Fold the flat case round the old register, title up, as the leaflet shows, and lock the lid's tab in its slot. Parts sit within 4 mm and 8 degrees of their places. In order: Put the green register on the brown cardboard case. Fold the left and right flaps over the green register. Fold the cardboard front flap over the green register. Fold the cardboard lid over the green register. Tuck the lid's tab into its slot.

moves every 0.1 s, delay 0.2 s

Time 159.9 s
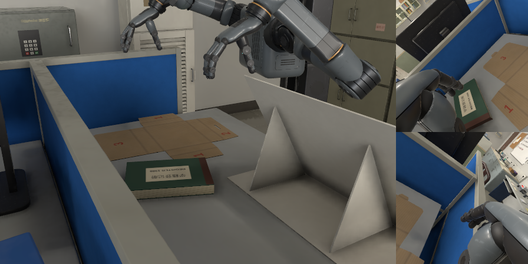C522 R452551582501600500404501473096t517487622i529606624m506607625r482607621e477509680 L520550489500600501596500527096t517513622i529394623m506393625r482393621e611561507

hold
R500498500 L500498500
R500492500e500492500 L500492500e500492500
R500485500e500484500 L500485500e500484500
R501479500e500480500 L500479501e500480500
R501474501e500478500 L501474501e498477498
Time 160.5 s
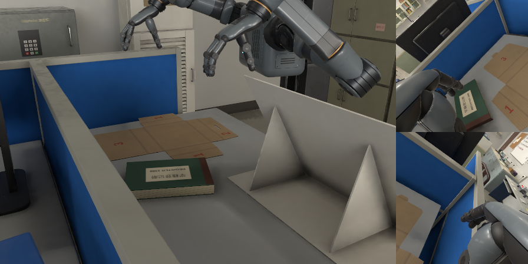C522 R451548581501600501404501473096t517487622i529606624m506607625r482607621e477508680 L520548489500600501596500527096t517513622i529394623m506393625r482393621e611559507

R500475501e500478500 L500474500e498477499
R500477500e500478500 L500477500e500478500
R500478500e500478500 L500479500e501478500
R500480500e500479500 L500480500e501480500
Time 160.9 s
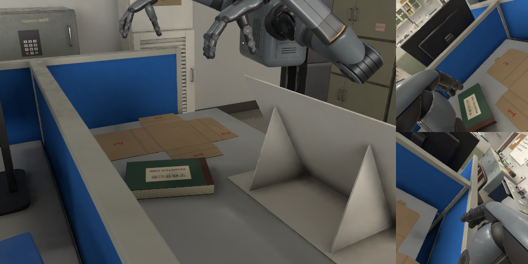C522 R452537582501600501404501473096t517487622i529606624m506607625r482607621e477498680 L520537489500600501596500527096t517513622i529394623m506393625r482393621e610550506

R500480500e500480500 L500480500e500480500
R500480500e500480500 L500480500e500480500
R500481500e500480500 L500481500e500481500
R500482500e500481500 L500482500e501482501
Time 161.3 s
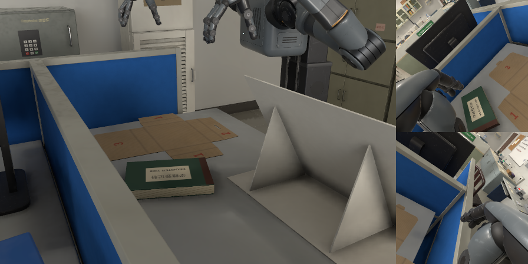C522 R452528582501600501404501473096t517487622i529606624m506607625r482607621e477489680 L520528489500600501596500527096t517513622i529394623m506393625r482393621e610540507

R500486500e499483501 L500487500e502484503
Re499490501 L500494500e502491502
hold
R500500500
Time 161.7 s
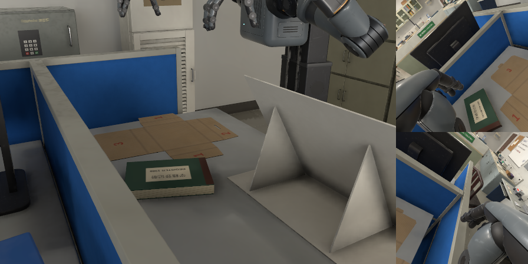C522 R452521581501600500404501473096t517487622i529606623m506607625r482607621e476480680 L520521489500600501596500527096t517513622i529394623m506393625r482393621e611531507

L500498500
hold
R500499502
R496500515500507494500
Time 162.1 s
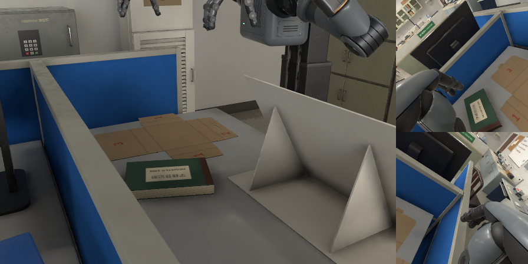C522 R452521581501600501404501473096t517487622i529606623m506607625r482607621e477480680 L520521489500600501596500527096t517513622i529394623m506393625r482393621e611532507

R490501531500516487500
R486501544500521483500
R484501551499521482500
R484501556499520484500e509501534
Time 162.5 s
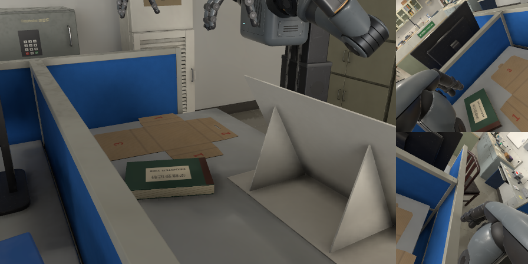C522 R449522590513599500402513488096t517487622i529606623m506607625r482607621e477480684 L520521489500600501596500527096t517513622i529394623m506393625r482393621e611531507

R484501558499518485500e512500536
R484502559498517486500e514503536
R484503558498515487500e515504534
R484503558498514488500e516504531
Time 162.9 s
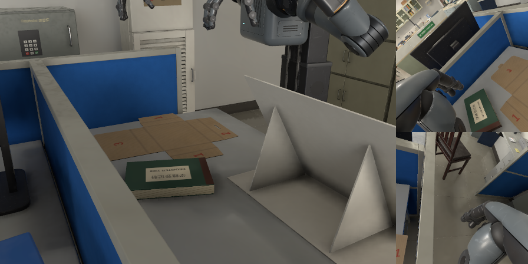C522 R443522615536593490408537516096t517487622i529606623m506607625r482607621e480482699 L520521489500600501596500527096t517513622i529394623m506393625r482393621e611531507

R484503558497513489500e517503529
R485503558497512491500
R485503558498512491500
R485503558498512491500
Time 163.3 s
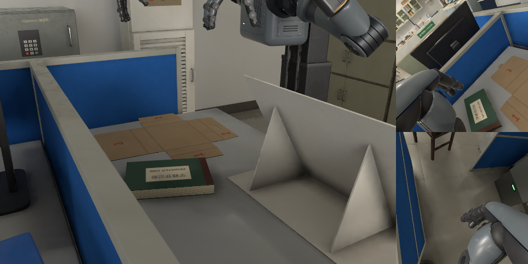C522 R436523640548585477422553532096t517487622i529606623m506607625r482607621e488483713 L520521489500600501596500527096t517513622i529394623m506393625r482393621e611531507

R486503556497511492500
R491503537498507495500
R497501514
hold
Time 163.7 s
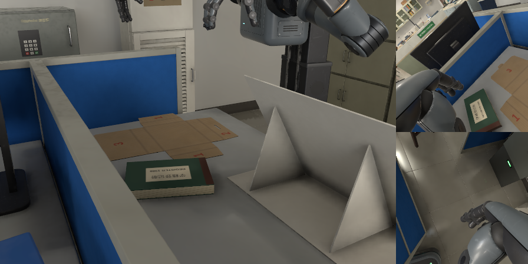C522 R430525664553577464436564542096t517487622i529606623m506607625r482607621e494485722 L520521489500600501596500527096t517513622i529394623m506393625r482393621e611531507

hold
hold
L500500501
hold
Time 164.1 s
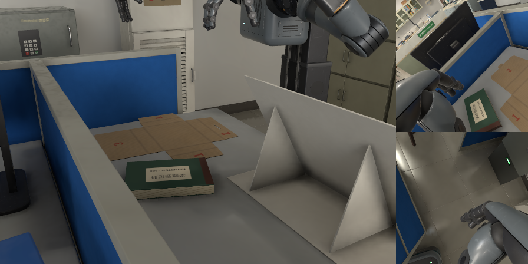C522 R430525665553577464436564543096t517487622i529606623m506607625r482607621e495485723 L520521489500600501596500527096t517513622i529394623m506393625r482393621e611531507

L498500501
L494500502501500502500
L489501504501501504500
L484501507501501505500
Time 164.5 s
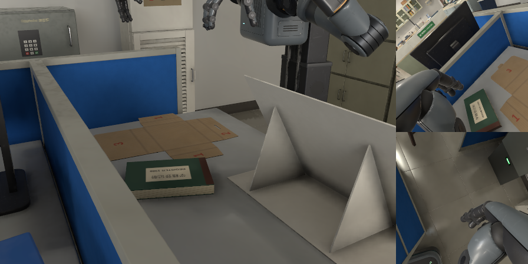C522 R430525665553577464436564543096t517487622i529606623m506607625r482607621e495485723 L520521489499600501596500527096t517513622i529394623m506393625r482393621e611531507

L478500509502501506500e491504497
L474500512503502507500e489506497
L470500515503502509500e488505497
L466499519504503510500e487505497
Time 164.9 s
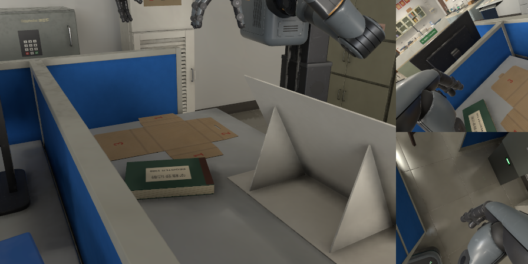C522 R430525665553577464436564543096t517487622i529606623m506607625r482607621e495486723 L511521493491600504597507525096t517513622i529394623m506393625r482393621e609532506

L463498524505504511500e484506497
L460496529505505513500e483507497
L458494534506505514500e481507497
L457492539508506515500e479506497
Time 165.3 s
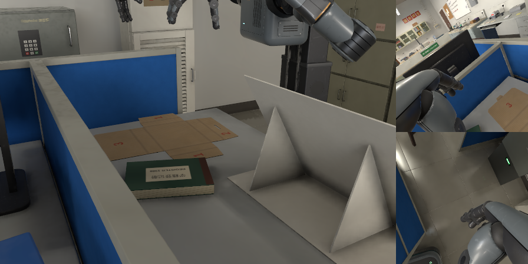C522 R430525665553577464436564543096t517487622i529606623m506607625r482607621e495485723 L493520504475596512595523520096t517513622i529394623m506393625r482393621e600535504

L457489546509508516500
L460487552510509516500
L463485558511511516500e475504498
L468483564512513516500e475501498
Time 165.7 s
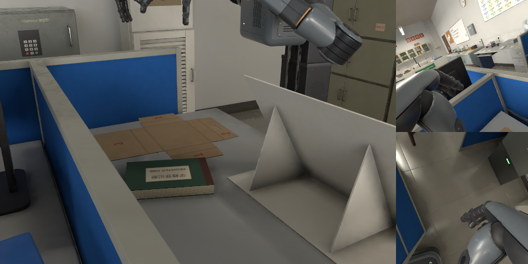C522 R430525665553577464436564543096t517487622i529606623m506607625r482607621e495486723 L476516521459588526591538515096t517513622i529394623m506393625r482393621e593536503

L474481570513514515500e474501498
L481480574514516515500e472500499
L489479576514518515500e472499500
L493475571512518518500e471498501
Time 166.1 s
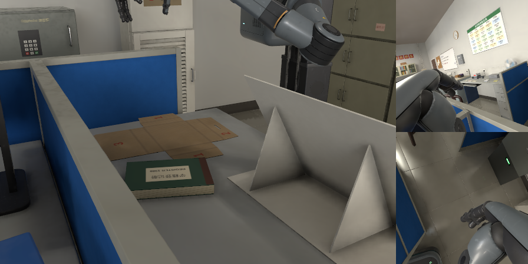C522 R430525665553577465436564543096t517487622i529606623m506607625r482607621e495485723 L462508551449571549583556506096t517513622i529394623m506393625r482393621e581536501

L494470558506517526500e471499502
L493467542498513534500e472500504
L493469530492509541500e472500506
L497474526487508545500
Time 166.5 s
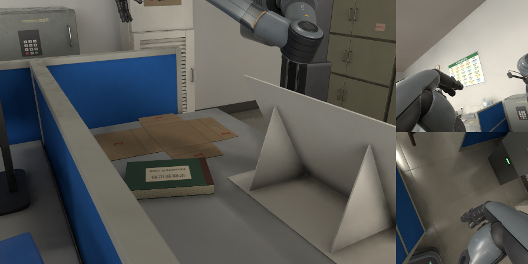C522 R430525665553577464436564543096t517487622i529606623m506607625r482607621e495486723 L459496579446547570561579494096t517513622i529394623m506393625r482393621e568535501

L504481531484508546500
L512486540483510547500e469499510
L520489551481514546500e462494513
L527490560480519543500e455487516
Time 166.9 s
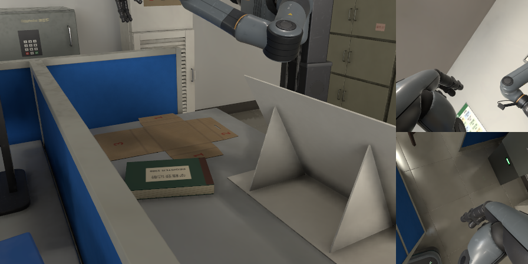C522 R430525665553577465436564543096t517487622i529606623m506607625r482607621e495486723 L458484593432519571497596471096t517513622i529394623m506393625r482393621e556534504

L530494564480521537500e451480520
L531500564479521532500e452474523
L532509561477521529500e456470525
L531519555475520527500e460467527
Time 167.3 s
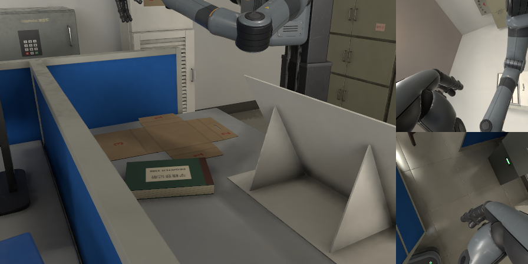C522 R430525665553577465436564543096t517487622i529606623m506607625r482607621e495486723 L471481619447504585435562457096t517513622i529394623m506393625r482393621e538529511

L527528548473519526500e465465528
L522535541471518524500e469463530
L516538532470516523500e473462531
L510540524470514522500e479462530
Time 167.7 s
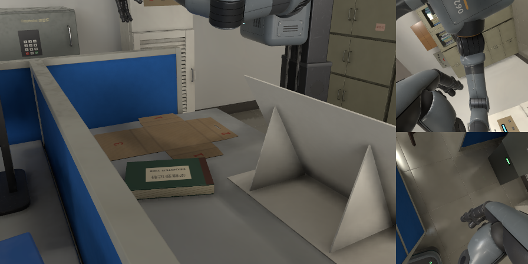C522 R430525665553577464436564543096t517487622i529606623m506607625r482607621e495486723 L484492642470522593407513467096t517513622i529394623m506393625r482393621e520516522

L504540515470511520500e484464529
L498537508470509519500e487466531
L493532501471507518500e490468531
L489526497472505517500e494469528
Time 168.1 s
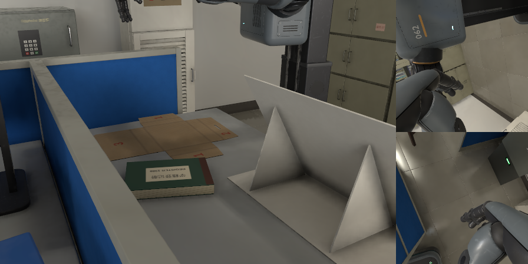C522 R430525665553577464436564543096t517487622i529606623m506607625r482607621e495486723 L487513651475557578406467494096t517513622i529394623m506393625r482393621e509496538

L486521494474504516500e496472527
L485516491476503514500e498475525
R500500500 L485511490479501513500e500478522
L486507490481500512500e501482519
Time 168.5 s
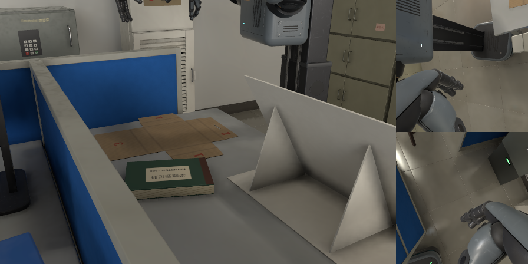C522 R430525665553577464436564543096t517487622i529606623m506607625r482607621e495486723 L481523648465575556415449515096t517513622i529394623m506393625r482393621e507487547

L487503491484500511500
L488501492487499509500
L491500493490499507500
L494499495493499505500
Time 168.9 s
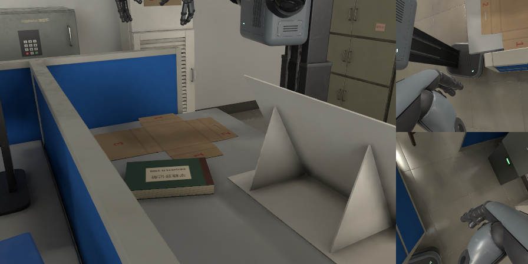C522 R430525665553577464436564543096t517487622i529606623m506607625r482607621e495485723 L474526643451580535425441531096t517513622i529394623m506393625r482393621e507479556

L497499497496500503500
L499499499
hold
hold
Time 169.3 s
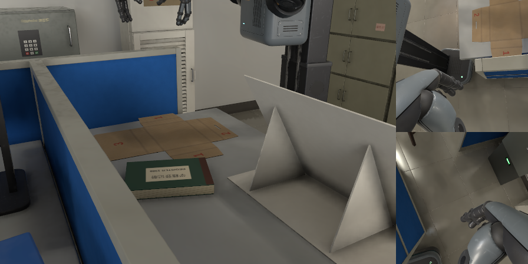C522 R430525665553577464436564543096t517487622i529606623m506607625r482607621e495486723 L471525640446580527429440536096t517513622i529394623m506393625r482393621e508475559

hold
B499500503
B497500509
B494500518
B491500527
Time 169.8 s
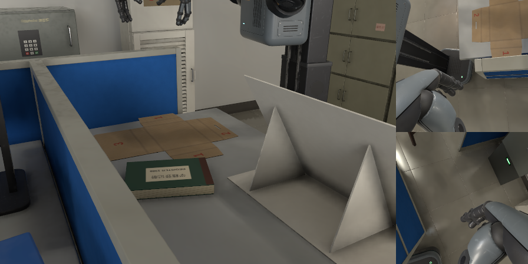C522 R430525664554577465436564542096t517487622i529606623m506607625r482607621e495486722 L472525640446580527428440535096t517513622i529394623m506393625r482393621e510475559

R501499498 L502499498 B488500535
R501499498 L501500498500499500500 B485499542
L501500499 B483499548
R501499499 B481499553
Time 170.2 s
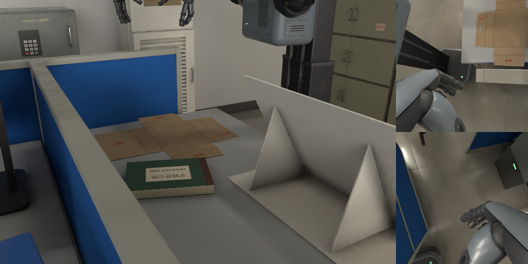C522 R431525652556577469432564537096t517487622i529606623m506607625r482607621e492486717 L475525632444580522426440529096t517513622i529394623m506393625r482393621e517475555

B479499558
B477499565
L501499499 B475498569
R502499499 B473498573
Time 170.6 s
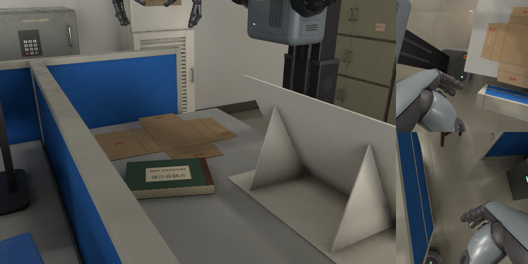C522 R437525629561577479427564525096t517487622i529606623m506607625r482607621e486486704 L484526617441580512422440516096t517513622i529394623m506393625r482393621e538475549

B472498576
R501499500 B472498578
B472498581
B471498581
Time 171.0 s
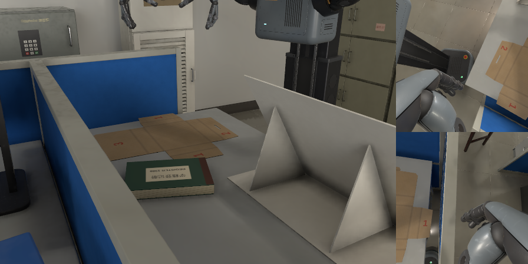C522 R452525601564577494423564507096t517487622i529606623m506607625r482607621e482486686 L500525599440580498420440497096t517513622i529394623m506393625r482393621e567475545

B471498581
B471497581
B471497581
B472498577
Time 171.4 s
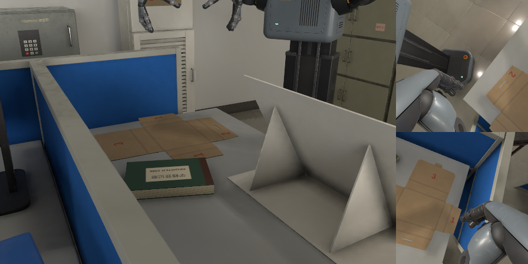C522 R475525574563577510424564488096t517487622i529606623m506607625r482607621e483486664 L522525584442580483423440478096t517513622i529394623m506393625r482393621e600475549

B473498572
B474498570
B476498567
B478498561
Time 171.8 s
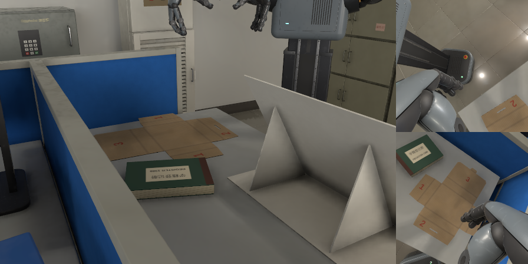C522 R505525554558577526430564469096t517487622i529606623m506607625r482607621e490486640 L548525576448580469432440458096t517513622i529394623m506393625r482393621e636475564

R500500500 L500500500 B480498556
B482499549
B484499543
R498500501 L498500501 B487499536
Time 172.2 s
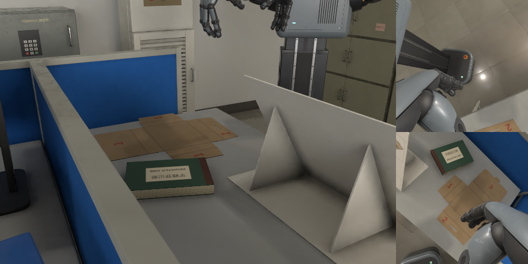C522 R526524545553577535436564458096t517487622i529606623m506607625r482607621e496486629 L564525574454580461440440448096t517513622i529394623m506393625r482393621e651475575

B490499530
B492499522
R499501499 B495499515
L499500500 B498499507
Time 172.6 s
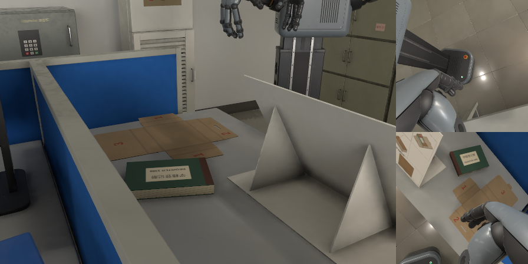C522 R539524542550577540440564451096t517487622i529606623m506607625r482607621e502486622 L575525575458580456445440442096t517513622i529394623m506393625r482393621e662475585

R498500501 B503499502
B511499501
B521499501
R501502496 B530499504
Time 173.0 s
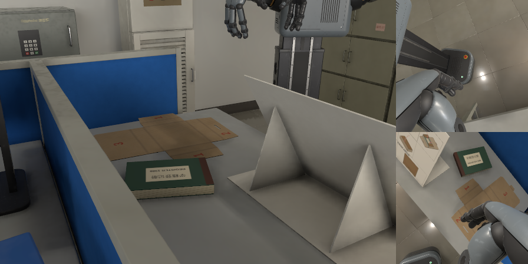C522 R541524541549577541441564450096t517487622i529606623m506607625r482607621e503486620 L576525574459580455446440441096t517513622i529394623m506393625r482393621e664475587

B539500507
B546500508
B552500506
B557500505
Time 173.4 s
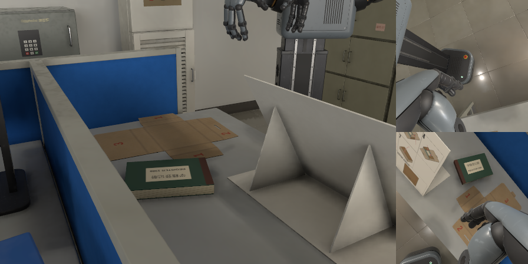C522 R540525524549577541441564451096t517487622i529606623m506607625r482607621e503486603 L575525557459580456446440441096t517513622i529394623m506393625r482393621e664475569

B561501505
B564501505
B565501504
B565501502
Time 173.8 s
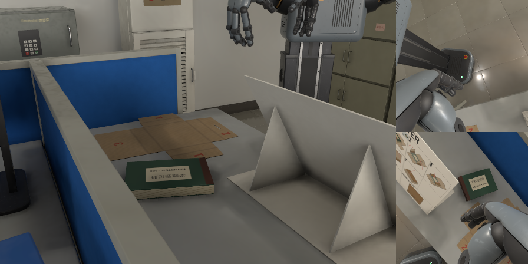C522 R541524501549577541441564450096t517487622i529606623m506607625r482607621e503486583 L576525534459580455446440441096t517513622i529394623m506393625r482393621e664475550

B563501502
B560501501
B556501501
B550501500
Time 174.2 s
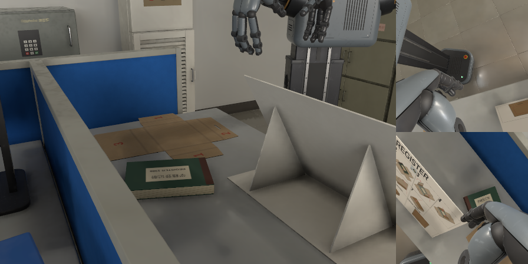C522 R541525468549577542442564450096t517487622i529606623m506607625r482607621e503486547 L576525501460580455447440441096t517513622i529394623m506393625r482393621e664475515

B543501499
B535501498
B528501498
B518501498
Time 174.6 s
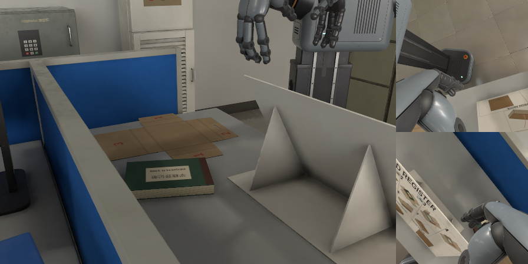C522 R542525448549577542442564450096t517487622i529606623m506607625r482607621e503486527 L577526481460580455447440440096t517513622i529394623m506393625r482393621e665475496

B509501498
B505501494
B509501484
B518500471
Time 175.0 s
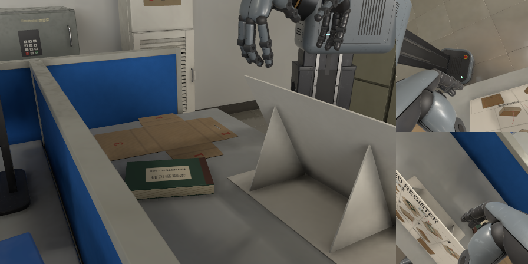C522 R541525443549577542442564450096t517487622i529606623m506607625r482607621e503486522 L576525477459580456446440441096t517513622i529394623m506393625r482393621e664475490

R498502497 L498502497500501500500 B527500458
B535499447
R497503497501500499500 B541498437
B545497428
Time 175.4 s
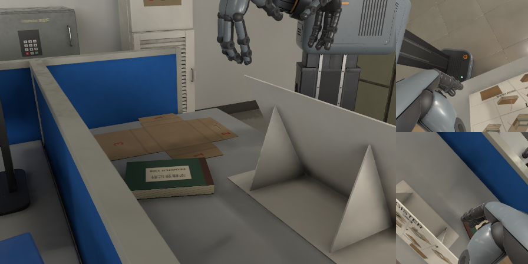C522 R530524442552577537437564455096t517487622i529606623m506607625r482607621e499486524 L567525473455579459441439446096t517513622i529394623m506393625r482393621e658475480

R498499502 L499499502 B549497424
B550496423
L499500500 B551496423
B549496426
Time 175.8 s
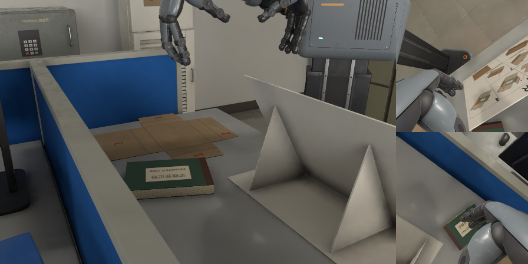C522 R500524444559576525430564470096t517487622i529606623m506607625r482607621e489486529 L544525465448580470431439460096t517513622i529394623m506393625r482393621e635475455

R500500501 B546497432
B541497439
B535498448
R502499501 B528498460
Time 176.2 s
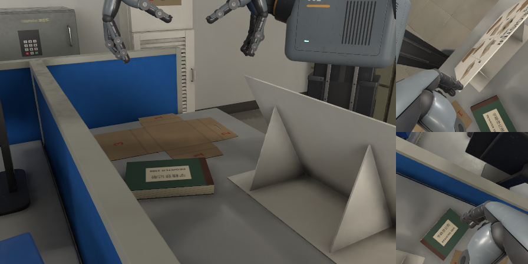C522 R471525452564576512425565486096t517487622i529606623m506607625r482607621e479486538 L518526463442580482424440476096t517513622i529394623m506393625r482393621e605475433

B520499473
L503499500 B511499485
R503498499 L503499499
hold
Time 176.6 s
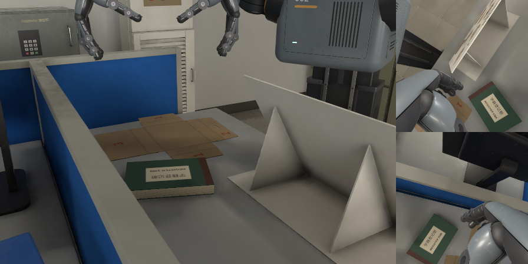C522 R457525458565576504424565495096t517487622i529606623m506607625r482607621e474486544 L504526465441580489422440485096t517513622i529394623m506393625r482393621e585475424

hold
hold
hold
R500524497 L499523498500500499500 B500500500
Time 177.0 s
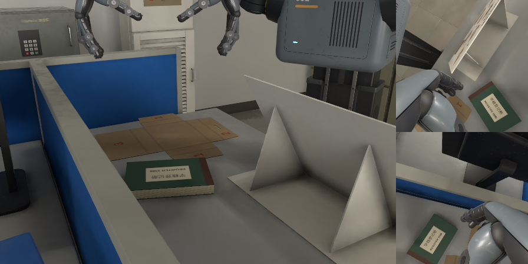C522 R458524458564577504424564495096t517487622i529606623m506607625r482607621e473486544 L505525464440580489422439485096t517513622i529394623m506393625r482393621e584475423

R504546496 L500546497
R505554495 L500554496501499499500
R503554495500499500500 L500554495501499499500
R504554495 L501554495500500498500
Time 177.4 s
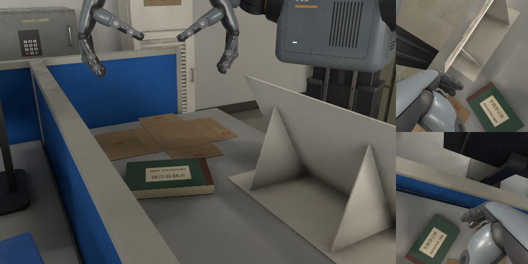C522 R458540457564576505424565494096t517487622i529606623m506607625r482607621e472490544 L505541463442580489421441484096t517513622i529394623m506393625r482393621e583482421

R504553495500500499500e497514494 L501553496500500498500
R504554496e497515492 L501553496
R504553496e497518492 L501553496500499499500
R505554496e498518492 L500554496501499498500
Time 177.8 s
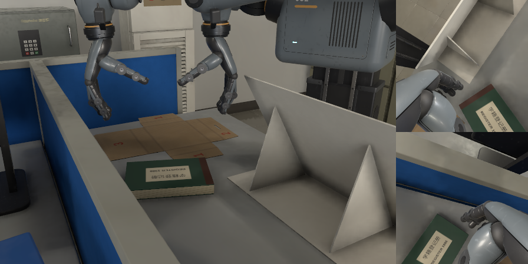C522 R460561455565575506425566494096t517487622i529606623m506607625r482607621e471495543 L505562461444582488420442484096t517513622i529394623m506393625r482393621e581490420

R504549496499499500500 L500549496
R502530498 L501530498
R501509499 L501509499
R501499500500501501500
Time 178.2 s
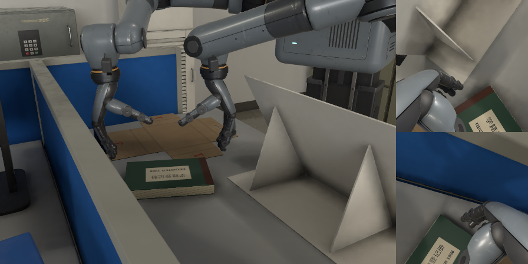C522 R462583453566575506425566493096t517487622i529606623m506607625r482607621e470503538 L505585460445583489419444483096t517513622i529394623m506393625r482393621e578502420

R501499501
hold
R500503500 L499503500
R499515502 L498516500
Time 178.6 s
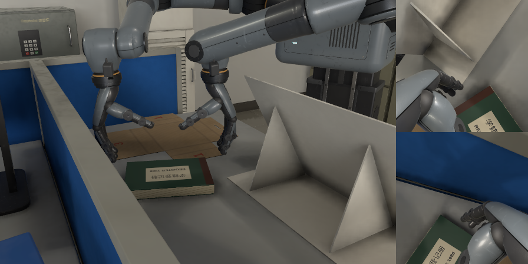C522 R462584453565575506425566494096t517487622i529606623m506607625r482607621e470504538 L506585460445583489419444483096t517513622i529394623m506393625r482393621e578503420

R499529504 L497530500
R500534505 L496535499
R500532504 L496533499
R503526502 L496527500
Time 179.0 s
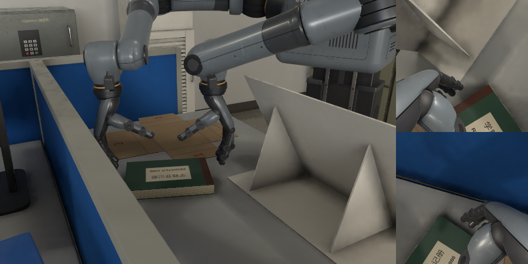C522 R462592454565575506425566494096t517487622i529606623m506607625r482607621e470507537 L505594460445583489419444483096t517513622i529394623m506393625r482393621e577507422

R506519501 L495520499
R509510501 L493511499
R510503502 L490504498
R510501502 L487504498
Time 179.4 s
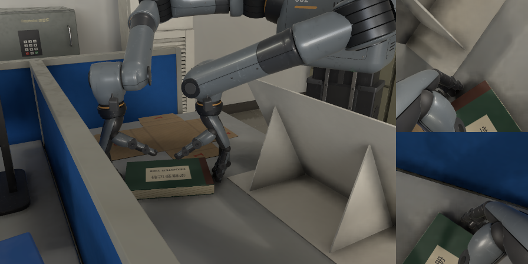C522 R463603455565575506425566493096t517487622i529606623m506607625r482607621e470512536 L502604459446583489419444483096t517513622i529394623m506395624r482393621e575515425

R510501502 L487504497m500497500
R507502501 L491504498m500498501
hold
Ri500497501m500495501r500496501 L495504498499499503500r500503501
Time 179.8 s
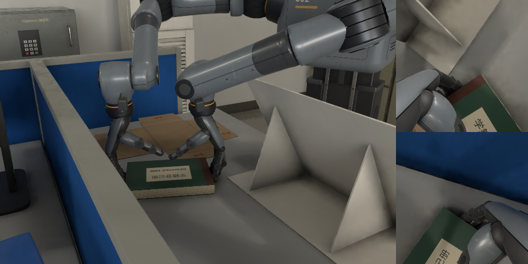C522 R467602456564577505424564493096t517487622i529609622m506611623r482610620e470512538 L499604459447584490417446483096t517513622i529392623m506391623r482391620e573516428

Ri500496502m500494502 Li500503501m500501503
R505503500r500495502 Lm500502503r500504501
R507502501i499495502m500493502 L492504498
R510503501r501495502 L489505498i500503501r500505502
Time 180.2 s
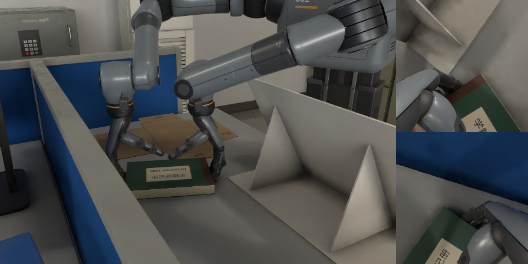C522 R467602456564577505423564493096t517487622i529608623m506610624r482609620e470512538 L499604459448585490417447483096t517513622i529392623m506391624r482391620e572516429

R510503501i499494502m500491502r501494502
Rr501493502 L491505498i499505502m500505503r501507502
Ri499492503m500489503r501491502 Li499506502m500506503r501508502
Ri499491503m500488503 Li499507503m500507503r501509502
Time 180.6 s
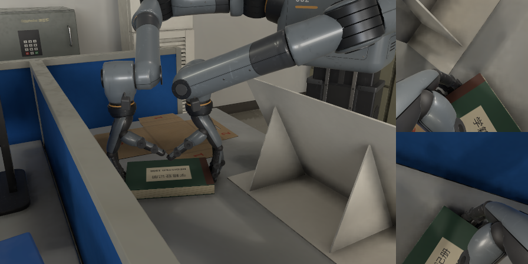C522 R467602456563578505423563493096t517487622i529610622m506612623r482611620e470512538 L498604459449586490416448483096t517513622i529391622m506389624r482389620e572517430

R508502500i499490504m500487503r501490503 L492504498i499508503r501510503
R509497500m500486503r501490503 L491497498m500508503r501510503
R510489500501501496500i499489504m500485503r501489503 L491488497i499508503m500508503r501510503
R511475500501502496500m500484503 L492472497499499506500i499509503m500510503r501511503
R514464500500503496500i499488504r501488503 L494458495499501505500i499510503m500511503r501512503
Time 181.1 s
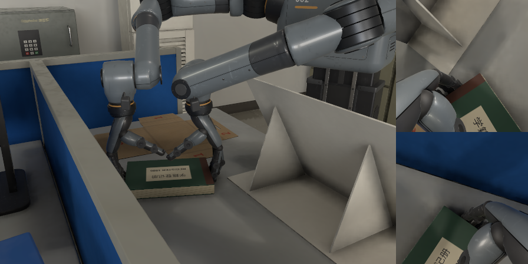C522 R467602456563578505423563493096t517487622i529609622m506612624r482610620e470511539 L498604459449586490416448483096t517513622i529391622m506389624r482390620e572516430

R518462499500506496500m500483503e501481507 L498457489499505505500m500513503r501514504
R522468498501510496500i499488504m500483502r501488503e501482505 L501462484500509505500i499512504m500514503
R524475496500514496500m500483502r501488503 L502470480500512504500m500515503r501516504
R526483495500515495500m500482502r501488503 L503477479500514504500i499513504m500516503
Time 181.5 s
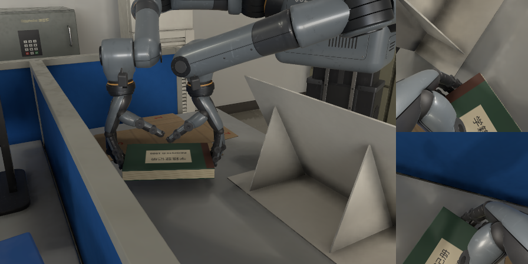C522 R468588456563578501422563497096t517487622i529608623m506610624r482609620e470505542 L499590457448585492416447488096t517513622i529390622m506388624r482389620e574508425

R526487495500515494500r501488503 L502481479500514505500i499514504m500517502r502517504
R527490495500515495500 L502485481500514505500m500518502r502518504
R529491495499515495500i499488504m500482503 L501486482500514504500i499514504m500518502r502518504
R528493494499514495500r501488503 L500487484500513504500i499514504m500518502r502518504
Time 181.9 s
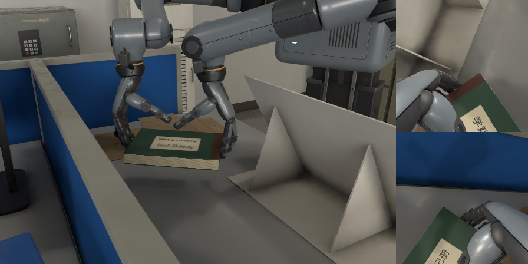C522 R473579454561578488423562514096t517487622i529607623m506609624r482608621e471500545 L504581449448585504415447506096t517513622i529391622m506388624r482389620e582501417

R523497495499508495500m500481503 L496491492501507505500
Rm500481502r501488503 Lm500518503r502518504
Ri499487504 Li499513503
Li499514503m500519502r502519504
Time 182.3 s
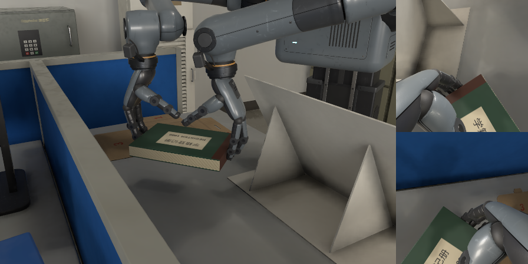C522 R478575453557579477427562528096t517487622i529607623m506609624r482607621e471498546 L509578441450585513417448522096t517513622i529393623m506391624r482391620e588499412

R514500495m500481502 Li498515504m500519502
Rm500480502 Lr502519504
hold
B500500499
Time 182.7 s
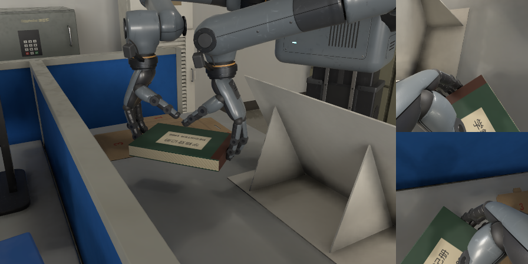C522 R478575454557579477427562529096t517487622i529607623m506608624r482607621e471498547 L508578441450586513417448522096t517513622i529395623m506392624r482392621e588499412

R514501495498500494500i499487504 Lm500519502 B500500493
Ri499486504m500479502 Lr502519504 B499500483
R515501495498500495500 B498500471
R514501497 L489496508 B498500460
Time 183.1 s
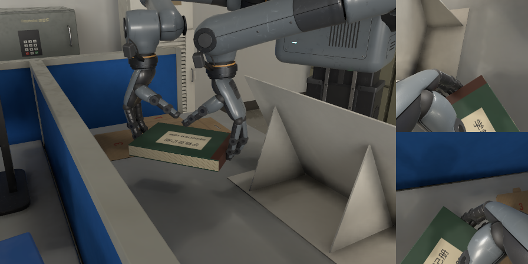C522 R477575454557578477427562529096t517487622i529607623m506608624r482607621e471498547 L508578441450586513417448522096t517513622i529395624m506392624r482393621e587499412

Rm500479502 B497500450
Rr501489503 L489496508502499505500 B496500442
B496500435
Rm500478502 L490495508 B496500430
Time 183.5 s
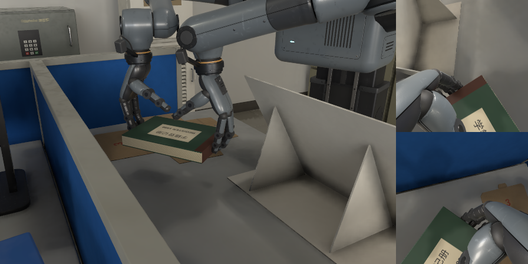C522 R470575473553579469432562539096t517487622i529606623m506608624r482607621e478498569 L499578456453586520421448534096t517513622i529395624m506393625r482393621e571499417

R514500493 B496500425
R513500492497500495500 L491495509503499505500 B496500423
R513501491 B495500421
Lr502518503 B495500422
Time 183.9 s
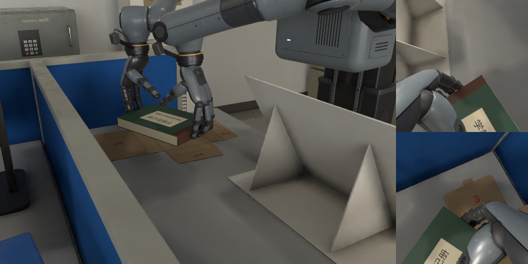C522 R464575499547579459440562551096t517487622i529607623m506608624r482607621e488498589 L489578477457586529429449548096t517513622i529395624m506393625r482393621e555499424

Ri499486504m500477502 B496500424
B496500429
B496500435
L495496510 B496500442
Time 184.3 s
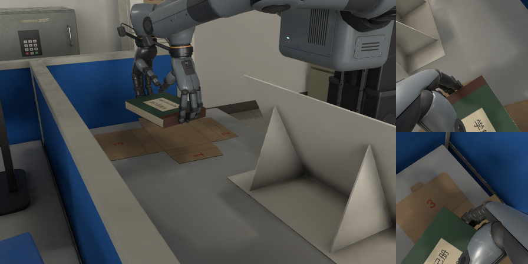C522 R464575533536579450454562564096t517487622i529607623m506608624r482607621e508498615 L483578506466586538442449563096t517513622i529395624m506393625r482393621e535499439

Ri499485504 B497500451
R508500485m500477502 B497500461
B498500471
Rm500476502 L496496509 B499500482
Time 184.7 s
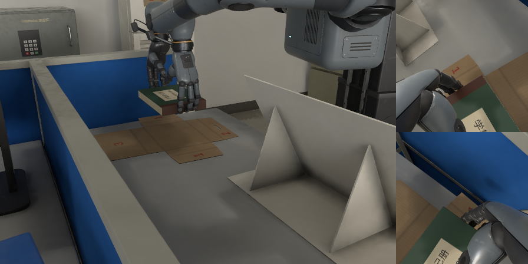C522 R469575559526579444467562571096t517487622i529606623m506608624r482607621e528498631 L484578528473586544455449573096t517513622i529395624m506393625r482393621e522499453

R506501482 L496496509
hold
Rr501490502
hold
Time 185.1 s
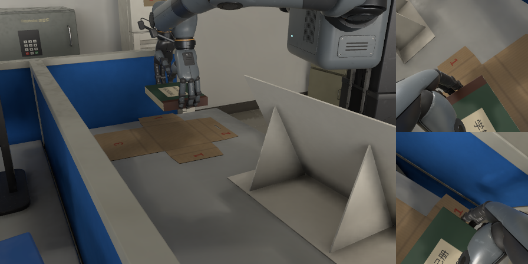C522 R472575567523579442471562573096t517487622i529606623m506608624r482606621e535498635 L485578536476586545459449576096t517513622i529395624m506393625r482393621e518499458

hold
hold
Lr502517503
Lm500518501
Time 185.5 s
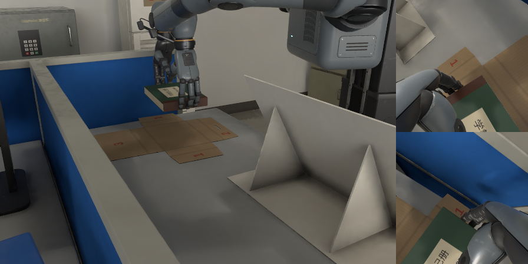C522 R472575566523579443471562573096t517487622i529606623m506608624r482606621e534498635 L485578535475586545459449575096t517513622i529395624m506393625r482393621e518499458

hold
Ri499486504r501491502
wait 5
Rm500476502
Lr502516503
Rr501492502
Rm500476501
Ri499487503 Lm500518502
hold
hold
hold
Rr501493502
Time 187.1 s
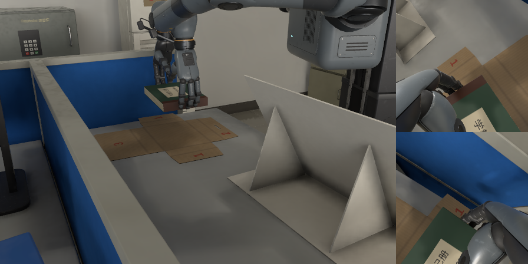C522 R472575566523579443471562573096t517487622i529605624m506607624r482606621e534498635 L485578535476586545459449575096t517513622i529395624m506393624r482393621e518499458

Ri499489503
Rm500477502
hold
Rr501494502
hold
Ri499490502
Ri499491502
Ri499492502r501494501
hold
Ri499493502
Ri499494501
hold
Ri499495501r501495501
hold
Ri500496501
Lr501516503
Ri500496501
Ri500497501r501494502
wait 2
Ri500497501
hold
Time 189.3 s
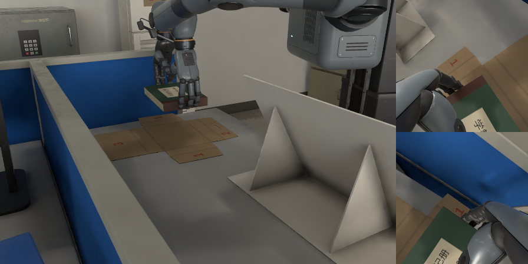C522 R472575566523579443471562573096t517487622i529608623m506609624r482608621e534498635 L484578535475586545459448575096t517513622i529395624m506393624r482393621e518499458

Rm500474502 Lr501515503
Ri500497500m500473501r501492503
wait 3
Ri500498500m500472501r501491502
hold
Ri500498500
Ri500498500m500472501r501491502
hold
Ri500499500m500471501
Rr501491502
Ri500499500
Ri500499500
Ri500499500m500470501
Ri500499500
Rr501490502
Ri500500499 Lr501515504
hold
Rm500469501r501491503
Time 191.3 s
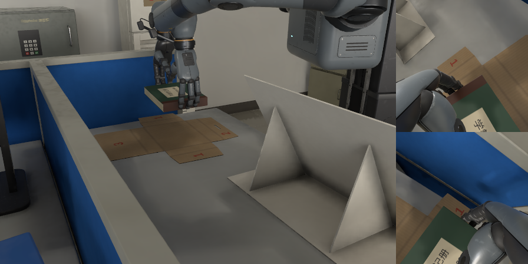C522 R472575566523579443471562573096t517487622i529608623m506608624r482607621e534499635 L484578535475586545459448575096t517513622i529395624m506393624r482393621e518499458

R506501485i500500499 L497497510
R507514475495499498500r501490503 L498509501505498503500
R508530463 L499525489505497503500
R508541457i500501499 L499536483r501515503
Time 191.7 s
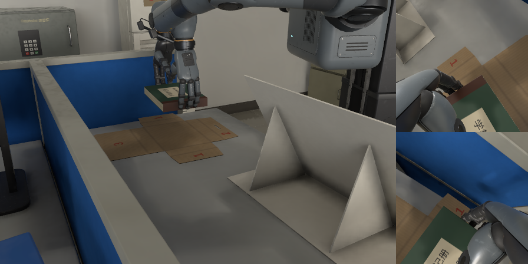C522 R472576566523579443470562573096t517487622i529608623m506608624r482608621e534499635 L484578535475586545459448575096t517513622i529395624m506393625r482393621e518499458

R508543458495499498500m500468501 L499538485505498502500
R508529469i500501499 L498525495505498502500
R508511480494500498500i500501499 L498507506
Ri500501499
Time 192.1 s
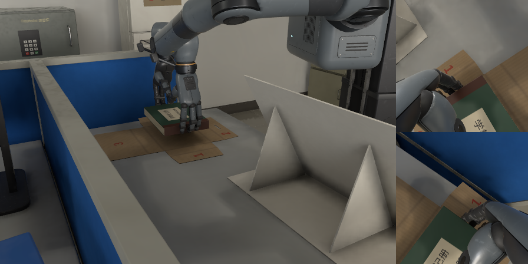C522 R473593554525579444469562572096t517487622i529608623m506608624r482607621e527508629 L486595523475586545458448574096t517513622i529395624m506393625r482393621e520505451

Ri500501499m500468501 Lr501515502
Ri500501499
Lm500518501
Ri500502499m500467501
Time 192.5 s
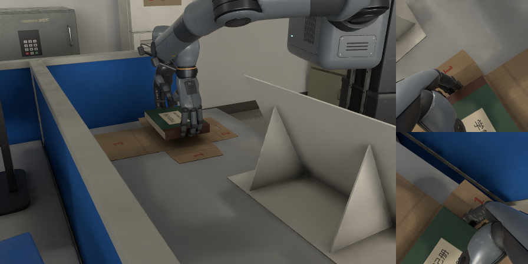C522 R473594554524578443469562572096t517487622i529608623m506608624r482607621e526509628 L486596523474586545458448574096t517513622i529396624m506393625r482393621e520507450

hold
R507501486r501490502 L497496513
R506510485 L496505512r501514503
R506519484 L495515511
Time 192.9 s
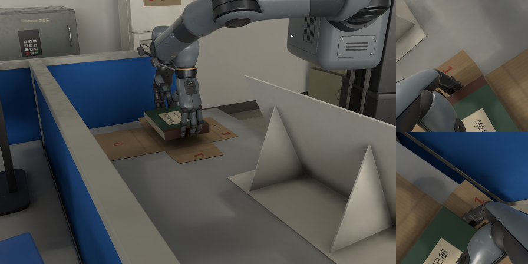C522 R473594554524578443469562572096t517487622i529608623m506608624r482607621e526509628 L486596523474586545458448574096t517513622i529396624m506394624r482394621e520507450

R506520485 L495516512
R506515485495500498500 L495511512
R507508485 L497503513r501514504
Ri500502498 Lm500517502
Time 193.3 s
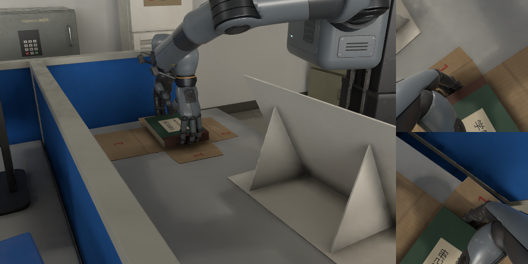C522 R473601554525578443469562572096t517487622i529608623m506608624r482606621e525512627 L485603523474586545458448575096t517513622i529396624m506394624r482394621e520510451

Rm500467500 Lm500516502
Rr501491502 L496498512r501513503
hold
R506501485 L497499512m500516502
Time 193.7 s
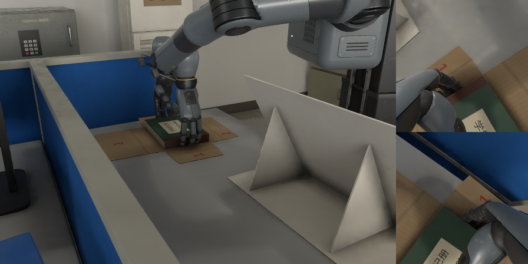C522 R473602554524579443469562572096t517487622i529608623m506607624r482606621e525514627 L486604523474586545458449575096t517513622i529396624m506394625r482394621e520511452

R506502485i500503498r501492502 L497500512
Lm500515502
Lr501512503
Rm500468501 L496500513
Lm500514502
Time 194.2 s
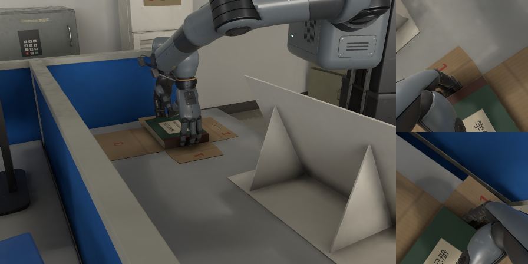C522 R473602554524579443469562572096t517487622i529608623m506607624r482606621e525514627 L486604523474586544458449575096t517513622i529397624m506394625r482394621e520511452

L496500512506498503500
R506503485r501493502 Lr501511502
R507504484 L497500512
R509504480e496501496 L499500508m500513502
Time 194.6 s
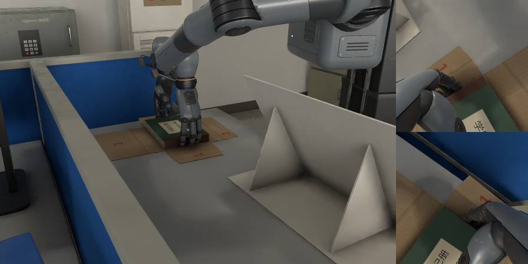C522 R473603554524579443469562572096t517487622i529608623m506607624r482606621e525514627 L486604523474586544457449575096t517513622i529397624m506394625r482394621e520511452

R512504475e495504494 L501500503
R513504471i500503498e496505495 L503500499r501510502
R514504470i500503498r501494502e496508494 L503500498m500512502
R514504470m500469502e496509494 L502500498m500511502r501509502
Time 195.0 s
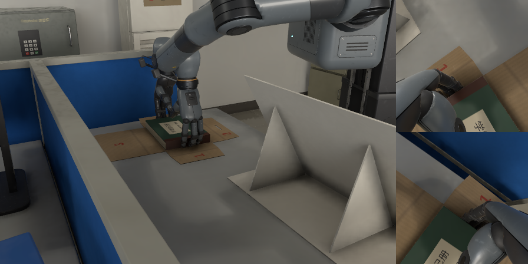C522 R474603552524579444469561573096t517487622i529608623m506607624r482606621e524514626 L487604521474586544457449574096t517513622i529397625m506395625r482395621e520511450

R514504471i500504498e496508494 L501500498
R514504471e496508494 L501500499m500510502r501508502
R513504472e496507494 L501500499
R511504476 L499500503
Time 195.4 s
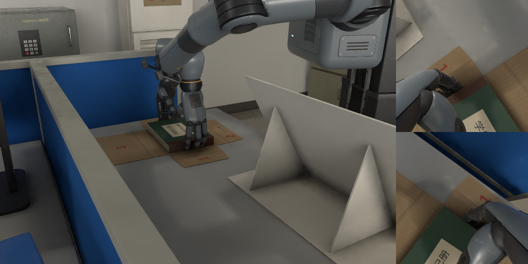C522 R476603547524580445469560573096t517487622i529608623m506607624r482607621e522515624 L490604515474586544457448574096t517513622i529397624m506395625r482395621e521509445

Lm500510502
R508504484m500469502 L496501511m500509502r501507502
hold
R508504485 L497500510
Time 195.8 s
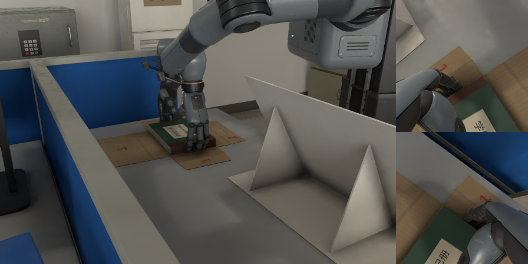C522 R477603544524580445469560573096t517487622i529608622m506607624r482607621e521515622 L491604513474586545457448574096t517513622i529397624m506394625r482394621e522509442

R505503491 L499499503m500508502
R501502499 L503498496
R497499507i500501500 L506496489r501506502
R494493513i500501500m500478500r500502499 L507492485m500505501
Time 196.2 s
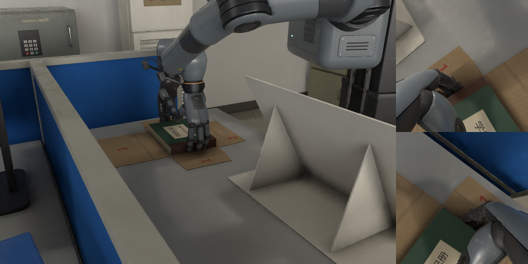C522 R477603545525579443469562572096t517487622i529608623m506602626r482603622e521515623 L491604512473585545457447574096t517513622i529398625m506395625r482395622e523508441

R493478514m500488499r499505498 L506477486m500503500r500501501
R495467511i500499501m500498500r499506498 L506465489i500497499m500495498r500495499
R498475506m500517500 L504475494i501488497m500493498r499494498
R500491502m500522499 L501492498i501487497m500493499r499495498
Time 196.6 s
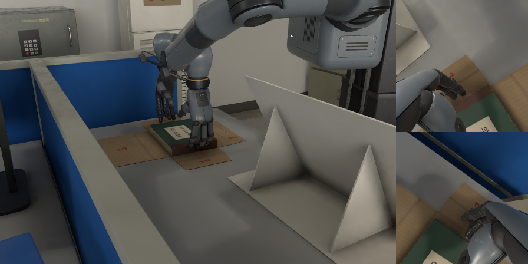C522 R475596550526576440470565570089t517487622i529607623m506579626r482604622e524512627 L494597506472583548458444571092t517513622i528408627m506401626r483399623e526504433

Rm500522498 Li501491497
Rm500514498 Lm500498500
Lr500499500
Rm500504499
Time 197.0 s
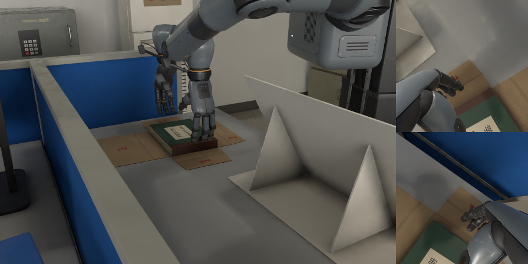C522 R474592551526576440470565569096t517487622i529606623m506602626r482607621e526509628 L495593505472583548457444571096t517513622i529395624m506393625r482394621e528501430

L502499500i500499500
Li500500501
Li500500501
hold
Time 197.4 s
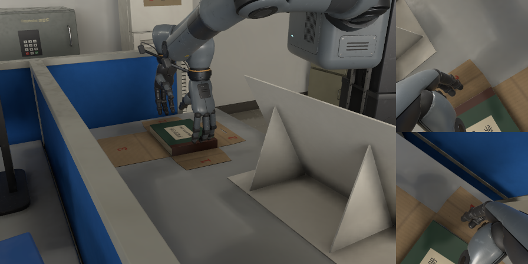C522 R475592551526576440470566569096t517487622i529607623m506607624r482607621e526509628 L495593505472583548457444571096t517513622i529394623m506393625r482393621e528501430

R501500500
Li500499500
R500504500
R500513500500502500500
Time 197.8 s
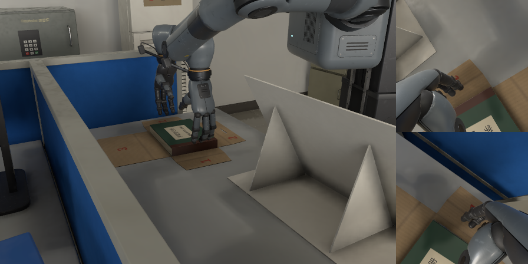C522 R475592551526576440470566569096t517487622i529607623m506607624r482607621e526509628 L495593505472583548458444571096t517513622i529394623m506393625r482393621e528501430

R500519500 L499506502500501500500
R500519500500502500500e497507496 L497516506500502500500
R499516500e497506496 L497521508500502500500
R499513500e498504498 L496519508
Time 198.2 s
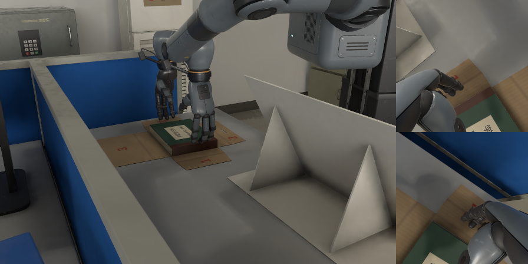C522 R475598551525575439472566570096t517487622i529607623m506607624r482607621e525512628 L495595506472583548458444572096t517513622i529395624m506393625r482393621e528501431

R501508500 L496512508499501501500
L496504508
R501502499 L496500509500500500500
L496500509
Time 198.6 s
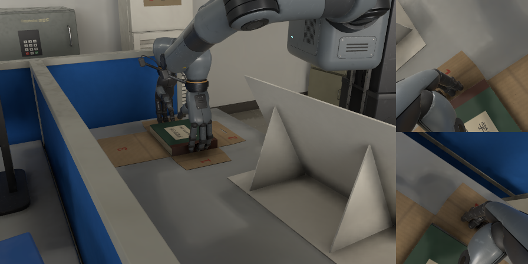C522 R474602551524576439472565570096t517487622i529606623m506606624r482607621e524513626 L493601509473583548460444573096t517513622i529395624m506393625r482393621e525507435

Rm500502500 L497500508m500501500
Lr500501500
Rm500503500
Lm500502500
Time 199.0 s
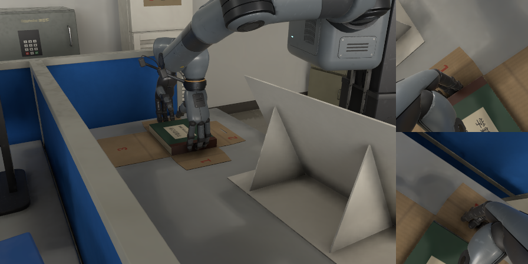C522 R474602551524576440472565571096t517487622i529606623m506606624r482607621e524514626 L492601512473583548460445573096t517513622i529394624m506392625r482392621e524507439

hold
Rm500504500 L499500502
L498500503m500502500
Lr500502500
Rm500504500 Lm500503501
R501498500 L501498497
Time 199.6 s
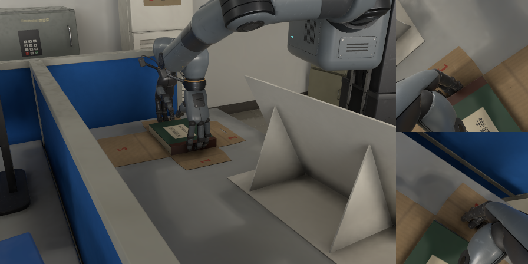C522 R474602551524576440472565571096t517487622i529606623m506606625r482607621e524514626 L491601513473583548460445573096t517513622i529394624m506392624r482393621e523508439

R501491500m500505500 L505496488e505492488
R500481501e502496502 L508487481m500501500r500500501e509485482
R499471502m500499500e505487506 L510474479m500499500r500499500
R500474503m500497500e504485505 L508474484
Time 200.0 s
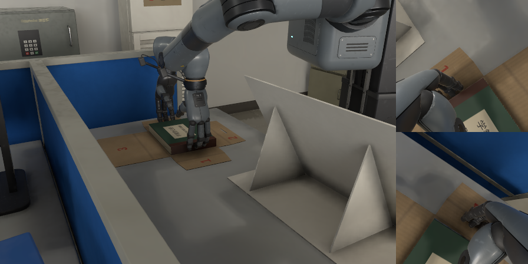C522 R474601551524576439473565571096t517487622i529606623m506609625r482607621e524513627 L492601511473583549460444573096t517513622i529395624m506395625r482394621e524506437

R500486501 L504487493
Lm500499500
hold
L499500501
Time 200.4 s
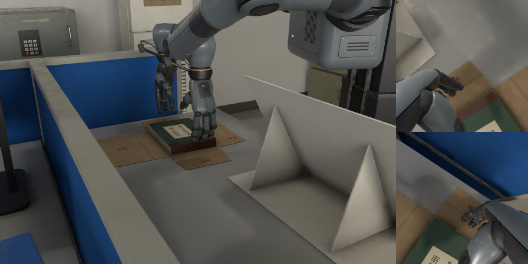C522 R474591551524576439472565570096t517487622i529606623m506608625r482607621e526508629 L496592504473583549460444573096t517513622i529395624m506394625r482393621e528500430

hold
hold
Lm500507500r500501500
Li500499500m500530495r502519501
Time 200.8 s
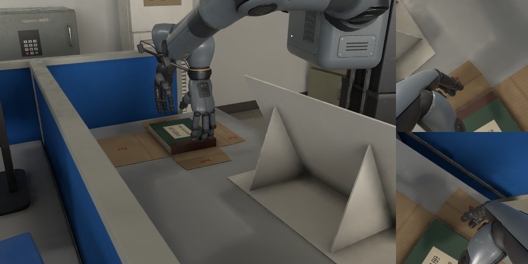C522 R474591551524575439472566570096t517487622i529606623m506608625r482607621e526508629 L495592505473583549460444573096t517513622i529395624m506393625r482393621e528500430

Lm500554476r504551488
Lm500552460r505563459
Lm500532457r503545449
hold
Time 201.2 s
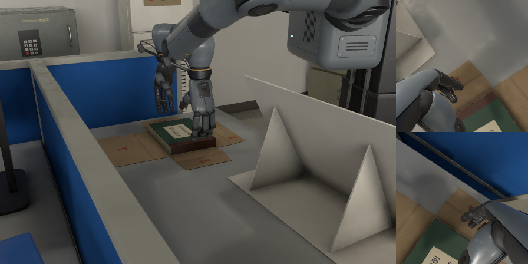C522 R474591551524575439472566570096t517487622i529606623m506608625r482607621e526508629 L495592505473583549460444573087t517513622i529394624m506424619r484415621e528500430

Li500501500
Lm500501496r500501494
Lr500499496
Rm500493500r500499500 Lr500499497
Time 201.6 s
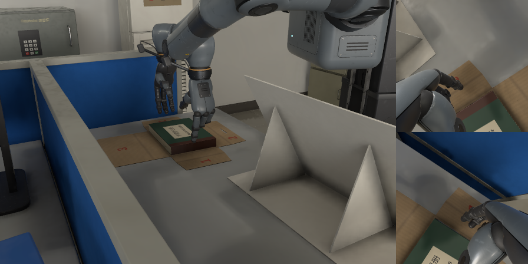C522 R474591551524575439472566570096t517487622i529606623m506608625r482607621e526508629 L495592505473583549460444573071t517513622i529394624m506456577r487460571e528500430

Ri500499500m500467495r502481501
Rm500444474r504449488
Ri500499501m500447458r505437459
Rm500470460r503455450
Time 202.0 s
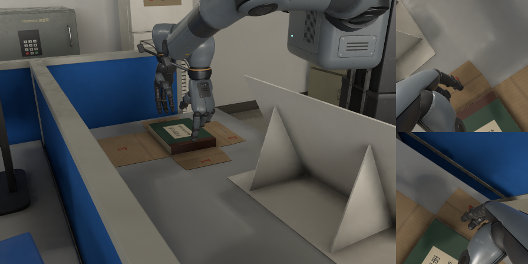C522 R474591551524575439472566570096t517487622i529606623m506597624r482602621e526508629 L495592505473583549460444573071t517513622i529395624m506456575r487460567e528500430

Rm500490477
Rm500497491r500497484
Rm500499495r500499494
R500500501500499501500t500503501i499493501m500500496r500501495 L501500499500501500500t500497501i499508502
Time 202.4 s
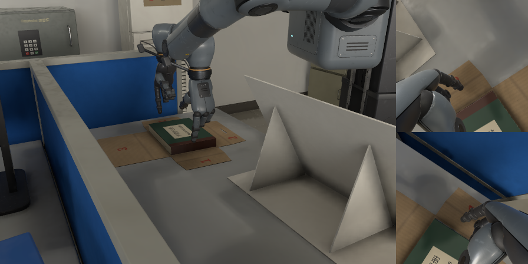C522 R474591551524575439472566570071t517487622i529605624m506544579r487540573e526508629 L495592505473583549460444573071t517513622i529395624m506456575r487460567e528500430

R502502507503495503500t500508502i499488501 L507503496497506500500t500492502i499513502
R503505514505489506500t500511501i499485499 L513506493493511500500t500488501i499516498
R504507517506486507500t500510501i499488495 L516506493492514500500t500490501i499511495
R504507518507486507500t500510498i499488488 L516506493492514500500t500490498i499510489
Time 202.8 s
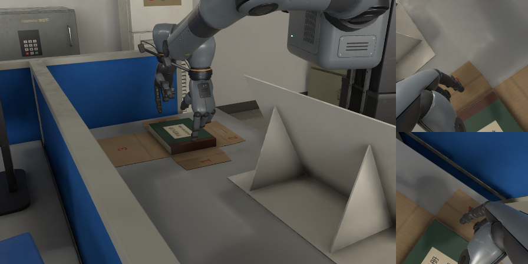C522 R474592553525577441469564570064t517490623i528598625m506544575r487540567e527508629 L496592504475584548463446575064t517510623i528402625m506456575r487460567e528499430

R504506517507487507500t500511493i499488486 L516507492492514500500t500490492i499511486
R504506516507487507500t500512487i500496493 L515506492492514500500t500488487i500505493
R504507516507486507500t500512486i500497495 L516506492492514500500t500489486i500503494
R504507517506486507500t500509498i500496498m500500499r500500499 L516507493492514500500t500494497i500502499r500500499
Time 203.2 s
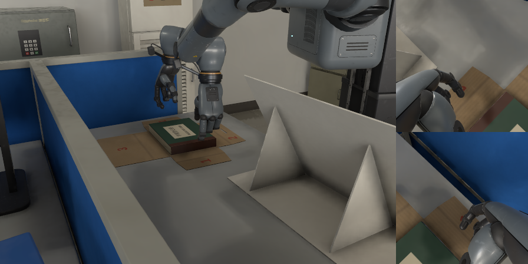C522 R476595561527585455448552567041t517504622i527580614m506544575r487541567e530507632 L504595500485589542480455587041t517495622i527419615m506456575r487460567e528498432

R504506517506486508500t500498502i500499498m500501500r500499500 L516507493492514499500t500491503i499511495m500500497r500500497
R505507517507486508500t500499500i500500499m500501500 L516507493492514499500t500498497i500501499m500499500r500501500
R505507517507487507500t501509494i500493497m500500498r500500498 L516507492492513500500t501493495i500505498m500500499r500500499
R504507517506487507500t500499497i500500499m500499500r500501500 L516507492492514500500t500502495i501495501m500500502r500500502
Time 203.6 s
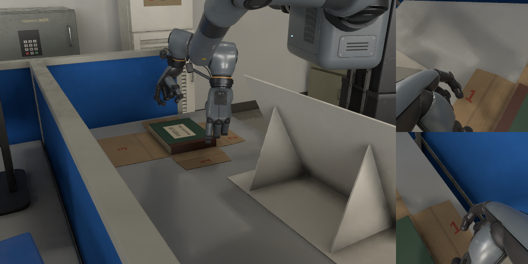C522 R477598569525592469429539558028t517516614i527576609m506544574r487540566e534507636 L511598496494594534500466594027t517484613i527425609m506456575r487460566e526497434

R504507517506486507500t500499499i500500501 L516507493492514500500m500500501
R505508517507486507500t499497498i500504501r500500501 L516506493492513500500r500500501
R505508516506488507500i500502501 L515507493492513500500
R504509514505489506500t500501498 L514509494493512500500
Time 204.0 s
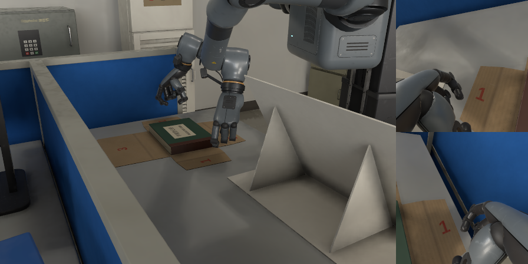C522 R479601577520597483414525544026t517516610i527575608m506543574r487541566e540506639 L518602493500597523520478595025t518482608i527425608m506456575r487460567e524496438

R503511511504490505500 L512511495495509500500
R503513509504493504500 L508513496496507500500
R502514506502496502500e500504500 L505514498497504500500
R501513503501497501500e496504499 L503513499498502500500
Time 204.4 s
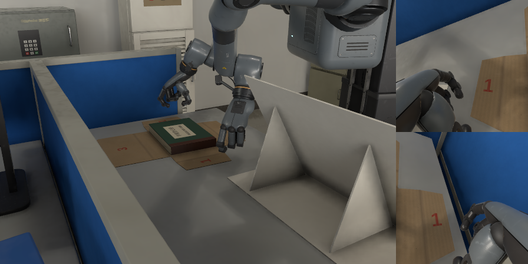C522 R480606583513599494406514530027t517516608i527576609m506543575r487540566e544507641 L524605490503599513537487592027t517483608i527424609m506456575r487460567e522498443

R500513501 L502513499
R500512500500500501500 L501512499
R500512500 L500512500
R500512501 L500512500
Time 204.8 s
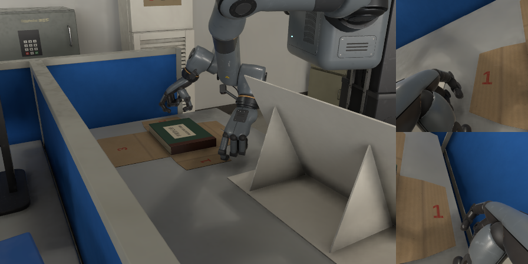C522 R481612585511599497404511526027t517516608i527577609m506543575r487540566e543509641 L526611489504600509541490591027t517483608i527424609m506456575r487460567e521502447

R500508500 L500507500
hold
Li500499502
L501503501501501499500
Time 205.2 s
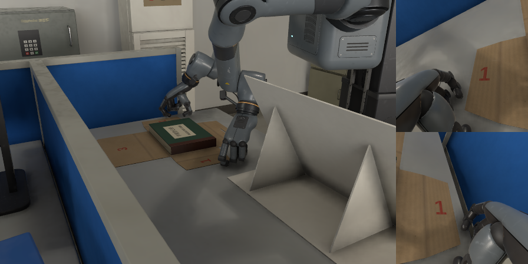C522 R481615586509600497404510526026t517516608i527576608m506543575r487540566e542512640 L526615488503600509541491591027t517483608i527424607m506456575r487460567e520505448

L500503501i500499503
R503502498i500502502 L498502503501500499500i500499503
R504501495 L496501505
R504501495 L495501506
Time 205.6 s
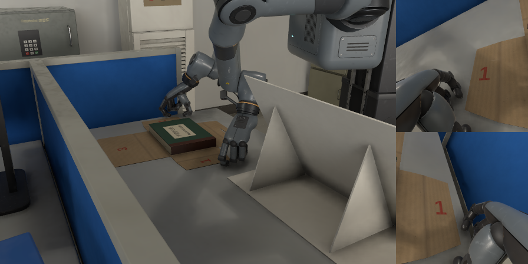C522 R481615585509600497404509526027t517516608i527576608m506543575r487540566e543512641 L526615489503600509541491591027t517483608i527424608m506456575r487460567e520505448

R503501495 L495501506i500498502
R502501496500499499500 L497501504
R502501497
hold
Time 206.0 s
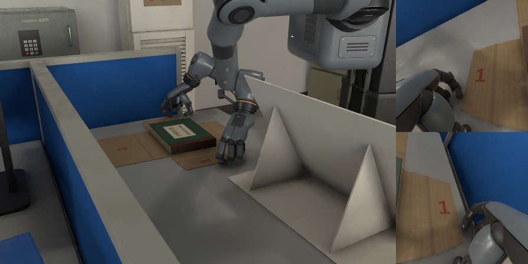C522 R482615584509600497404510526027t517516608i527577609m506543575r487540566e542512640 L524615490504600509541491591027t517483608i527424609m506456575r487460567e520505449

Ri500499500
L498501502
R501498497i500498500 L498498502
R501494497 L497494502
R501490496i500497500 L497490503
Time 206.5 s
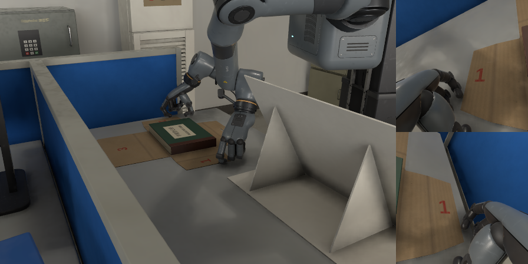C522 R482615584509600497404510526028t517516608i527579609m506543575r487540566e542512640 L524614491504600509541490591028t517483608i527423610m506456575r487460567e520505449

R502487494i500497499 L498487504
R503485492i500496499 L497486506i500503499
R504485489 L495486509i500504498
R505487487i499495499 L493486511i500505498
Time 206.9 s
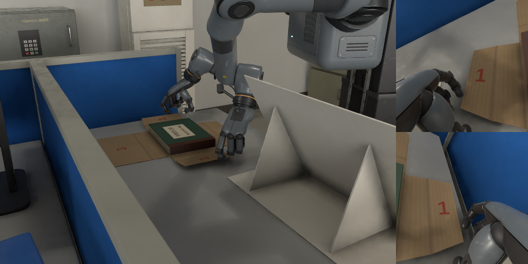C522 R482611583510600498404510526028t517516608i527579610m506543575r487540566e543510641 L524610491504600509541490591029t517483608i527419611m506456575r487460567e520502448

R506489484i499494499 L492487513i499507498
R506492485 L493490514i499507498
R506493487i500496499 L494493514
R505496491 L497496509
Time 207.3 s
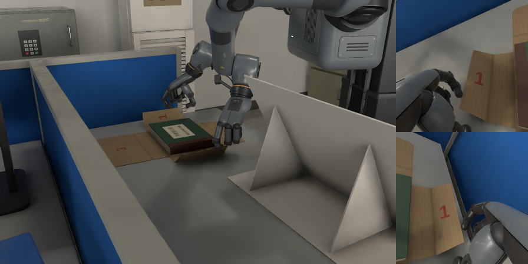C522 R484605579509600497404510526027t517516608i527576609m506543575r487540566e544508641 L522604495504600509541490591028t517484608i527422609m506456575r487460567e520499449

L499499504i500504500
hold
Ri500499500 Li500502501
Li500501501
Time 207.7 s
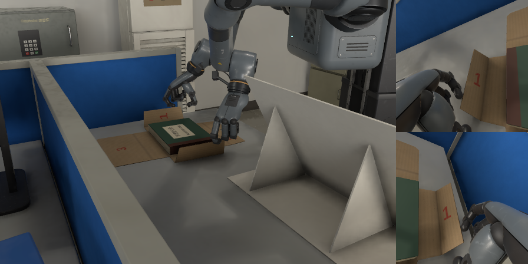C522 R485603576510599497404510525026t517516608i527575608m506543575r487540566e543508641 L520603498504599509541490591026t517484608i527426608m506456575r487460567e520498451

R501501501t500499500i500500501 L501500500i500499501
R499498510499500499500t500493506i501507508 L507497493501500500500t500506506i501493508e502494494
R497494520497500498500t500489513i501515516 L514494484503500501500t500511512i501485516e505487486
R496497523495500498500t500490513i501512515 L515498482505500503500t500510513i501484515e506490483
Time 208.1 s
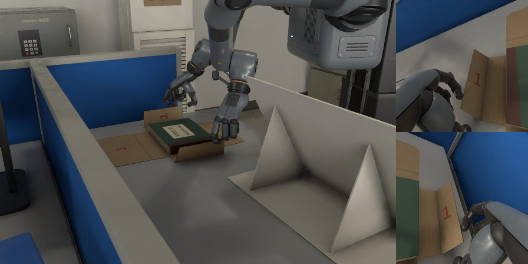C522 R485603578511599497404511525028t517515609i527577611m506543575r487540566e544507642 L522602497504599510541489591028t517485609i527424611m506456575r487460567e520497449

R497505520494500498500i500506507 L513507485506500503500t500506508i501492507e505499483
R498515512494500497500i500500501 L507515491506500502500i500500501e503508488
R498520504494500497500t500499501i500500499 L502520496506500502500t500501501i500503499
R499515501496500498500 L500514499504500502500t500502500
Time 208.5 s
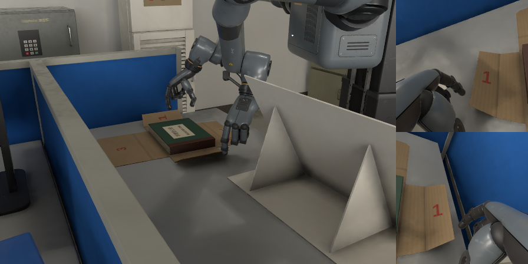C522 R484604585514598489404516524045t517505622i527589625m506543575r487540566e549503644 L527604491500598518542484589046t517495622i528409625m506456575r487460567e522495444

R500505500 L500505500t500502500
Rt500499500
hold
R500500499
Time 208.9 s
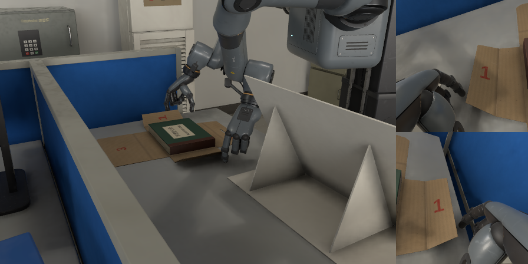C522 R484609585516597485405520523045t517504622i527589624m506543575r487540566e548505643 L527609491498598522542481589046t517496622i527411624m506456575r487460567e523499442

R503499492495500498500 L495499506505500502500
R508498483489501495500 L490498514512501505500
R510498480488501494500 L489498517513501506500
R510498480490500495500 L491498518510501505500
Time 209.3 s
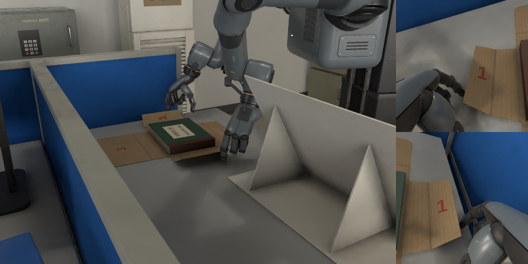C522 R485609583518596479405523522046t517504622i527589624m506543575r487540566e548505643 L525608493496596527543477587046t517496622i527411624m506456575r487460567e523499442

R508497482493500497500 L492496517506500503500
R506494485i500499500 L493494515
R506490488 L494489512
R506485488 L495485511
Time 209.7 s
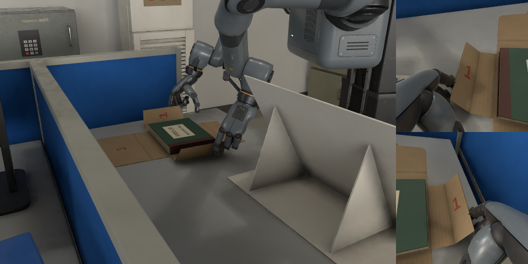C522 R490607573524591467407532520046t517504622i528590624m506543575r487540566e548504643 L521606502490591539545469584046t517496622i527411624m506456575r487460567e523499441

R506483486 L495484512
R507484484499499500500i500497500 L493484514
R508488483 L492487516
R508491481i500497500e494500497 L492491518
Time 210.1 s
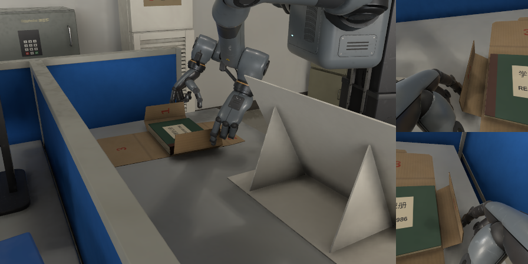C522 R492600568523591467407531520046t517504622i528590624m506543575r487540566e549502644 L518600507490591539545469584047t517496622i528410624m506456575r487460567e523496443

R507494483e493498498 L492493516
R506495487i500497500 L494494513501501500500i500501499
R505494490i500497500 L496493509502501501500i500502499
R504493492 L497493507504500502500
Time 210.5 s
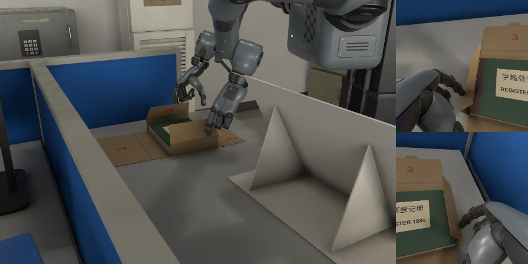C522 R495597562524591467407531520046t517504622i527589624m506543575r487540566e547502643 L515596513490591539545469584047t517496622i528410624m506456575r487460567e521495446

R504495492499500499500 L497496507505500502500
R504500491 L497500507506500502500
R503506493499500499500 L497505506505500502500i500501501
R502509497i500500501 L499508503503500502500
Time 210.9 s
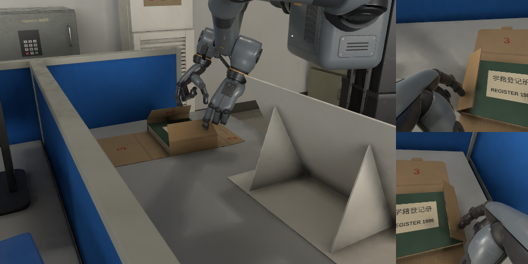C522 R497594558524591466407532519045t517504622i527587623m506543575r487540566e546502642 L514594517488589545546465582046t517496622i527411623m506456575r487460567e522494446

R498500505500500500500 L500507502i500500501
R493488515502500501500i500501501
R489487525503500501500i500502500 Li500499500
R485493531503500501500
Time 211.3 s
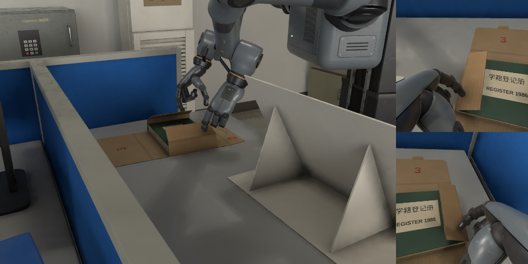C522 R496595559524591466407532519045t517504622i527587624m506543575r487540566e545503642 L513597518486587548547463580046t517496622i527412624m506456575r487460567e521497446

R477494526504500502500 L500501500i500499500
R469493516507500503500 Li500499500
R463492506509500504500 Li500499500
R462492500509500504500
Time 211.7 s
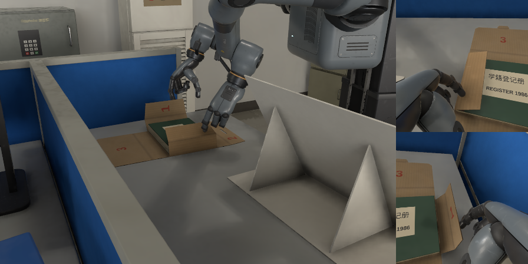C522 R488591570522593471407528521046t517504622i527589624m506543575r487540566e550498644 L513596518486587548547464580046t517496622i527412624m506456575r487460567e521497446

R475495499506500503500
R491498500 Li500498500
hold
Li500497500
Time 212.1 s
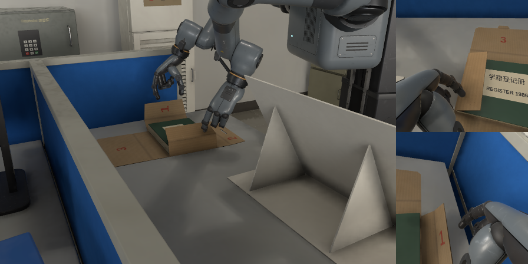C522 R475589571518597481405522524046t517504622i527589624m506543575r487540566e543500640 L513597518486587548547463580046t517496622i527413624m506456575r487460567e521497446

Li500497500
hold
hold
R499501500
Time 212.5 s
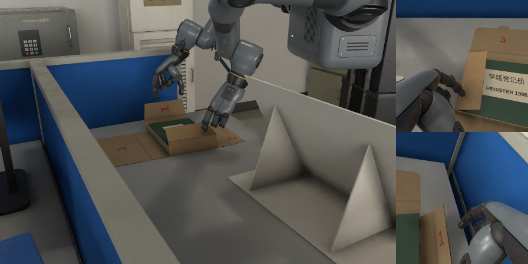C522 R475589571517597481405522524046t517504622i527589624m506543575r487540566e542500640 L513597518486587548547463580046t517496622i527412624m506456575r487460567e521497446

hold
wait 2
Rt500497500i500505499m500501503r500500501
Rt500485499i502518495m500509519r500500510
Rt500470493i503531488m500539538r499518537 Li500497500
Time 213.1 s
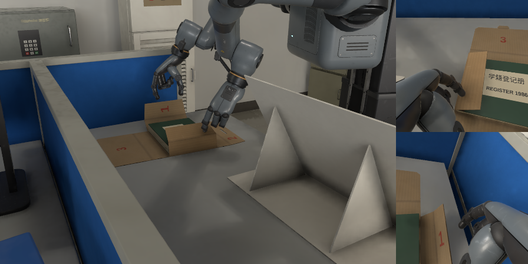C522 R475589571517597481405522524047t517503622i527590624m506543575r487540567e542500640 L513597518486587548547463580046t517496622i527411624m506456575r487460567e521497446

Rt500467488i503532486m500569534r495561546
Rt500474485i503524487m500579512r493580529
Rr493573501
Rt499486490
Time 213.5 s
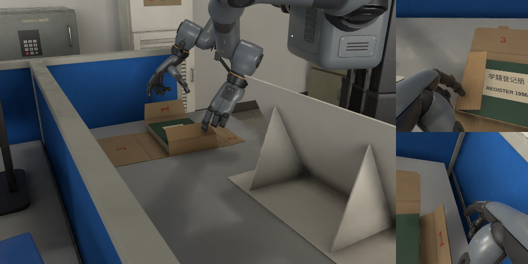C522 R475589571517597481405522524096t517477617i531621612m506592616r485573613e542500640 L513596518486587548547463580047t517496622i527411624m506456575r487460567e521497446

Rr498516492
Rt500493493i500501499
Rt500498498i499495505
hold
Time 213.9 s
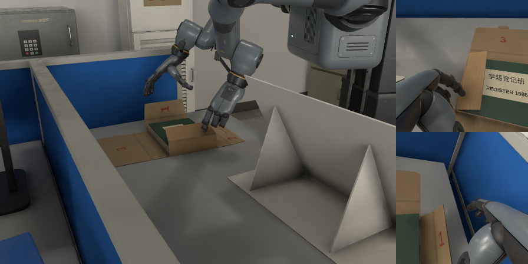C522 R475589571517597481405522524096t517464608i532629607m506631607r480630605e542500640 L513596518486587548547463580047t517496622i527411624m506456575r487460567e521497446

Ri499487507
Ri498486507
Ri499492505
Ri499494505
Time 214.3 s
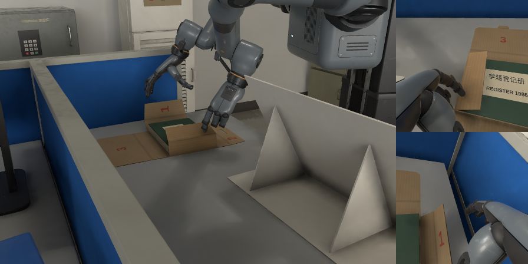C522 R475589571517597481405522524096t517464607i531620613m506631607r480630604e542500640 L513596518486587548547463580047t517496622i527411624m506456575r487460567e521497446

Ri499494504
Ri499492504
Ri499490504
Ri499490504 Li500498499
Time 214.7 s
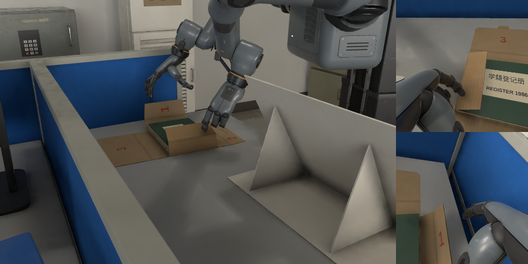C522 R475589571517597481405522524096t517464607i530611619m506631607r480630604e542500640 L513596518486587548547463580047t517496622i527411624m506456575r487460567e521497446

Ri499490504
Ri499490503
Ri499488503
R498500496501496501500i499487502
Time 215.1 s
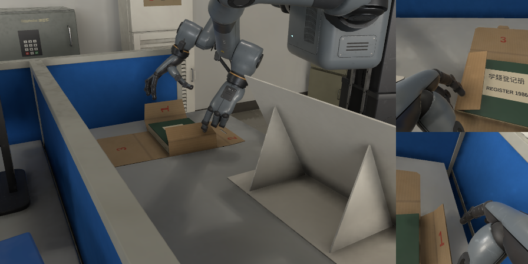C522 R475589571517597481405522524096t517464607i528599624m506631607r480630604e542500640 L513597518486587548547463580047t517496622i527411623m506456575r487460567e521497446

R494500486501486503500i499487502 Li500499501
R490499477502476505500i499487501e487502492
R488498472502472507500i499487500
R488498472502472507500i499487500
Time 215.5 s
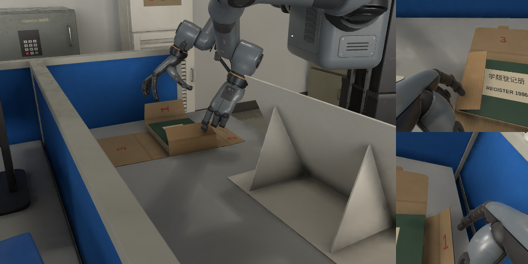C522 R473589567517597485402519510096t517464607i527583627m506631607r480630604e541501639 L513597518486587548547463580047t517496622i528410624m506456575r487460567e521497446

R490499473501473506500i499487499
R489499473501473506500i499488499
R489499473502472507500i499486497
R490499474502472507500i499486497
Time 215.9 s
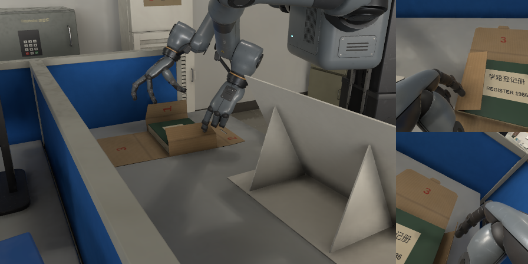C522 R468588555512599493406509468096t517464607i525567627m506631607r480630604e535503636 L513597518486587548547464580046t517496622i527411624m506456575r487460567e521497446

R492499478501473506500i499486496e485492487
R495500483500472505500i499492498e486488486
R499500490499472504500i500501500
R503502495499473503500i500506502
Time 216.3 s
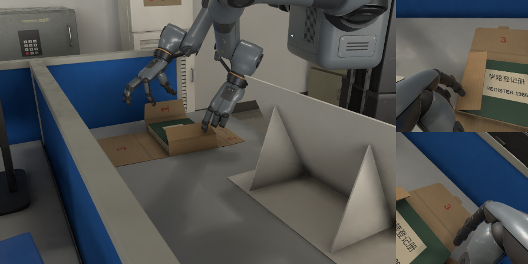C522 R464588544503600499431501428096t517464607i524549623m506631607r480630604e526501628 L513597518486587548547463580046t517496622i527411624m506456575r487460567e521497446

R505502500499474502500
R506502502500476501500e497501497
R509502503499475501500e501516504 Li500499499
R512504507499472500500i500501500
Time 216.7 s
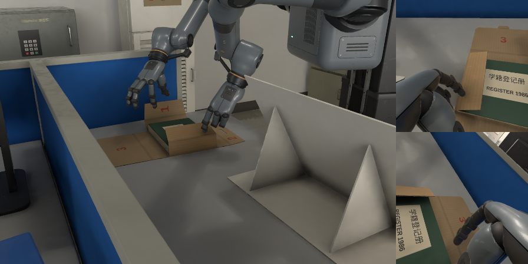C522 R465589543500600498460498408096t517464607i524554625m506631607r480630604e523495625 L513597518486587548547463580046t517496622i527411624m506456575r487460567e521497446

R512504508498471500500
R512504507498471499500 Li500499500
R512504507499471499500
R512504507499472500500
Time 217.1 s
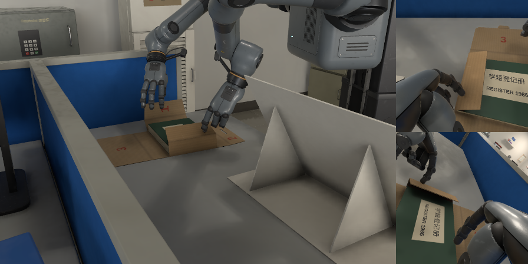C522 R470590546500600495501495400096t517464607i524555625m506631607r480630604e524503627 L513597518486587548547463580047t517496622i528410623m506456575r487460567e521497446

R508503505499481500500
R503501503500492499500
Li500500501
hold
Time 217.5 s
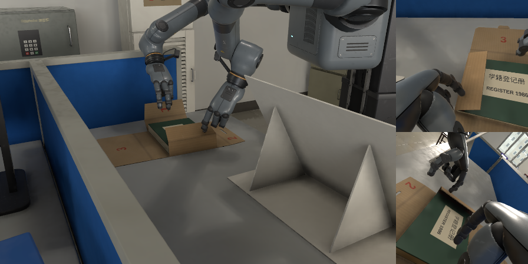C522 R474591548502600493534493406096t517464607i524555625m506631607r480630604e523509625 L513597518486587548547463580047t517496622i527411623m506456575r487460567e521497446

hold
R500501500
R499506500
R497520499e494507493
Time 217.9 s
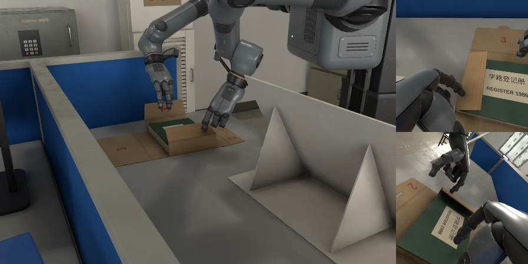C522 R474592548503600493534493406096t517464607i524555625m506631607r480630604e522509624 L513597518486587548547463580046t517496622i527411624m506456575r487460567e521497446

R497527494499500500500 Le500499500
R500517485495500498500
R504505478492500497500
R508499477492500498500
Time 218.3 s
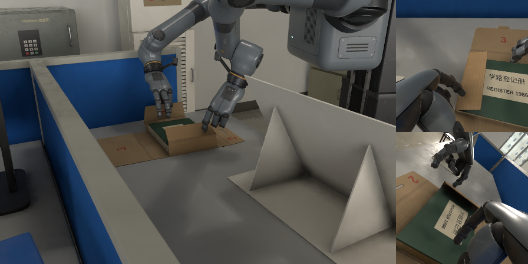C522 R473599546503600492534492406096t517464607i524555625m506631607r480630604e520512622 L513596518486587548547464580047t517496622i527411624m506456575r487460567e521497446

R509495478495500499500
R508493481499500500500
R507494483502500501500 Li500500499
R507500485505500502500
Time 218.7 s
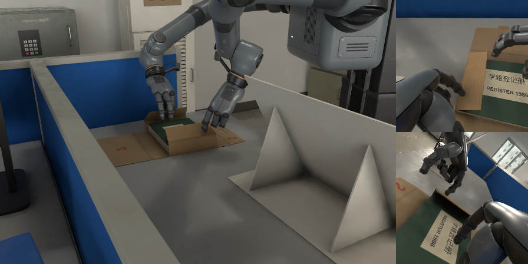C522 R477598536506598484534483407096t517464607i524555625m506631607r480631604e519516620 L513597518486587548547464580046t517496622i527411624m506456575r487460567e521497447

R506506487507500502500
R504510490507500502500
R502513494506500502500e493495490
R501514498505500502500
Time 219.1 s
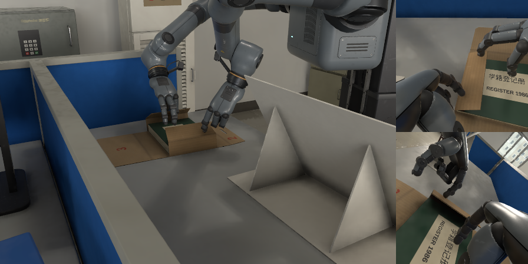C522 R479599530503600492534491406096t517464607i524555625m506631607r480631604e517513617 L513597518486587548547463580047t517496622i527411623m506456575r487460567e521497447

R500513500504500502500 Li500500501
R499512501
R499510502501500501500m500499501
hold
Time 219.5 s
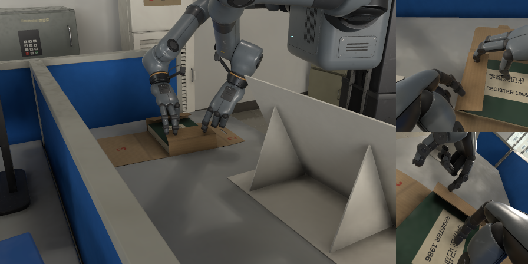C522 R480604529500600499534499406096t517464607i524555625m506632607r480631604e514512613 L513597518486587548547463580047t517496622i527411624m506456575r487460567e521497447

Ri500502501
hold
Ri500503502
L500500499498499499500t500497497i500505494
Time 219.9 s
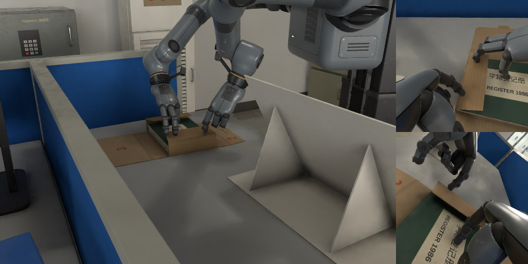C522 R480604529500600499534499406096t517464607i524554624m506632607r480631604e514513613 L513597518486587548547463580047t517496622i527411624m506456575r487460567e521497447

R499509503 L505498497493494496500t500491489i499510487
L509496497488491494500t500489486i499511486
R499509503 L510496497486490494500t500490495i500503500m500500499r500500499
L512498498486490494500t500501499i500499499m500500499r500500499
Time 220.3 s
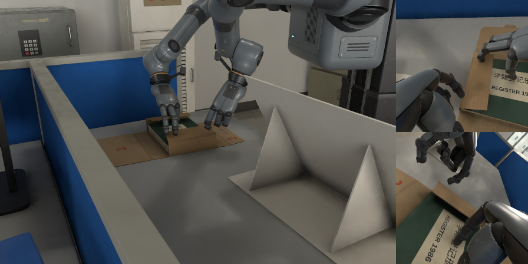C522 R480604529500600499534499406096t517464607i524553625m506632607r480631604e514513613 L515596517486590541541467585036t517490616i527420615m506456575r487460567e521497448

L515502500486491494500t500499497i500501497m500501500r500500501
L520506503485493494500t500495499i499508496m500500499r500500499
L527512508485495496500t500502499i500499499m500500501r500500501
L531518512486498497500t500501499i500498500
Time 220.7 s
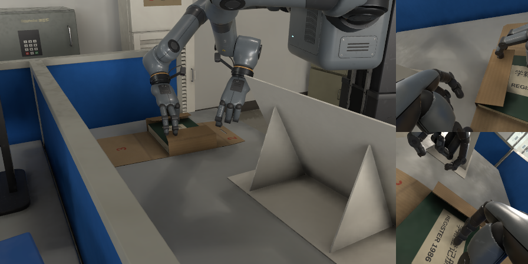C522 R480604529500600499534499406096t517464607i524554625m506632607r480631604e514513613 L522596516490598519526484595030t517485610i527422611m506456575r487460567e518499459

R499509503501500500500 L530522513486499497500t501491495i500508495m500500499r500500499
L524524510488499498500t500501499i500499499m500500501r500499500
L515525506492500498500t500498498i500502498m500500499r500500499
L505524503495500498500t500505500i501495501m500500501r500500501
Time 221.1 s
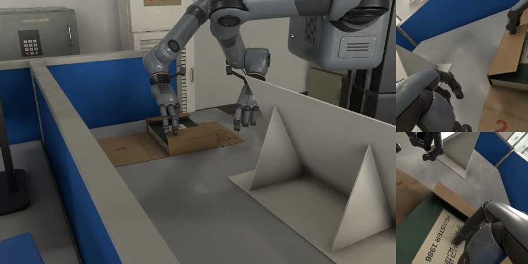C522 R480604529500600499534499406096t517464607i524554625m506632607r480631604e514513613 L537605520495600494522507597021t518480608i526428608m506456574r487460566e519512482

L500523500496500498500t500502499
L498518500e504517502
L498509500e502511497
hold
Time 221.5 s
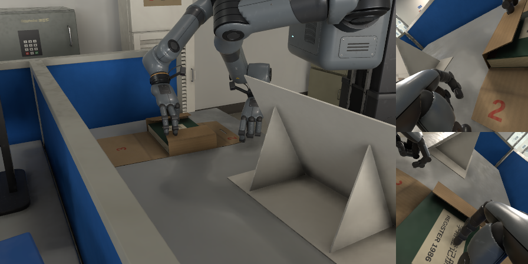C522 R480604529500600499534499406096t517464607i524554625m506632607r480631604e514513613 L538614521497599488522512597027t517484608i527424609m506456575r487460567e521519487

hold
hold
L495501499
L492501497
L490501496499501499500
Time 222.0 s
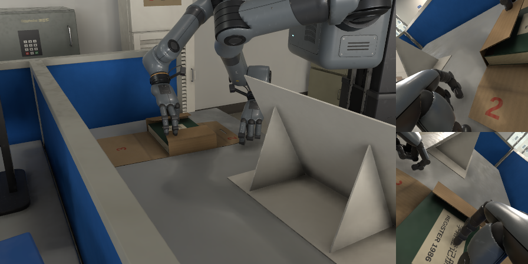C522 R480604529500600499534499406096t517464607i524554625m506632607r480631604e514513613 L538615521497599489522512597028t517484607i527423609m506456575r487460567e522521486

L491501497
L494501498500500500500
hold
hold
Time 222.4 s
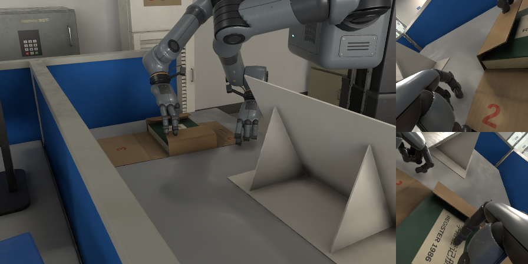C522 R480604529500600499534499406096t517464607i524554625m506632607r480631604e514513613 L535615520498599488524512596028t517484607i527423609m506456575r487460567e521520485

L496497499
L496492499
L495485498499500500500t502499500
L493479498t503498500
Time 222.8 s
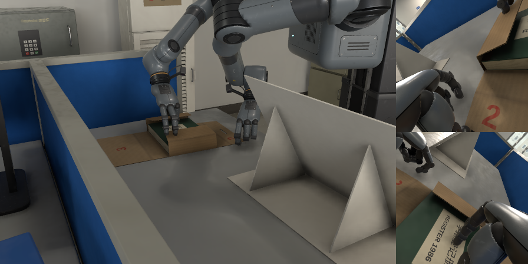C522 R480604529500600499534499406096t517464607i524554625m506632607r480631604e514513613 L535614519497599488524512596029t516485608i527423609m506456575r487460567e521520484

L490477497497500501500
L488477496495499502500t504498500
L486478495494499502500t504497499
L484480494493499502500e499482503
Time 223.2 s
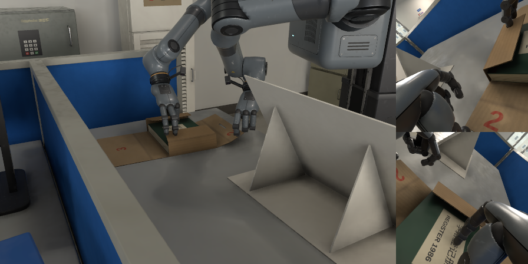C522 R480604529500600499534499406096t517464607i524554625m506632607r480631604e514513613 L534606519497599486524514596029t515485608i527423609m506456575r487460567e520514483

L482482493493499502500t505497499e500478506
L480484492493500501500e500479505
L478487491493500501500e501480504
L479490490494499502500e502481506
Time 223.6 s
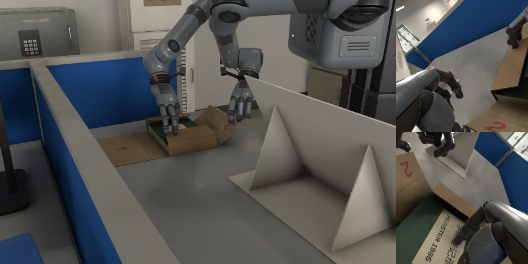C522 R480604529500600499534499406096t517464607i524554625m506632607r480631604e514513613 L529596517494597478523523594028t516484608i527423609m506456575r487460567e519506484

L485495493e502487505
hold
hold
Lt502500501
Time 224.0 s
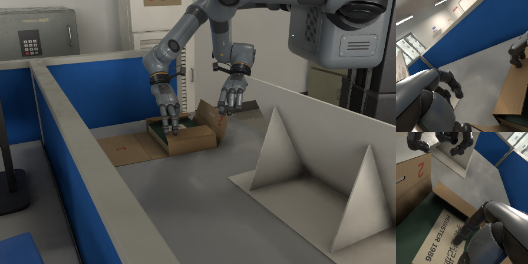C522 R480604529500600499534499406096t517464607i524554625m506632607r480631604e514513613 L522590514493595471523530593027t519483607i527423609m506456575r487460567e520498486

L499502499498500500500t501503502i500498501
L511498503497500500500t501510510i501492508e503498510
L524495508496499500500t501517516i501488514e505500517
L530498511495499501500t498512513e505514518
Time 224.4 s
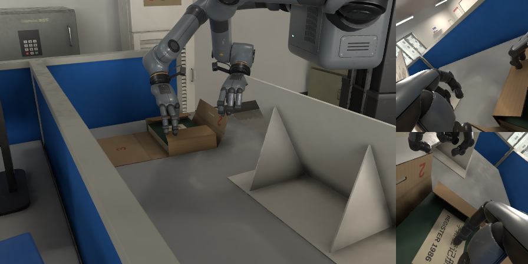C522 R480604529500600499534499406096t517464607i524554625m506632607r480631604e514513613 L522590513492595470523531592027t519483607i527423609m506456575r487460567e520498487

Re500504499 L529505511495500501500t497505506i500496506e504531513
L522517509495500501500e505541511
L514528506495500501500e509537516
L506531503495500501500e510530515
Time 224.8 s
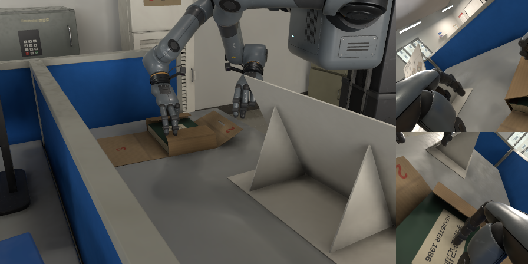C522 R480604529500600499534499406096t517464607i524554625m506632607r480631604e514513613 L534590517491593464522537590048t518498623i527411623m506456575r487460567e522504493

L499529501498500502500e507525506
L492521495501500502500e501517495
L485513490505500503500e494509482
L480508487509500504500e489503470
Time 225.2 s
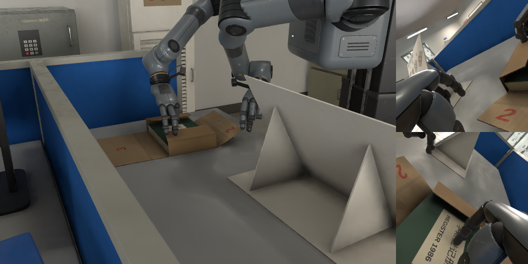C522 R480604529500600499534499406096t517464607i524554625m506632607r480631604e514513613 L538602519489590458521544588046t517496623i527411624m506456575r487460567e525518498

L479505485511500505500e488498466
L480502485513500505500e489486472
L482500487513500505500e490476478
L484495490510500504500t501499500e493478483
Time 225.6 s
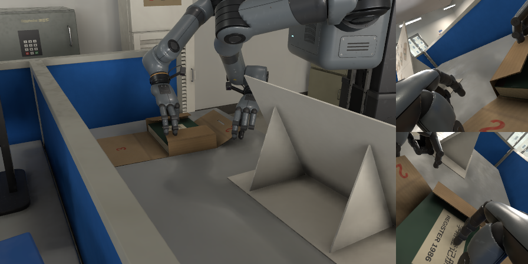C522 R480604529500600499534499406096t517464607i524554625m506632607r480631604e514513613 L530606514483593468519534592047t516497623i527411624m506456575r487460567e522520488

L484490490508500503500
L484486491505499501500t502497500
L483483492503499501500
L483483493502500500500
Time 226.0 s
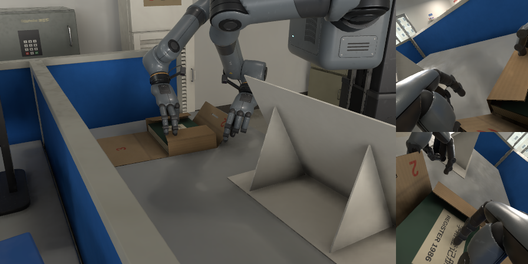C522 R480604529500600499534499406096t517464607i524554625m506632607r480631604e514513613 L524604510477596485518520596047t516497623i527411624m506456575r487460567e519511479

L483485493e499478489
L483488493502501499500e501473493
L481491492504501498500t501500500e501477488
L482496493503501497500
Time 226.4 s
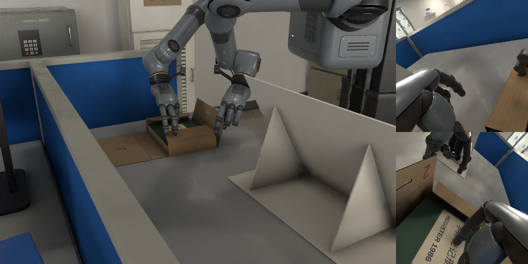C522 R480604529500600499534499406096t517464607i524554625m506632607r480631604e514513613 L517596506476596488517516597046t517496622i527411624m506456575r487460567e518502472

L481501495502501496500t501500500
L484507496500501494500
L487510498499501494500
L490513499499501496500t504500500
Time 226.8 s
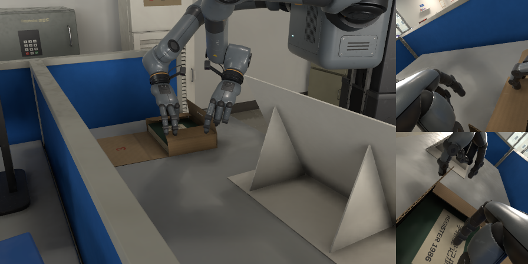C522 R480604529500600499534499406096t517464607i524554625m506632607r480631604e514513613 L510594504480598493520511597046t515496622i527411624m506456575r487460567e518496467

L494513500499500498500t505500500
Ri500503500 L496511500
Ri501507501 Lt506500500
hold
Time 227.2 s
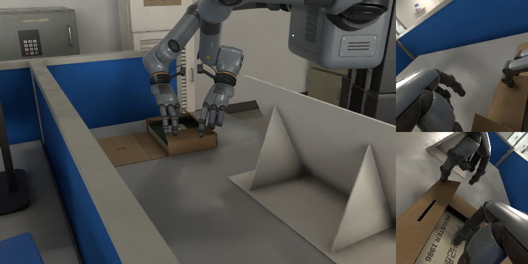C522 R480604529499600499534500406096t517464607i524554625m506631607r480631604e514513613 L508597503487599493522510597046t514496622i527411624m506456575r487460567e518497466

Ri501507500
Ri501508501 Lt505501501
Lt505502501
Ri500504502
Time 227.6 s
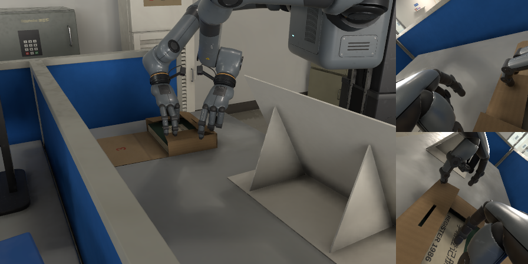C522 R480604529500600499534500406096t517464607i524556624m506631608r480631604e514513613 L508598503487599493522509597045t516495622i527411624m506456575r487460567e518498466

R498501500500500500500i500498501 L498501500500500500500t506502501
Ri499493499
Ri499493499
Ri499493499
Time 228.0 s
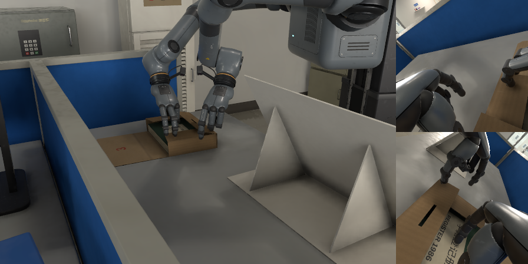C522 R479604529500600500534500406096t517464607i524556624m506631608r480631604e514513613 L508598503487599494523509597047t518497622i527411624m506456575r487460567e518498465

Ri500500501 Lt503499500
R500503501i500504501 L499504501
R501506502i501507501 L498506501497498500500t502499500
R501508503500499499500 L497508501t502499500
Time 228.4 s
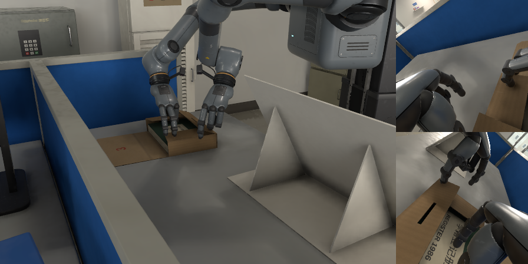C522 R479604529500600500534500406096t517464607i524549623m506631607r480631604e514513613 L507597503487599494523508597048t519498623i527411624m506456575r487460567e518497465

R501508503i501509502 L497508501497498500500t501499500
Ri501513504
Ri501516504 Lt502499500
Ri501515504 Lt502499500
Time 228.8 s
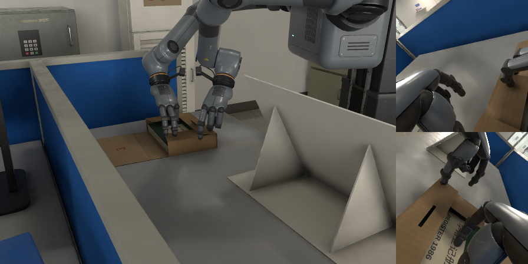C522 R479605529500600499534499406096t517464607i524551622m506631608r480631604e514514613 L507598504487599492521510597047t517497623i527411624m506456575r487460567e518499467

hold
Ri501509503 L499505499t502499500
Ri500506503
R499501500500500500500i500502502 L498501500500500500500t503498500
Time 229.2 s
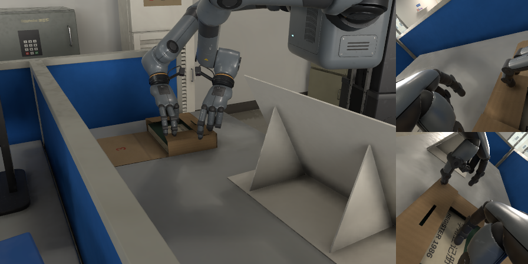C522 R479605530500600499534499406096t517464607i524553622m506631608r480631604e514514613 L507598504488599492521510597046t517496622i527411624m506456575r487460567e518499467

Ri500500501
Ri500500501
hold
R499502500i500502501 Lt502498500
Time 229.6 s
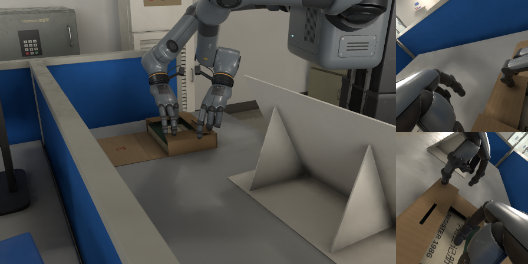C522 R479604530500600499534499406096t517464607i524552623m506631608r480631604e514514613 L507598504488599493522509597045t517495622i527411624m506456575r487460567e518498466

Ri500505502
R499504500i501507503 L500503499t502497500
R501507500501500500500i501509503 L500505498498499500500t502497501
R502509500501500499500i501512503 L500507497
R501510500i501513503 Lt501496501
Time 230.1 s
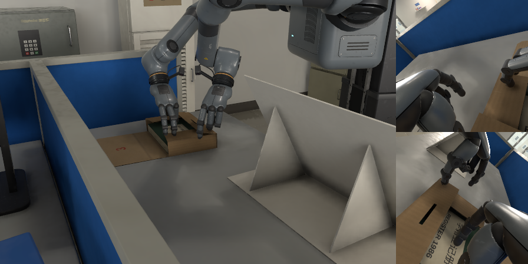C522 R479604530500600499534499406096t517464607i524552624m506631608r480631604e514514613 L507598504488599493521509597045t518495622i527411624m506456575r487460567e518498466

L499505498498500500500
R501509501i501515504 Lt500495500
Ri501516504
R501504500 Lt499495500
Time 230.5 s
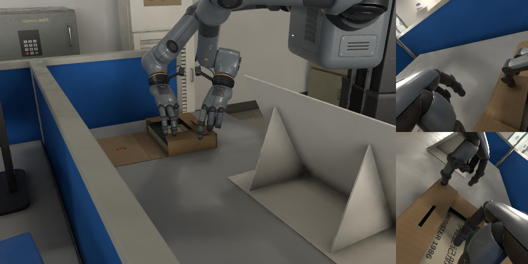C522 R479605530500600500534500406096t517464607i524552623m506631608r480631604e514514613 L507598504487599492521510597046t519496623i527411624m506456575r487460567e518499467

R500491499i501516504
R495480493500502500500
R482477484500507501500i500499500e495488493 Lt500494500
R473480478500510500500i499490498e490492483 L501505498
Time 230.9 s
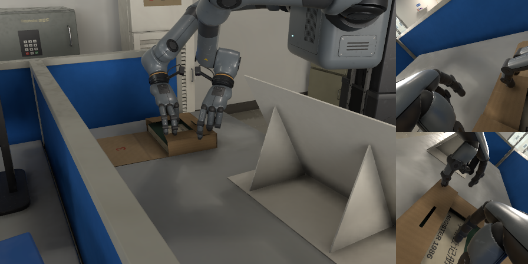C522 R479603530501600500534500406096t517464607i525564627m506631608r480631604e514513613 L507598504487599492521510597046t517496623i527411624m506456575r487460567e518499467

R469484475500511500500i499489498e488495478 Lt500494501
R473487478500509500500i499492498 Lt500494501
R486493488500505500500 Lt500493501
hold
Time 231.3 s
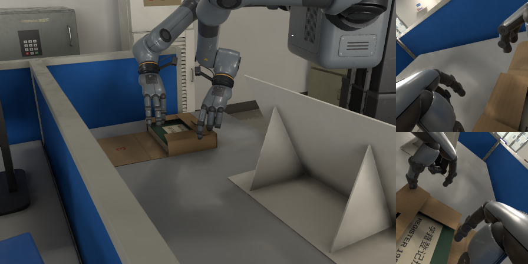C522 R469594521500600500522500402096t517464607i525559626m506631608r480631604e511509607 L507598504487599492521510597046t517496623i527411624m506456575r487460567e518499467

hold
hold
hold
hold
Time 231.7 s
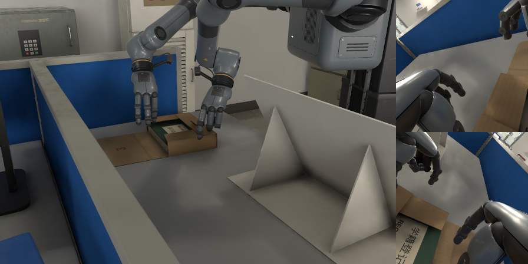C522 R466592518500600500517500402096t517464607i524556625m506631608r480631604e509509604 L507598504487599492521510597045t517495623i527411624m506456575r487460567e518499466

Rt500501501i500505501m500496502 Lt500494500
Rt500507506i502520504m500470508r502483508
Rt500514510i503537502m500432496r505442507
Rt500519512i504542498m500424474r507417480
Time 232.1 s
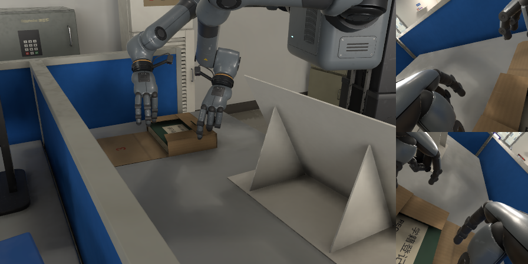C522 R466592518500600500517500402096t517464607i524556625m506630608r480631604e509509604 L507598504487599493521510597045t517495623i527411624m506456575r487460567e518499466

Rt500517509i503531495m500445460r505431460
Rr502466457
hold
Rt500502501
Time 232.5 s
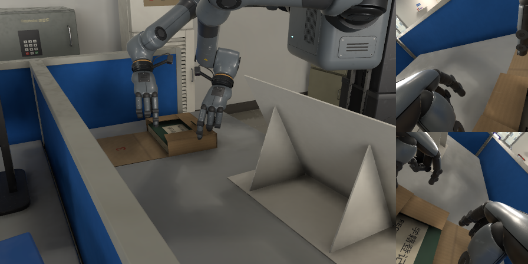C522 R466592518500600500517500402074t517484621i529602625m506547583r487544583e509509605 L507598504487599492521510597046t517496623i527411624m506456575r487460567e518499466

Rt500503501i500498501r500499497
R492502498500505500500t500507502i499493501
R484504497500511500500t500511502i499488501 Lt499494500
R481505496500514500500t500511501i499488499
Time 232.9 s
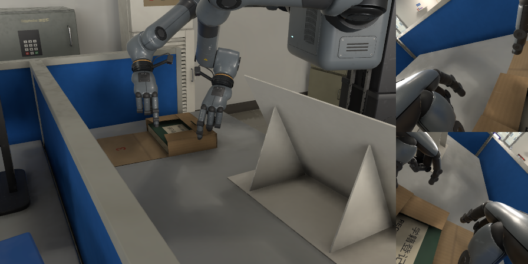C522 R466592518500600500517500402070t517487622i529604624m506544575r487540568e509509605 L507598504487599492521510597046t517496623i527411624m506456575r487460567e518499466

R481505495500515500500t500511499i499490495
R481505496500515500500t500511493i499490488
R481504496500515500500t500512487i499489485e496495490
R481504496500515500500t500512485i500493490e496492489
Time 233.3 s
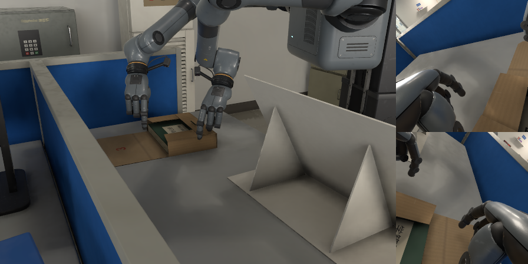C522 R458594517501600500498500400050t517500624i527588624m506544575r487540567e508509602 L507598504487599492521510597046t517496623i527411624m506456575r487460567e518499466

R480504496500515501500t500505492i500496494
R481505496500515501500t500504495i500499498 Lt500493500
R481505496501515500500t500501501i500497499m500500499r500500499
R480505495501515500500t500500499i500499500m500499500r500501500
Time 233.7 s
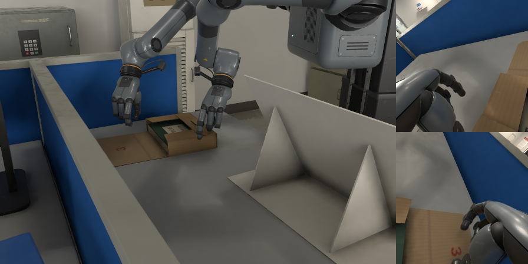C522 R450596515501600500475501403030t517514609i527577610m506544575r487540567e507507597 L507598504487599492521510597046t517496623i527411624m506456575r487460567e518499467

R480505495500515501500t500501500i500498500m500500499 Lt500493501
R480506495500514501500t500501498i500501500m500500501
R479508495500514500500e496498477 Lt500492501
R478510494501514500500r500499500e497503475
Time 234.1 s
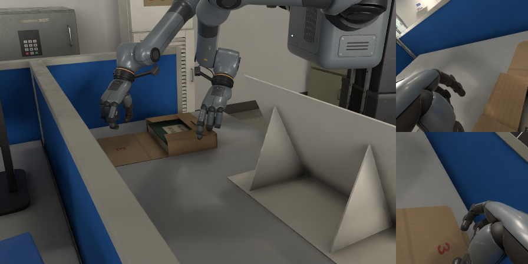C522 R441598514501600501453501412028t517515609i527575609m506543575r487541567e505506590 L507598504487599492521510597045t517496623i527411624m506456575r487460567e518499467

R477512494501512500500e498512476 Lt500493500
R478515493501509500500
R480517493501506500500
R483519493502503500500
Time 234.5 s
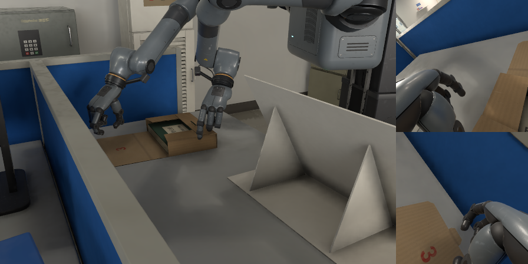C522 R432602511502600501436503423027t517516607i527576609m506544575r487540567e504508580 L507598504487599493521510597045t517495623i527411624m506456575r487460567e518499467

R484519494502502499500
R490514496 Lt500494500
hold
R499501500
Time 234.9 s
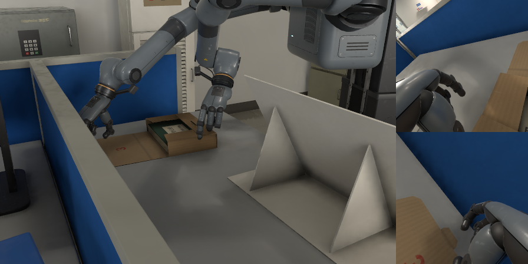C522 R424610508504600503432505427027t517516607i527576609m506544575r487540567e506521568 L507598504487599492521510597045t517495623i527411624m506456575r487460567e518499467

hold
hold
R499504499
R499509499501500499500 L501506498
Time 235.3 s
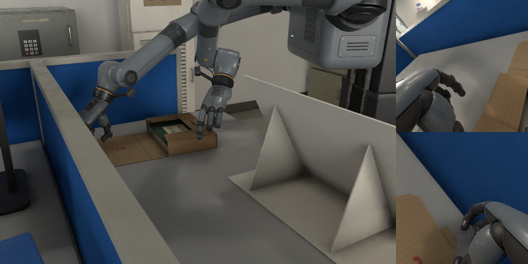C522 R424611508504600503432505427027t517516607i527576609m506544575r487540567e507523566 L507598504487599492521510597045t517495623i527411624m506456575r487460567e518499467

R498510498502500499500
R499510499502500498500e513516468
R502509501e510512475
R502505501e504505490
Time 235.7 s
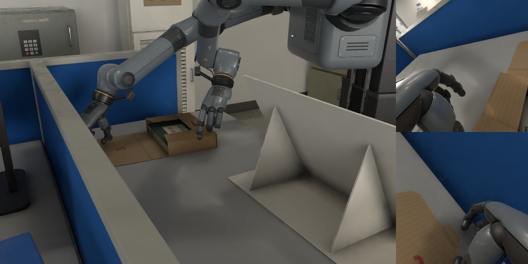C522 R423614508504600505432506427027t517516607i527576609m506544575r487540567e509527561 L507598504487599492521510597045t517495623i527411624m506456575r487460567e518499467

Re500501498 Lt500493501
hold
R499501499
R498498497500499501500i500500501e494494512 L500506497
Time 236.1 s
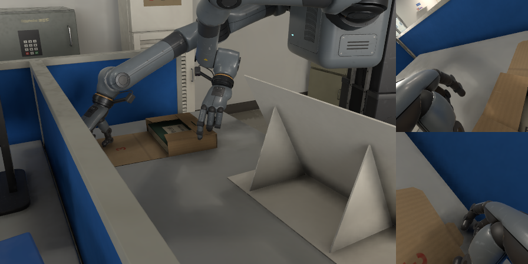C522 R424616508506600505432508427027t517516607i527576608m506544575r487540567e512530555 L507599504487599493521510597045t517495623i527411624m506456575r487460567e518499467

R503500499e488486528 Lt500494500
R507504505500501500500 Lt500494500
R509504506499501500500 Lt500494500
R506503503
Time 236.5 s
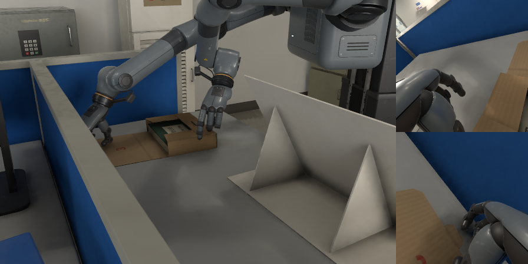C522 R424615508505600506432507427027t517516607i527577609m506544575r487540567e509527560 L507598504487599493521510597045t517495623i527411624m506456575r487460567e518499466

R504504500
Ri500497499 Lt501495500
Ri500496499
hold
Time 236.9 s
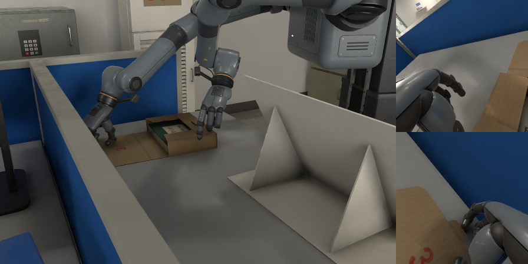C522 R426616510504600504431506428029t517516607i527579609m506544575r487540567e506523567 L507598504488599493521510597045t517495623i527411624m506456575r487460567e518499466

R502503499499499501500i500495499
R503504499496499503500i500494499
R503503499495499504500
R503501499496499504500i500494499
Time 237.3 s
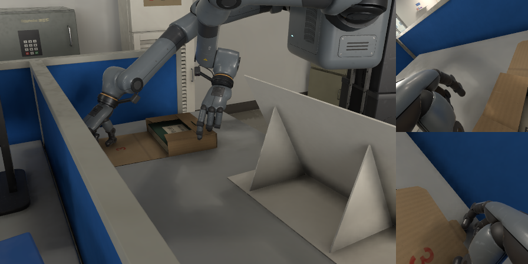C522 R426616510502600503431504428029t517516607i527579609m506544575r487540567e506523567 L507599504488599493521510597045t517495623i527411624m506456575r487460567e518499466

R502501499496499504500i500493499
R503501498495499504500i499493499
R507502496494498503500t500499501i499493499e498485494 Lt501494501
R507502498494498504500i499493499e498479483
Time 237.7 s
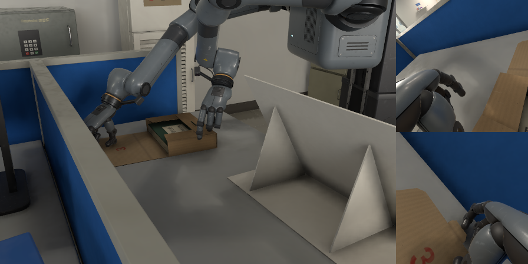C522 R426616509496600496431494428028t517516607i527578609m506544575r487540567e505520571 L507599504488599493521510597045t517495623i527411624m506456575r487460567e518499466

R506501500495499506500e499480482
R506501502495500506500i499493498e500485488
R507502503496500504500 Lt503493500
R508503503
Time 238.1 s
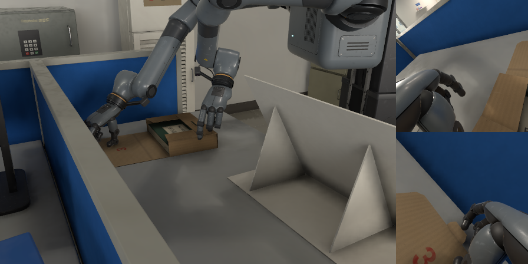C522 R428615509489598487432483428027t517516608i527577610m506544575r487540567e504512567 L507598504488599493521510597046t516496623i527411624m506456575r487460567e518499466

R508504504502499499500
R508506504506499495500
R507506502508500493500t500499500
R506506501509500492500i500499500 Lt503493501
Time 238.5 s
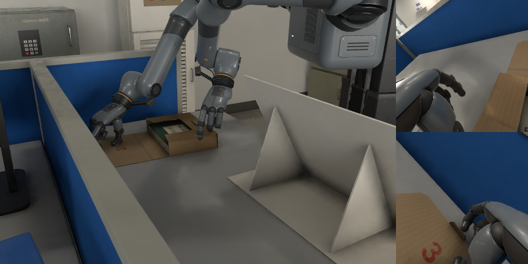C522 R431614511487598486433481429025t517517608i526573608m506544575r487540567e504507565 L507599504488599493521510597045t516495623i527411624m506456575r487460567e518499466

R503505499506499494500
Ri500502501
Rt500498500i500503501
Ri500504501
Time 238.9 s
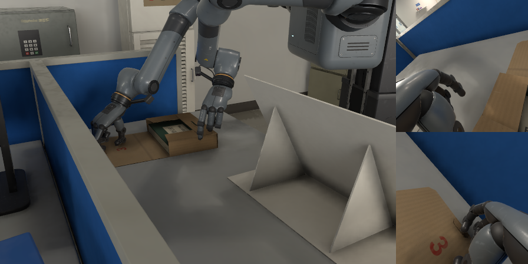C522 R433616512497600496432495427024t517517607i526572608m506544575r487540567e504507565 L507598504488599493521510597045t517495623i527411624m506456575r487460567e518499467

Ri500504501
Rt500497501i500504501
R497498499499500501500
R491489500497501503500
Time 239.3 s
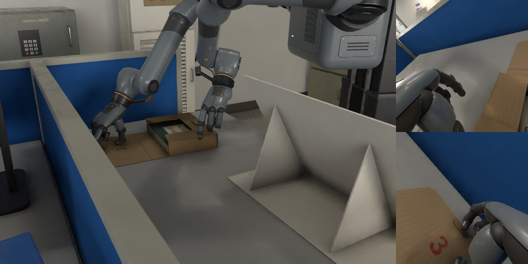C522 R433616512497600496432495427026t517517607i527575609m506544575r487540567e504507565 L507598504488599493521510597045t517495623i527411624m506456575r487460567e518499467

R485484501498501501500t500500499
R482489506505501495500t500501499e499512514 Lt503494500
R482498512510502491500i500499500e501524507
R484505513509502491500t500501500
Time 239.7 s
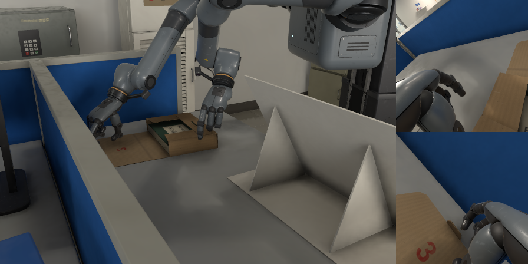C522 R429611513496600495431494428029t517515608i527577609m506544575r487540567e504506567 L507598504488599493521510597045t517495623i527411624m506456575r487460567e518499466

R489511510507502494500
R496516505503501497500
R499514500501500499500
R499508500
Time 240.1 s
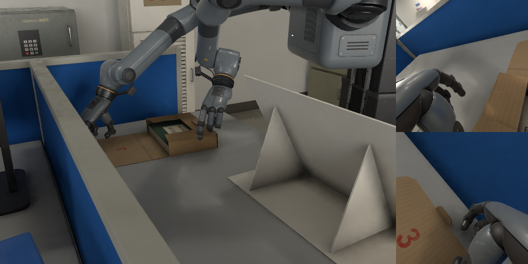C522 R424614518507599507429510430028t517516608i527576609m506544575r487540567e505518567 L507599504488599493521510597045t517495623i527411624m506456575r487460567e518499467

Rm500500499 Lt504493501
hold
Ri500502500
R501503499
R504503500i500502501
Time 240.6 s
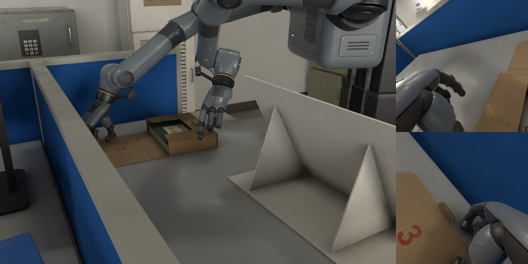C522 R424616518507599507430510430027t517516608i527575609m506544575r487540567e507522565 L507598504488599493521510597045t517495623i527411624m506456575r487460567e518499467

R507503500
R509503501
R508503501
Lt503494500
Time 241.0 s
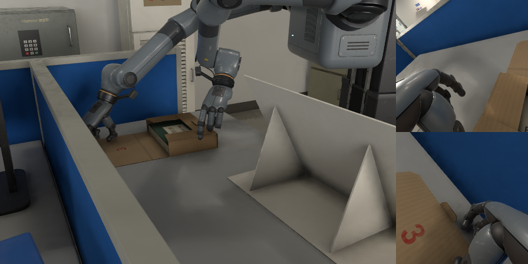C522 R426616518507599507429510430028t517516608i527577608m506544575r487540567e506519567 L507598504488599493521510597045t517495623i527411624m506456575r487460567e518499467

R502504500
Ri500499501
Lt503494501
R502502500i500498501
R503497500 Lt503493501
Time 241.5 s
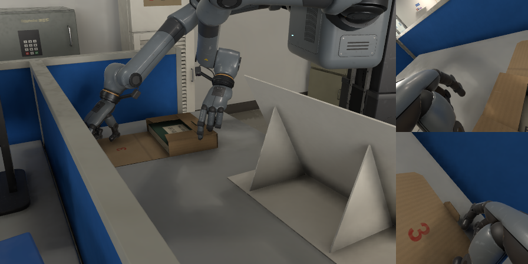C522 R427616519507600507429510430028t517516608i527578609m506544575r487540567e505516569 L507599504488599493521510597045t517495623i527411624m506456575r487460567e518499467

R504486500i500497500
R506471500i500496499e496462507
R510462503501499499500i500495498e498453507
R515461506501498498500i500494498 Lt504494500
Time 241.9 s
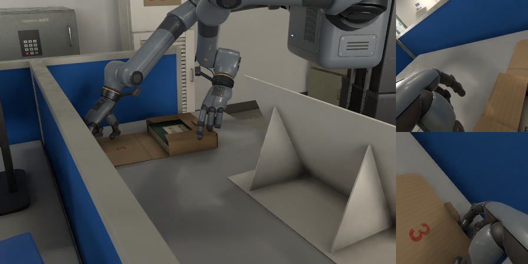C522 R428613519507599507429510430029t517516608i527580611m506544575r487540567e504512570 L507598504488599493521510597045t516495623i527411624m506456575r487460567e518498466

R519463508502496497500i500493498
R522467511504492495500i500493498
R525470513506489494500i499492498
R528473515507488494500e508473520
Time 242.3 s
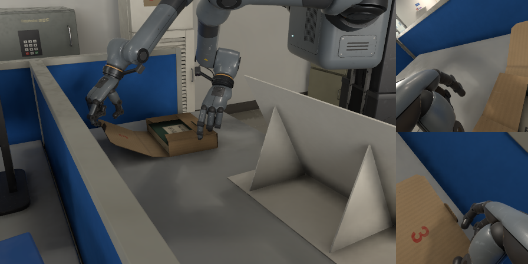C522 R432595521508599509431512429029t517516608i527580610m506544575r487540567e505492575 L507599504488599493521510597046t517496623i527411624m506456575r487460567e518499466

R530476515508488494500e509474516
R531479515508488494500i500502501e510476515
R533484516509489493500i501504501 Lt503493501
R535489516511489493500
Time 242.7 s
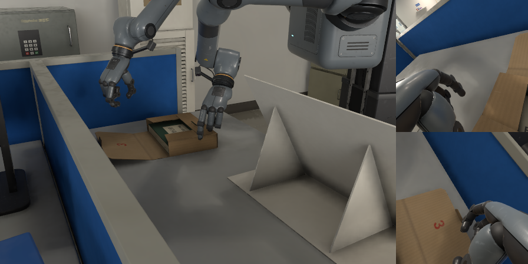C522 R444582528513597520445524420025t517516608i526572608m506544575r487540567e508480584 L507599504488599493521510597045t517495623i527411624m506456575r487460567e518499467

R534495516512489492500
R528502515512489489500
R523508513510492487500e497505496
R521514512508495486500
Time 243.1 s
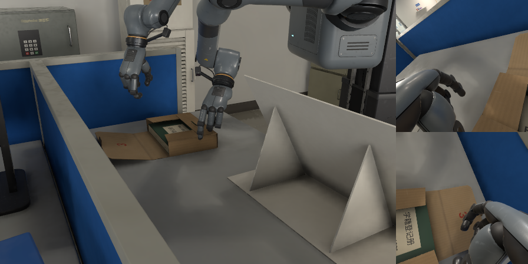C522 R460577536517591537462540417027t517516608i527576609m506544575r487540567e512472588 L507598504488599493521510597045t517495623i527411624m506456575r487460567e518499467

R522518511505498487500
R522523510501502488500
R517520508499504491500
R508510504499503495500 Lt503494500
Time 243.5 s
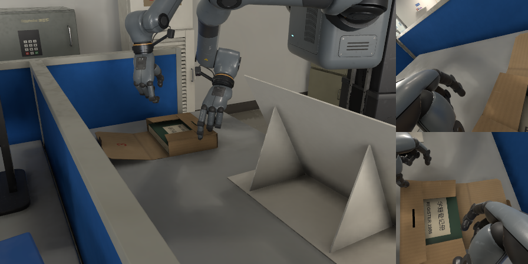C522 R470582542530582549479556420027t517516608i527576609m506544575r487540567e510476588 L507598504488599493521510597045t517495623i527411624m506456575r487460567e518499467

R502503501
hold
hold
R480504490497505505500e497503492
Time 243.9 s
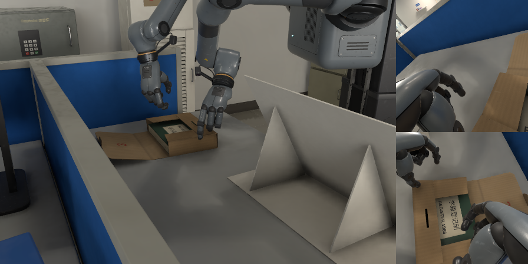C522 R476587544538580547481556420027t517516608i527576609m506544575r487540567e509479590 L507599504488599493521510597045t517495623i527411624m506456575r487460567e518499467

R462507481495510510500
R456509478495512511500 Lt503494501
R456509478495512512500
R457509478494511512500e495512482 Lt503493501
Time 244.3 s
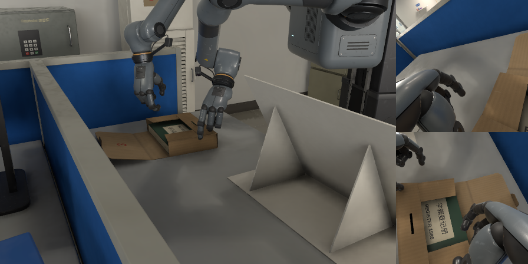C522 R468588540536584541471552420027t517516608i527576609m506544575r487540567e508481587 L507599504488599493521510597045t517495623i527411624m506456575r487460567e518499467

R457509478494511512500
R459510478495511511500
R461512479495510510500
R463515481495508509500 Lt503494500
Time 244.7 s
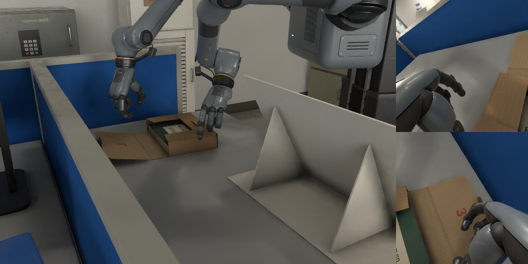C522 R449592530527592528449539423027t517516608i527576609m506544575r487540567e505488579 L507598504488599493521510597045t517495623i527411624m506456575r487460567e518499467

R466517483496507507500e498532478
R469519485497506505500e501537475
R473522487497505504500e504543472
R482524491
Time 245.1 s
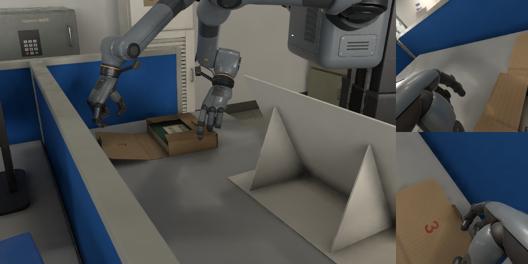C522 R433598521519596519435527429027t517516608i527576609m506544575r487540567e504501570 L507599504488599493521510597045t517495623i527411624m506456575r487460567e518499467

R491523496
R496519499500501501500
R499515497500500501500
R499512496e509522493
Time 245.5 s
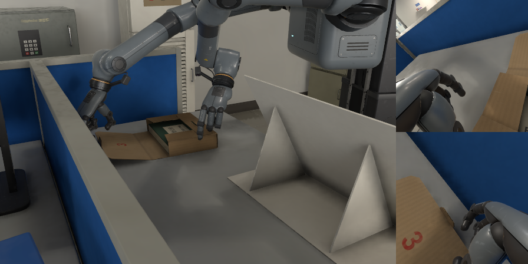C522 R425607517517597516431523431027t517516608i527576609m506544575r487540567e507519559 L507599504488599493521510597045t517495623i527411624m506456575r487460567e518499466

R499511501e507519499
R498507505500501500500
Lt503493501
hold
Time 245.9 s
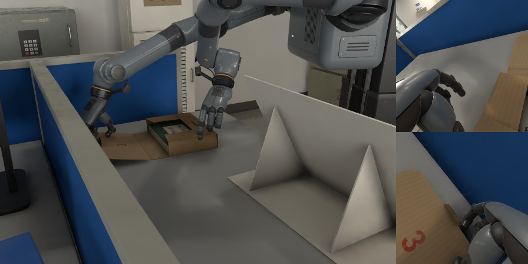C522 R425612517516597516431522431027t517516608i527576609m506544575r487540567e510528556 L507599504488599493521510597045t517495623i527411624m506456575r487460567e518499466

hold
hold
R502501500501500500500e492491523
R508503503e487485541
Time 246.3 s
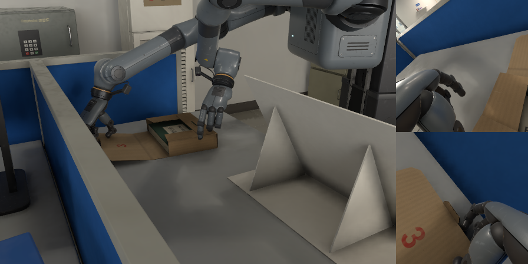C522 R425613517516597515431522431027t517516608i527576609m506544575r487540567e510528556 L507598504488599493521510597045t517495623i527411624m506456575r487460567e518499467

R513501508501500498500
R513495507501500498500
R512485505502499497500
R512477505503498496500 Lt503495500
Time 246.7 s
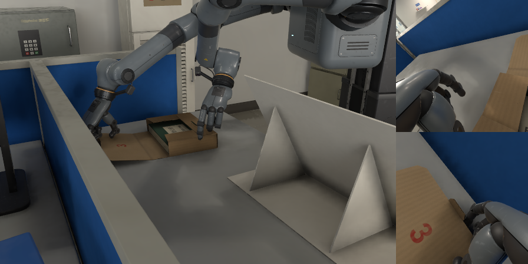C522 R429613519517597517431524432027t517516608i527576609m506544575r487540567e506523568 L507598504488599493521510597044t517495623i527411624m506456575r487460567e518499467

R513472506504496495500
R516469507505494494500
R520468508506492494500e499472515
R522469510506490494500i500494499m500500501e501472516 Le500505506
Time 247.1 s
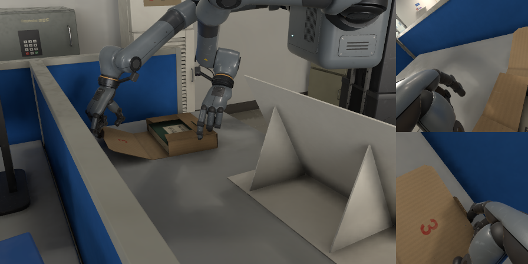C522 R434601522521595523435531430029t517516608i527580610m506544574r487540567e504510579 L507599504488599493521510597045t517495623i527411624m506456575r487460567e518499466

R525473511506489494500e502476517
R528476513507488493500i500494498m500501502e503477515
R530481514509488493500m500501502e504480513
R532486515510488493500i500497499e504483511
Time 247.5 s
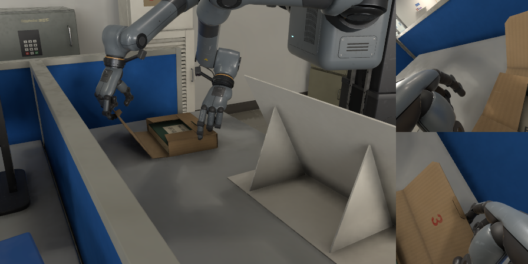C522 R443589526523592533446540426028t517516608i527578609m506543574r487540567e504501585 L507599504488599493521510597045t517495623i527411624m506456575r487460567e518498467

R531492515507488492500
R530498517503488491500m500500499
R529506517501491489500i500499500
R528512515499497489500 Lt503494501
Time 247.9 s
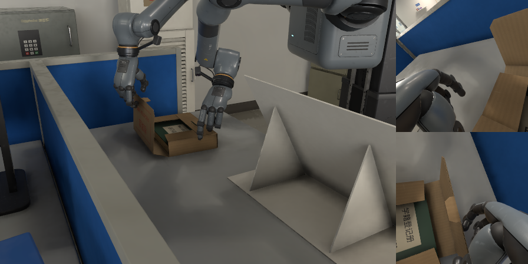C522 R459582535524584549467554423027t517516608i527574608m506544576r487540567e507493594 L507599504488599493521510597045t517495623i527411624m506456575r487460567e518498467

R526517513498503489500i500501501
R523519511497507491500
R515514506497506494500i500502501e503503509
R506507502
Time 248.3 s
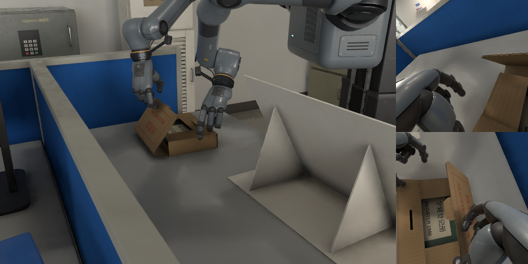C522 R471587541536580547477557421027t517516608i526574608m506544575r487540567e509496601 L507598504488599493521510597044t517494623i527411624m506456575r487460567e518498467

Ri500502500
Lt502495500
Lt502495500
Lt502496500
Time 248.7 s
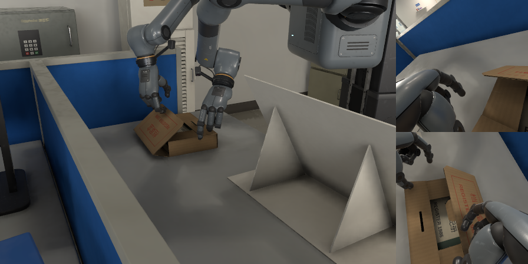C522 R474590542540580544476556421027t517516608i527576609m506544575r487540567e509496601 L507598504488599493521510597044t517494623i527411624m506456575r487460567e518498467

Ri500501501
hold
R498501500
Ri500501500
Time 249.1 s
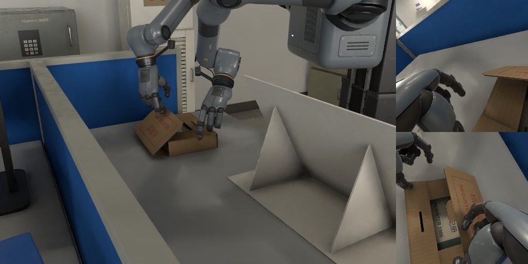C522 R474590542540580544476556421028t517516608i527576609m506544575r487540567e509496601 L507599504488599493521510597044t517495623i527411624m506456575r487460567e518498467

hold
hold
R497504497497498501500t500496503i501505503
R495508495493496502500t500491510i501512511
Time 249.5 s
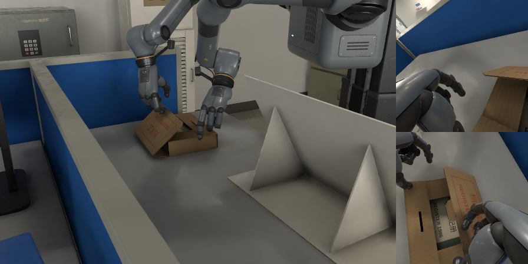C522 R474590542540580544476556421028t517516608i527577609m506544575r487540567e509496601 L507599504488599493521510597045t517495623i527411624m506456575r487460567e518498467

R494509493493497502500t499488514i501519516
R492509492495498501500t499485512i501516512 Lt503495501
R492509490t500482506i501513505
R493513490499500500500t500484500i501511499
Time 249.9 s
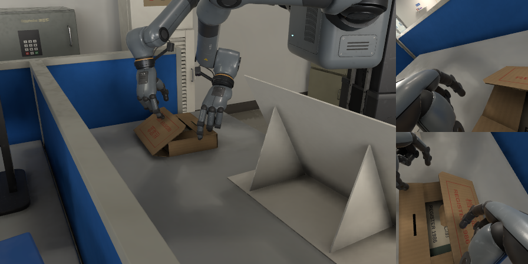C522 R471592539536585538478548415044t517506620i527589624m506544575r487540567e509498602 L507599504488599493521510597045t517495623i527411624m506456575r487460567e518498467

R491512489500501500500i501510497
R490510490500502500500i501508498 Lt502495500
R490509490498502500500i500504499
R490508490496501501500 Lt502496500
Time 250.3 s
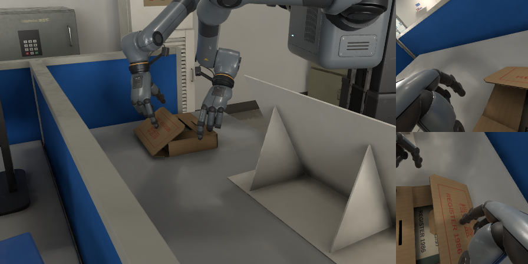C522 R468595535536586536477545414067t516489622i529601624m506544575r487540567e507502598 L507598504488599493521510597044t517495623i527411624m506456575r487460567e518498467

R490507492494501502500i500498500
R491507493492501503500i500501500
R491506494493502503500t501500501i500502500
R492506494495503502500
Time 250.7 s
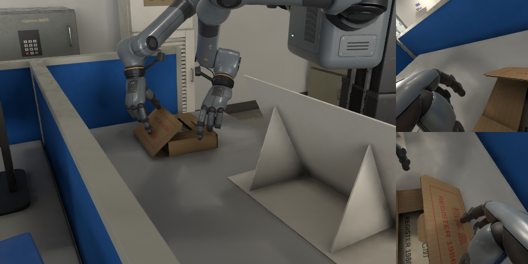C522 R463599530535590527474537411070t516487621i529603624m506544575r487540567e506507596 L507599504488599493521510597045t517495623i527411624m506456575r487460567e518498467

R494505494497506501500
R496504494499508500500 Lt502495501
R498504494501510500500t501502500e499494497
R499503494503512499500
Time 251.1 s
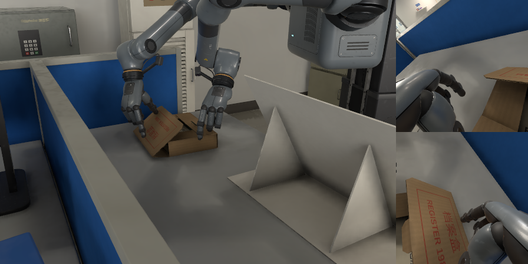C522 R461600528535591520468532411072t517486621i529605624m506544575r487540567e507509596 L507599504488599493521510597045t517495623i527411624m506456575r487460567e518498467

R500503494505513498500
R501504494507513498500t501502500
R502504493508513497500t501503501
R503505494509513496500 Lt502496500
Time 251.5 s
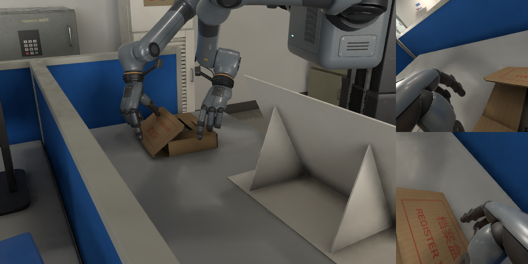C522 R461602525540589519453538420070t517488621i529605624m506544575r487540567e506507594 L507598504488599493521510597044t517495623i527411624m506456575r487460567e518498467

R503505495509514495500t501503501
R503505495509514495500t501503501
R503504496507512495500t501504501e497497485
R502503496504509496500
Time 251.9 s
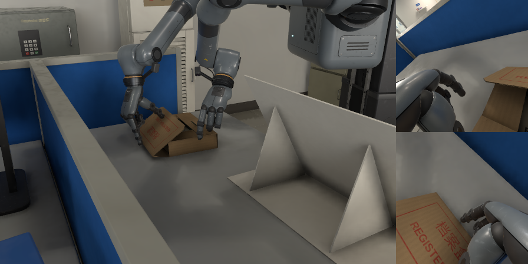C522 R463603523552583522440553440068t518490622i529605624m506544575r487540567e504505586 L507599504488599493521510597045t517495623i527411624m506456575r487460567e518498467

Rt500501500
hold
R500501500500501500500
hold
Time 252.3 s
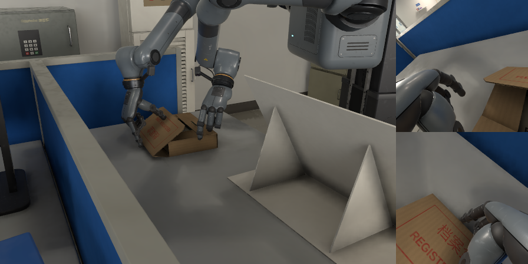C522 R464604522557580520438558447066t517492622i529605624m506544575r487540567e504505583 L507599504488599493521510597045t517495623i527411624m506456575r487460567e518498467

hold
R499501500t501500500
Lt503495501
hold
Rt501501500
Rt501500500
hold
hold
Lt502496500
Rt501500500
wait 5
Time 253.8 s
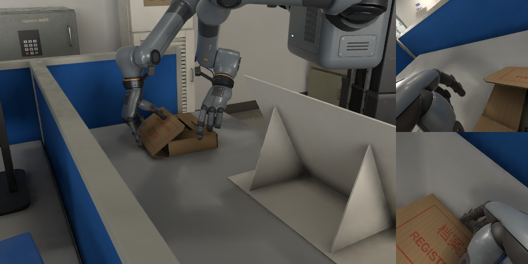C522 R464604522557580520437558448067t517491622i529605624m506544575r487540567e504505583 L507598504488599493521510597044t517495623i527411624m506456575r487460567e518498467

hold
hold
hold
hold
hold
Lt503495501
hold
hold
hold
hold
Rt501500500
hold
Lt502496500
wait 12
Lt503495501
hold
hold
hold
hold
Lt502495500
Lt502496500
hold
hold
hold
hold
hold
hold
Lt502495501
hold
hold
hold
hold
hold
Lt502496500
hold
hold
hold
hold
hold
hold
hold
hold
Rt500501500
hold
hold
hold
hold
Lt503495501
hold
hold
hold
Lt502496500
hold
hold
hold
hold
hold
hold
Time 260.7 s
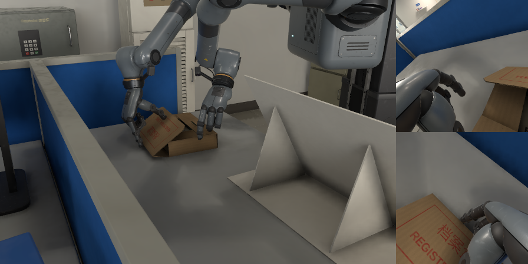C522 R464604522557580520437558448066t517492622i529605624m506544575r487540567e504505583 L507599504488599493521510597045t517495623i527411624m506456575r487460567e518498467

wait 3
R500502499500501499500
R500503499501502499500
R500503500501500499500
R501502501500497500500 Lt502495501
R500502501500497500500
hold
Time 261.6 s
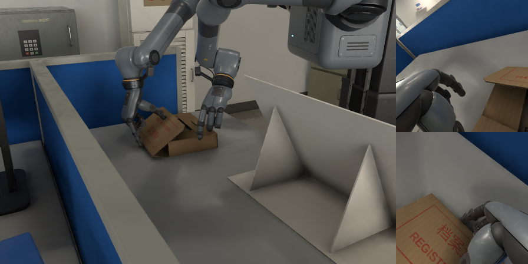C522 R464604522558579520438559449067t517491622i529605624m506544575r487540567e504506582 L507599504488599493521510597045t517495623i527411624m506456575r487460567e518498467

R500502500
hold
hold
Lt502496500
hold
hold
hold
hold
Rt499501500
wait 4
Rt499501500
hold
Rt498501500
hold
hold
hold
Lt502495501
hold
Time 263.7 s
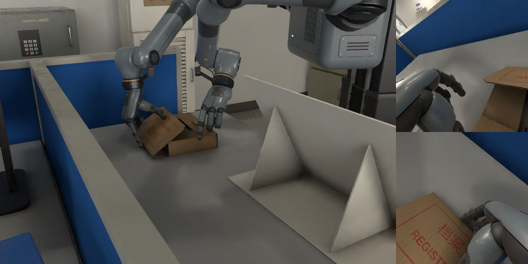C522 R465604522558579522439559448067t517492622i529605624m506544575r487540567e504506582 L507598504488599493521510597045t517495623i527411624m506456575r487460567e518498467

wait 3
R500502501499497501500 Lt502496500
R500502502499495501500
R500501504498494502500
R500500505496492503500
R501499505494491503500
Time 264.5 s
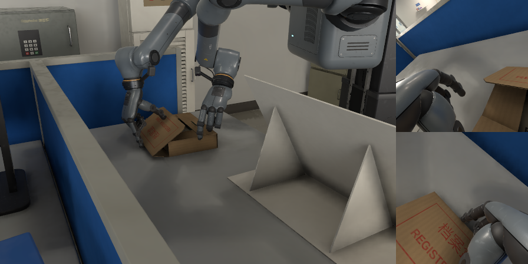C522 R464604522556579524440559445067t517492622i529606624m506544575r487540567e504506582 L507598504488599493521510597045t517495623i527411624m506456575r487460567e518498467

R502499506493492503500
R502500506492493503500i500498501
R503500507492493503500t499500500i500499500
R504501508493493503500
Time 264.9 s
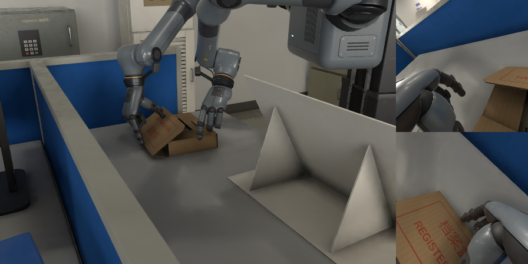C522 R464602524549584523445550433066t518492622i529605624m506544575r487540567e505505589 L507599504488599493521510597045t517495623i527411624m506456575r487460567e518498467

R504501507493494502500
R502502505495496501500i500501500
Ri500501500 Lt502495501
Rt497499500
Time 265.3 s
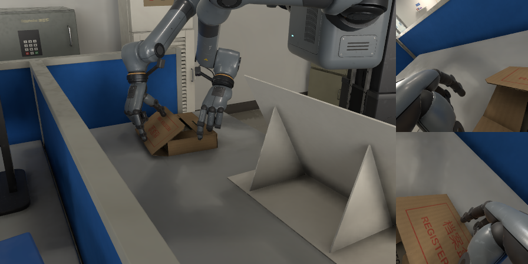C522 R465601525545587519450543425065t519493622i529604624m506544575r487540567e506505594 L507599504488599493521510597045t517495623i527411624m506456575r487460567e518498467

Lt502494501
hold
Rt496499500
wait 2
Lt502495500
hold
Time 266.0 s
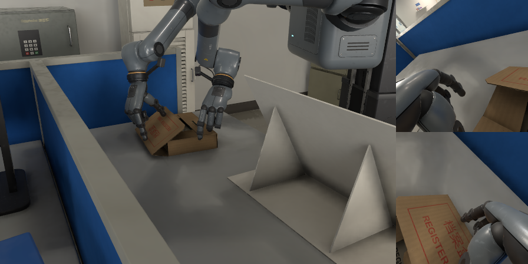C522 R466601525545587519451542424066t518492622i529605624m506544575r487540567e506505594 L507598504488599493521510597045t517495623i527411624m506456575r487460567e518498467

hold
hold
hold
Rt499500500
hold
hold
hold
Rt499501500
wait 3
Lt501494501
hold
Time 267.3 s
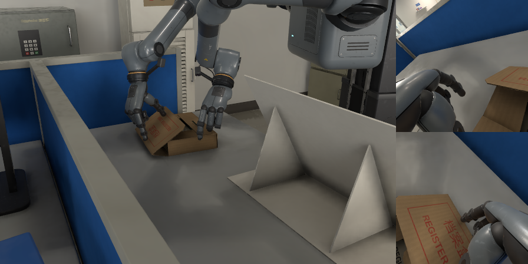C522 R466601525545587519451542424066t517492622i529605624m506544575r487540567e506505594 L507598504488599493521510597045t517495623i527411624m506456575r487460567e518498467

Rt500501500
hold
hold
hold
Lt502495500
hold
hold
Lt502496500
hold
hold
hold
Lt502495501
hold
Lt502494501
hold
hold
hold
hold
Lt502495500
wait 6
Rt499501501
hold
hold
Lt502494501
Rt499500499
hold
hold
Rt499502501
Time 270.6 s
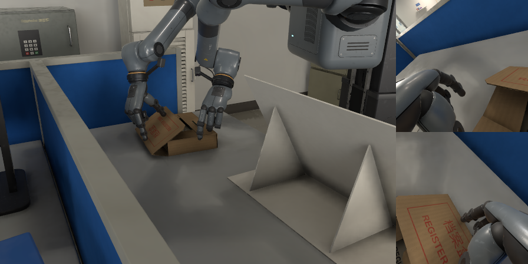C522 R466601525545587519451542424066t518492623i529605624m506544575r487540567e506505594 L507598504488599493521510597045t517495623i527411624m506456575r487460567e518498467

Rt499502501
hold
hold
Lt502495500
Rt499501500
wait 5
R496506498500501501500
R491509495500502500500
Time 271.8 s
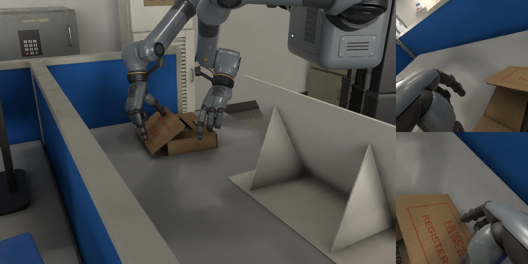C522 R466601526545587519451542424066t518492622i529605624m506544575r487540567e506505594 L507599504488599493521510597045t517495623i527411624m506456575r487460567e518498467

R489510494500499500500
R490511494501496500500 Lt502495501
R494510495503494499500
R498508497504494498500
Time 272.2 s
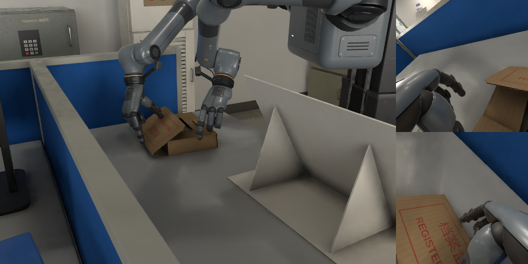C522 R462604524546587520452543424067t517491622i529605624m506544575r487540567e505510589 L507599504488599493521510597045t517495623i527411624m506456575r487460567e518498467

R501505499504496498500
R503503500503499498500
hold
hold
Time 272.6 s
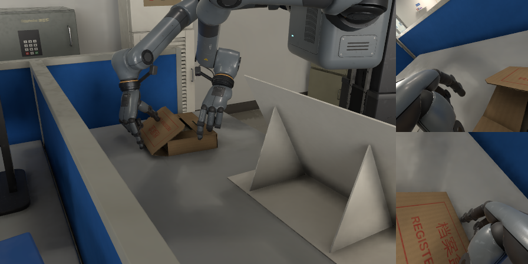C522 R462606523547583529459550424067t516491622i529605624m506544575r487540567e504512583 L507598504488599493521510597045t517495623i527411624m506456575r487460567e518498467

Rt502501501
hold
Rt503501500
Rt503500500 Lt502496500
hold
Rt503501500
Rt503501500
hold
Rt503501500
hold
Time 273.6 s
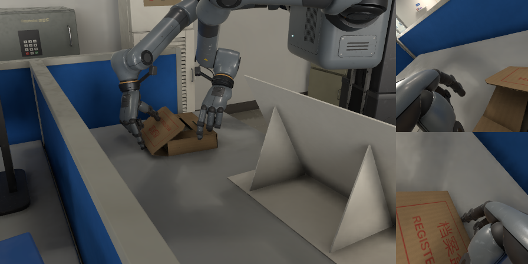C522 R462606523548583529459550424067t517491622i529605624m506544575r487540567e504512583 L507599504488599493521510597045t517495623i527411624m506456575r487460567e518498467

hold
Rt503501501 Lt503495501
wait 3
Rt503501500
hold
hold
Lt503496500
hold
hold
Rt502501500
hold
hold
R502502500502501500500e499496497
R503501500503501499500
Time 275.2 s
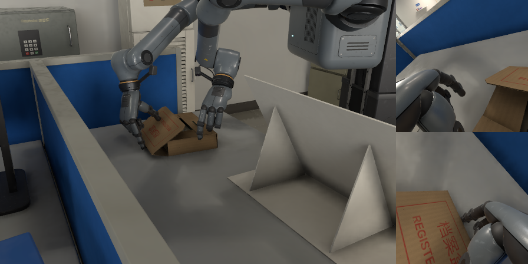C522 R462606523548583529459550424068t518491622i529605624m506544575r487540567e504512583 L507599504488599493521510597045t517495623i527411624m506456575r487460567e518498467

hold
Rt500501500
Lt502495501
hold
Rt499500501
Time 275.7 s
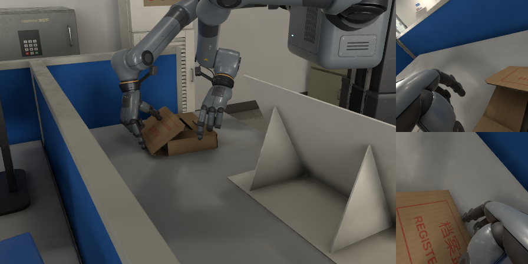C522 R463605523548582531459553426067t519491622i529606623m506544575r487540567e504511582 L507598504488599493521510597045t517495623i527411624m506456575r487460567e518498467

Ri500498501
hold
Rt499501500
hold
Rt499501500
hold
Rt499501500i500498501
hold
Lt502496500
Rt499501500
hold
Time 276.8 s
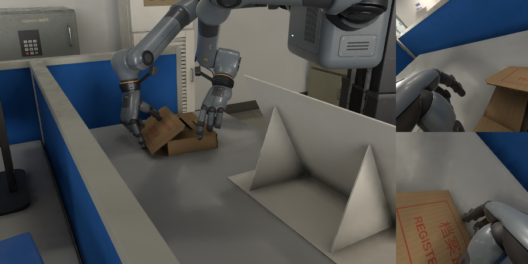C522 R463605523548582531459553426067t518491622i529605624m506544575r487540567e504511582 L507599504488599493521510597045t517495623i527411624m506456575r487460567e518498467

Rt499501500i500498501
hold
hold
Rt499500500
Lt502495501
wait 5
R502499501
R503497501
R504495501 Lt502496500
R505494502500500499500
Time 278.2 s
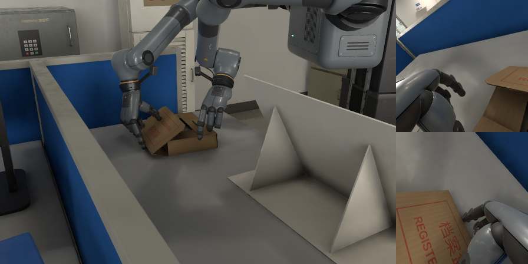C522 R463605523548582531458553426067t517492622i529606623m506544575r487540567e504510582 L507598504488599493521510597045t517495623i527411624m506456575r487460567e518498467

R506494503499500499500t501500500i500496501
R506495503498500499500
R507496505496498500500i499494502
R508496507494497501500
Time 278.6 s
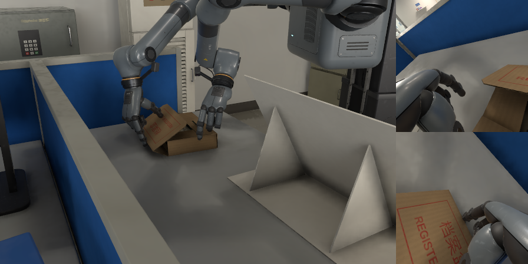C522 R465603524549582530458552426067t517492622i529608623m506544575r487540567e504508585 L507599504488599493521510597045t517495623i527411624m506456575r487460567e518498467

Ri499494502 Lt503495501
R503501503i499493502
Rt500498500i499493503
Rt499496500i499493502
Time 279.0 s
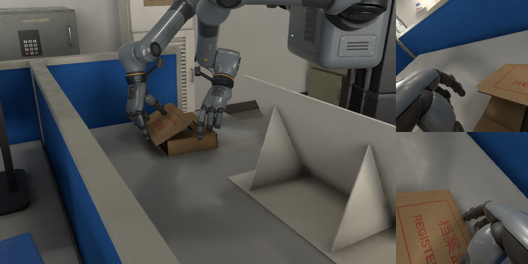C522 R467601526547584525458547422068t518492622i529607623m506544575r487540567e505506591 L507599504488599493521510597045t517495623i527411624m506456575r487460567e518498467

hold
hold
R500501501500499500500t500499500i500496501
hold
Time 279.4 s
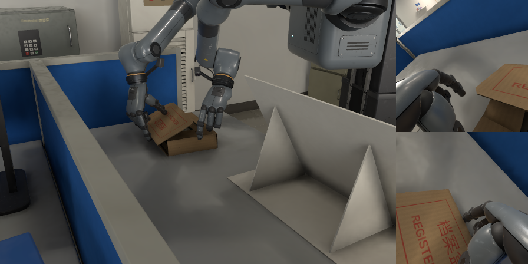C522 R467601526547584526459547422069t517488622i529603624m506544575r487540567e505506591 L507598504488599493521510597045t517495623i527411624m506456575r487460567e518498467

Ri499496501
R501501502499499500500i499495501
R504500504496498501500i499494501
R506500506494498501500i499493502 Lt503496500
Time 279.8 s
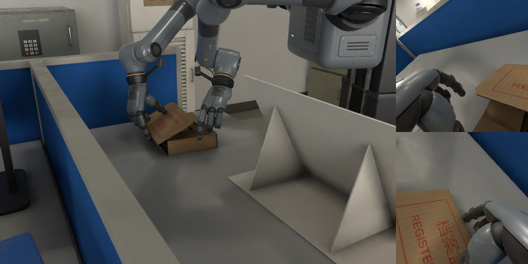C522 R467601526547584525459547421070t517487622i529602624m506544575r487540567e505506591 L507598504488599493521510597045t517495623i527411624m506456575r487460567e518498467

R506501507493498501500i499493502
R506501507493498502500i499492502
R506501506494498502500i499492502
R507502505494499501500i499492502e505498514
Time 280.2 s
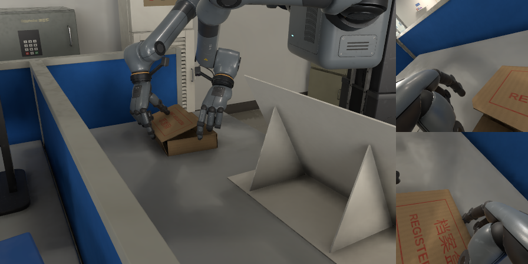C522 R470601527545587519460538417069t517487622i528600625m506544575r487540567e507507597 L507599504488599493521510597045t517495623i527411624m506456575r487460567e518498467

R507502505494499501500i499492502
R505502505496499501500
R502502503498500500500 Lt502495501
hold
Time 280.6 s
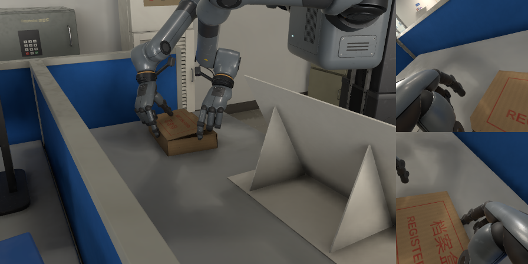C522 R472602529542590511460529413068t517487622i528599626m506544575r487540567e509506604 L507599504488599493521510597045t517495622i527411624m506456575r487460567e518498467

hold
R500501501500499500500i499493501
R498502501499499500500
Ri499494501
hold
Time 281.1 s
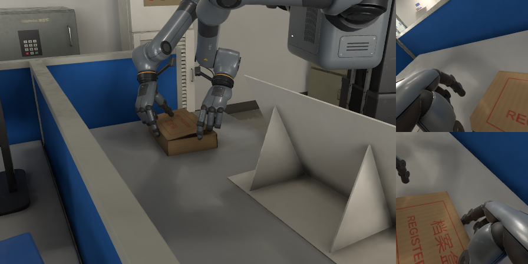C522 R472602529542590510460528413068t517487622i528599626m506544575r487540567e510507605 L507598504488599493521510597045t517495623i527411624m506456575r487460567e518498467

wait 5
Ri500498501
Ri499493502
hold
Ri499494501
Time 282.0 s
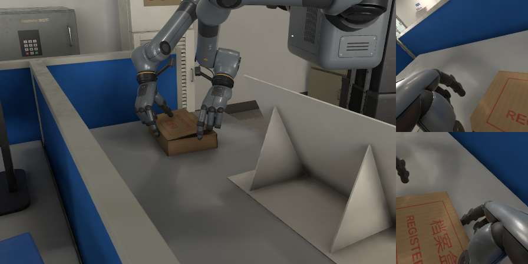C522 R472602529542590509460527412068t517487622i528598626m506544575r487540567e510507605 L507598504488599493521510597045t517495623i527411624m506456575r487460567e518498467

Ri500497501
Ri500499500 Lt503496500
Ri500499500
Ri500501500
R500501500i500497501
Ri499494501
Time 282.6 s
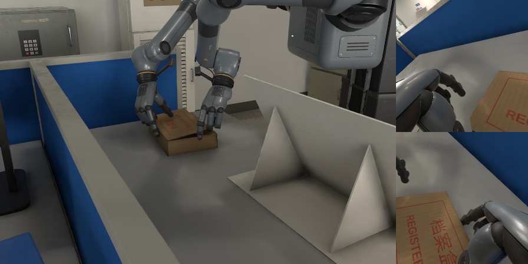C522 R472602529542591509460527412068t517487622i528598626m506544575r487540567e510507605 L507599504488599493521510597045t517495623i527411624m506456575r487460567e518498467

Ri500495501
Ri500497501
Ri500495501 Lt502495501
R498501500i499494501
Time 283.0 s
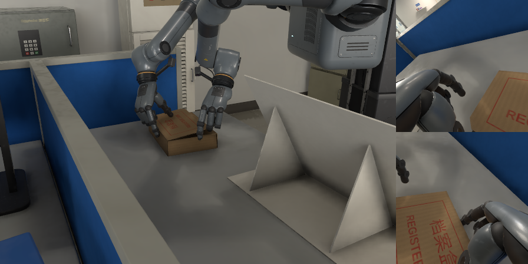C522 R472602529542590509460527412068t517487622i528598626m506544575r487540567e510507605 L507599504488599493521510597045t517495622i527411624m506456575r487460567e518498467

R496501499i500495501
Ri499494501
Ri499493502
R499500500
Ri499494501
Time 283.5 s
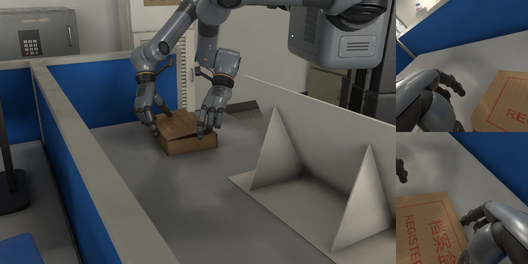C522 R471602529542590509460527412066t517487622i528595626m506544575r487540567e509508604 L507598504488599493521510597045t517495623i527411624m506456575r487460567e518498467

Ri500499500
R498501500i500504499
R497501499i501505499
Ri501505499
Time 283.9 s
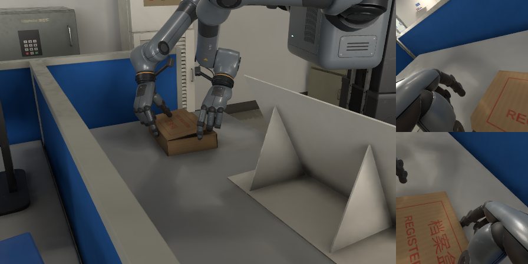C522 R471602529542590509460527412066t517487622i528595627m506544575r487540567e509508604 L507598504488599493521510597045t517495623i527411624m506456575r487460567e518498467

Ri500504499
R499500499i500504499
hold
Ri500501500
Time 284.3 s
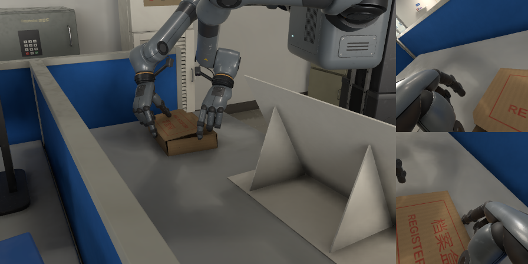C522 R470602529542590509461527412069t517487622i528600625m506544575r487540567e509508604 L507598504488599493521510597045t517495623i527411624m506456575r487460567e518498467

Ri500499500 Lt503496500
hold
Ri500499500
R501501501499499500500i499493502
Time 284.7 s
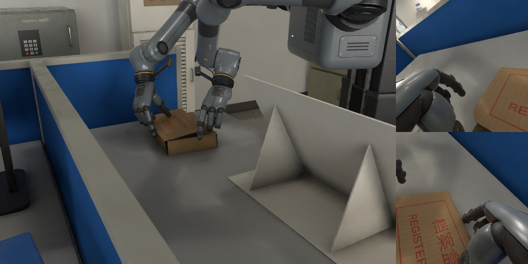C522 R470602529542590509461527412070t517487622i529602625m506544575r487540567e509508604 L507599504488599493521510597045t517495623i527411624m506456575r487460567e518498467

R502502502
R501502501499500500500
R500501501i499493502
Ri499493501 Lt502495501
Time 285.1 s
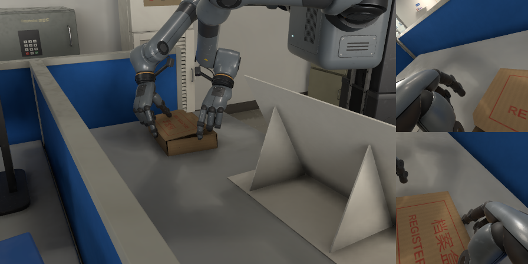C522 R471602529541591509461526412068t517487622i528599626m506544575r487540567e509508605 L507599504488599493521510597045t517495622i527411624m506456575r487460567e518498467

hold
Ri500498500
Ri501507498
R499500500500500500500i501511497 L499500500500500500500
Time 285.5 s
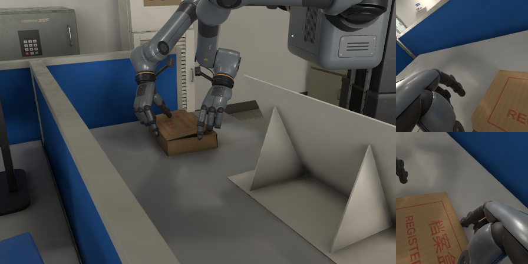C522 R471602529541591508461526412065t517487622i528593627m506544575r487540567e510508605 L507599504488599493521510597045t517495623i527411624m506456575r487460567e518498467

hold
Ri501509497
hold
Ri500502499 Lt501498500
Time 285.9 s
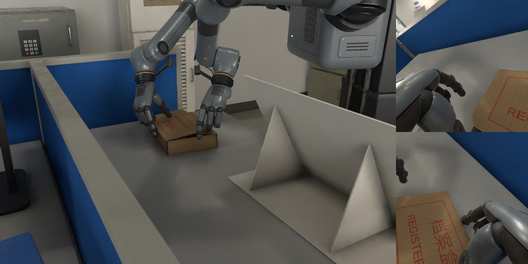C522 R471602529541591508461526412069t517487622i529601625m506544575r487540567e510508605 L506598504488599494521509597043t518493623i527411624m506456575r487460567e518498466

R501501500i500501500 L501503499
R502500500 L502506498498500500500t501499500
R503500500 L502507498497500501500t501499500
R502500500500499500500 L502506499t500499500
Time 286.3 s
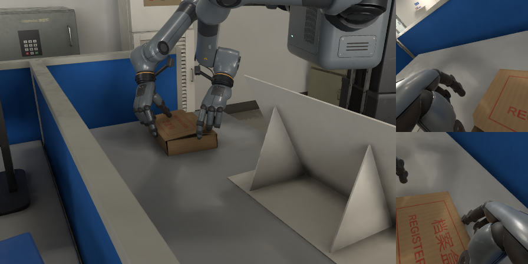C522 R471602529541591508461526412069t517487622i529601625m506544575r487540567e510508605 L507598504488599493521509597043t518493623i527411624m506456575r487460567e518498466

Ri500499500
Ri500498501 Lt499499500
Ri500496501 Lt499500500
Lt498500500
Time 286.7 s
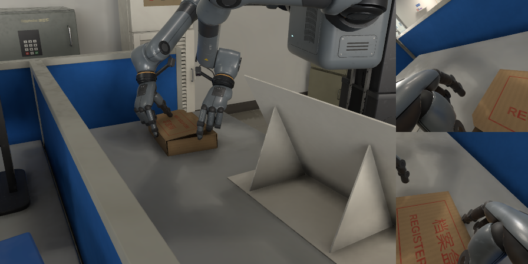C522 R471602529541591508461526412070t517487622i529602625m506544575r487540567e510508605 L507598504487599493521510597043t519494623i527411624m506456575r487460567e518498467

hold
Lt498499500
R500501500499500501500i499493502
R500501500498499501500 Lt498499500
R500501501497499501500i499493502
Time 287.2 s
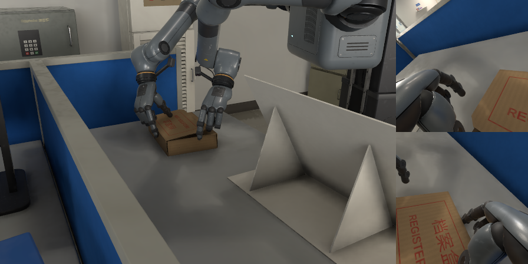C522 R471602529541591508461525411069t517486622i528600625m506544575r487540567e510508606 L507599504487599493521510597044t518494623i527411624m506456575r487460567e518498467

Ri499494501
Ri500497501
R499501501i500501500 Lt498498500
Ri500499500
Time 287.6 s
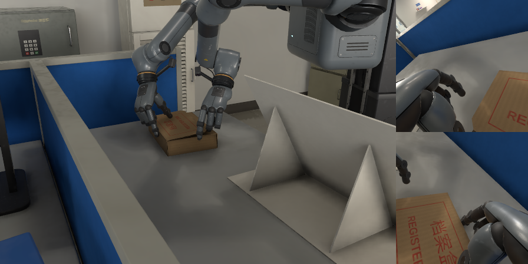C522 R471602529540592506461522411068t517486622i528597626m506544575r487540567e510509607 L507599504487599493521510597044t518494622i527411624m506456575r487460567e518498467

Ri500501500 Lt497498500
Ri500502499
Ri501507498
R501500501i501510497 Lt497497500
R502500501i501512496
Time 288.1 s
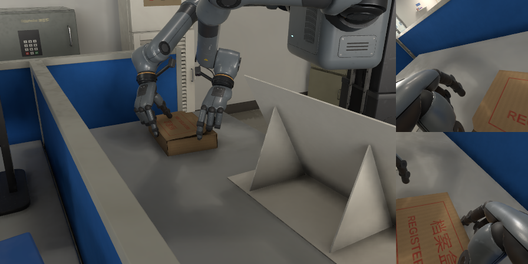C522 R471602529540592506461522411068t517487622i528598626m506544575r487540567e510509607 L506599504487599493521510597044t518494622i527411624m506456575r487460567e518498467

hold
R501501500i500499500 Lt498497501
R501501500499500501500i499493502
R501502501498499501500i499493503
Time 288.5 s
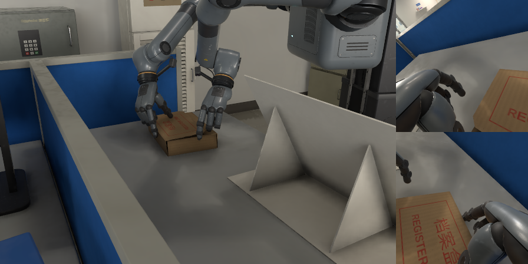C522 R472602529540592506461522411073t517487622i529609622m506544575r487540567e511509607 L506599504487599493521510597043t517493622i527411624m506456575r487460567e518498467

R501502501497499501500i499493502
R500502501497499501500i499493502
R500502501497499501500i499493502 Lt497497500
R501502501497500501500i499493502
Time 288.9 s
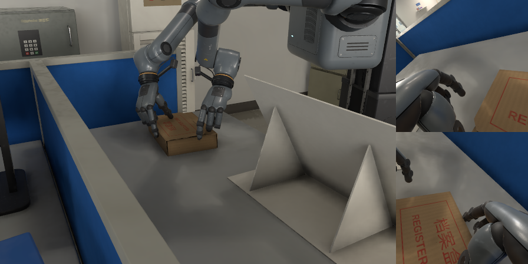C522 R472603529538592503462519410072t517487622i529605624m506544575r487540567e511509609 L506599504487599493521510597043t517493623i527411624m506456575r487460567e518498467

R501502501497500501500 Lt497498500
Ri499493502
hold
Ri499493502
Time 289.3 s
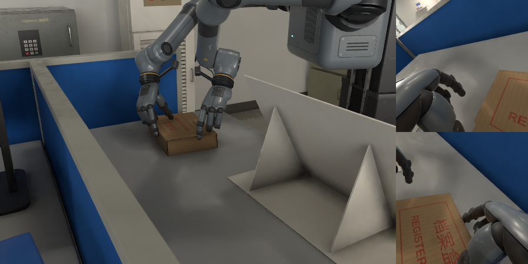C522 R472603529537593500461515409072t518485621i529603624m506544575r487540567e512510610 L506599504487599493521510597044t517494623i527411624m506456575r487460567e518498467

Lt497498500
R499500501t499507502i500498500 L503502499t499498495i500506493
R496494500t499513502 L504497499t500492486i500511485
R493489498t499513502 L503491499498502499500t501491486i499510487
R492486497t499511501 L502489499499506499500t501495497i500501501m500500499r500500499
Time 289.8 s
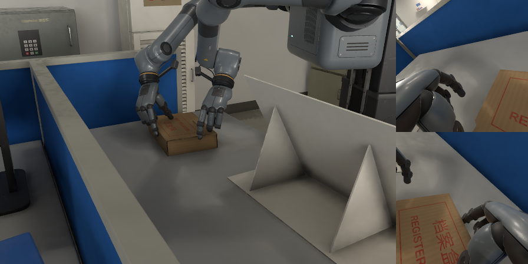C522 R472603529537593500461515409070t518486622i529602625m506544575r487540567e512510610 L507598503487599492521510597039t516492621i527416620m506456575r487460567e518498467

R495487501500502502500t499509498 L502492498499511499500t500490498i499509498m500500497r500500498
R498489510501506503500t500512492 L501496496500513498500t500499497i500502497m500500499r500501500
R502493519502511505500t500514485e510478517 L499499496500515498500t500495497i499507495m500500499r500500499
R506498526503513506500t500511486e514473520 L499501496500516498500t501486493i499512493m500500498r500500497
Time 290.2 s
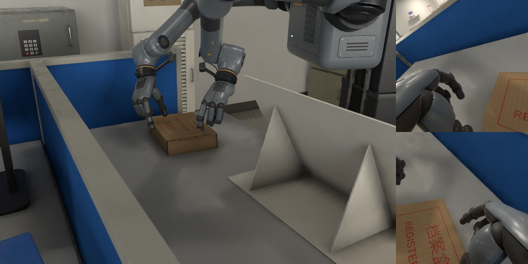C522 R469597530535594499459514410053t517503623i528600625m506544575r487540567e512508611 L508595503488599493533511594024t517481612i526426613m506456573r487460566e518494466

R509500528503514507500t501511499i499482502m500500499r500501499 L500501495500516498500t500503499i500497500m500500502r500500501
R509502528503514507500t500496503i500496500m500499500r500501500 L500502495500516497500m500500502r500500502
R509501527502514507500t500499498i499494500 L499502495500517497500
R510502527502514506500t500496496i500496493m500500501r500500501 L498502495500517498500
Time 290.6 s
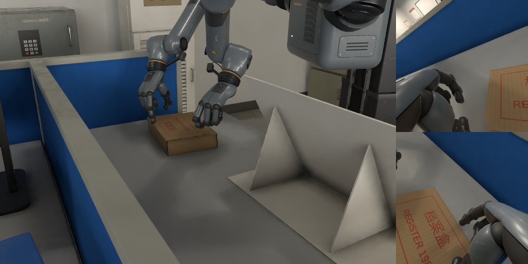C522 R471596543524597497438513422033t518518614i527589626m506544574r487541566e520496621 L507595500491600496557509582021t517479607i526427609m506456574r487460566e519489462

R510502528503515506500t500501495i499490490 L498502495500516498500
R509502528503515507500t500501498i500489485 L499502495500516498500
R508502528502515507500t500505499i499490497m500500499r500500499 L499502495500516498500
R508501527503514507500t501516496i499485500m500500497r500500497 L499502495501516497500
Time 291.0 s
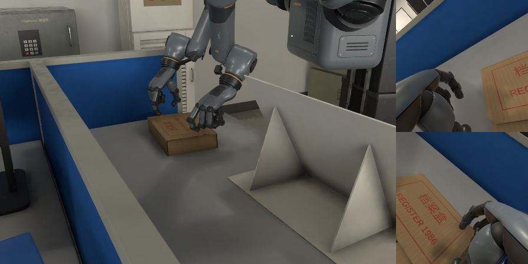C522 R475597555514599497422509439031t517515609i527581615m506544575r487541567e532499633 L507596498494600498576506564027t517484608i527424609m506456575r487460567e521485458

R508502527503514507500t500500499i500499496m500499500r500499500 L499502494501517497500
R508502528503514507500t500503499i500498497m500500499r500500499 L499502494500517498500
R506502522502511506500t500506499i500494495m500500498r500500498 L499501496500513498500
R503501510501505503500t499495501i500503498m500500501r500500501
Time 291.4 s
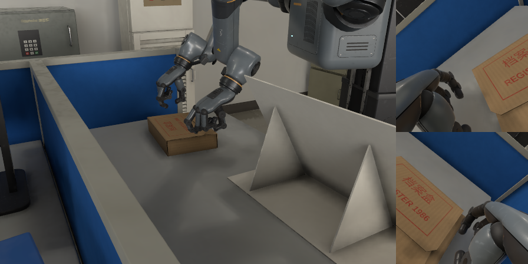C522 R478597565504600498411503455019t518523607i526572612m506543574r487540566e541502640 L506597496498600499589502546027t517484608i527424609m506456575r487460567e522482455

Rm500500502 L500500500500501500500
L499501500
Rt500496500
hold
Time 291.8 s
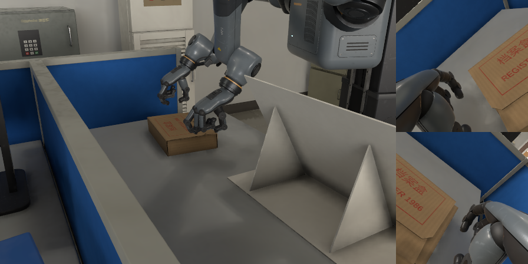C522 R479598569500600500408500461026t517517608i527576609m506544575r487540567e546503642 L506597496499600499592501538027t517484608i527424609m506456575r487460567e523480453

hold
R501500500
R501500500
hold
hold
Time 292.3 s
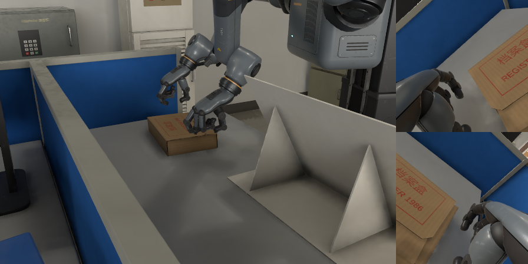C522 R479598569500600500408500461027t517516608i527577609m506544575r487540567e546503642 L506598496499600499592501538027t517484608i527424609m506456575r487460567e523480453

R500508499500501500500 L499509503
R500516497 L497518506
R500520496 L495520507501500499500
R499520497 L495516508
R501516495 L496510509
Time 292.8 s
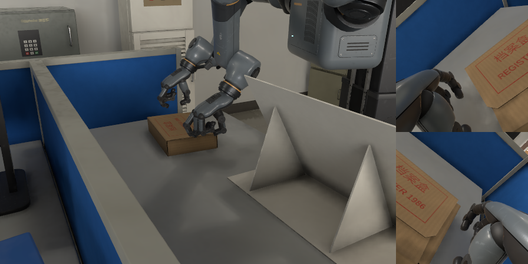C522 R479601569500600500407500462027t517516608i527577609m506544575r487540567e544505642 L505601497499600499592501538027t517484608i527424609m506456575r487460567e522484455

R503510493 L497505510
R503504493 L498502506
R503500493 L499500502
R503499493e495500497 L499500501
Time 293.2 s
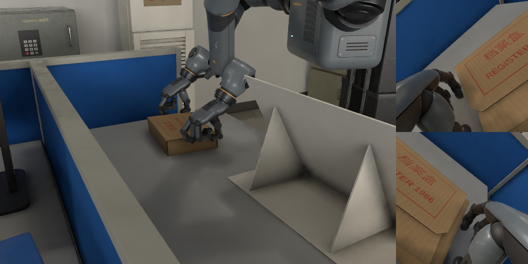C522 R479608567500600500407500462027t517516608i527577609m506544575r487540567e542511640 L503607501500600500592500538027t517484608i527424609m506456575r487460567e520489458

R503499492
R503499492
R503499494i500500499 L499499502
R502499496
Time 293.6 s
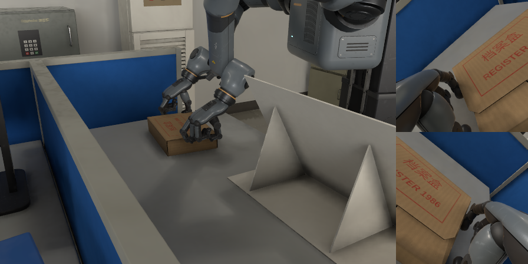C522 R481608564500600500407500462027t517516608i527577609m506544575r487540567e540511639 L503607501500600500592500538027t517484608i527424609m506456575r487460567e520489458

L500500501i500500499
L500500501
hold
R501499497500499500500 L500500499i500499500
R499499502i500500501 L504500491
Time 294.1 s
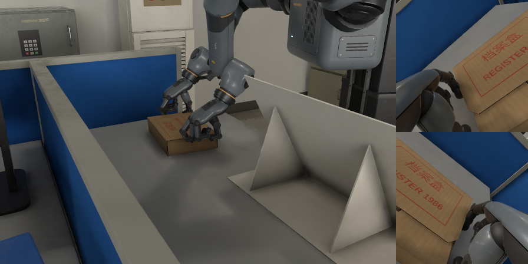C522 R481608563500600500407500463027t517516608i527576608m506544575r487540567e540511639 L503607502500600500592500539027t517484608i527424608m506456575r487460567e520489458

R497499508 L508501483
R495500513 L506501486
R495500513 L502500494
R497501509
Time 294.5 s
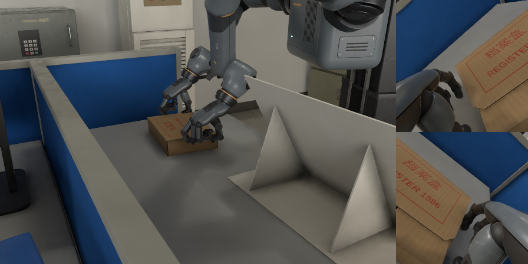C522 R480608564500600500407500463027t517516608i527576609m506544575r487540567e541511640 L505607498500600500592500538028t517484608i527423608m506456575r487460567e520488456

R499501503
hold
hold
hold
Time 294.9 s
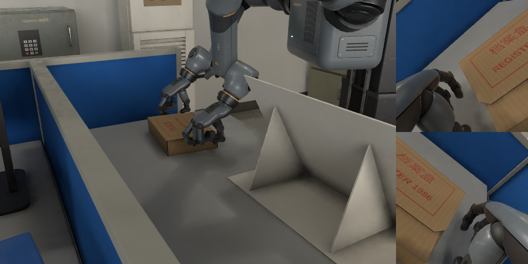C522 R479608568500600500407500462027t517516608i527576609m506544575r487540567e542510640 L505607497500600500592500538028t517484608i527423608m506456575r487460567e521488455

hold
hold
L499500500
hold
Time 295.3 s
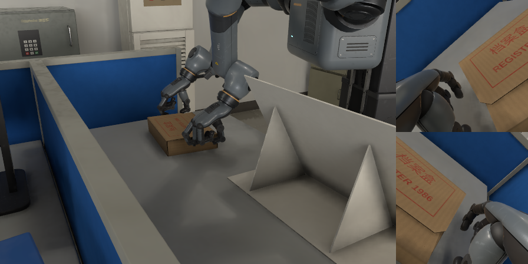C522 R479608568500600500407500462027t517516608i527576609m506544575r487540567e542510640 L505607496500600500592500538028t517484608i527423608m506456575r487460567e521488455

hold
hold
R501503497494500498500 L498500505503500501500
R502505495488500495500 L497499509507500503500
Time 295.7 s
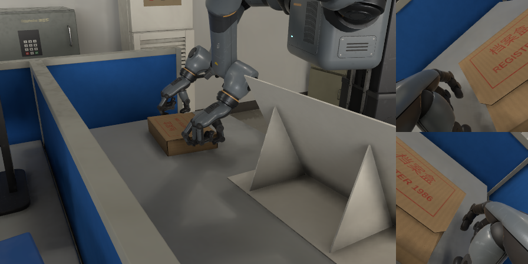C522 R479608568500600500407500462027t517516608i527576609m506544575r487540567e542510640 L505607496500600500592500538028t517484608i527423608m506456575r487460567e521488455

R502507494487500494500 L497499510509500504500
R502506493487500495500 L497499509509500503500
R503505493488500496500 L498500507509500503500
R503503493491500497500 L499500505508500503500
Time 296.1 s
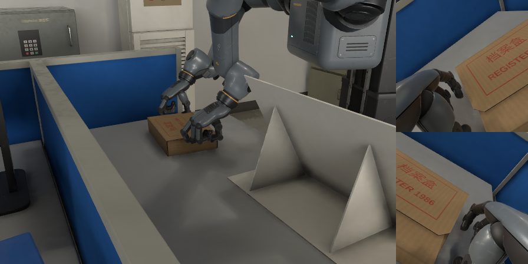C522 R480610565507598484407500463027t517516608i527576609m506544575r487540567e543511641 L503607500496599510592500538028t517484608i527423608m506456575r487460567e521489453

R502501494495500498500 L499500503
R501500497 Li500500501
R501500497
R502500496
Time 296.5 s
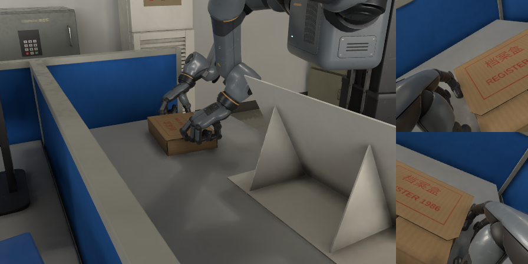C522 R481611562511596473407500463027t517516608i527576609m506544575r487540567e544514641 L503607502492598519592500538028t517484608i527423608m506456575r487460567e521491450

R502500495i500501500
R502500494 L500500500500500500500
hold
L500500501
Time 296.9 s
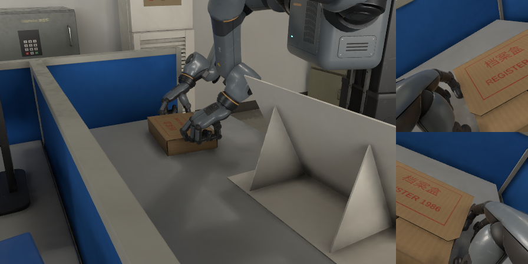C522 R481611561511596473407500463027t517516608i527576609m506544575r487540567e544515641 L503607502492598519592500539028t517484608i527423609m506456575r487460567e521491450

R502500496 Li500501500
Ri500502500
hold
R502500495 L500500501500501500500
R503499495
R503499495
hold
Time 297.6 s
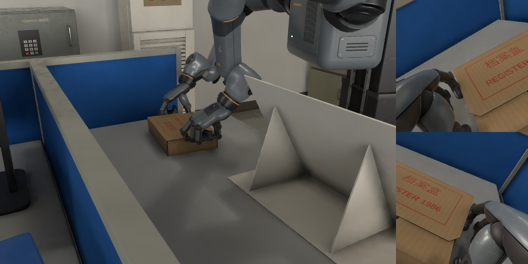C522 R481611561511596473407500464027t517516608i527576608m506544575r487540567e544515641 L503607502492598519592500539027t517484608i527424609m506456575r487460567e521491450

Li500499500
hold
R502500496
R501500499 L501500500
R499500502i500501501 L501500498
R498500504i500501501 L501500496
R498499506 L502500495
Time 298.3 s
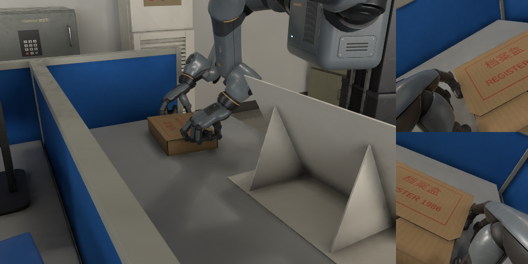C522 R481611561511596473407500463027t517516608i527577609m506544575r487540567e544515641 L503607502492598519592500539028t517484608i527423609m506456575r487460567e521491450

R499499505i500499500
R499500502
hold
hold
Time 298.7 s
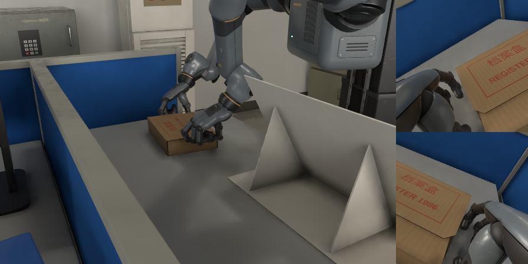C522 R481611563511596473407500463028t517516608i527578609m506544575r487540567e545514641 L503607501492598519592500539028t517484608i527423609m506456575r487460567e521490449

R498494506 L502495495
R496488511501500501500 L504491490
R496483511502500501500 L505489489
R498483508502500501500 L504489490
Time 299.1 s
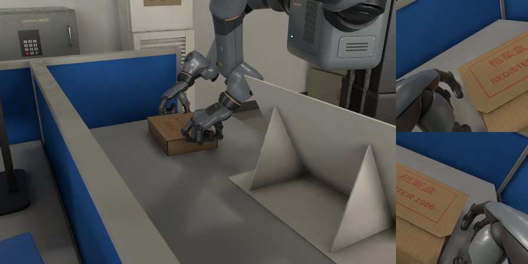C522 R479609565510596474407500463027t517516608i527577609m506544575r487540567e545511642 L504605499492598519592500538028t517484608i527423609m506456575r487460567e522488447

R499489504 L503493493
R500497501501500500500
R499500500
hold
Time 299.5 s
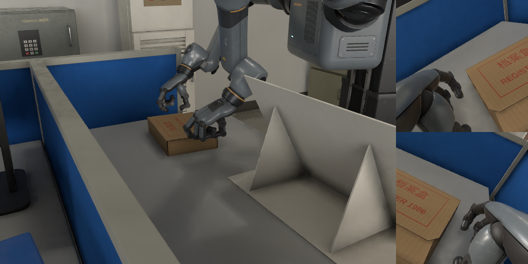C522 R479604567509596475407499463027t517516608i527577609m506544575r487540567e546507643 L506602496492598519592500538028t517484608i527423609m506456575r487460567e524485445

R502501500501500500500 L501501501
R509504498504500501500 L504506507498500499500
R515508496508500503500e499502499 L507510514496500499500
R515508494508500503500e497504500 L507510517496500499500
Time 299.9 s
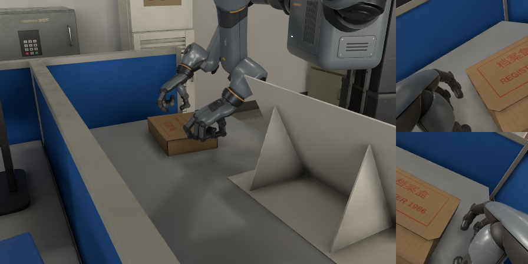C522 R479605567509597477407500462027t517516608i527577609m506544575r487540567e546507642 L506602496492598519592500539028t517484608i527423609m506456575r487460567e524485445

R511505493505500502500 L505509516497500498500
R508504492 L502506512498500499500
R504501492501500500500 L499501508
R502498495 L499498504
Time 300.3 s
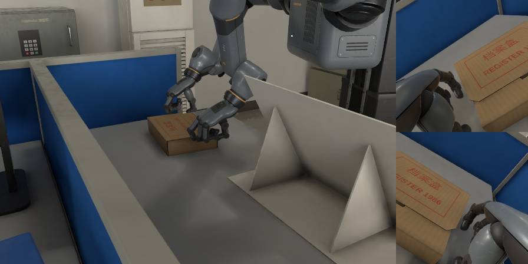C522 R485607565506599486407500463027t517516608i527577609m506544575r487540567e546508642 L508607503495599513592500538028t517484608i527423609m506456575r487460567e521490453

R501496498 L500497502
R501496499 L500496501
R501496499 L499496501
Ri500500499 L500497501i500501500
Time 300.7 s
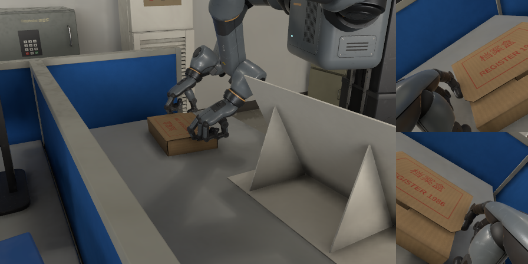C522 R486607564506599487407501463027t517516608i527577609m506544575r487540567e545508642 L508606504494599513592500539028t517484608i527423609m506456575r487460567e520491454

hold
hold
hold
R500500498 L500501501i500501499
R501502498 L500503501
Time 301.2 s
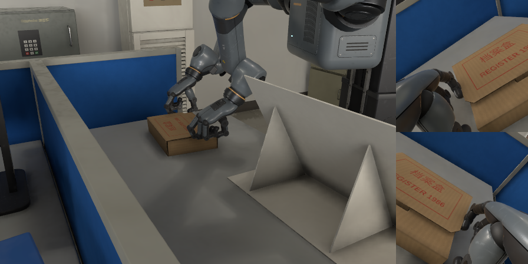C522 R486606564506599487407501463027t517516608i527576608m506544575r487540567e545508642 L508605504494599513592500539028t517484608i527423609m506456575r487460567e520490454

R501503498 L500504501
R501503498i500500501 L500504501
R501504498 L500505501i500500501
R500504498i500500501 L500506500
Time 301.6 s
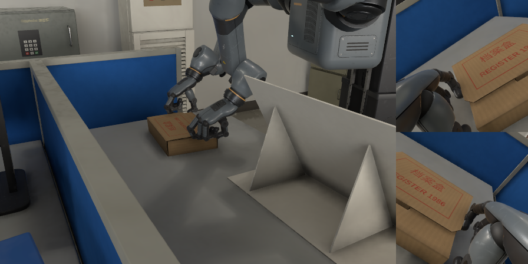C522 R486607564506599487407500463027t517516608i527576608m506544575r487540567e545509642 L508606504494599513592501539027t517484608i527424608m506456575r487460567e520491454

R499503503 L502504497
R497502509 L504501492
R495500513 L505500488e502495496
R495499512 L504500489
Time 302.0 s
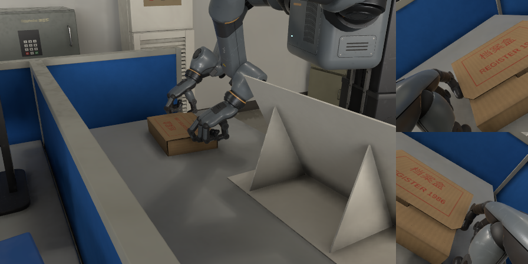C522 R485608565506599487407501463027t517516608i527577609m506544575r487540567e545510642 L508607503494599513592500539027t517484608i527424609m506456575r487460567e520492454

R497500507 L503500493
R499500503
hold
hold
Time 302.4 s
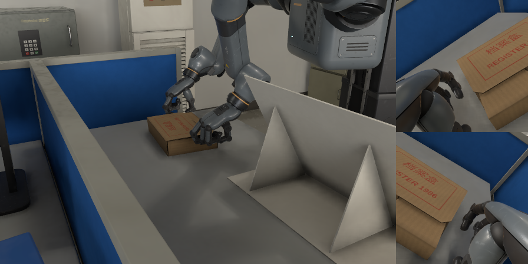C522 R484608569506599487407501463027t517516608i527577609m506544575r487540567e547508643 L510607499494599513592500538027t517484608i527424609m506456575r487460567e521490452

R502486499 L497484493t500503501i500497501
R505475497501500500500 L493468485499500499500t500508508i501492508
R510479488502500500500 L486463483496500498500t500512514i501488515
R516490477503500499500 L480464485493500498500
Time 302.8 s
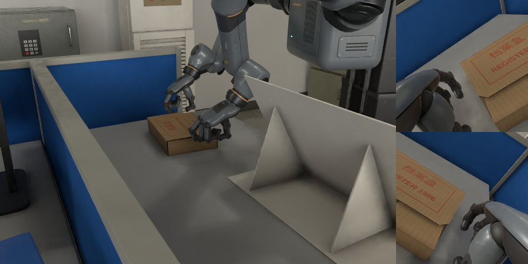C522 R484604569506599487407500463027t517516608i527577609m506544575r487540567e547506643 L509603497494599513592500538029t517485608i527422610m506456575r487460567e522488451

R517497471504500499500 L474465487492500497500i500496506
R516499472505500499500 L473468489492500497500
R513501475504500499500e483508491 L483480493495500498500
R511504480e485508492 L495493497
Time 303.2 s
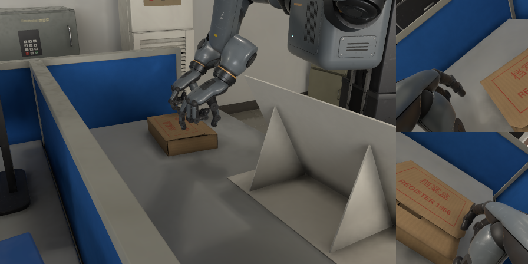C522 R492600558507600493407504463027t517516608i527577609m506544575r487540567e544506641 L498585490499600502592500539046t517496622i527411624m506456575r487460567e531468445

R507506487501499499500
R503508495
R501508500500500500500
R501508501
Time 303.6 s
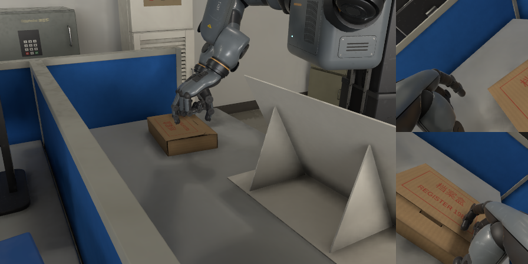C522 R495602552508600496408506462027t517516608i527576609m506544575r487540567e539509639 L497584489500600500592500539046t517496622i527411624m506456575r487460567e532467444

hold
L500500500
Ri500502502
hold
R501502501t500497501i500505503
R500493502t500492508i501512511
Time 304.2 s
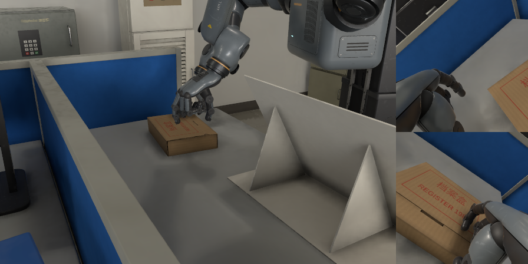C522 R495603552507600495408505462027t517516608i527575608m506544575r487540567e539510639 L497584489500600500592500539046t517496622i527411624m506456575r487460567e532467444

R498482503t500488514i501519517
R492476508501500501500t500490513i501515514
R488474515502500502500i500503505
R484475521502500503500i499495500
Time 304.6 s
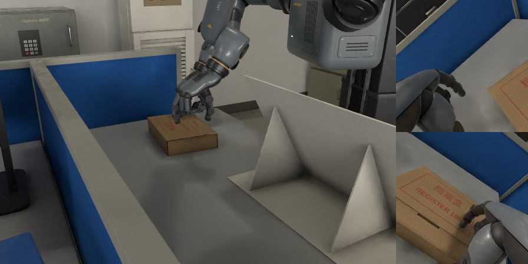C522 R494598553507600495408505462044t517507618i528592623m506544575r487540567e541508640 L497584489500600500592500539046t517496622i527411624m506456575r487460567e532467444

R481477525502500503500
R481478526502500503500i500498499
R482479524502500503500
R489487514
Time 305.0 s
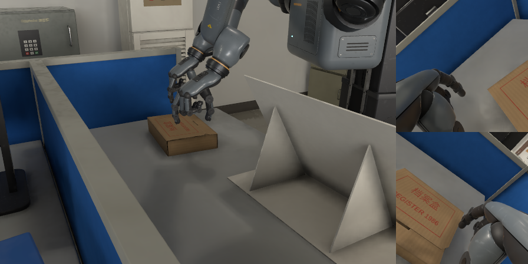C522 R486588563503600498407502462046t517504623i527589624m506544575r487540567e547499642 L497584489500600500592500539046t517496622i527411624m506456575r487460567e532467444

R496496505501500501500
hold
hold
hold
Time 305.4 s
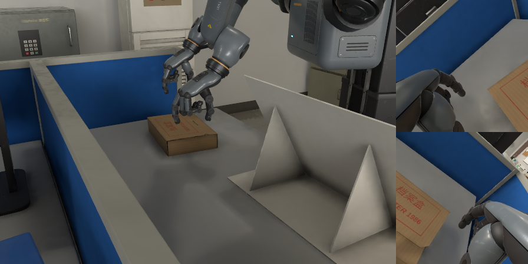C522 R482583568500600500407500462046t517504623i527589624m506544575r487540567e551495644 L497584489500600500592500539046t517496622i527411624m506456575r487460567e532467444

hold
hold
hold
hold
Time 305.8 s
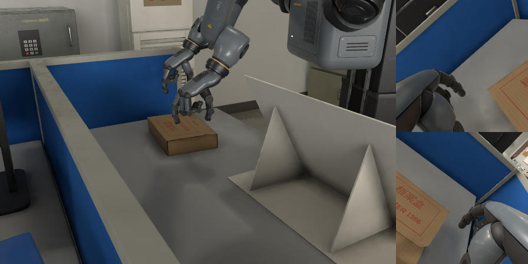C522 R482583568500600500407500462046t517504623i527589624m506544575r487540567e551495644 L497584489500600500592500539046t517496622i527411624m506456575r487460567e532467444

hold
hold
hold
hold
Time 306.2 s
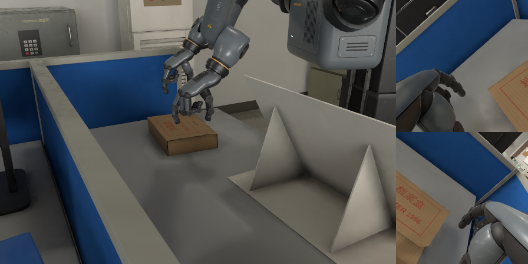C522 R482583568500600500407500462046t517504623i527589624m506544575r487540567e551495644 L497584489500600500592500539046t517496622i527411624m506456575r487460567e532467444

done
